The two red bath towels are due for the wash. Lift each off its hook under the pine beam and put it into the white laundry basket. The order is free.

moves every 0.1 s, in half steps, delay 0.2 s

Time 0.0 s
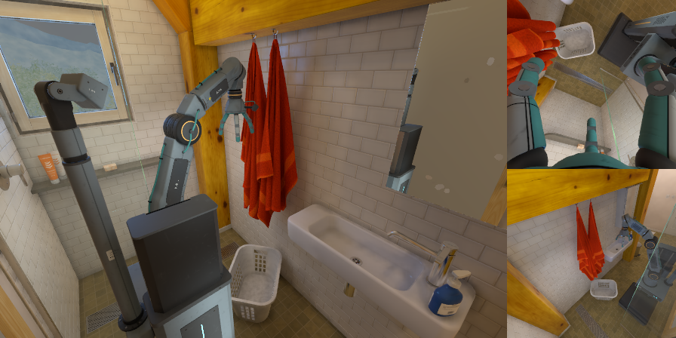C523 R481561494500600500419500441142t500418647i571541647m429541647e438543446

hold
R498494499
R498480499e500482500
R500460500e502464501
R500440500e500446500
R499428502e500438500
R499426502e498436499
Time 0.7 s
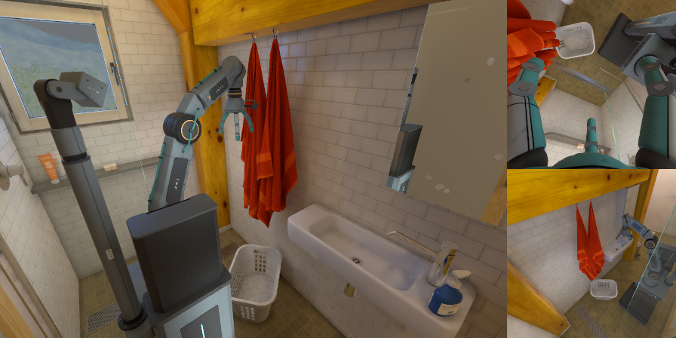C523 R481559493500600500419500441142t500418647i571541647m429541647e438541446

R499430502e498436499
R499442502e502438501
R499460502e500452500
hold
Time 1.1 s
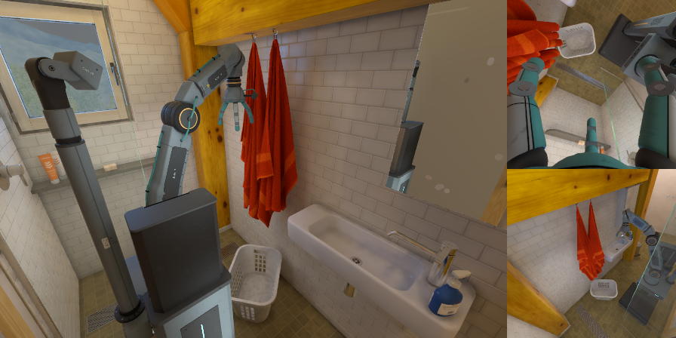C523 R481548493501600501419501441142t500418647i571541647m429541647e438531446

hold
hold
hold
R504488506508496493500t500508500i493496500m507496500
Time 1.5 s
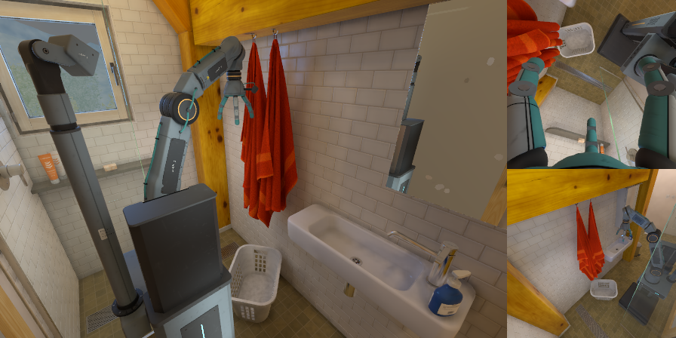C523 R481543494500600500419500441142t500418647i571541647m429541647e438526446

R509480513514490485500t500512500i490494500m510494500
R514470522522486477500t500511500i490495500m510494500
R517464528527484473500t500509499i491495499m509495499
R519460534530482470500t500506500i491495500m509495500
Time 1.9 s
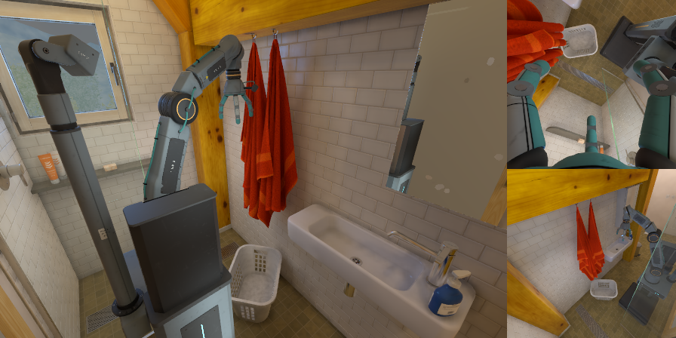C523 R482542495504600504421506439128t500428647i563536647m437536647e437525445

R521458535532482467500t500505500i491494500m509495500
R523458536533480465500t500505500i490494500m510494500
R523456536532482462500t500507500i490494500m510494500
R522456537532482462500t500508500i490494500m510494500
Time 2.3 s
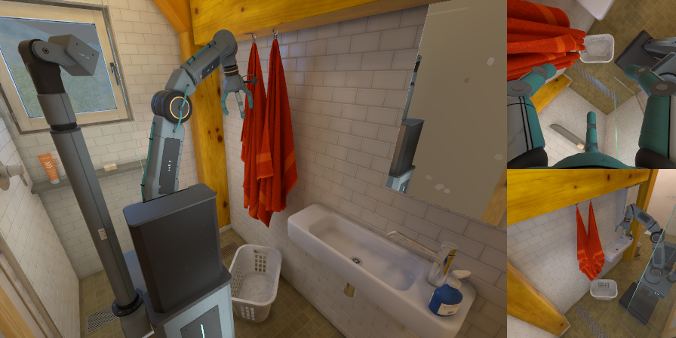C523 R486536500518596520430527434107t500436647i552530647m448530647e433523442

R522456537530482461500t500508500i490494500m510494500
R522458537530482461500t500508500i491495500m509495500
R523458536529482459500t500508500i496498500m504498500
R523458536529484459500t500509500i497498500m503498500
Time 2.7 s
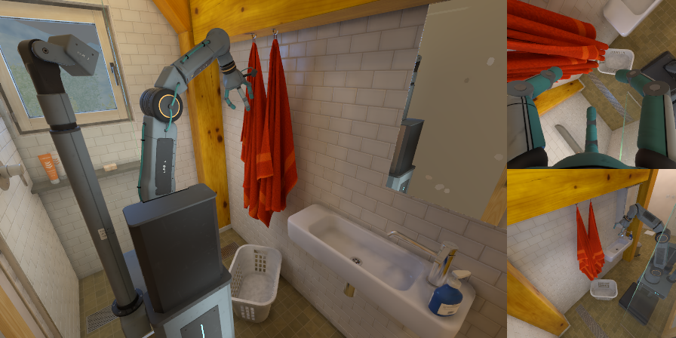C523 R490530506533587537444550434082t500445647i540523647m460523647e428521435

R523458536529484459500i499500500m501500500
R523458536527486458500t500506499i489494498m511494498
R523458536527486458500t500504500i499499500m501499500
R524458538527488458500t500509499i490494498m510494498
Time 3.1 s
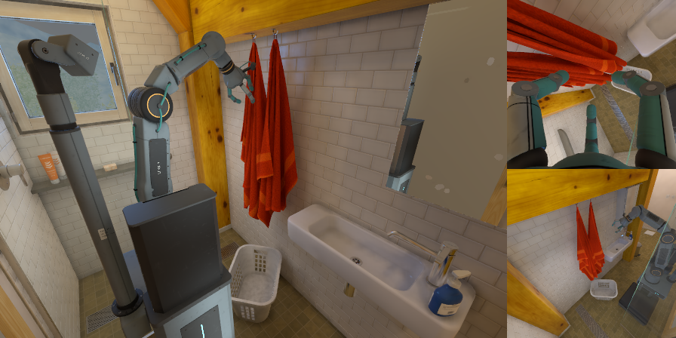C523 R494523512546571553462570439070t500454647i537521647m463521647e422520429

R524458538528488456500t500502500i504502500m496502500
R524460538526490455500i504502500m496502500
R524460536526490455500
R524460536525492454500
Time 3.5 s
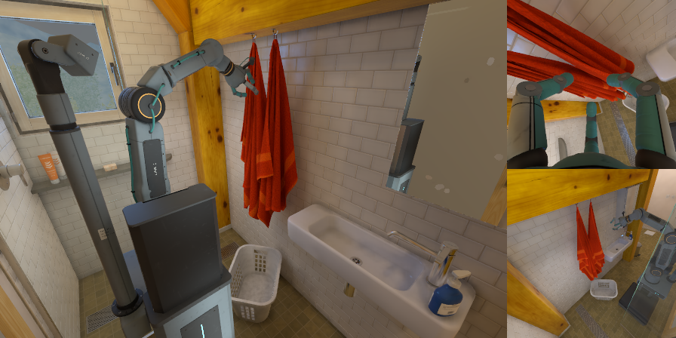C523 R498517518556552565483584448058t500460646i531518646m469518646e418519425

R525460539525492454500
R524460538525494454500
R524460538525494454500
R525460539525496454500
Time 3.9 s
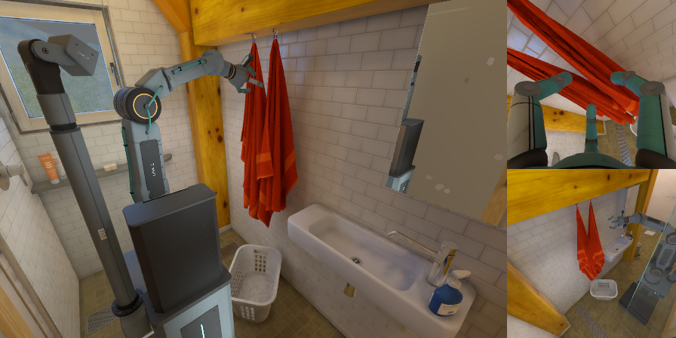C523 R502510524562529573506591459066t500459646i536520646m464520646e416519422

R525460539525496454500
R525460541525498454500
R525460541525500454500
R526462542525500454500
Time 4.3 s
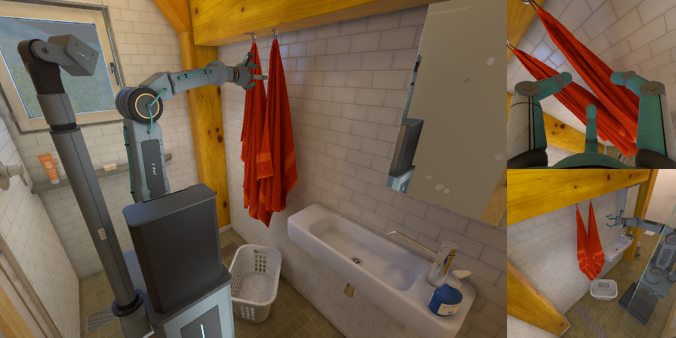C523 R506503530564504576529591471066t500459646i536520646m464520646e416519423

R527460540527502453500
R526462542527504453500
R526460542526504455500
R525462541526506455500
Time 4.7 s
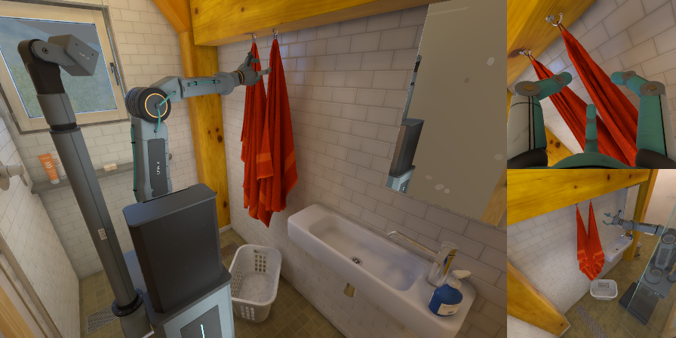C523 R510497536562479575550585483066t500459646i536520646m464520646e421519428

R525462539525506459500
R521468535523506462500
R517472528518506469500
R511480519513504478500
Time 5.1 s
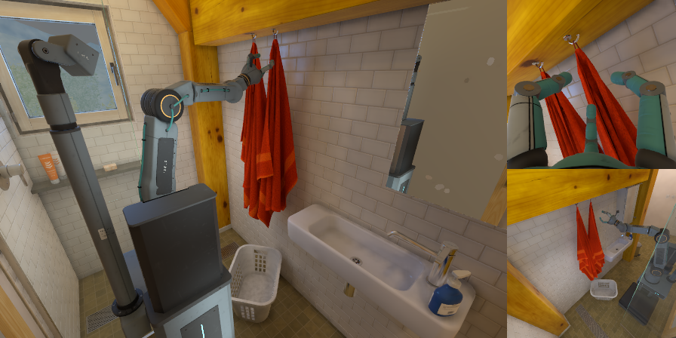C523 R514490542557455569567573492066t500459646i536520646m464520646e428521437

hold
hold
R499498502
hold
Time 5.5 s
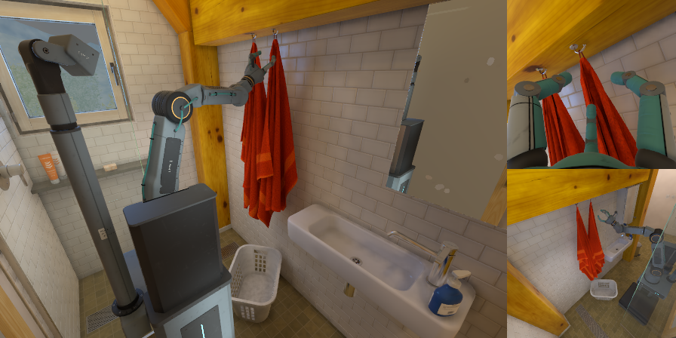C523 R516487545553444564575566495066t500459646i536520646m464520646e433524443

hold
hold
hold
R497498501
R497496501
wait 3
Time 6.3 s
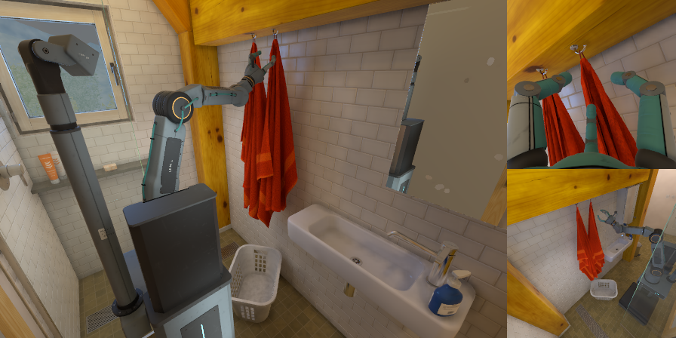C523 R516487545552444564576565495066t500459646i536520646m464520646e433524444

R509484522
R522468546501498498500
R535452570504498497500
R542444583504496497500
R543442581504498497500
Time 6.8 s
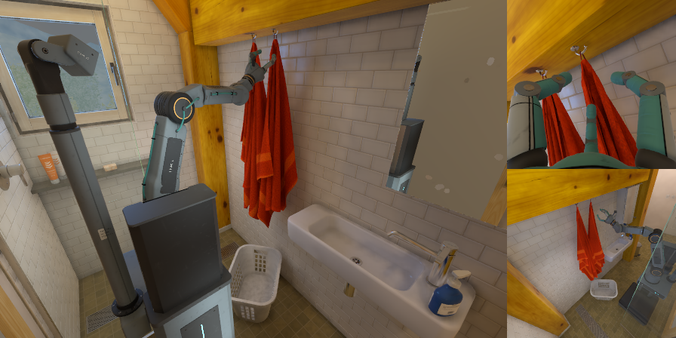C523 R517485547552444564576565496066t500459646i536520646m464520646e435525446

R542444574504498497500t500505500i495498500m505498500
R537452560t500511500i490495500m510495500
R530460548t500511500i490495500m510494500
R519472529t500510500i491495500m509495500
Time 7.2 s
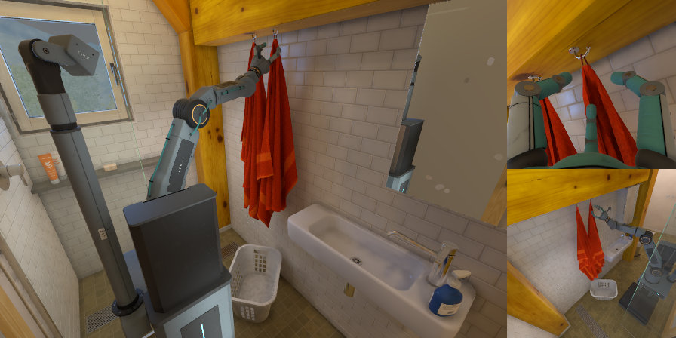C523 R524476560551442564577564498065t500460646i535520646m465520646e445533460

Rt500506499i492495498m508495498
Rt500503500i497498500m503498500
Rt500505499i493496498m507496498
Rt500513495i485491493m515491493
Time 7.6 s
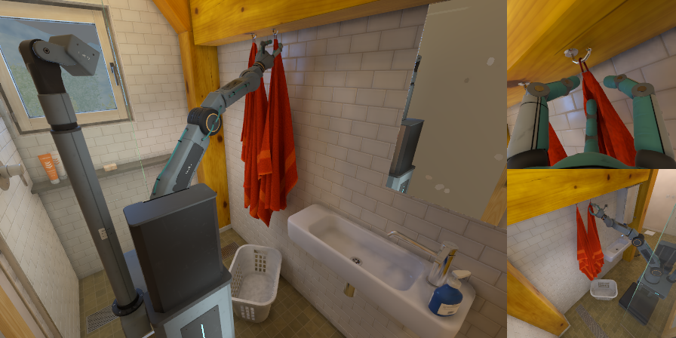C523 R528472566550442564577564498039t500472646i524514646m476514646e453542470

Rt500503501i498499501m502499501
Rt500501502i501500503m499500503
Rt500498503i503502504m497502504
Rt500503501i499499502m501500502
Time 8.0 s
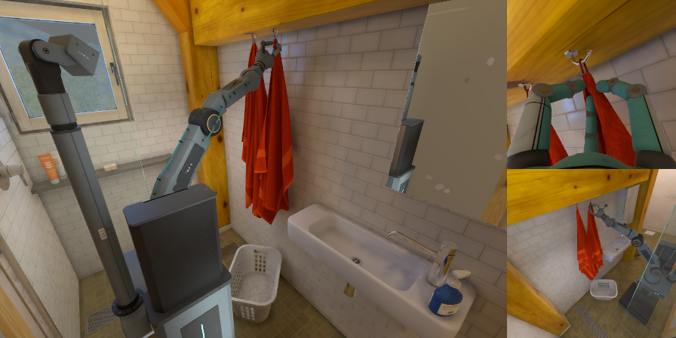C523 R528471566550441564577564498018t500482643i514508642m485508642e453542470

Rt500505500i496498500m503499501
Rt500505500i496498500m503498500
Rt500505500i495497500m504498500
Rt500505500i495498500m504497500
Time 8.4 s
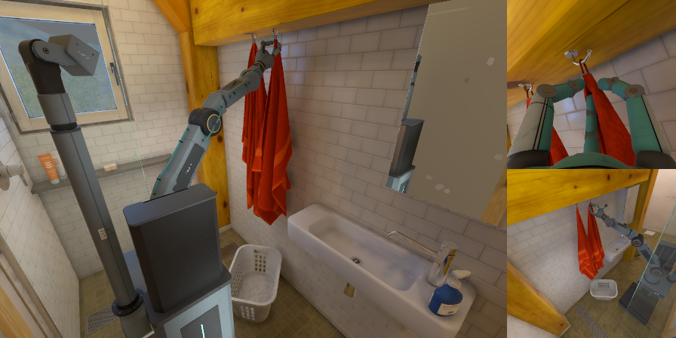C523 R528471566550441564577564498021t500481647i517509647m484510647e453542470

Rt500505500i495497500m504497500
Rt500505500i494497500m505497500
Rt500506499i494497499m505497499
Rt500506499i493496499m506497499
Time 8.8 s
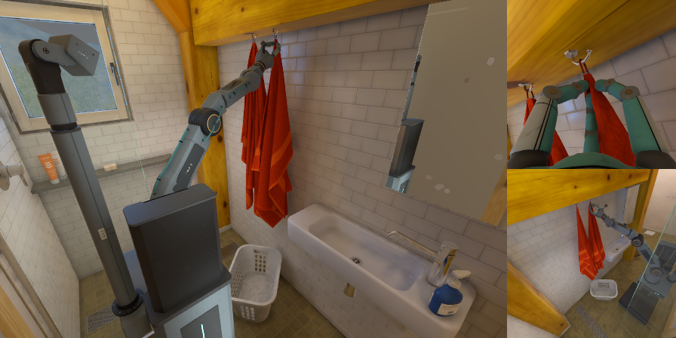C523 R528471566550441564577564498012t500487647i512507647m487507647e453542470

Rt500506499i495497498m507497499
Rt500506499i497498498m503499499
Rt500507497i489493494m510495495
Rt500517490i475485484m523488485
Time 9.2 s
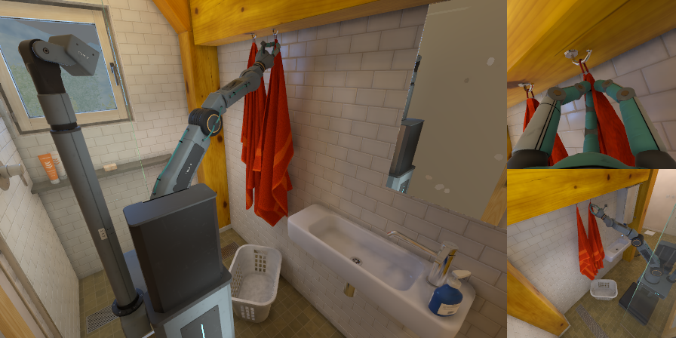C523 R528471566550441564577564498007t500490648i511507649m488506648e453542470

Rt500525483i466479472m532482474
Rt500527481i464478469m534482471
Rm533483472
Rt500526482
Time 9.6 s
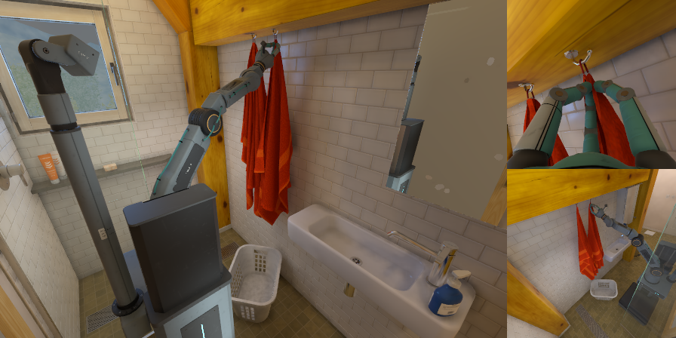C523 R528471566550441564577564498003t500493647i509506648m491504647e453542470

hold
hold
hold
hold
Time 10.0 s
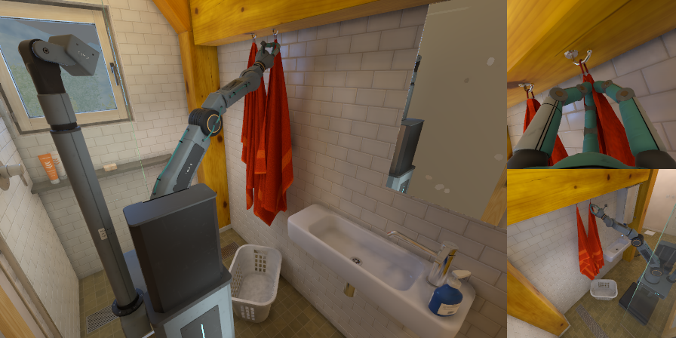C523 R528471566550441564577564498002t500493647i509506648m491503647e453543470

hold
hold
hold
hold
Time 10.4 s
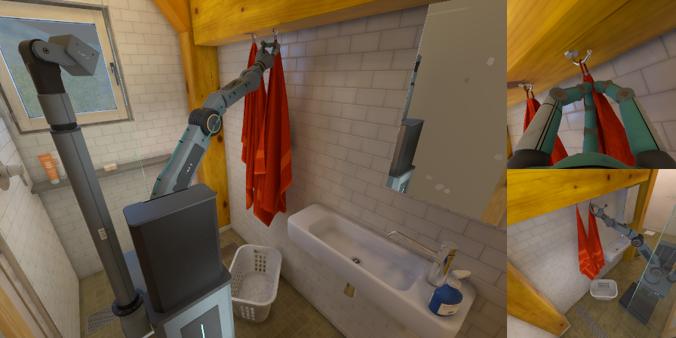C523 R528471566550441564577564498002t500493647i509506648m491503647e453543470

hold
hold
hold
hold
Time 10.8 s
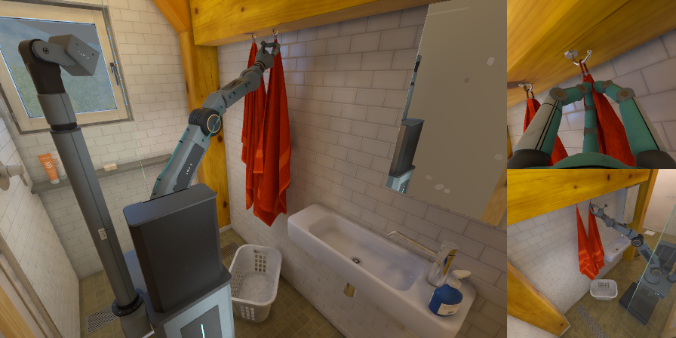C523 R528471566550441564577564498002t500493647i509506648m491503647e453543470

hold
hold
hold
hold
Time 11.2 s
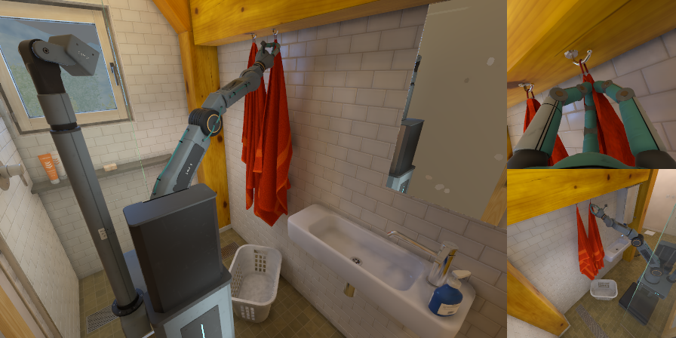C523 R528471566550441564577564498002t500493647i509506648m491503647e453543470

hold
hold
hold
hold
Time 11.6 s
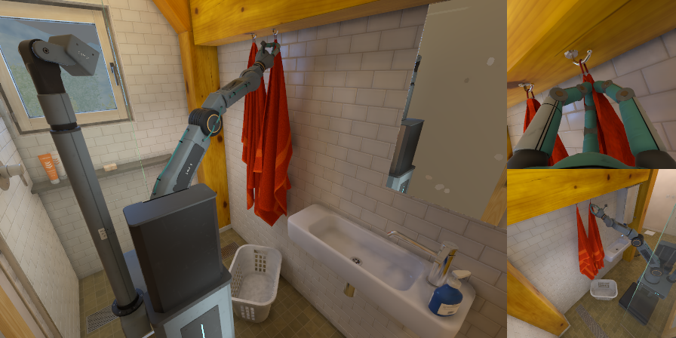C523 R528471566550441564577564498002t500493647i509506648m491503647e453543470

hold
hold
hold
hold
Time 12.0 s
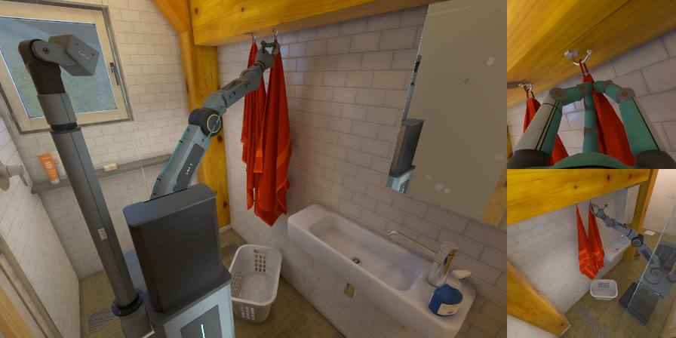C523 R528471566550441564577564498002t500493647i509506648m491503647e453543470

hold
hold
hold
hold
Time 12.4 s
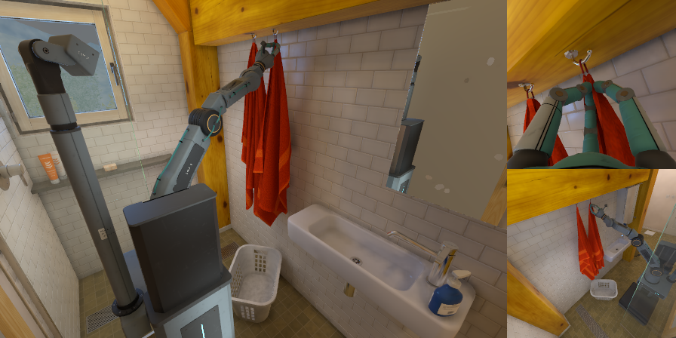C523 R528471566550441564577564498002t500493647i509506648m491503647e453543470

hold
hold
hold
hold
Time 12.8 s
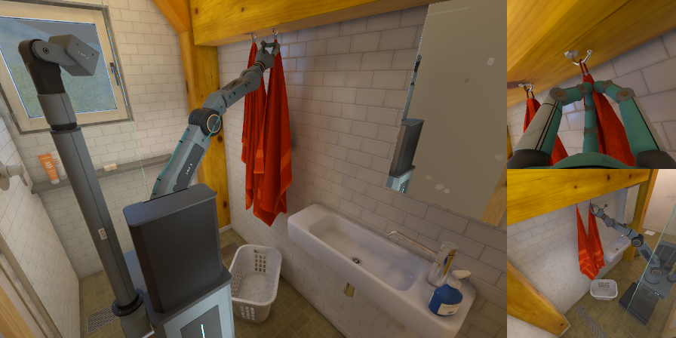C523 R528471566550441564577564498002t500493647i509506648m491503647e453543470

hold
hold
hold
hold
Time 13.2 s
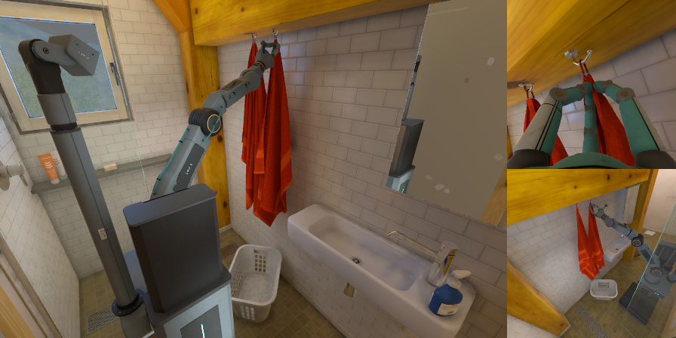C523 R528471566550441564577564498002t500493647i509506648m491503647e453543470

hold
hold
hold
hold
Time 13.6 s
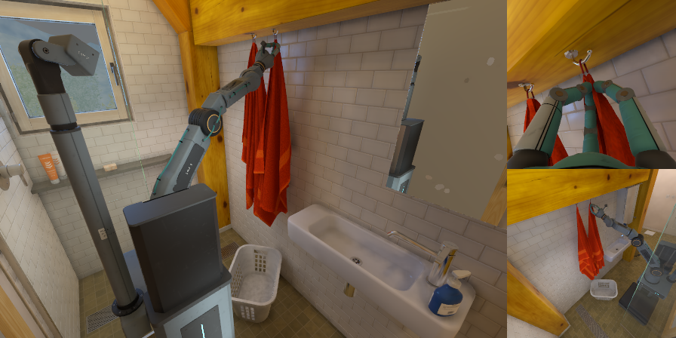C523 R528471566550441564577564498002t500493647i509506648m491503647e453543470

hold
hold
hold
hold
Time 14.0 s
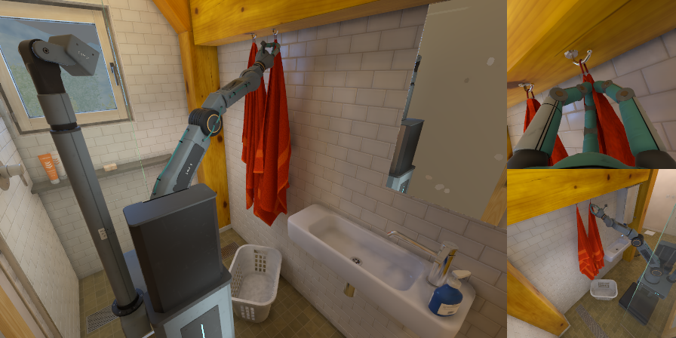C523 R528471566550441564577564498002t500493647i509506648m491503647e453543470

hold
R495486496
R494472490
R494460484
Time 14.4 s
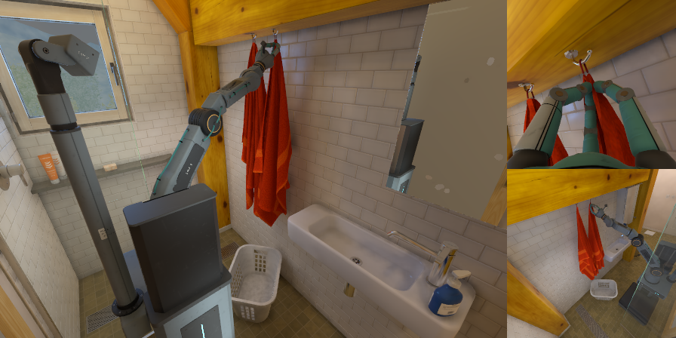C523 R528471566550441564577564498002t500493647i509506648m491503647e453543470

R494456479
R494466481t500525482
R495476487m530489475
hold
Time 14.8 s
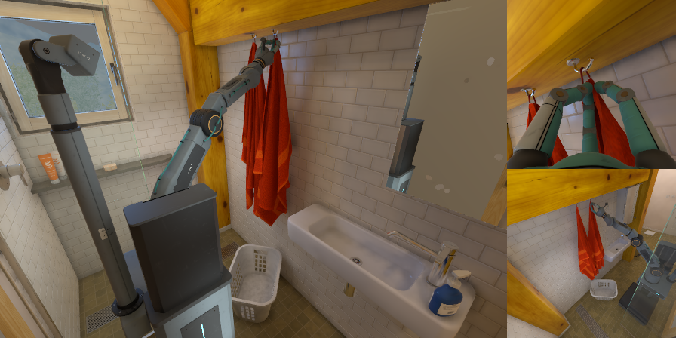C523 R528467565550442564577564498000t500494646i508508648m493498645e454544471

hold
hold
hold
hold
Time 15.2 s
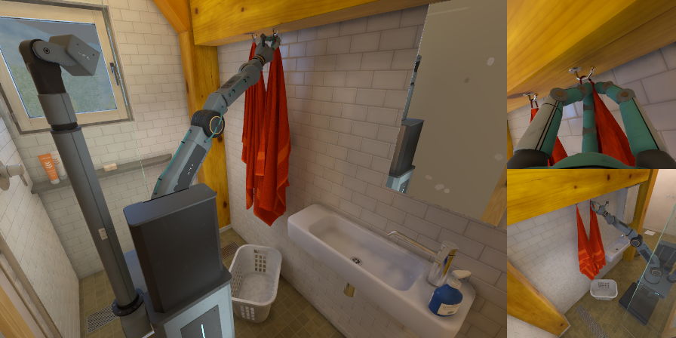C523 R528465563550441564577564498001t500494646i508508648m492499645e455544472

hold
R495496497
hold
hold
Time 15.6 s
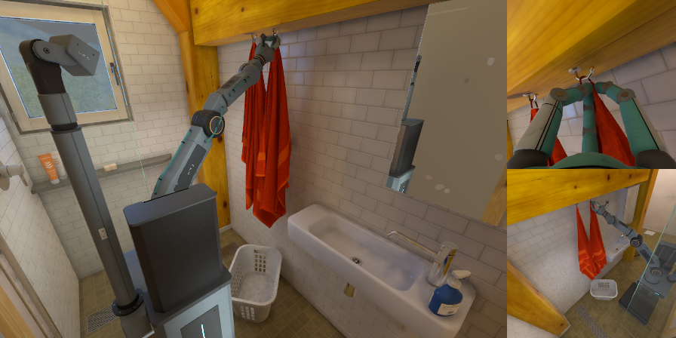C523 R528465563550441564577564498001t500494646i508508648m492499645e455544472

hold
hold
hold
hold
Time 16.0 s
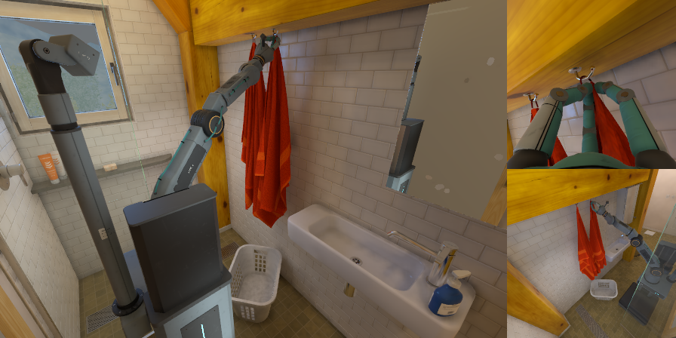C523 R528465563550441564577564498001t500494646i508508648m492499645e455544471

hold
hold
hold
hold
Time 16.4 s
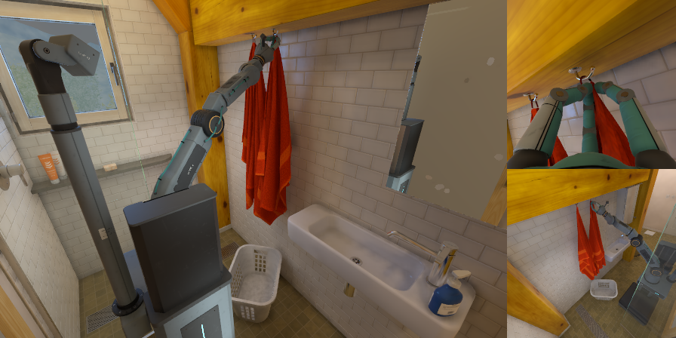C523 R528465563550441564577564498001t500494646i508508648m492499645e455544471

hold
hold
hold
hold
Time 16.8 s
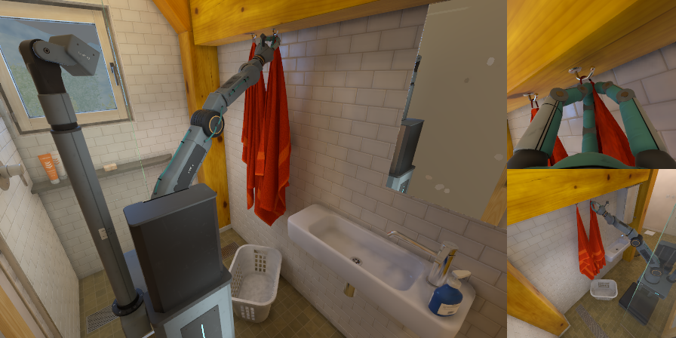C523 R528465563550441564577564498001t500494646i508508648m492499645e455544471

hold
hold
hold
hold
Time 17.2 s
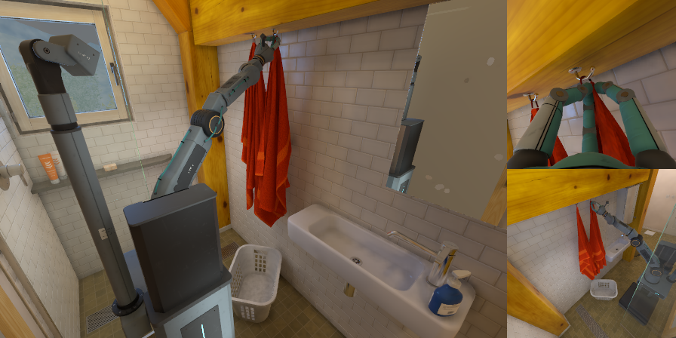C523 R528465563550441564577564498001t500494646i508508648m492499645e455544471

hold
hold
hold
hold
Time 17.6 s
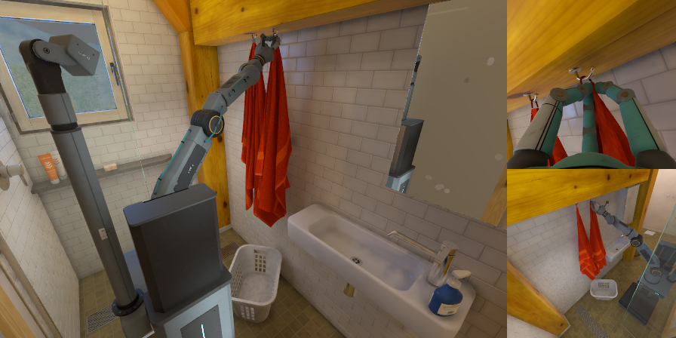C523 R528465563550441564577564498001t500494646i508508648m492499645e455544471

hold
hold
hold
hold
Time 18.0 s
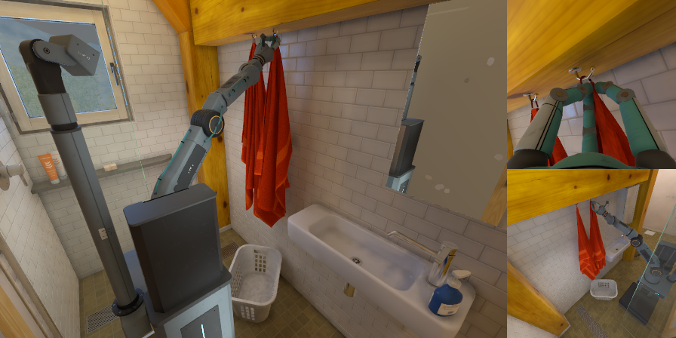C523 R528465563550441564577564498001t500494646i508508648m492499645e455544471

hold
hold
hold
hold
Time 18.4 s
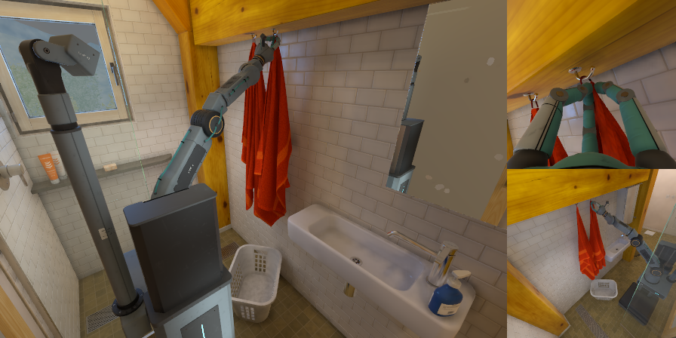C523 R528465563550441564577564498001t500494646i508508648m492499645e455544471

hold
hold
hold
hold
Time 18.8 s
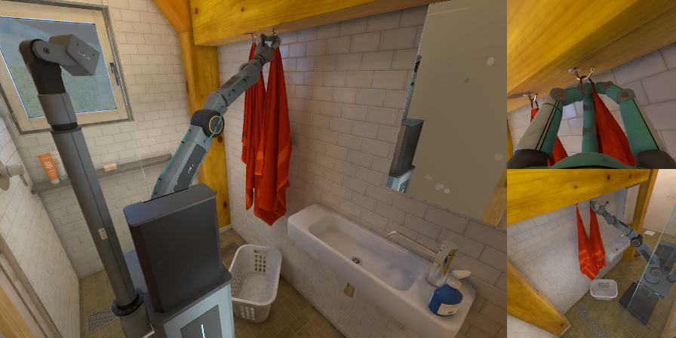C523 R528465563550441564577564498001t500494646i508508648m492499645e455544471

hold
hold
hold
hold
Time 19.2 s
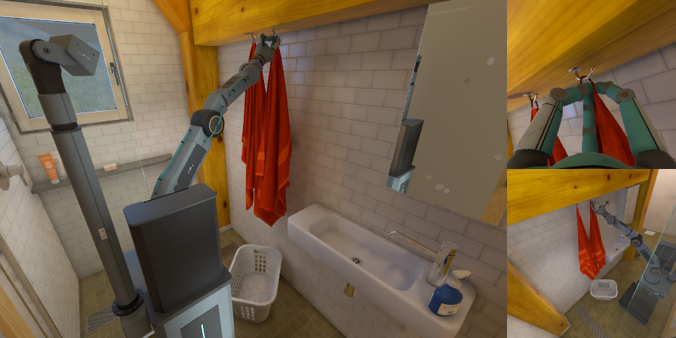C523 R528465563550441564577564498001t500494646i508508648m492499645e455544471

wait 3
R496486489501502498500
R498478481501504498500
R500472473
R503472470500504500500
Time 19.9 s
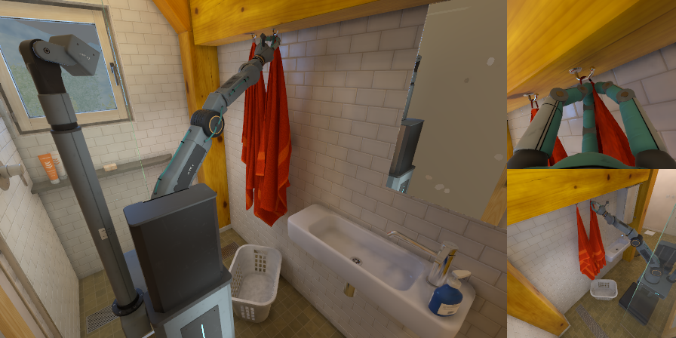C523 R528464563550441563577564498001t500495646i508508648m492499645e455544471

R507474468498506499500
R510478465500506500500
R515482465500506500500
R517486461501506498500
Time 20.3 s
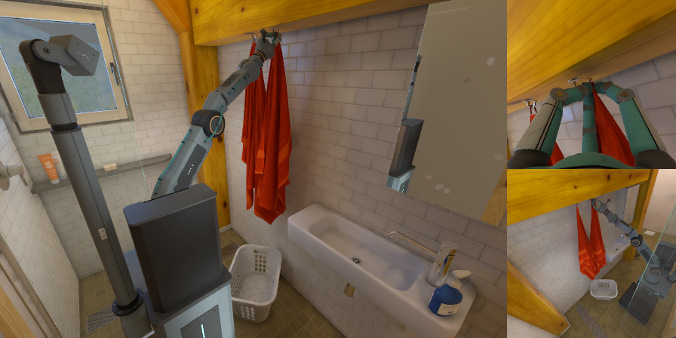C523 R529461558552441562577564496001t500495646i508508648m492499645e455544471

R518488462500508500500
R518490462
R513492473500506500500
hold
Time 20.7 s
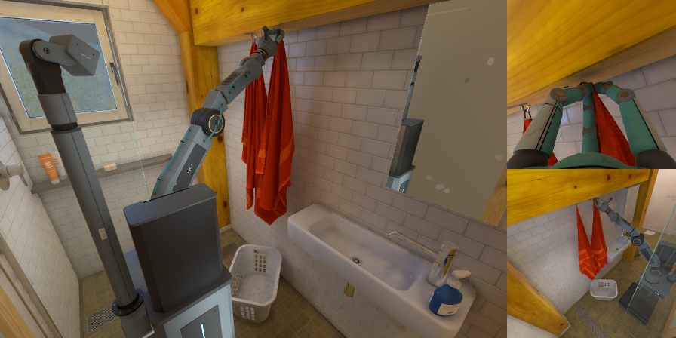C523 R532459553554441560577563493001t500495646i508508648m492499645e456542468

hold
hold
hold
hold
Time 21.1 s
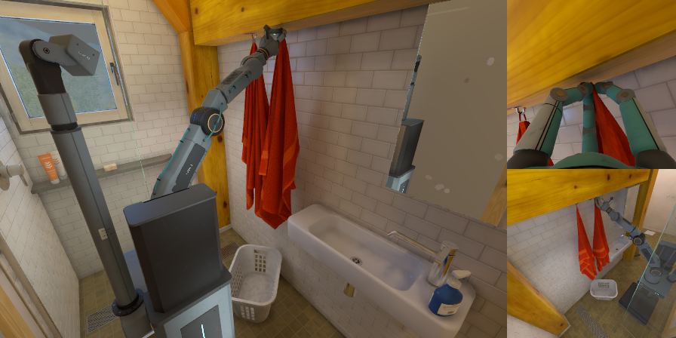C523 R534459551555441559577564492001t500495646i508508648m492499645e456541466

hold
hold
hold
hold
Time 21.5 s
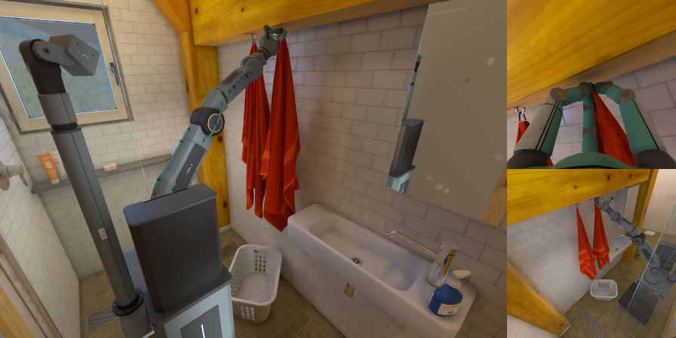C523 R534459551555441559577564492001t500495646i508508648m492499645e456541466

hold
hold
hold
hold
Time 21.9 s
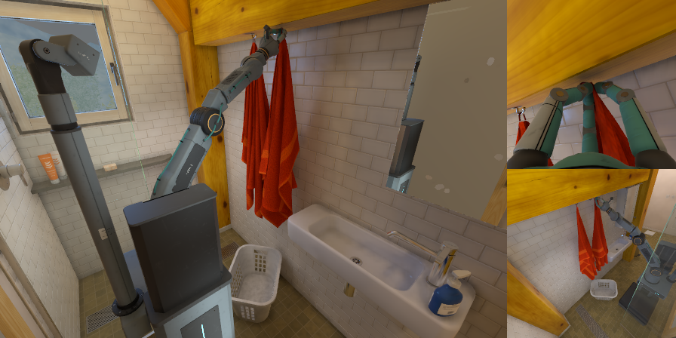C523 R534459551555441559577564492001t500495646i508508648m492499645e456541466

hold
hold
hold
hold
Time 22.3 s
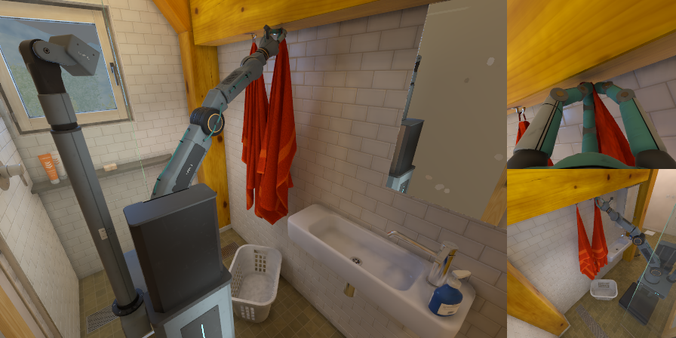C523 R534459551555441559577564492001t500495646i508508648m492499645e456541466

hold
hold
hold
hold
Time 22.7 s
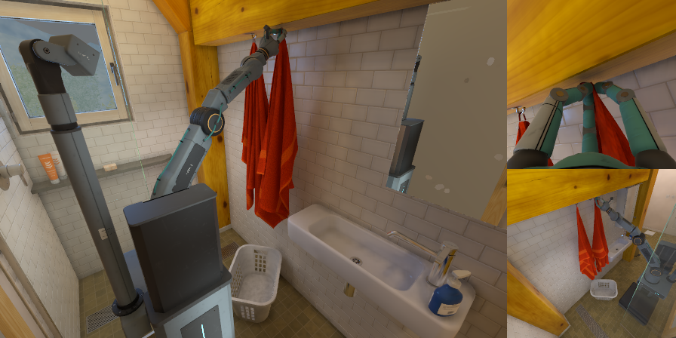C523 R534459551555441559577564492001t500495646i508508648m492499645e456541466

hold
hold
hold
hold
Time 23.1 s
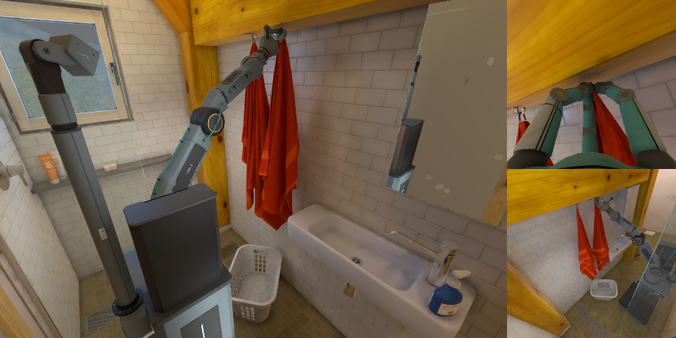C523 R534459551555441559577564492001t500495646i508508648m492499645e456541466

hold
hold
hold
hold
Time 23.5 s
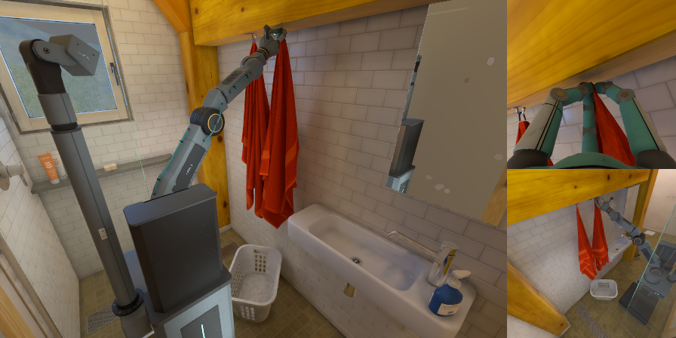C523 R534459551555441559577564492001t500495646i508508648m492499645e456541466

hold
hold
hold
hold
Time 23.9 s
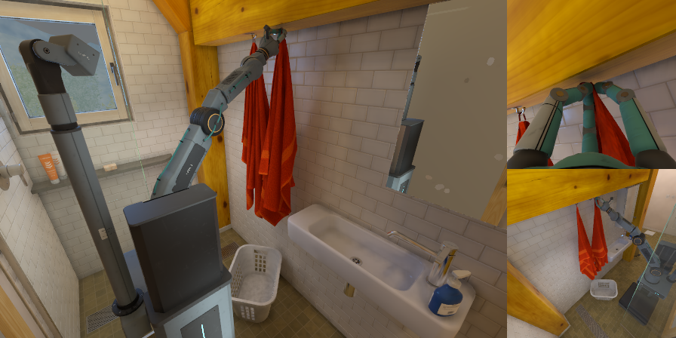C523 R534459551555441559577564492001t500495646i508508648m492499645e456541466

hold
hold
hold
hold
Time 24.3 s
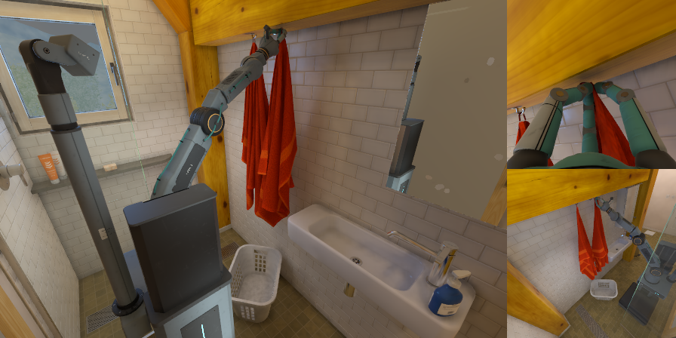C523 R534459551555441559577564492001t500495646i508508648m492499645e456541466

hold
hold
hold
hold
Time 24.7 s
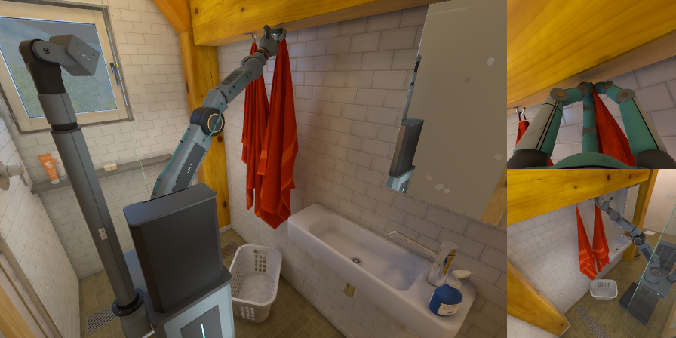C523 R534459551555441559577564492001t500495646i508508648m492499645e456541466

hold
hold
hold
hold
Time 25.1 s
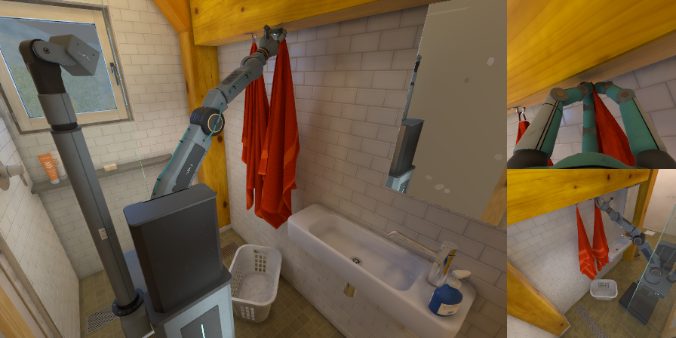C523 R534459551555441559577564492001t500495646i508508648m492499645e456541466

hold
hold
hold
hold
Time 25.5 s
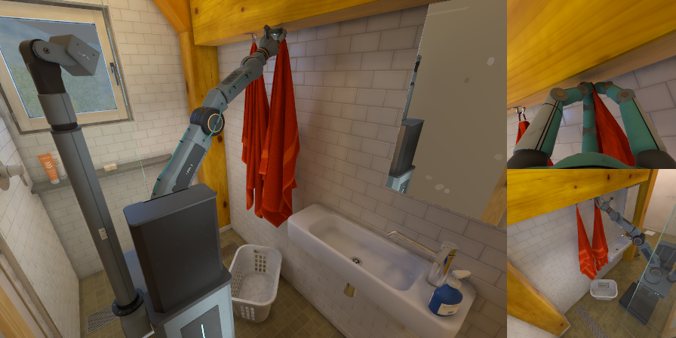C523 R534459551555441559577564492001t500495646i508508648m492499645e456541466

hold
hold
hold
R477510489497498501500
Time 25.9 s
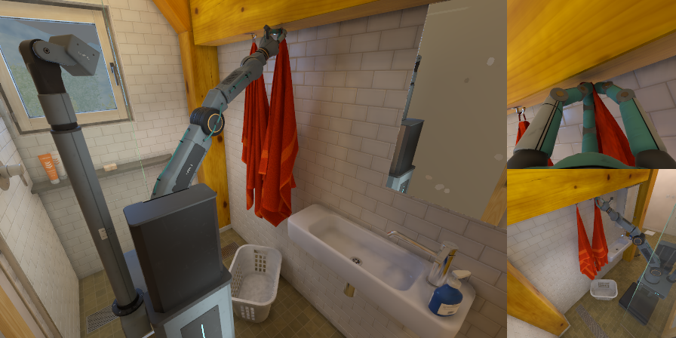C523 R534459551555441559577564492001t500495646i508508648m492499645e456541466

R456524476496496505500
R431546464491494509500
R411564454488494512500
R406586456484492514500
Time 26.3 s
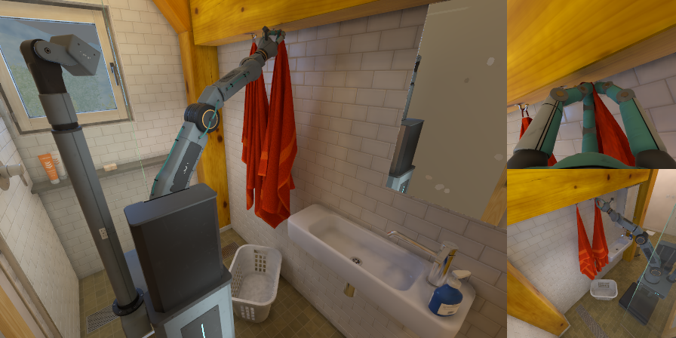C523 R531461549555443561576564492001t500495646i508508648m492499645e452537462

R402602459480492517500
R408614466478490518500
R413622473475490519500
R420628481474490521500
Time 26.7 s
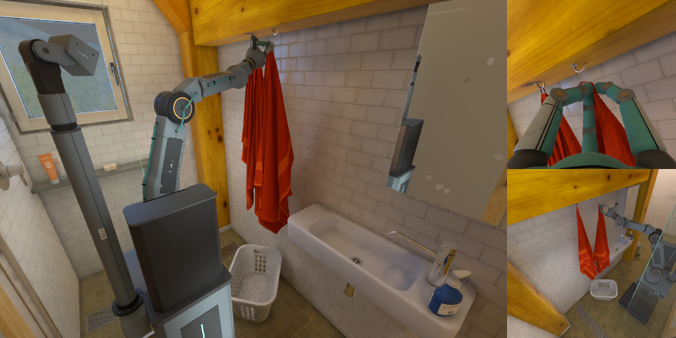C523 R517474543557451567572569489001t500495646i508508648m492499645e434524444

R425632485474490521500
R431636486474490521500
R436640489472490520500
R445642489473492518500
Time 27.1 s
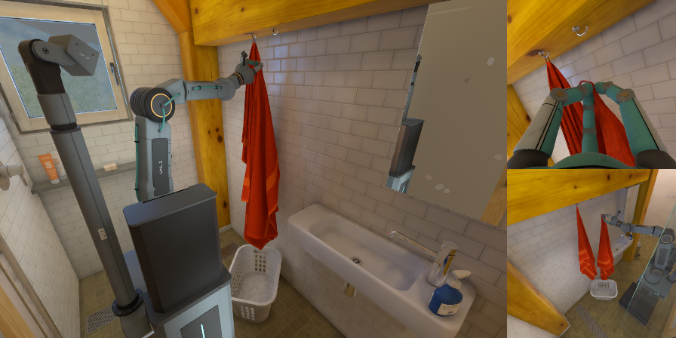C523 R505495540557466575565574484001t500495646i508509648m492499645e423520431

R453644492476492517500
R461648494476494517500
R467648495477494515500
R475650497477496515500
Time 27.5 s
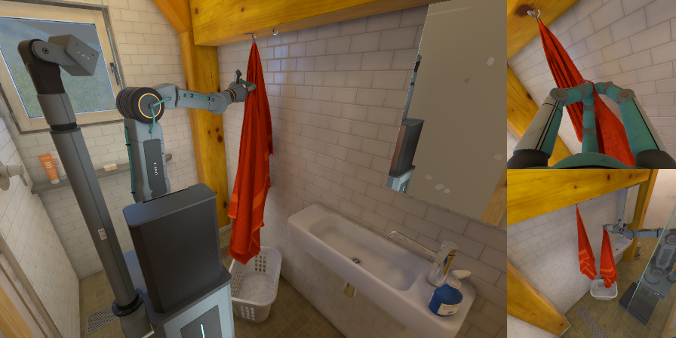C523 R497518538556482581559577476001t500495646i507509648m492499645e417519424

R479650497480496514500
R485652499480498514500
R491652500480498513500
R496654500480500513500
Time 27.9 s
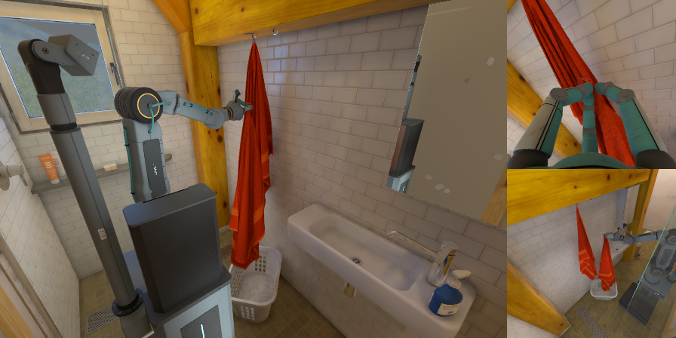C523 R493541537555496583553579469001t500495646i507509648m491499645e416519423

R498652499480500513500
R498654499480500513500
R498652499483500512500
R498652499483500512500
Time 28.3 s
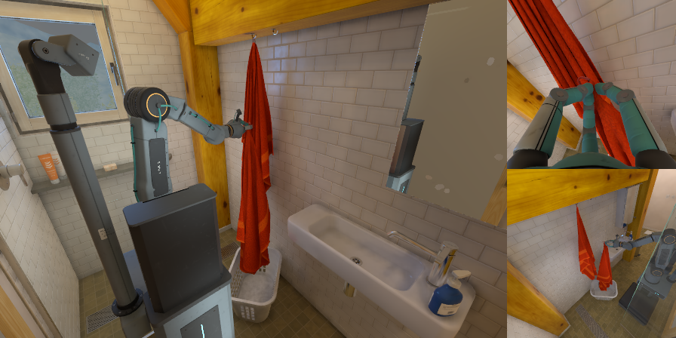C523 R492566538555508583548579461001t500495646i506510648m491499645e420519429

R500652500483500512500
R500652500481500511500
R500654500481500511500
R498654499481500511500
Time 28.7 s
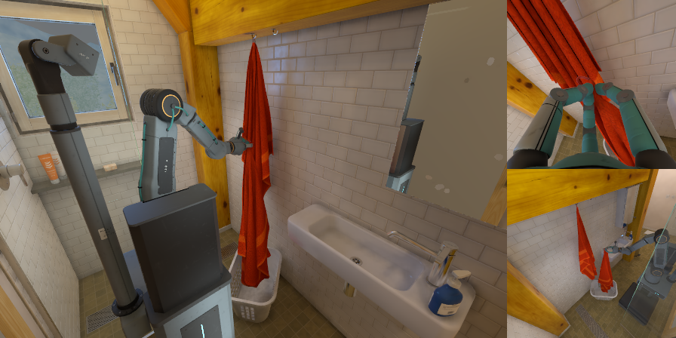C523 R492590538554519582543578454001t500495645i506510648m491499645e426522439

R498654499482500514500m532488474
R498652499482500514500
R498652499482500514500
R498652499481500511500
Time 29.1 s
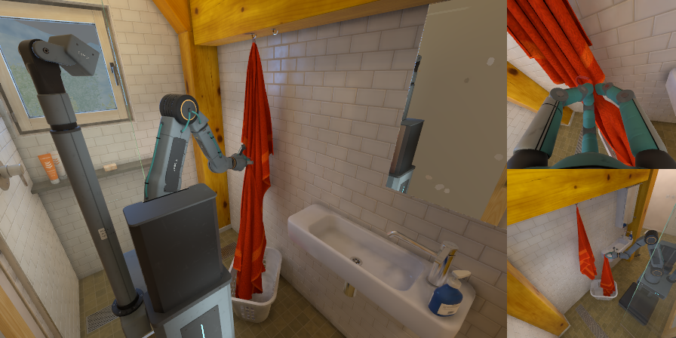C523 R492614538553530580539575447001t500495645i506510648m491499645e436527452

R498654499481500511500
R498654499481500511500
R498652499483500512500
R498652499483500512500
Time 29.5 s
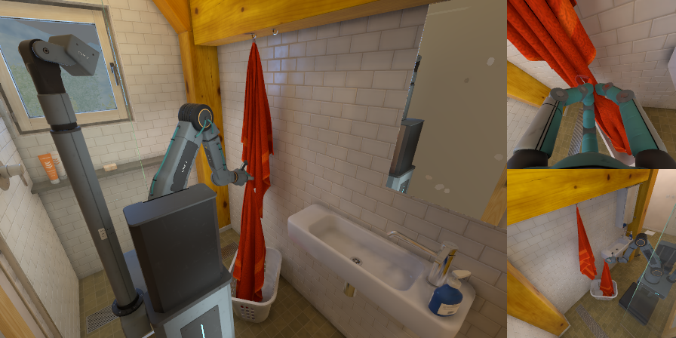C523 R492639538550540576534572440001t500495645i506510648m491499645e445537467

R500652500483500512500
R500654500481500511500
R500652500481500511500
R498652499481500511500
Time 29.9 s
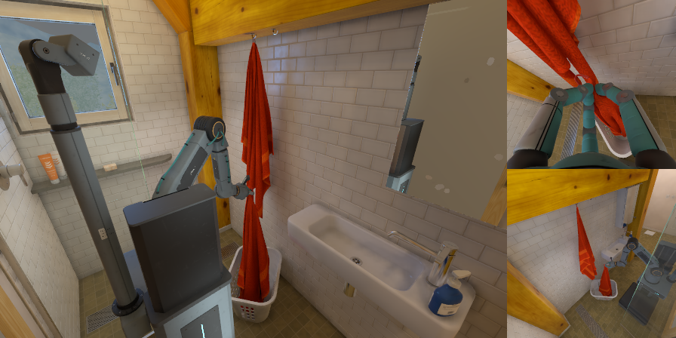C523 R492663538548550572530568433001t500495645i506510648m491499645e454552481

R498650499483500512500
R498642499483500512500
R499630497486500511500
R497596496488500507500
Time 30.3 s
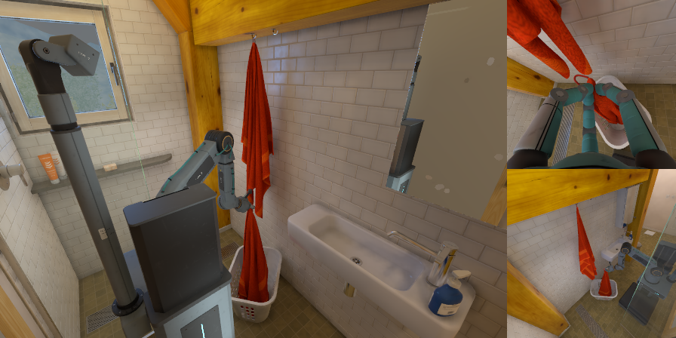C523 R492687538544559567526563427001t500495645i506510648m491499645e461569491

R497556496493500505500
hold
hold
hold
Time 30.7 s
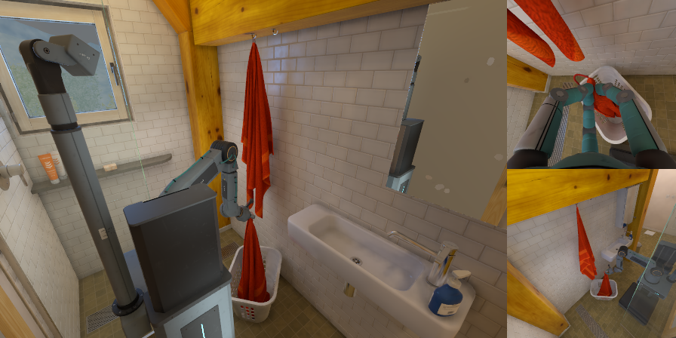C523 R492702538542565564524560424001t500495645i506510648m491499645e465582496

hold
hold
hold
R500496500
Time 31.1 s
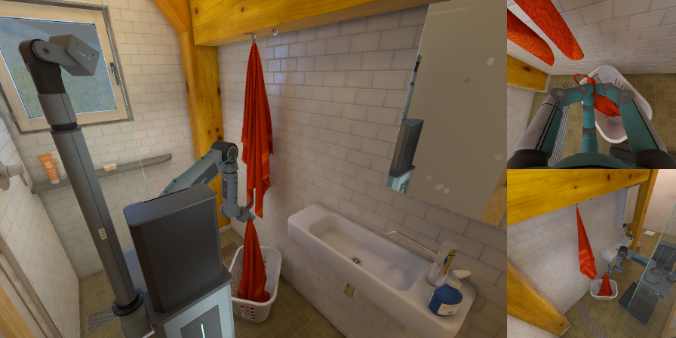C523 R492703538542565563523560423001t500495645i506510648m491499645e465583497

R502496501
hold
hold
hold
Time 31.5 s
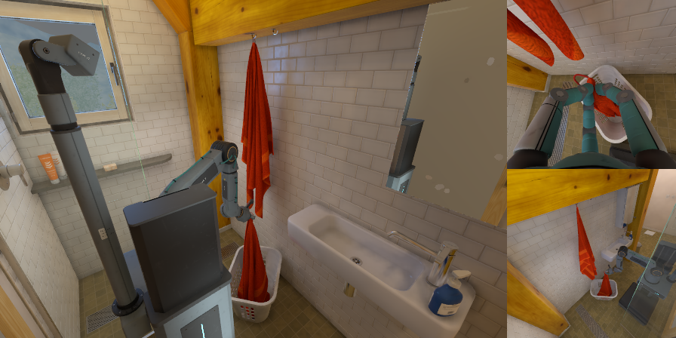C523 R492702538542565563523560423001t500495645i506510648m491499645e465583497

hold
hold
hold
hold
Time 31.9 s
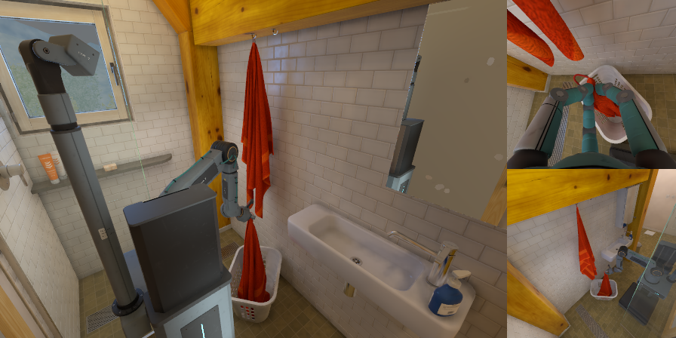C523 R493702538542565563523560423001t500495645i506510648m491499645e465583496

hold
hold
hold
hold
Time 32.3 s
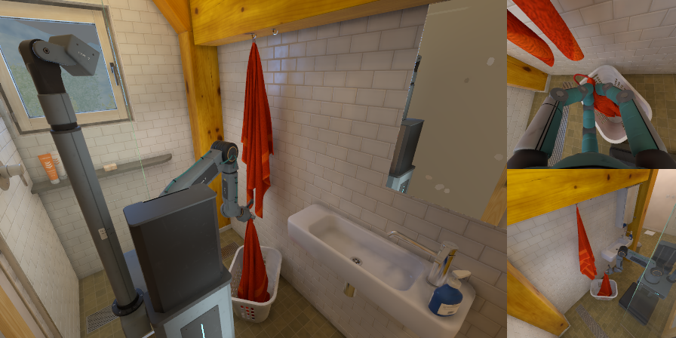C523 R493702538542565563523560423001t500495645i506510648m491499645e465583496

hold
hold
hold
hold
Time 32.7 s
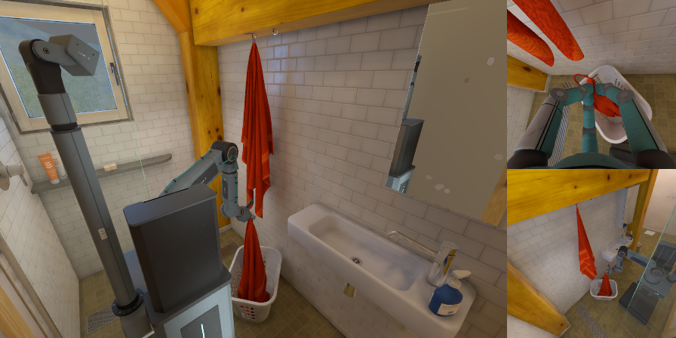C523 R493702538542565563523560423001t500495645i506510648m491499645e465583496

hold
hold
hold
hold
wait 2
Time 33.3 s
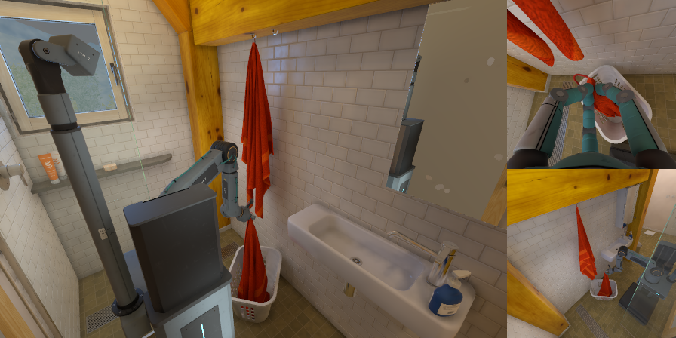C523 R493702538542565563523560423001t500495645i506510648m491499645e465583496

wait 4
R498500499
R498512499e498514499
R498530499e498532499
R498550499e500552500
R498564499e501566503
R498566499e501568503
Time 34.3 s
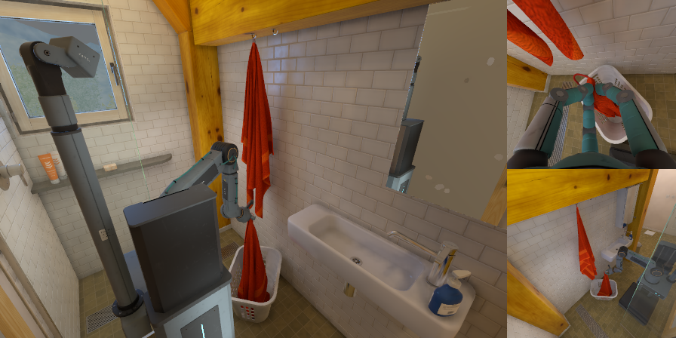C523 R493704538542565563523560423001t500495645i506510648m491499645e465585497

R498566499e501568503
R498560499e500560500
R498558499e500560500
R500552500e499554497
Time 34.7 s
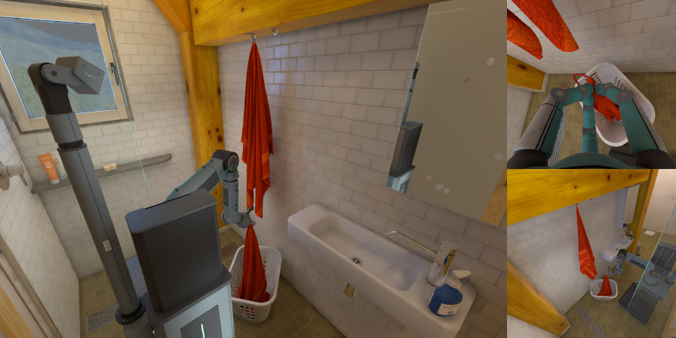C523 R493715538542565563523560423001t500495645i506510648m491499645e465595497

R500540500e497542496
hold
hold
hold
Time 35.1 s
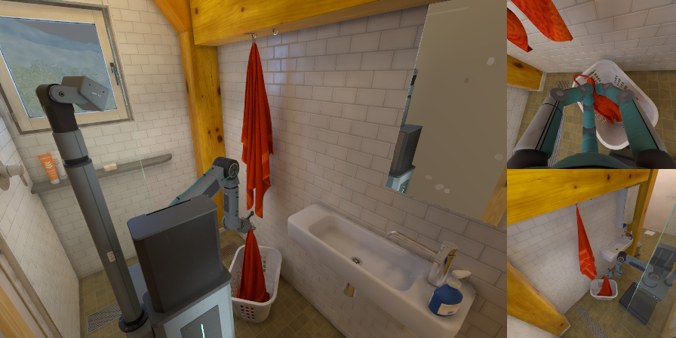C523 R493724538542565563523560423001t500495645i506510648m491499645e465604497

R499500497
hold
hold
R498498499
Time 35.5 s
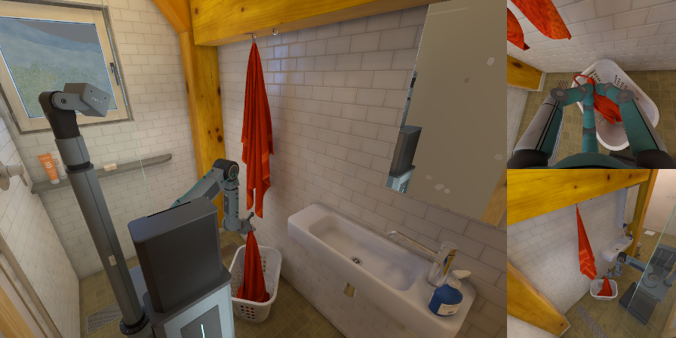C523 R493725538542565563523560423001t500495645i506510648m491499645e465605497

hold
hold
hold
R498530499494500504500
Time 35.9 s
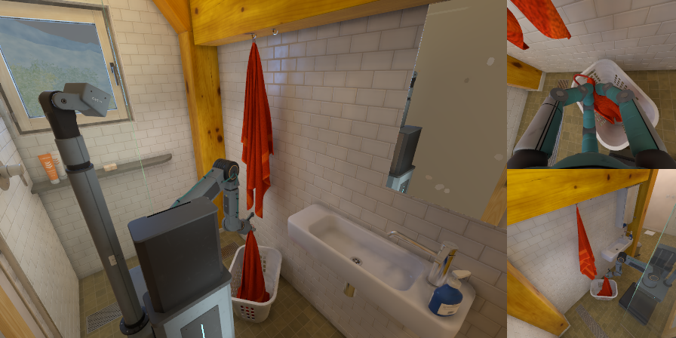C523 R493725538542565563523560423001t500495645i506510648m491499645e465605497

R500564500490500506500
R500602500484500510500
R500624500481500511500
R499636497480502513500
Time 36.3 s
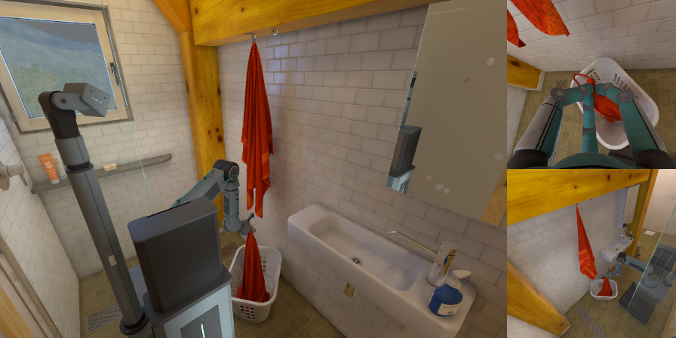C523 R493728538541567562522559422001t500495645i506510648m491499645e466608497

R497640496480502513500
R498640495480502513500
R498638495483500512500
R497636492484500510500
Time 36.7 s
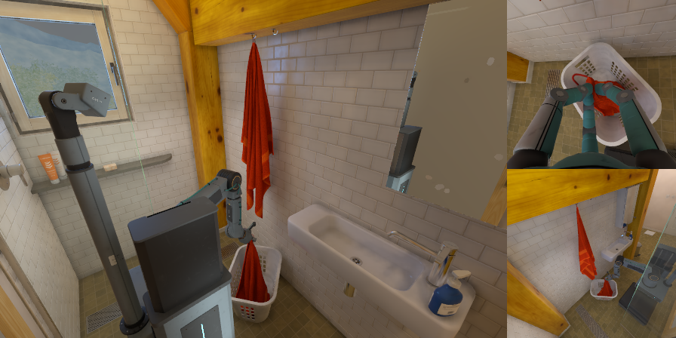C523 R493749538537575555519552417001t500495645i506510648m491499645e468623501

R497634492486500511500
R496630489487500509500
R496628489487500509500
R495626488488502507500
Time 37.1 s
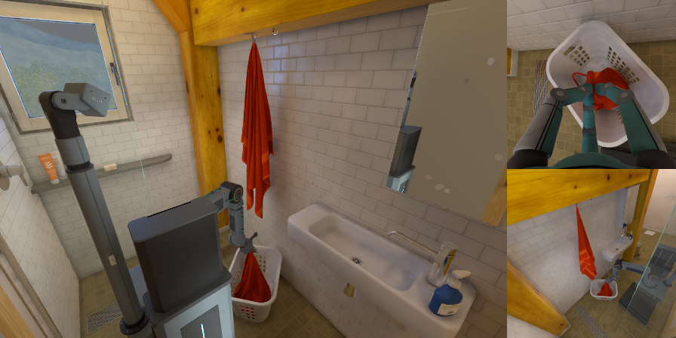C523 R492770537532582548516545412001t500495645i506510648m491499645e469641502

R495624488490502506500
R495622488490502506500
R495622487490500506500
R497620488490500506500
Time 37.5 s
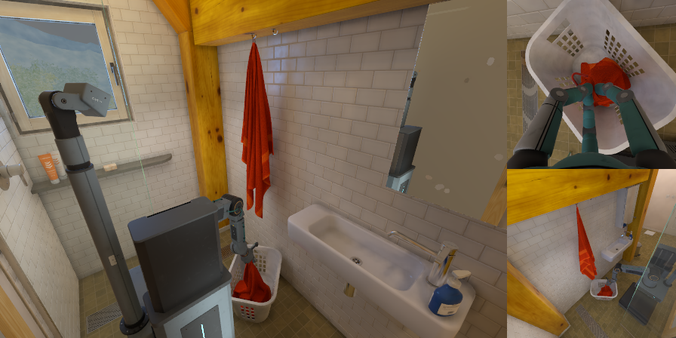C523 R492790536529586542513540409001t500495645i506510648m491499645e468658500

R496614489493500505500t500523484i469476470m530487475
R496598489494502504500t500510492i481483483m518494486
R495578491496500505500t500487499i508498496m493508498
R496550494496500503500t500467501i527510499m477517501
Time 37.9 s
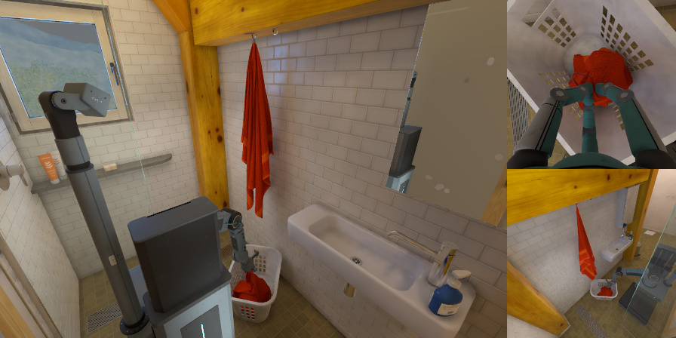C523 R491809534526589538512536407001t500495645i506510648m491499645e465677495

Rt500468502i531512500m473520503
Rt500473501i528513500m474521502
Rt500489500i512506500m488511501
Rt500497500i503502500m496505500
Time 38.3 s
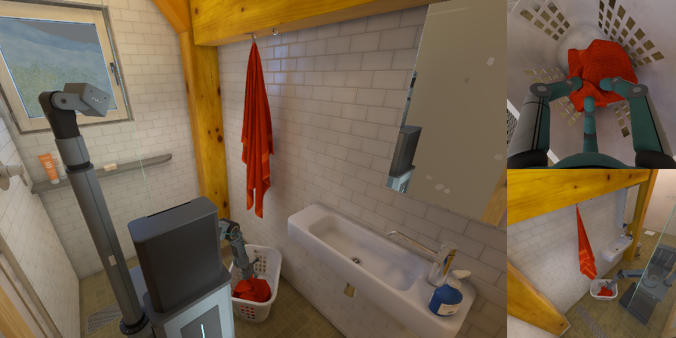C523 R491820533524590536511534407042t500469646i525515647m475511646e462688491

Rm501500500
Rm501499500
hold
Ri499500500
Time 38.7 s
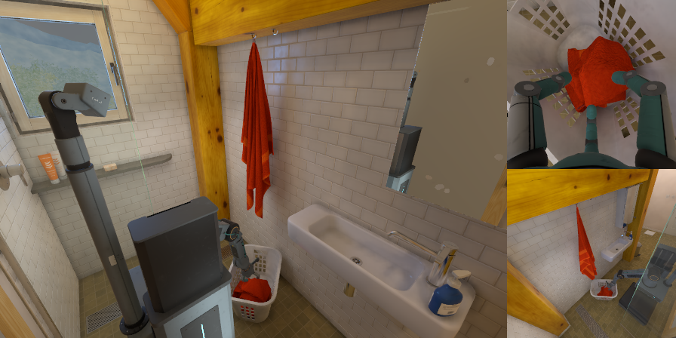C523 R491820533524590536511534407068t500458646i537521646m463521646e462688491

R502500501
hold
hold
hold
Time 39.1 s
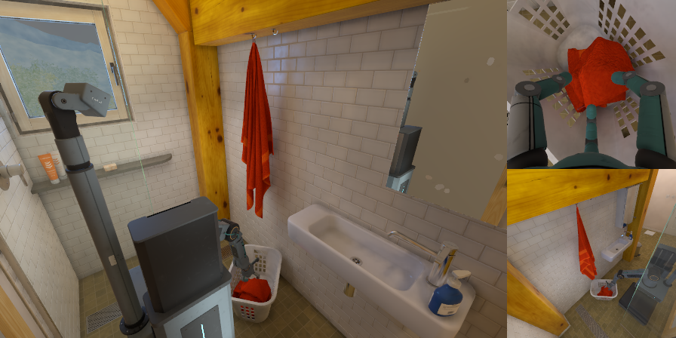C523 R491820533524590536511534407067t500459646i536521647m464521646e462688490

hold
hold
hold
R498494499
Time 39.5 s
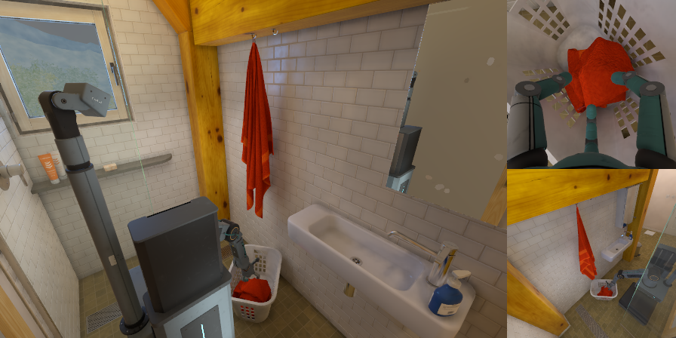C523 R491820533524590536511534407067t500459646i536521647m464521646e462689490

R498476499501500498500
R498452499504500497500
R500418500507500495500
R500392500510500494500
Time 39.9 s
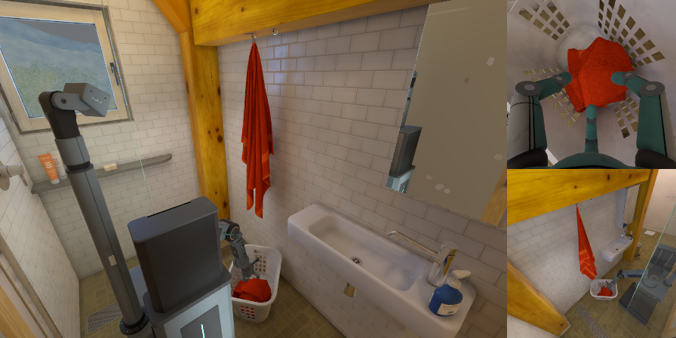C523 R491820533524590536511534407067t500459646i536521647m464521646e462688491

R500370500511500492500
R498358499511500492500
R498350499512500493500
R498348499512500493500
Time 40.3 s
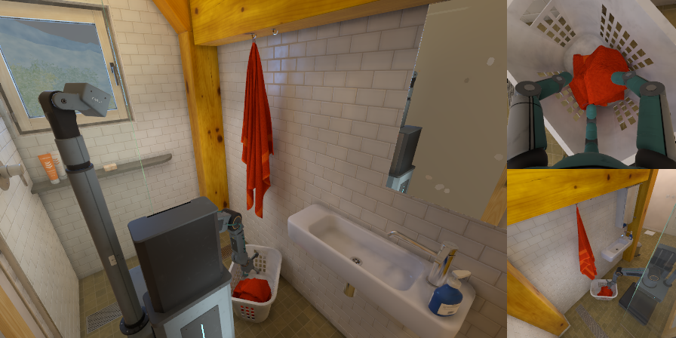C523 R491806533527588539512538408067t500459646i536521647m464521646e466673496

R498346499513500491500
R498346499513500491500
R498348499513500491500
R498348499513500491500
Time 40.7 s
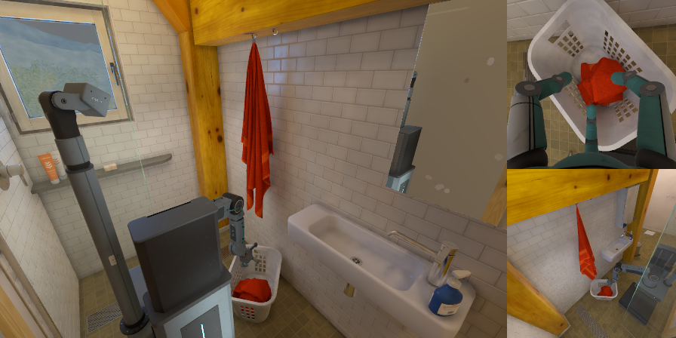C523 R491783533531584545514543411067t500459646i536521647m464521646e469652501

R498348499511500492500
R498348499511500492500
R498348499512500493500
R498348499513500491500
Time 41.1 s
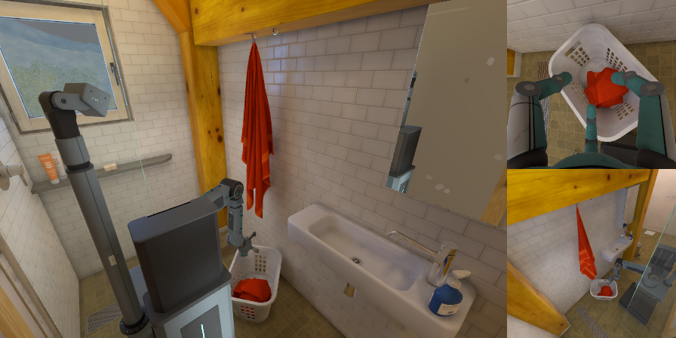C523 R491759533535579551516548414067t500459646i536521647m464521646e469631501

R498348499513500491500
R498348499513500491500
R498348499513500491500
R498352499513500491500
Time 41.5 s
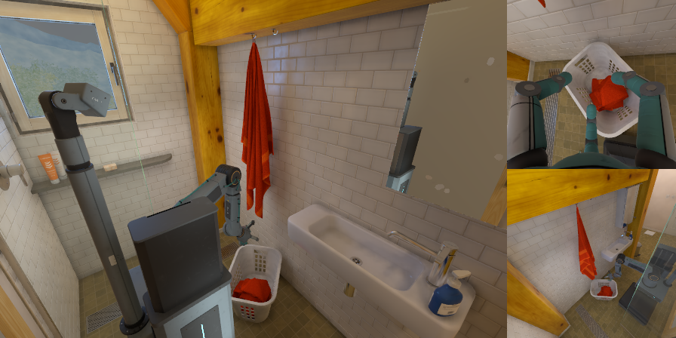C523 R491736533538574556518553417067t500459646i536521647m464521646e467611498

R498360499511500492500
R498378499510500494500
R498414499507500495500
hold
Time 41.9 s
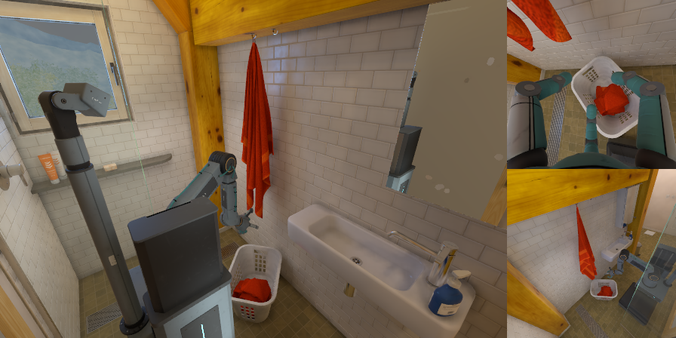C523 R491713533541568561521558421067t500459646i536521647m464521646e462592491

hold
hold
hold
hold
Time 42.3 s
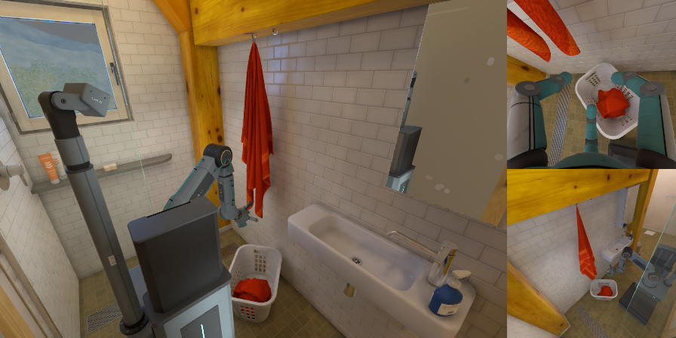C523 R491703533543565562522560423067t500459646i536521647m464521646e459583487

R498496499
R498486499e498486499
R498470499e498472499
R500452500e498454499
R500438500e497440496
R500428500e495430493
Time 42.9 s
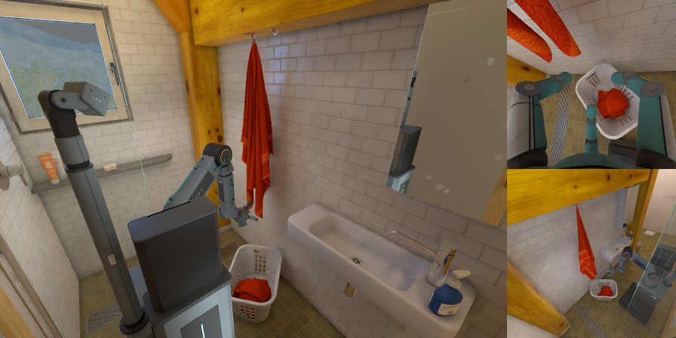C523 R491701533543565563522560423067t500459646i536521647m464521646e459582486

R498432499e495434496
R498436499e496438498
R498442499e500442500
R500442500e500442500
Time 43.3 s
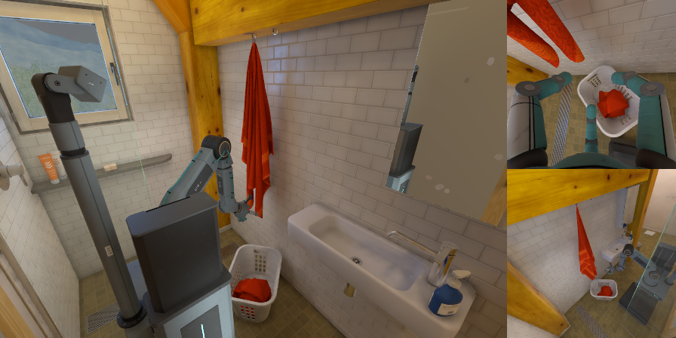C523 R491691533543565563522560423067t500459646i536521647m464521646e458572486

R500442500e500444500
R500442500e500444500
R498442499e500444500
R498444499e499444502
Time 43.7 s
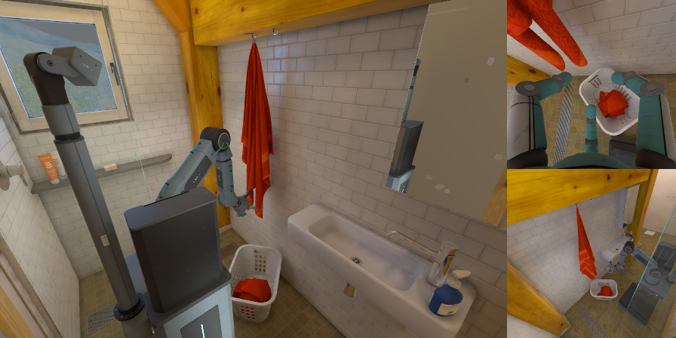C523 R491682533543565563522560423067t500459646i536521647m464521646e458563485

R498444499e499444502
R500446500e501446503
R500454500e504454506
R500468500e505468507
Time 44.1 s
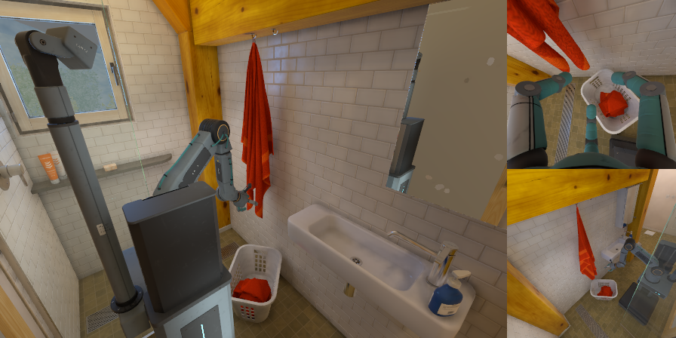C523 R491674533543565563522560423067t500459646i536521647m464521646e458555485

hold
hold
R498496499
hold
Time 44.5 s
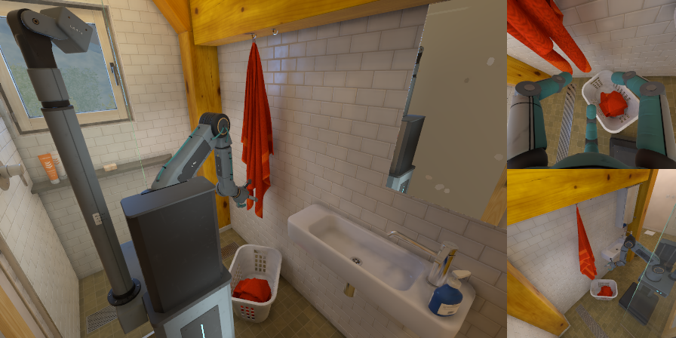C523 R491668533543565563522560423067t500459646i536521647m464521646e459549486

hold
R496464507506500496500
R492430516511498492500
R489392526520496487500
R488368530523494485500
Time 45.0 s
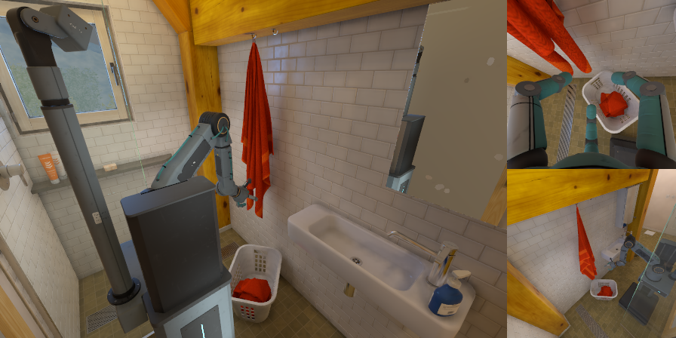C523 R491666533543564563522560423067t500459646i536521647m464521646e459548486

R489356532526494484500
R488350534527494482500
R487348536527494482500
R489348537528494483500
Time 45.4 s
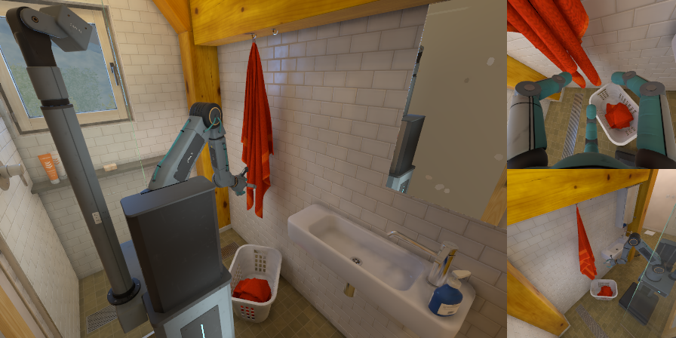C523 R489646538546553571529567432067t500459646i536521647m464521646e452538480

R491348536528494483500
R491348536528494483500
R493348537528496483500
R493348537528496483500
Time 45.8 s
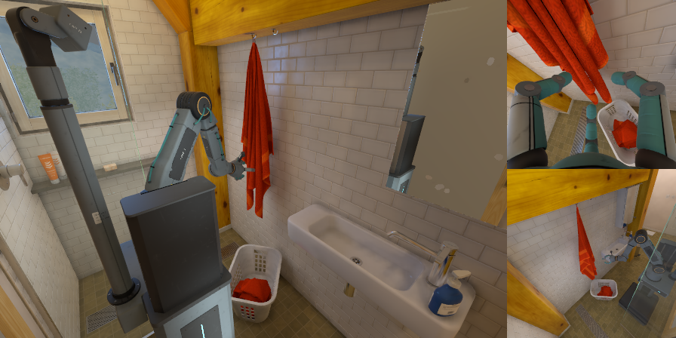C523 R488623544548538579537573443067t500459646i536521647m464521646e444527471

R497348538528496483500
R497348538528496485500
R499348539528496485500
R499348539529496485500
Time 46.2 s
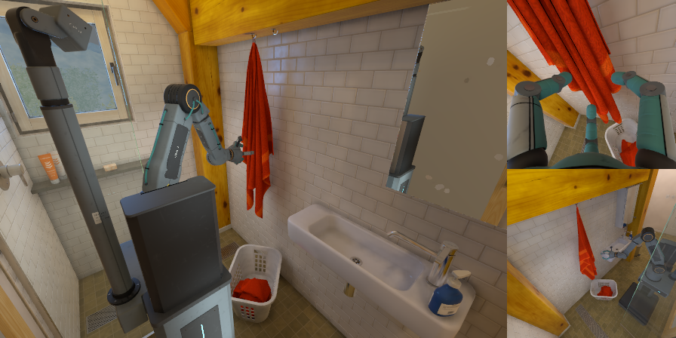C523 R487600550548522585545577455067t500459646i536521647m464521646e437519462

R501348538530496484500
R503348539530496484500
R505350540528496483500
R505350540528498485500
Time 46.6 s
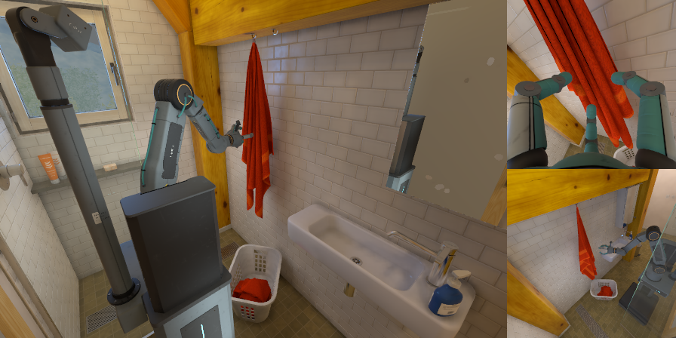C523 R487576556548505588552579467067t500459646i536521647m464521646e432515455

R508350539529498485500
R508350539529498485500
R509350540530498484500
R511350541530498484500
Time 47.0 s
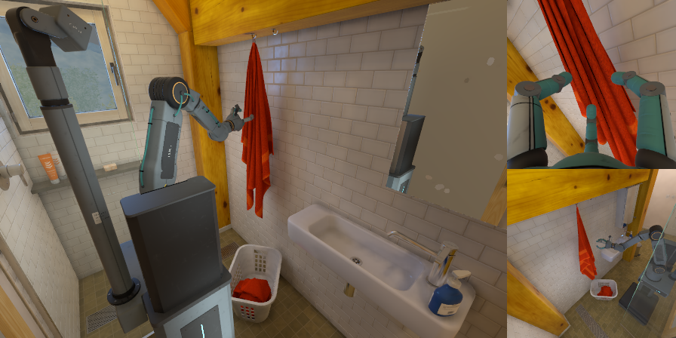C523 R488553562546488588559578480067t500459646i536521647m464521646e430513451

R511350541529498485500
R513350542529498485500
R513350542529498485500
R513350542528500485500
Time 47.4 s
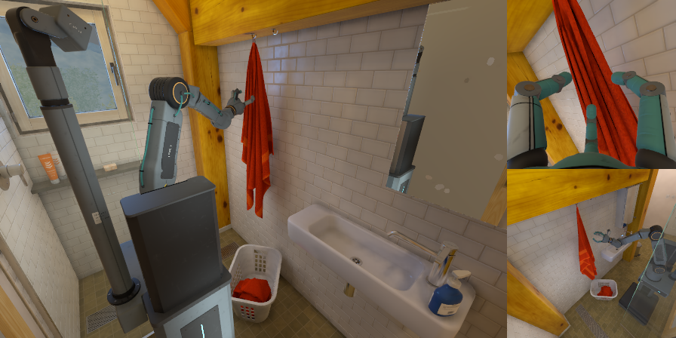C523 R490529569544471585565576492067t500459646i536521647m464521646e430513452

R513352542528500485500
R512358539528500485500
R510372534527500486500
R508394529521498488500
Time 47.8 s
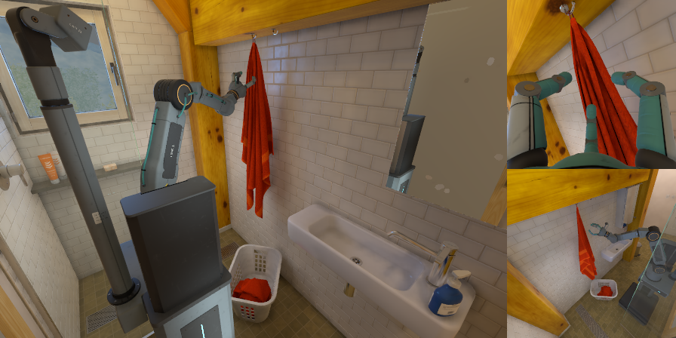C523 R492506575540456580571570503067t500459646i536521647m464521646e432515456

R505430518514500494500
hold
R501484503
hold
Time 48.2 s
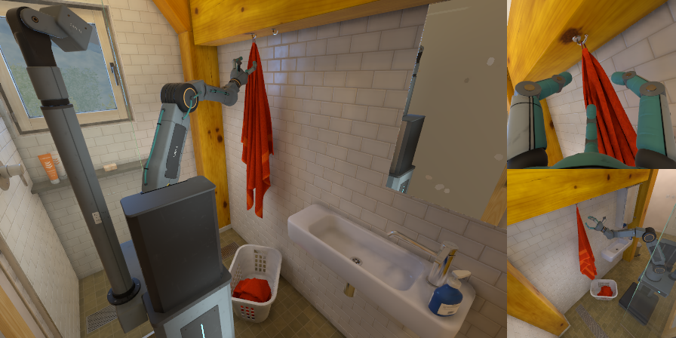C523 R493490579538445575574566511067t500459646i536521647m464521646e435519462

hold
R498498499
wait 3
R496498498
hold
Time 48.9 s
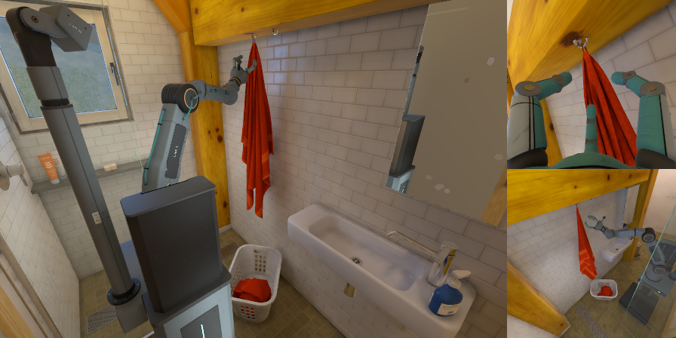C523 R493489580538444574575566511067t500459646i536521647m464521646e435519463

hold
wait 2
R508482520501496503500
R519466543504492506500
R530450566504490511500
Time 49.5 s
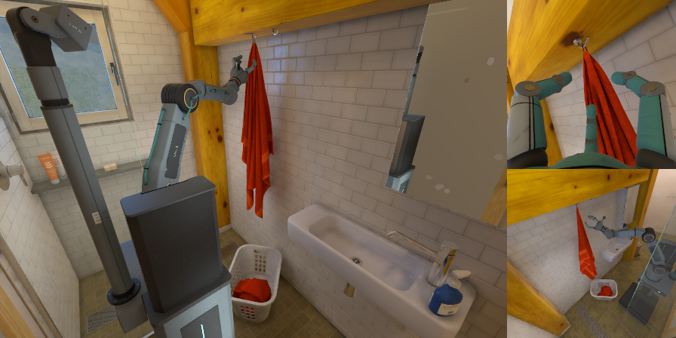C523 R493489580538444574575566511067t500459646i536521647m464521646e435519463

R536444578505490513500
R535442575505490512500
R533446569505492512500t500506500i495497500m505497500
R527454558505492509500t500512500i490494500m510494500
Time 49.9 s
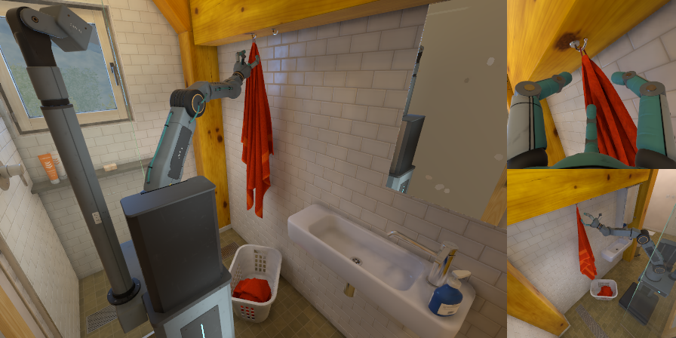C523 R498482589537445575570569516067t500459646i536521647m464521646e439525470

R522462546t500512500i490494500m510494500
R513476529t500507500m507496500
Rt500507498i491494497m509495497
Rt500503500i496498500m503498500
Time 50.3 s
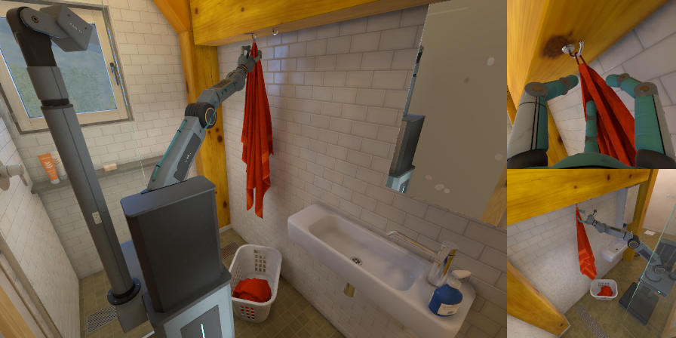C523 R502475599537446575566572520046t500470647i527516647m472516646e446539485

Rt500506498i493496498m507496498
Rt500512496i485491494m515492494
Rt500503501i498498501m502499501
Rt500500502i500500502m500500502
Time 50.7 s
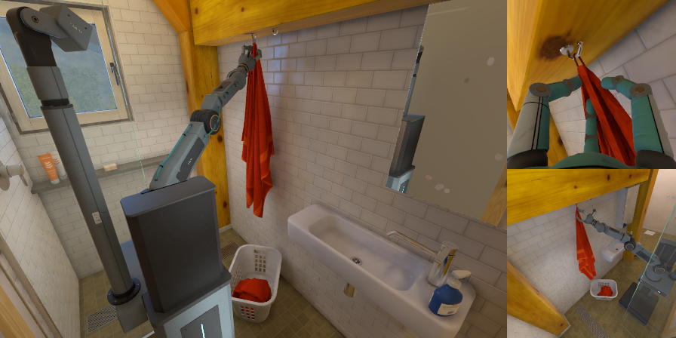C523 R503474600537445575566572520032t500476645i521512645m478512645e449547491

Rt500499503i502501504m498501504
Rt500503501i498499501m502500501
Rt500504500i496498500m503499500
Rt500505500i495497500m504498500
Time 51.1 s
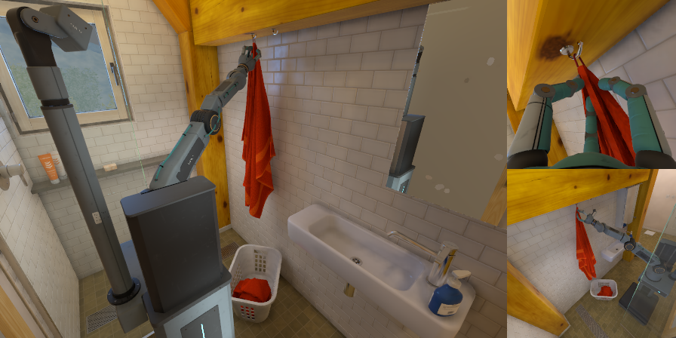C523 R503474600536445575566572521025t500479646i518510647m481510646e449547491

Rt500505500i495497500m504498500
Rt500505500i495497500m504498500
Rt500506500i494497500m505497500
Rt500506499i494497499
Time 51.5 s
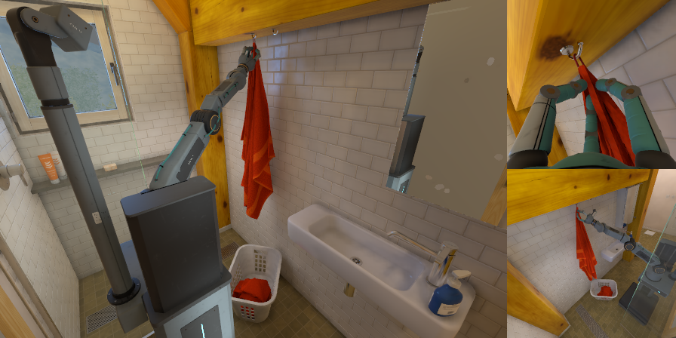C523 R503474600536445575566572521017t500484647i514508647m484509647e449547491

Rt500506499i493496499m506497499
Rt500507499i493496499m507496499
Ri497498498m508496498
Rt500509496i488493493m512494494
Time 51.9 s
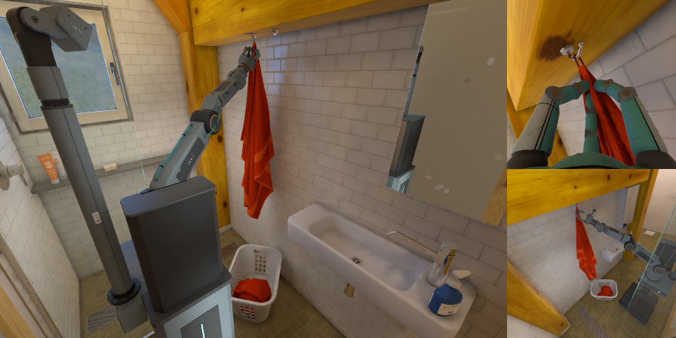C523 R503474600536445575566572521011t500488648i511507649m485508648e449547491

Rt500519489i474485483m525486484
Rt500527482i465479471m534481473
Rt500528481i464479469m535481471
hold
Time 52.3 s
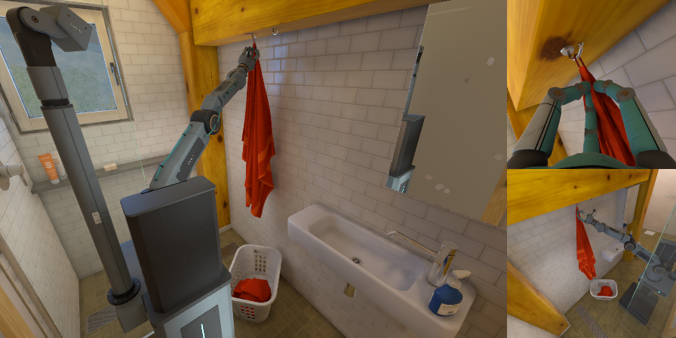C523 R503474600536445575566572521005t500491647i509506648m489504647e449547491

Rm530490476
hold
hold
hold
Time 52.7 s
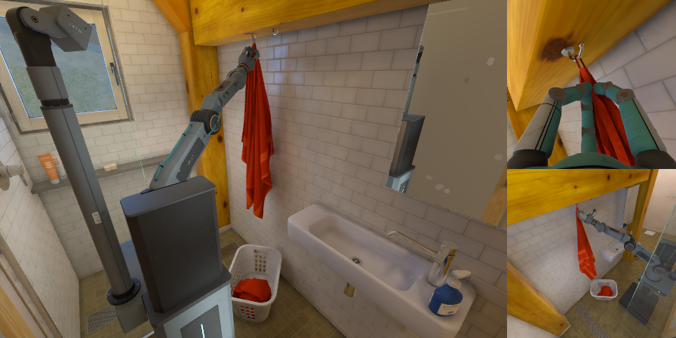C523 R502474599536445575566572521001t500492646i507508647m492495643e449547491

hold
R498490495
R495480487502502501500
R494470479
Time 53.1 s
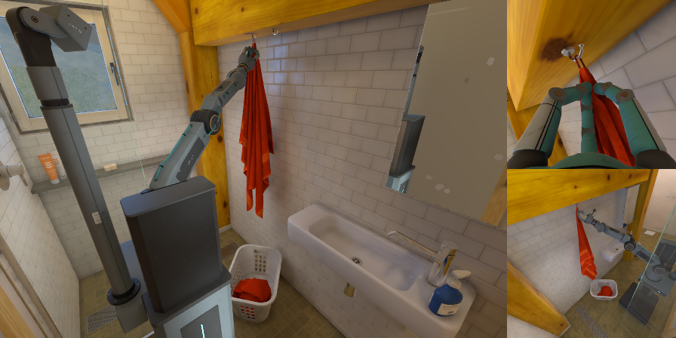C523 R502474599536445575566572521002t500492646i506508647m492495644e449547491

R495462473504502500500
R496458467505502498500
R501458467505502498500
R501460465506502496500
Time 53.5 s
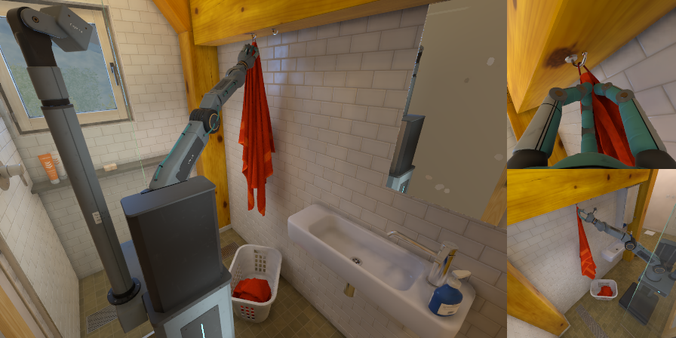C523 R502470597537444574566572521001t500493646i506509647m491496644e449545490

R506460465506502496500i469476471
R508462466505504498500
R512464466505504498500
R515468465505506498500
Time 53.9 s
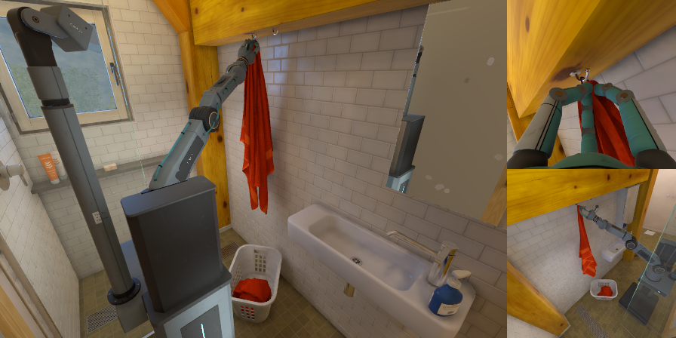C523 R503465592537442572568570522001t500494646i505509647m491496644e449543488

R518470462
R522472460504506497500
R525476459504506497500
R527482458504508497500
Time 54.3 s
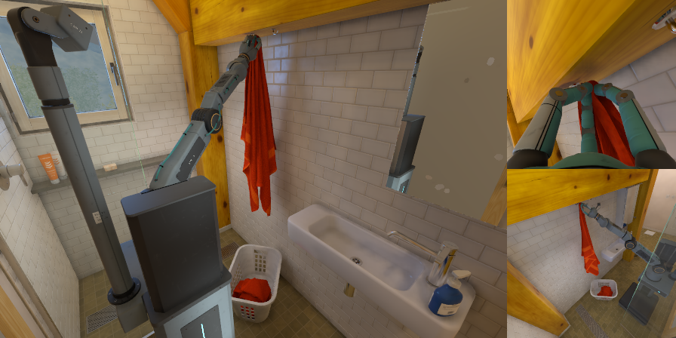C523 R506461588539440570569569522001t500494646i505509647m491496644e451545488

R528488460
R519492469503506499500
R511494481
hold
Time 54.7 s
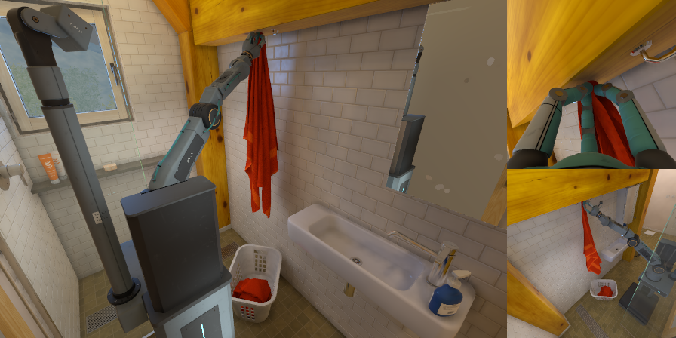C523 R510458582540438568570568520001t500494646i505509647m491496644e451539483

hold
R497496496500500500500
hold
hold
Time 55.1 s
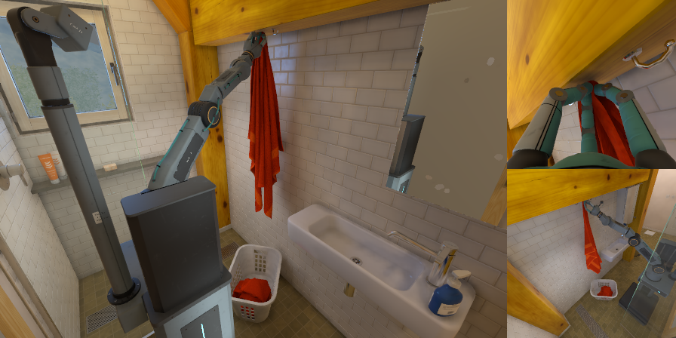C523 R512458581541438567570568520001t500494646i505509647m491496644e451537481

hold
hold
hold
hold
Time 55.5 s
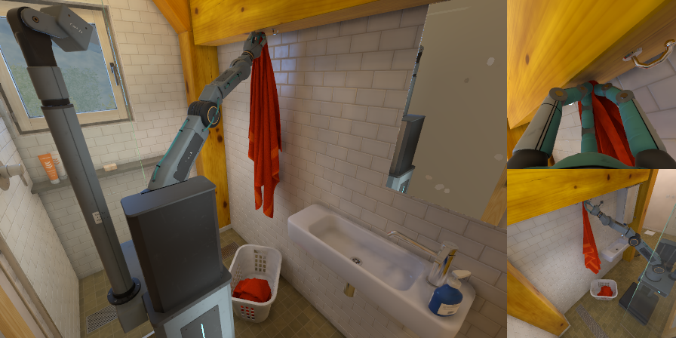C523 R512458581541438567570568520001t500494646i505509647m491496644e451537480

R495496496
hold
hold
hold
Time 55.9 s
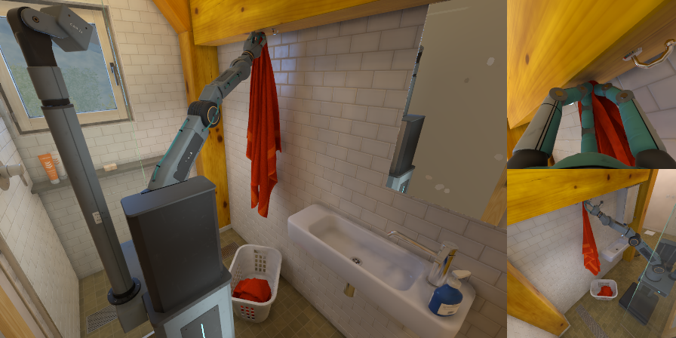C523 R512458581541438567570568520001t500494646i505509647m491496644e450537480

R497494496
hold
hold
hold
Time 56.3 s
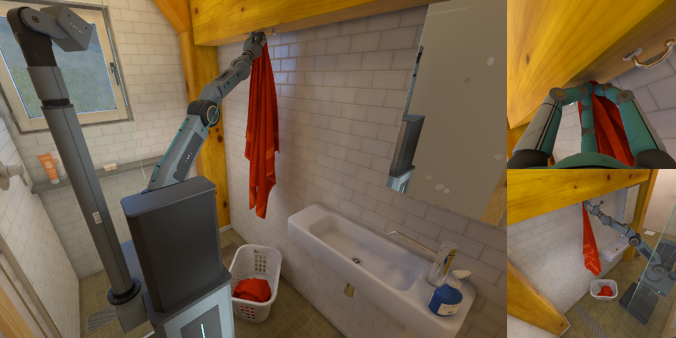C523 R511458580541438567570568520001t500494646i505509647m491496644e450536480

hold
hold
hold
hold
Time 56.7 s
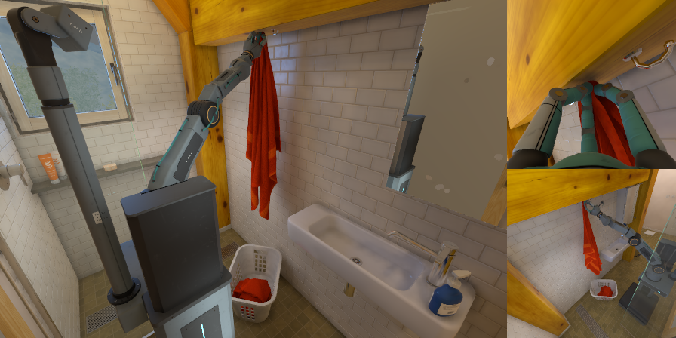C523 R512458580541438567570568520001t500494646i505509647m491496644e450536480

hold
hold
hold
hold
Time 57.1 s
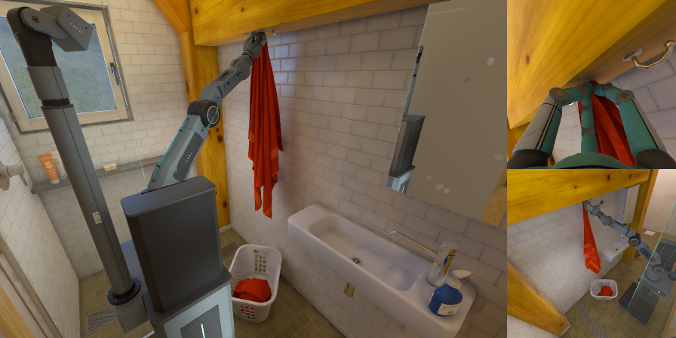C523 R512458580541438567570568520001t500494646i505509647m491496644e450536480

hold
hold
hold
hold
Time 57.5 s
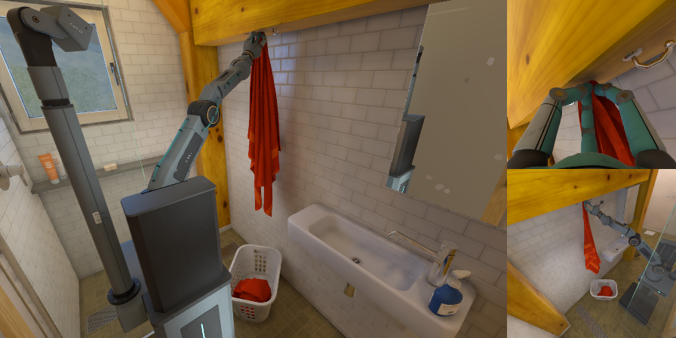C523 R512458580541438567570568520001t500494646i505509647m491496644e450536480

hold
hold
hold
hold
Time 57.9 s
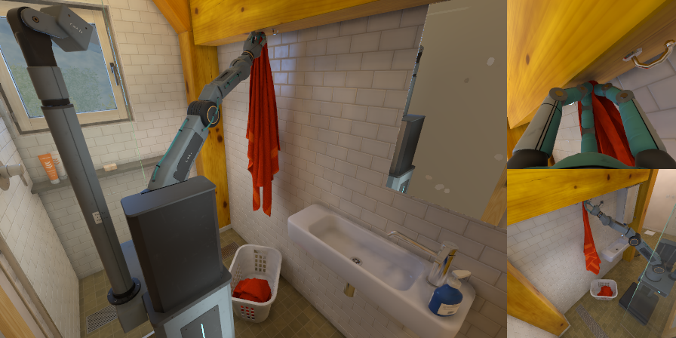C523 R512458580541438567570568520001t500494646i505509647m491496644e450536480

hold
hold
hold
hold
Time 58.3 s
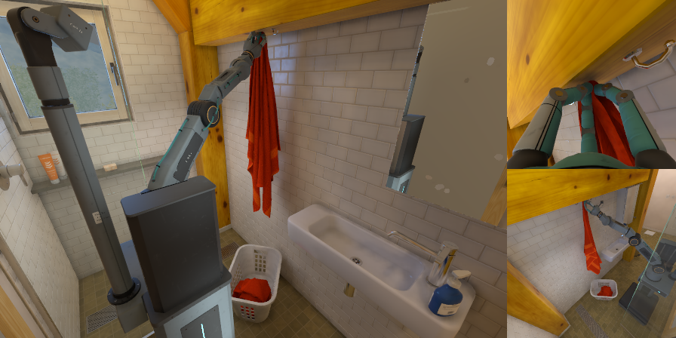C523 R512458580541438567570568520001t500494646i505509647m491496644e450536480

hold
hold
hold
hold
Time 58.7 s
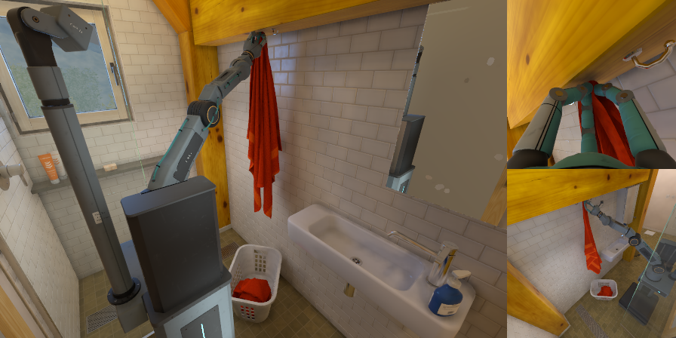C523 R512458580541438567570568520001t500494646i505509647m491496644e450536480

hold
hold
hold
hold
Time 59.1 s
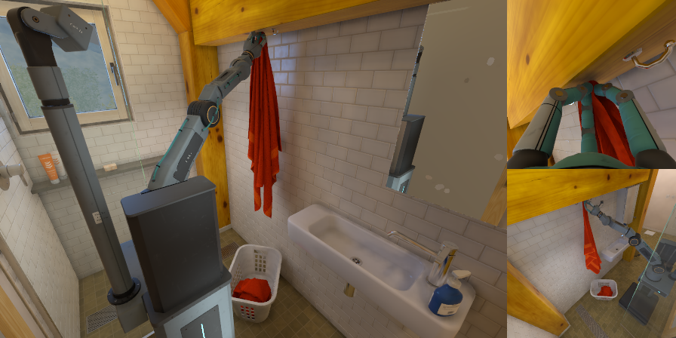C523 R512458580541438567570568520001t500494646i505509647m491496644e450536480

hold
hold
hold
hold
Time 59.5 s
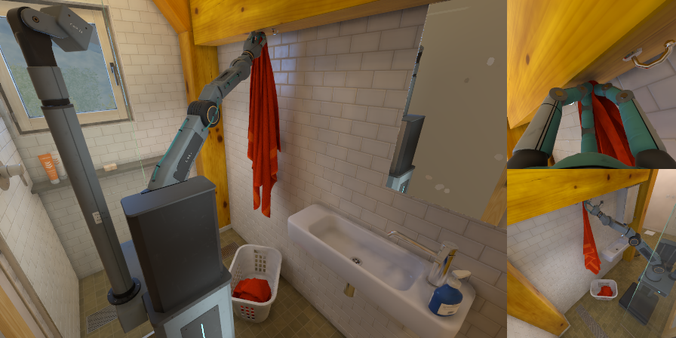C523 R512458580541438567570568520001t500494646i505509647m491496644e450536480

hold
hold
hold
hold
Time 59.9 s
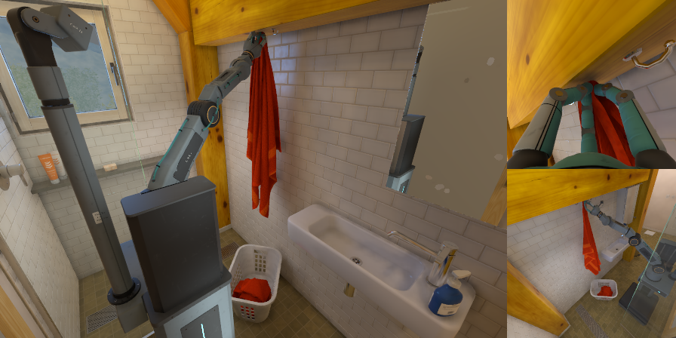C523 R512458580541438567570568520001t500494646i505509647m491496644e450536480

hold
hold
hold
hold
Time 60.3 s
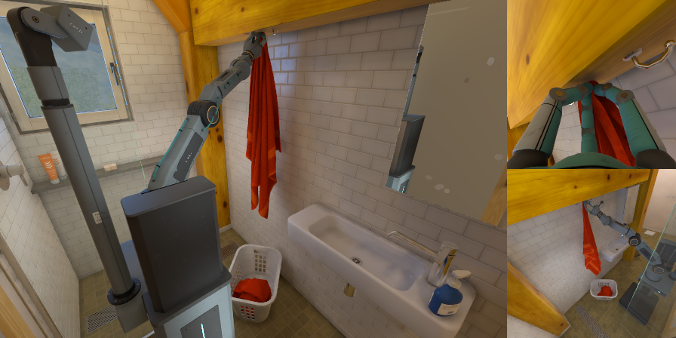C523 R512458580541438567570568520001t500494646i505509647m491496644e450536480

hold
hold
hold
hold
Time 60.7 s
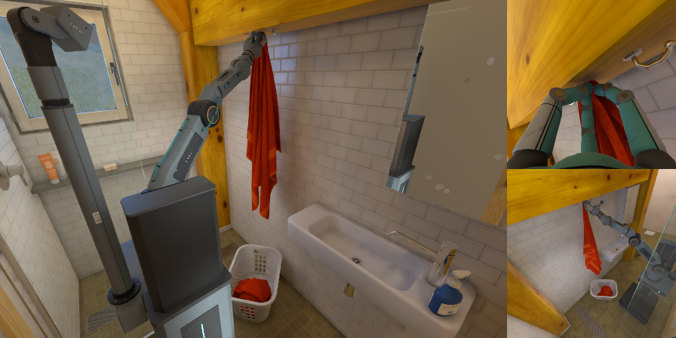C523 R512458580541438567570568520001t500494646i505509647m491496644e450536480

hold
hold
R494496481501502498500
R488498465499504497500
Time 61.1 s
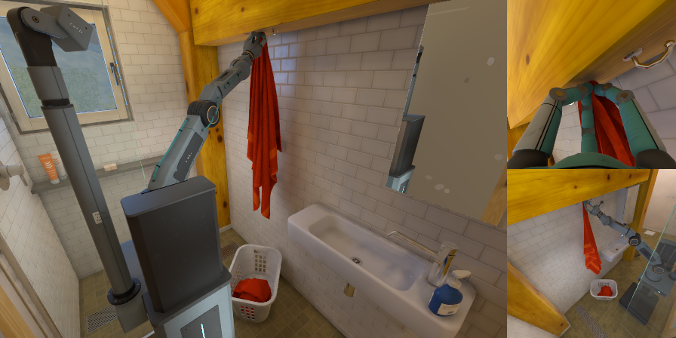C523 R512458580541438567570568520001t500494646i505509647m491496644e450536480

R483500452497504496500
R482500446497504496500
R486502460
hold
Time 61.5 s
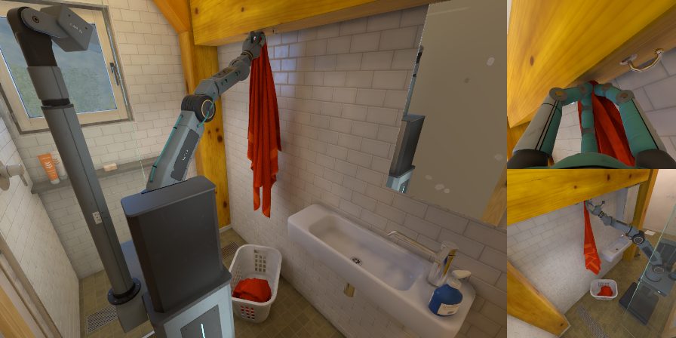C523 R510458576541438567571568518001t500494646i505509647m491496644e447530474

hold
hold
hold
hold
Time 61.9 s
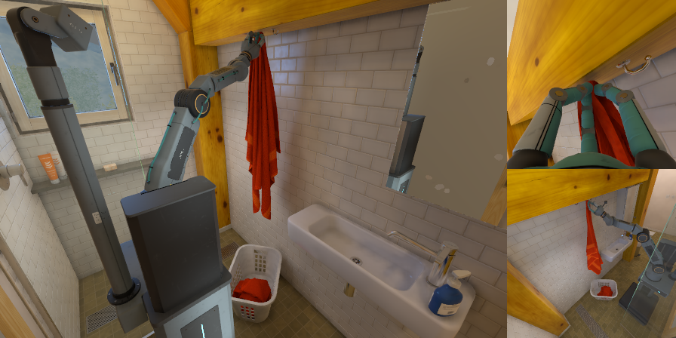C523 R509459572542439567572567517001t500494646i505509647m491496644e444524467

hold
hold
R498494499
hold
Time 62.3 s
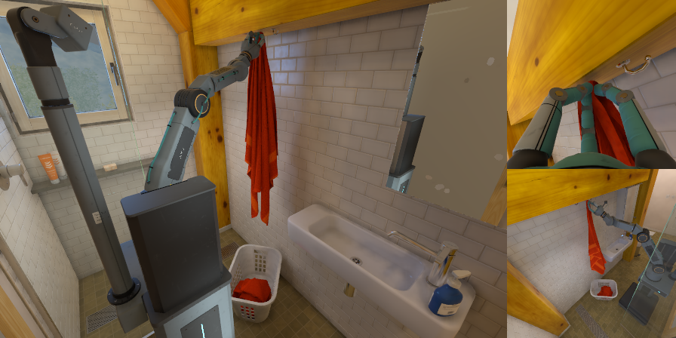C523 R509459572542439567572567517001t500494646i505509647m491496644e444524467

hold
R498494499
hold
hold
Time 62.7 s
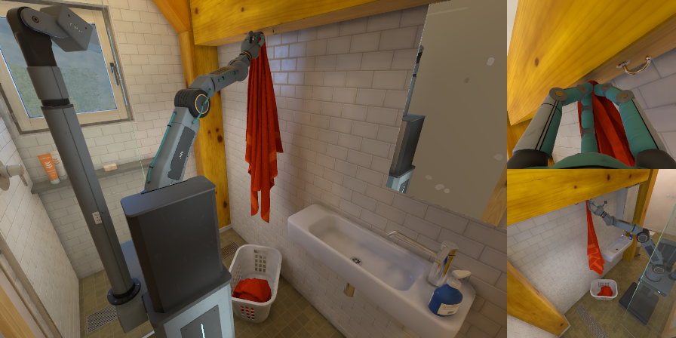C523 R509459572542439567572567517001t500494646i505509647m491496644e444524467

hold
hold
hold
hold
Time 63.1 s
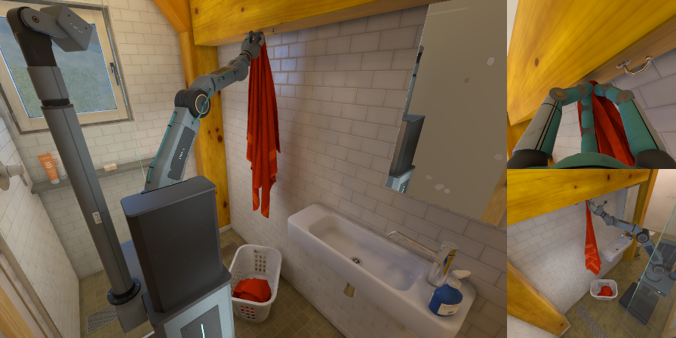C523 R509459572542439567572567517001t500494646i505509647m491496644e444525468

hold
hold
hold
hold
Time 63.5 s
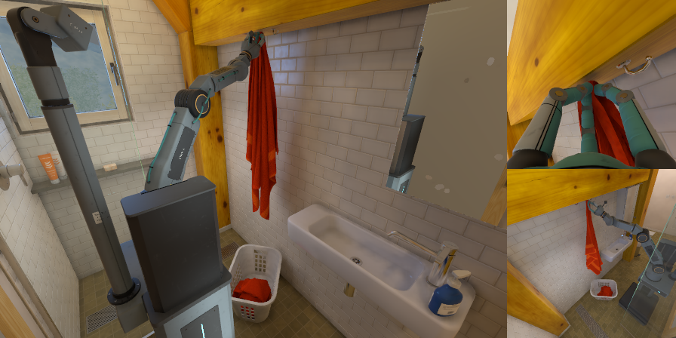C523 R509459572542439567572567517001t500494646i505509647m491496644e444525468

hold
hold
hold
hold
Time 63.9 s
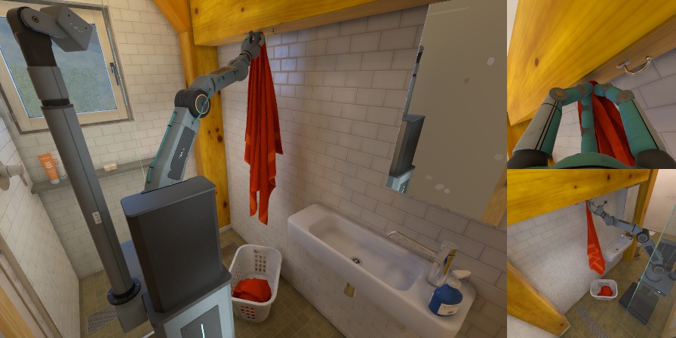C523 R509459572542439567572567517001t500494646i505509647m491496644e444525468

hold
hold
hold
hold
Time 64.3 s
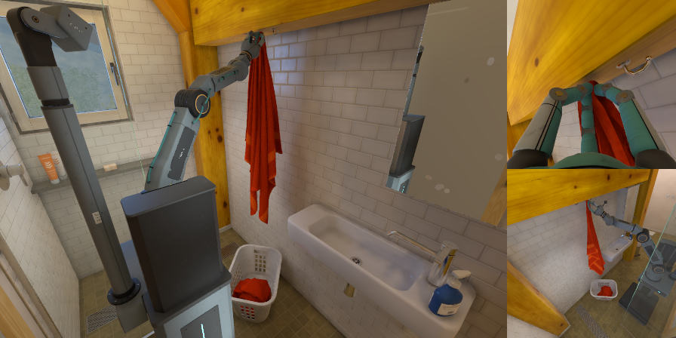C523 R509459572542439567572567517001t500494646i505509647m491496644e444524468

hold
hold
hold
R486520489495500502500
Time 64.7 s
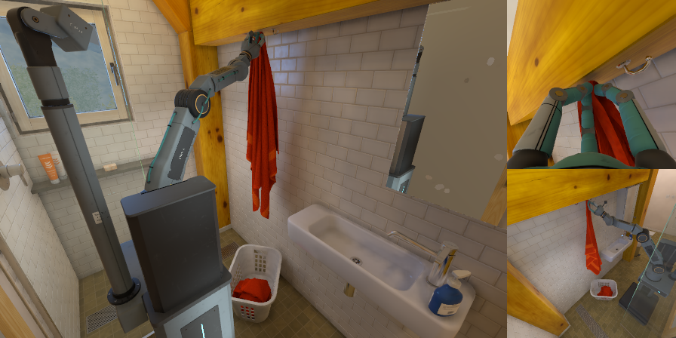C523 R509459572542439567572567517001t500494646i505509647m491496644e444525468

R473548478488500505500
R461582465480500508500
R456606458474500512500
R460626458469502514500
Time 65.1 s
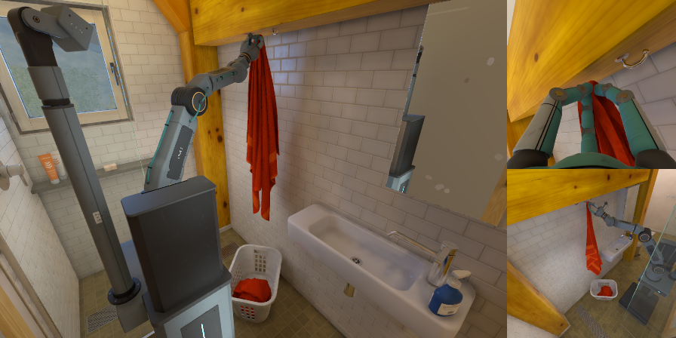C523 R508463571542441569571569515001t500494646i505509647m491496644e442522465

R466636461466502515500
R470642465464504514500
R473646469463504513500
R477648473463502513500
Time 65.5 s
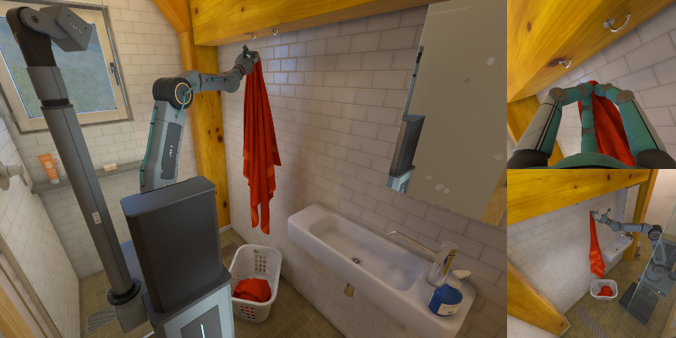C523 R502483565547456577566575503001t500494646i504509647m491496644e433514451

R480650477465502512500
R483650480467500513500
R486650484470502512500
R489650486471500513500
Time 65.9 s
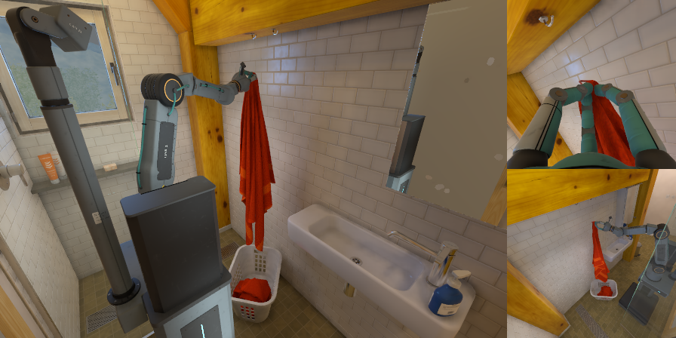C523 R499507561550474583561578487001t500494646i504510647m491496644e428511443

R490652488474500512500
R494652490474500512500
R495652493477500511500
R495652496479500512500
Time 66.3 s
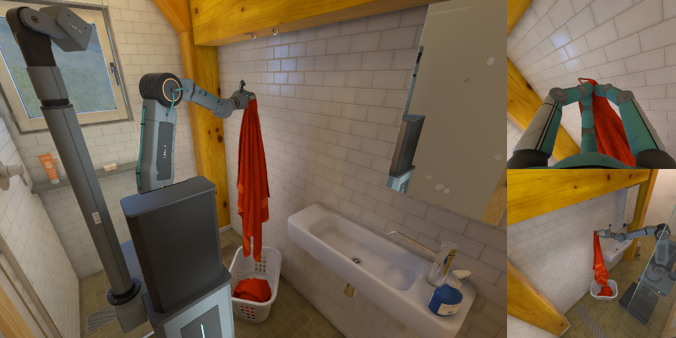C523 R497531559551490585557579476001t500494646i504510647m491496644e427510442

R497652496480500513500
R498652499480500513500
R498652499481500511500
R498652499481500511500
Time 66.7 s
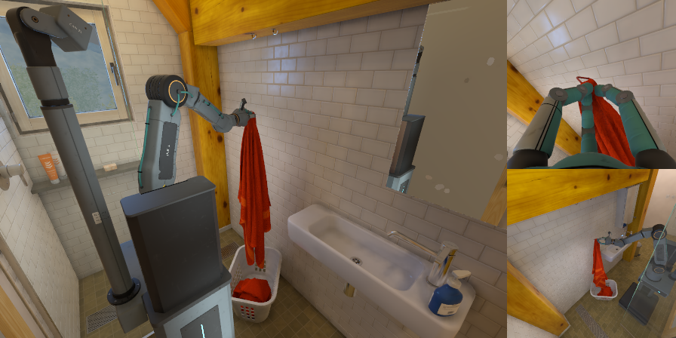C523 R497555559551503586552579466001t500494646i503510647m491496644e430512447

R498652499481500511500
R498652499481500511500
R499652497481500511500
R499654497481500511500
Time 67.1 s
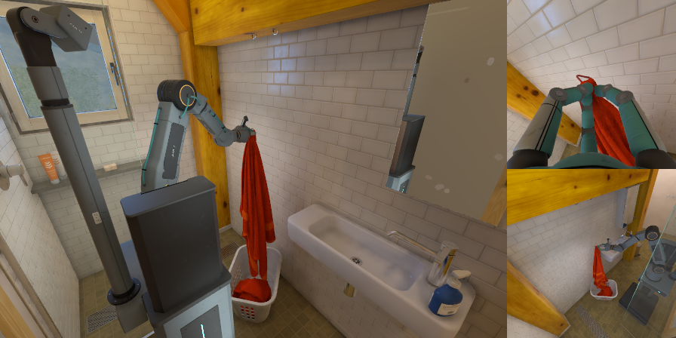C523 R497579559551514585547578459001t500494646i503510647m491496644e435516455

R499654497481500511500
R498654499481500511500
R498652499481500511500
R498652499483500512500
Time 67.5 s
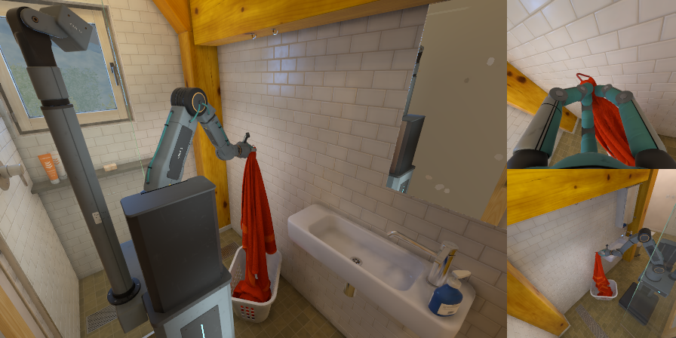C523 R497604559550525583543576451001t500494646i503510647m491496644e441523466

R498652499483502512500
R501652498481502511500
R499652497481500511500
R501652498481500511500
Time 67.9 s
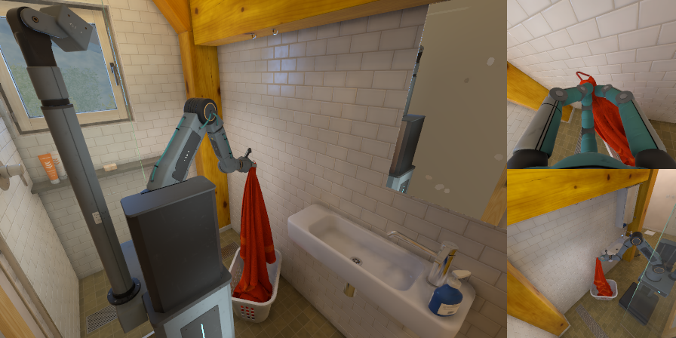C523 R497628559548536580538574444001t500494646i503510647m491496644e448533478

R499654497481500511500
R498654499481500511500
R498654499481500511500
R498652499483500512500
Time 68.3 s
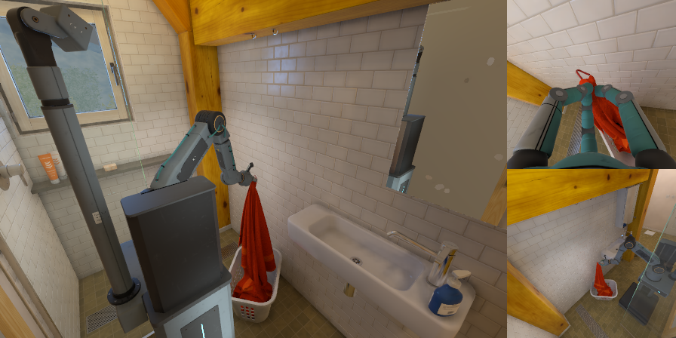C523 R497652559546546576534570437001t500494646i503510647m491496644e454547488

R499652497483500512500
R499652497483500512500
R499648497481500511500
R498638499482500509500
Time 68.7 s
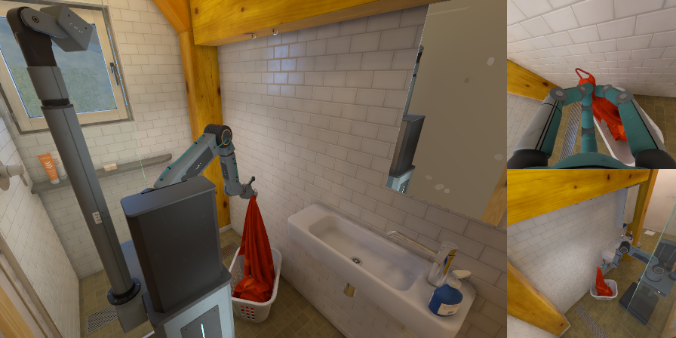C523 R497677559543555571530566431001t500494646i503510647m491496644e460563496

R498622499485500508500
R498584499
R499546497
R499516497
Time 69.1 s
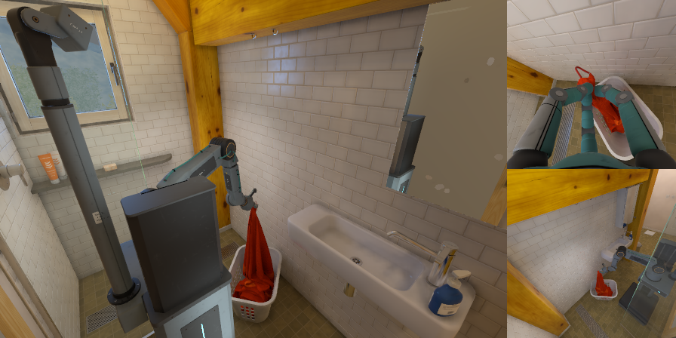C523 R497698559540564566527561425001t500494646i503510647m491496644e463580502

hold
hold
hold
hold
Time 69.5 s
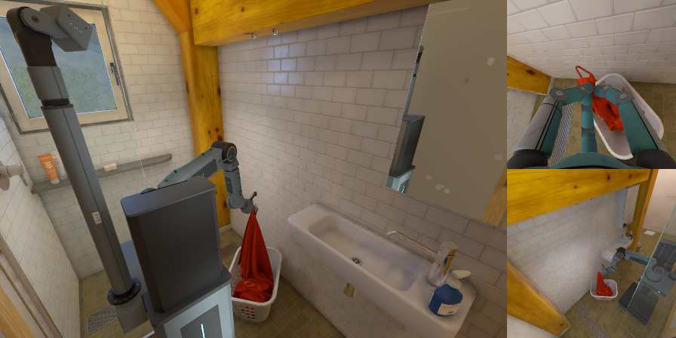C523 R497702559539565565527560425001t500494646i503510647m491496644e463585503

hold
hold
R500498500
hold
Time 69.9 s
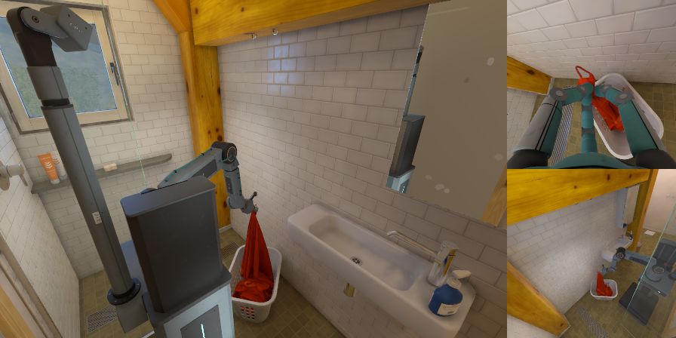C523 R497703559539565565527560424001t500494646i503510647m491496644e463585503

hold
hold
hold
hold
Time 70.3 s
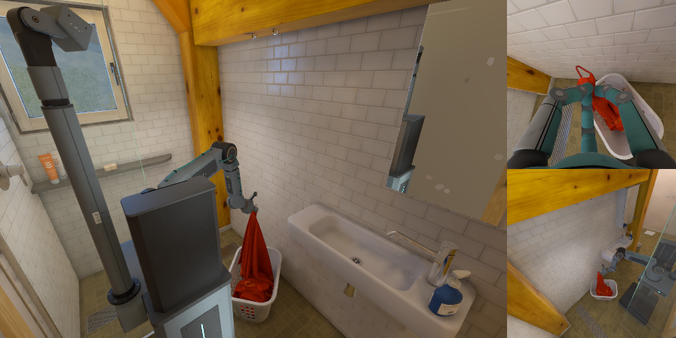C523 R498703559539565565527560424001t500494646i503510647m491496644e463585503

hold
hold
hold
hold
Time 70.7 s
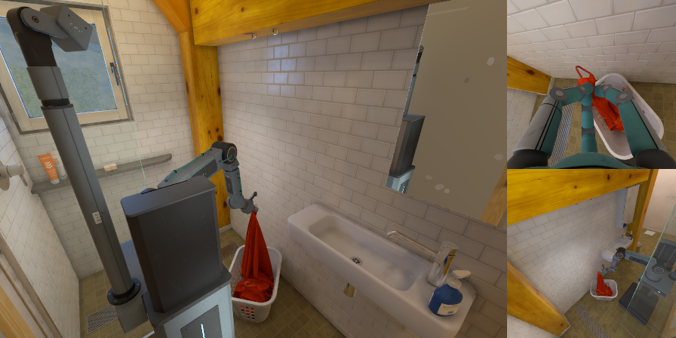C523 R498703559539565565527560424001t500494646i503510647m491496644e463585503

hold
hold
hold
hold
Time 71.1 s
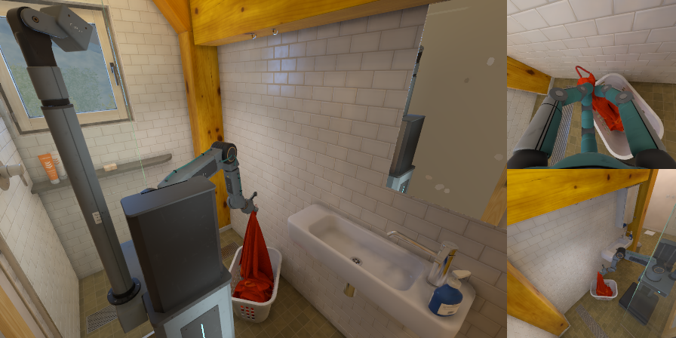C523 R498703559539565565527560424001t500494646i503510647m491496644e463585503

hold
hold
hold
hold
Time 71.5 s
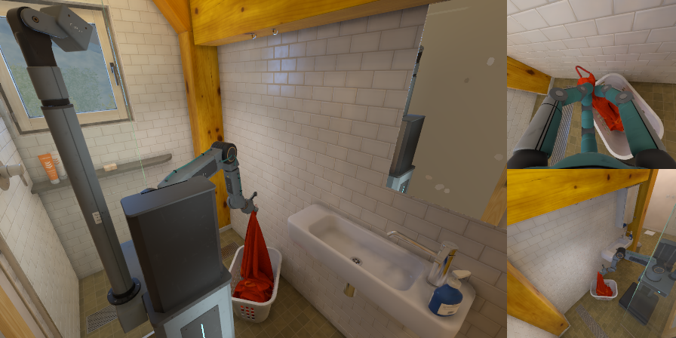C523 R498703559539565565527560424001t500494646i503510647m491496644e463585503

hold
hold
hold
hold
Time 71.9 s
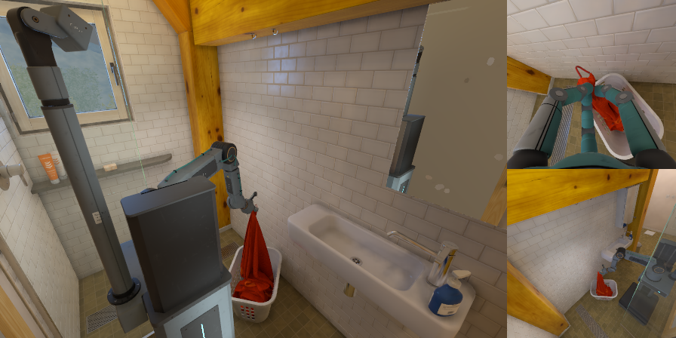C523 R498703559539565565527560424001t500494646i503510647m491496644e463585503

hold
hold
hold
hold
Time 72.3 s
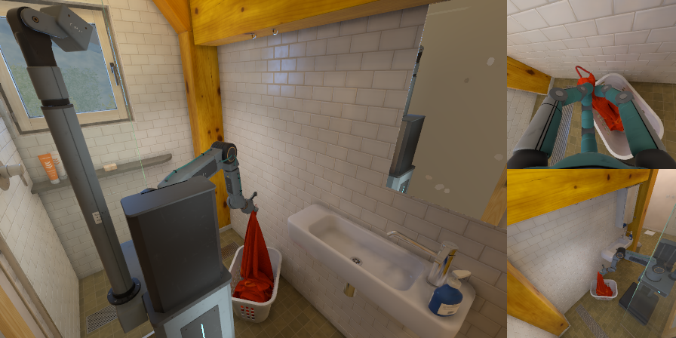C523 R498703559539565565527560424001t500494646i503510647m491496644e463585503

R499504497e498504499
R499516497e498516499
R498532499e498532499
R498546499e498546499
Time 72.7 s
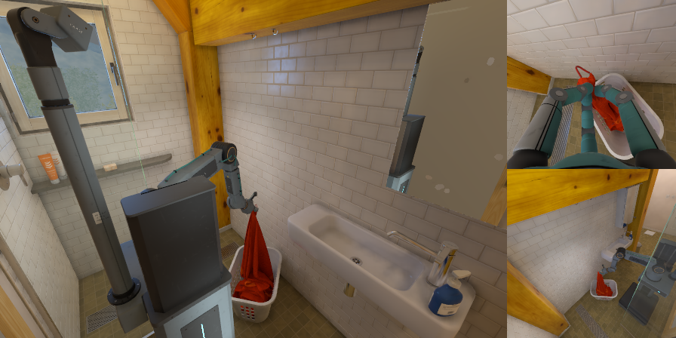C523 R498703559539565565527560424001t500494646i503510647m491496644e463586503

R498560499499500502500e499560502
R498568499e501568503
R498566499e501566503
R498558499e499560502
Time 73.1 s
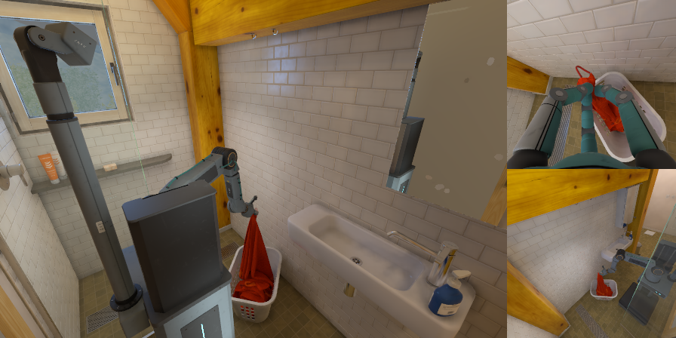C523 R497711559539565565526560424001t500494646i503510647m491496644e463592503

R500554500e500558500
R501554498e498556499
R501556498e498558499
R499560497e500562500
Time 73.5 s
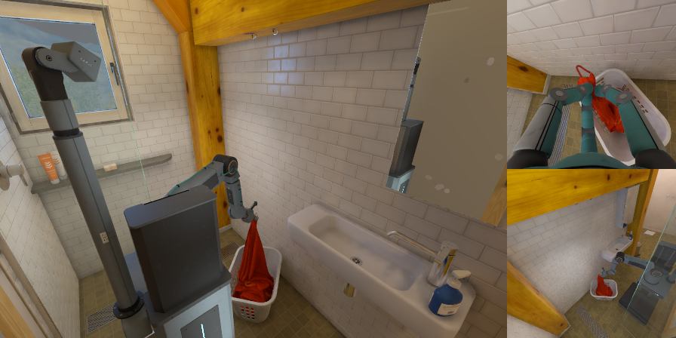C523 R497721559539565565526560424001t500494646i503510647m491496644e464602503

R498558499e497560501
R498560499e497562501
R498560499e497564501
R500562500e497564501
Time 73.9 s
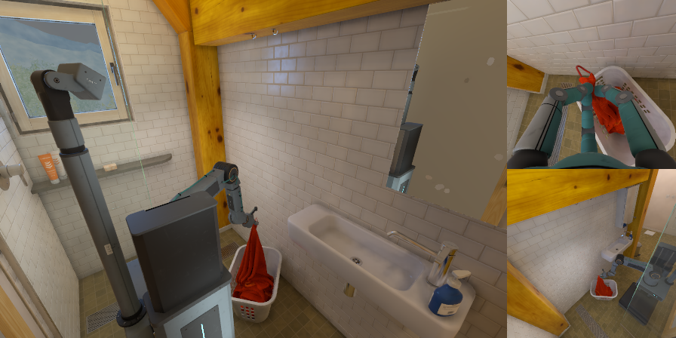C523 R498730559539565565526560424001t500494646i503510647m491496644e464611503

R498562499e499564502
R500554500e497556501
R498554499e497556501
R500550500e498554499
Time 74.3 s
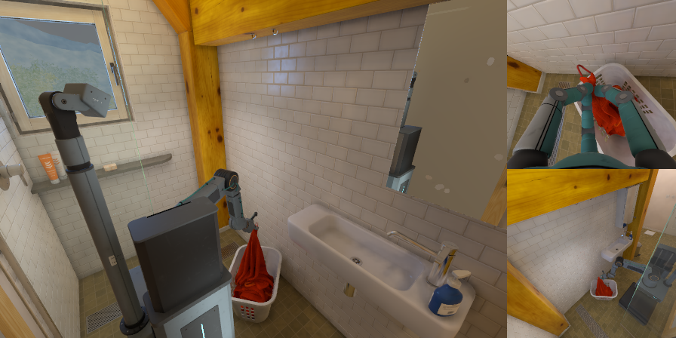C523 R497740559539565565526560424001t500494646i503510647m491496644e464621503

R499546497e496548498
R500534500
R499520497
hold
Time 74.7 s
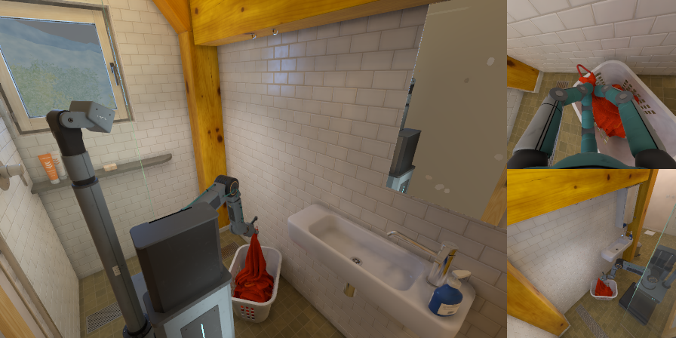C523 R498748559539565565526560424001t500494646i503510647m491496644e464630503

hold
hold
hold
hold
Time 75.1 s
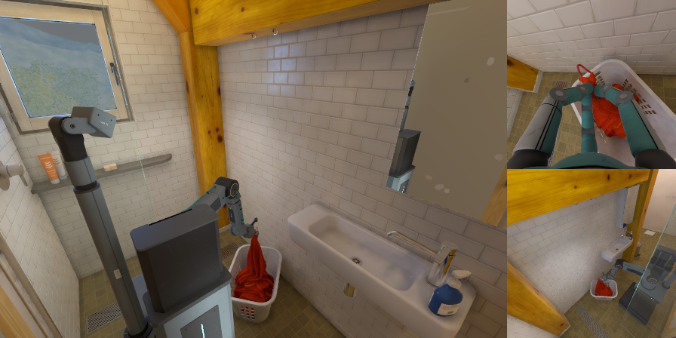C523 R498750559539565565526560424001t500494646i503510647m491496644e464632502

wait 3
R500522500491502505500
R499550502481502511500
R499586502472500515500
R499610502469500518500
R500624500470500516500
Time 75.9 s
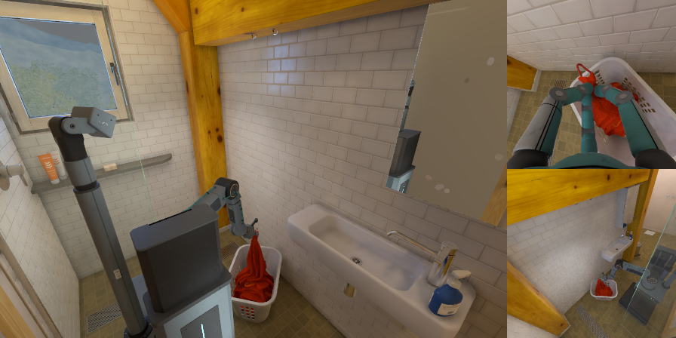C523 R498753559538568563525558422001t500494646i503510647m491496644e464634503

R500628500474500516500
R498628499479500512500
R498626499483500512500
R498624499487500509500
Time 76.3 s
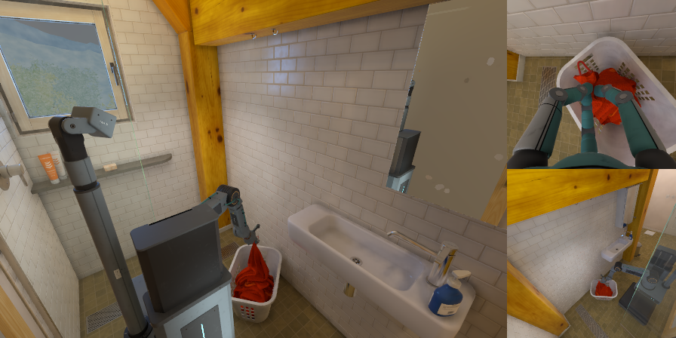C523 R498771559531580551520547414001t500494646i503510647m491496644e464646504

R498624499488500507500
R498622499490500506500
R496618498491500505500
R496596498494500504500
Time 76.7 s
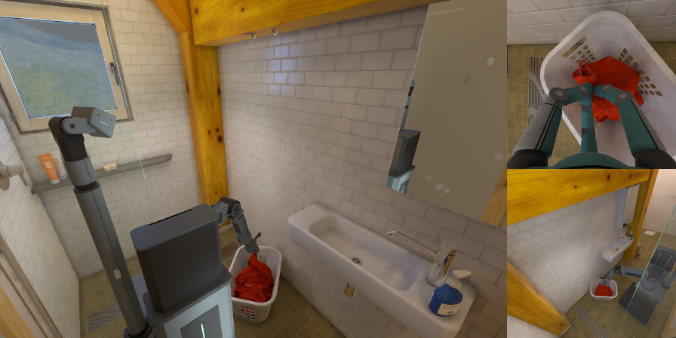C523 R497791559527586544518540410001t500494646i503510647m491496644e464665504

R497574496495500502500
R498554499496500503500
R497548501496500503500
R500544500m529491477
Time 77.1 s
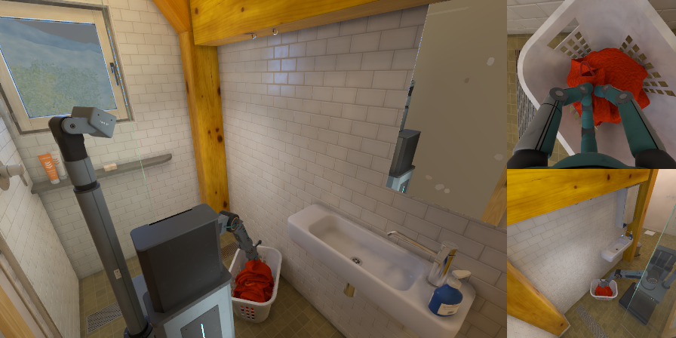C523 R497807559525588540517537409001t500494646i503510647m491496644e462683500

R501548498497500501500t500514489i480480480m522495484
R501550498496500500500t500490498i505495495m499508498
R500540500t500474501i528508500m478520503
R500524500t500469502i534512501m474523505
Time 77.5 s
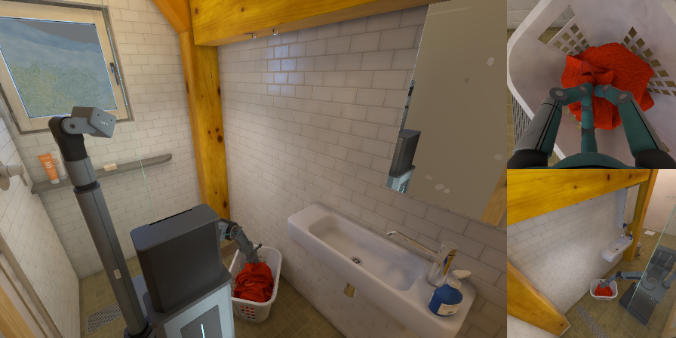C523 R497815559523589539517535408001t500494646i503510647m491495643e460693497

Rt500470501i533514501m470526503
R499502497500500500500t500485500i516507500m477520500
Rt500495500i504502500m484515498
hold
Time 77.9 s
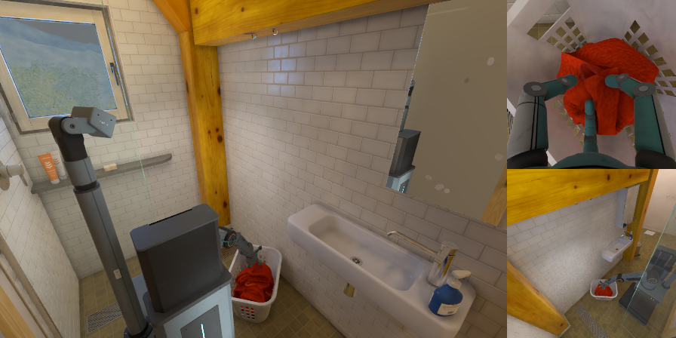C523 R497820559523590537517534407056t500463647i532519647m469516647e457702493

R500498500t500501500m496504499
Rt500501500m501500500
Rm503498501
Rm505496501
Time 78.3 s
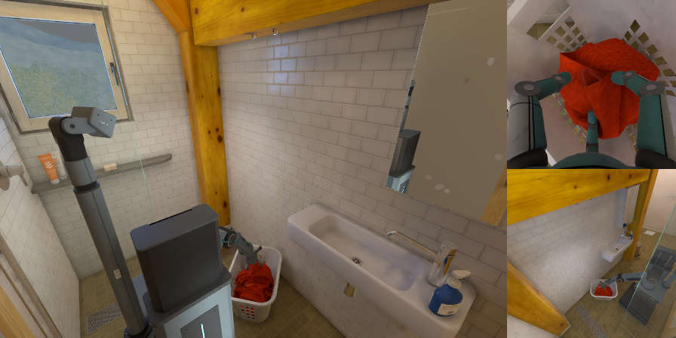C523 R497820558523590537516534407076t500458646i536521647m454529645e457702493

Rm506495501
Rm506495501
Rt500497500i503502500m502497501
R500492500t500485500i513508500m491504500
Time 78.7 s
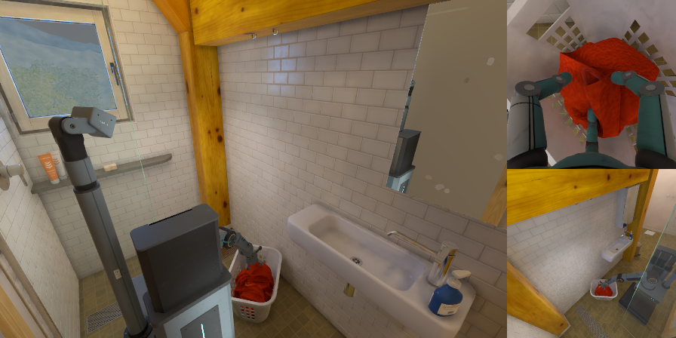C523 R497820558523590537516534407071t500459646i536521647m459526646e457702493

R500480500t500473500i523513500m479511500
R497468501504500500500t500465500i530518500m471517500
R498458499t500476500i521512500m477513500
R500438500505500498500t500486500i514508499m484509499
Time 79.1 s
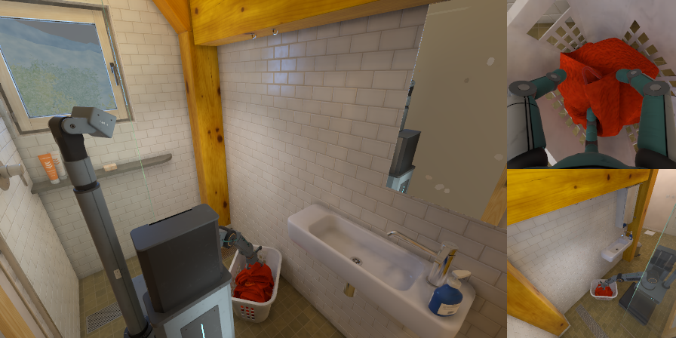C523 R497819558523590537517534407092t500445647i547527647m453527647e458701493

R501416498506500496500m494503499
R500392500507500495500t500497500
R498370499510500494500
R498356499510500494500
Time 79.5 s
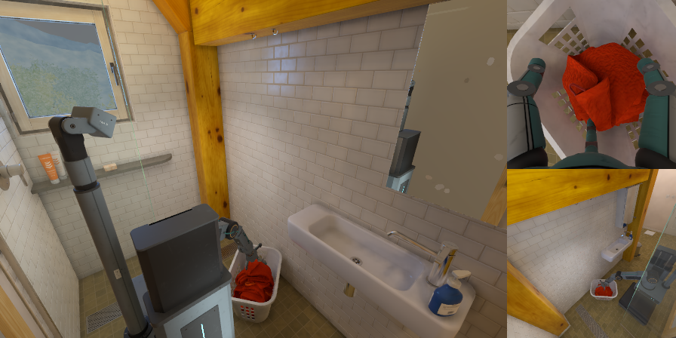C523 R497811559524589540517536408142t500419647i570540647m428541647e461689498

R497348496510500494500
R497344496510500494500
R497344496512500493500
R498346499512500493500
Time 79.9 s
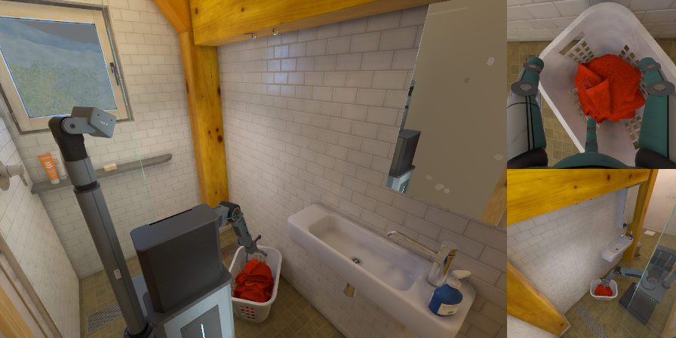C523 R497791559527586544518541410142t500417647i571541647m429541646e464665504

R498354499512500495500
R498368499509500495500
R498392499509500495500
R498422499
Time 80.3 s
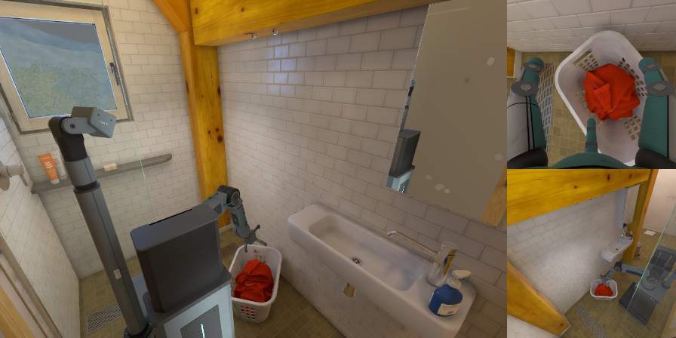C523 R497767559530581550520546413142t500417647i571541647m429541646e464642504

R498454499
hold
hold
hold
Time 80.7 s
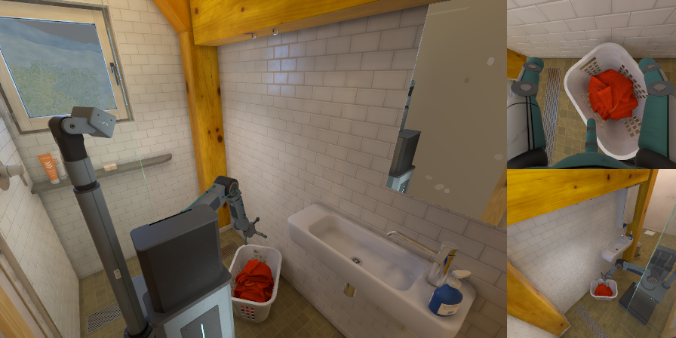C523 R497753559531579553521549415142t500417647i571541647m429541646e463630502

hold
hold
hold
hold
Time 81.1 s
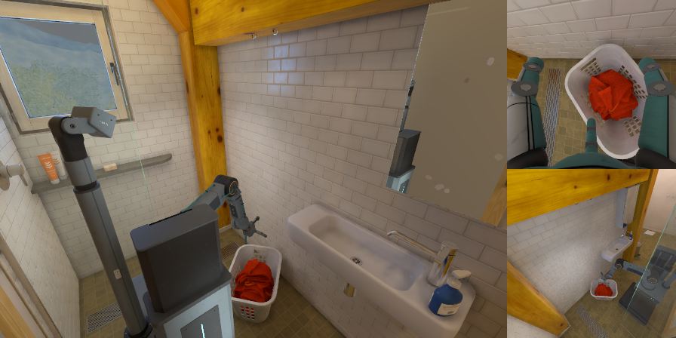C523 R497752559531579553521549415142t500417647i571541647m429541646e463629502

hold
hold
hold
hold
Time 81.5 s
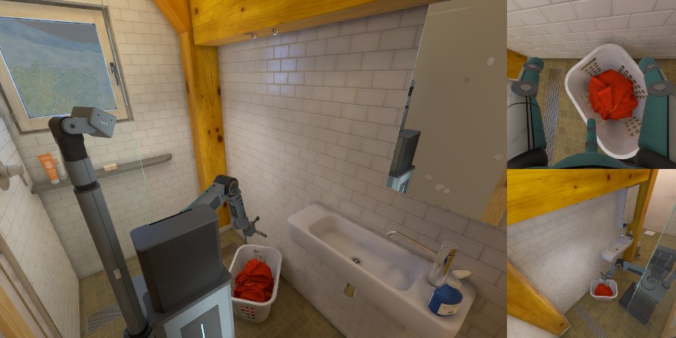C523 R497752559531579553521549415142t500417647i571541647m429541646e463629502

done
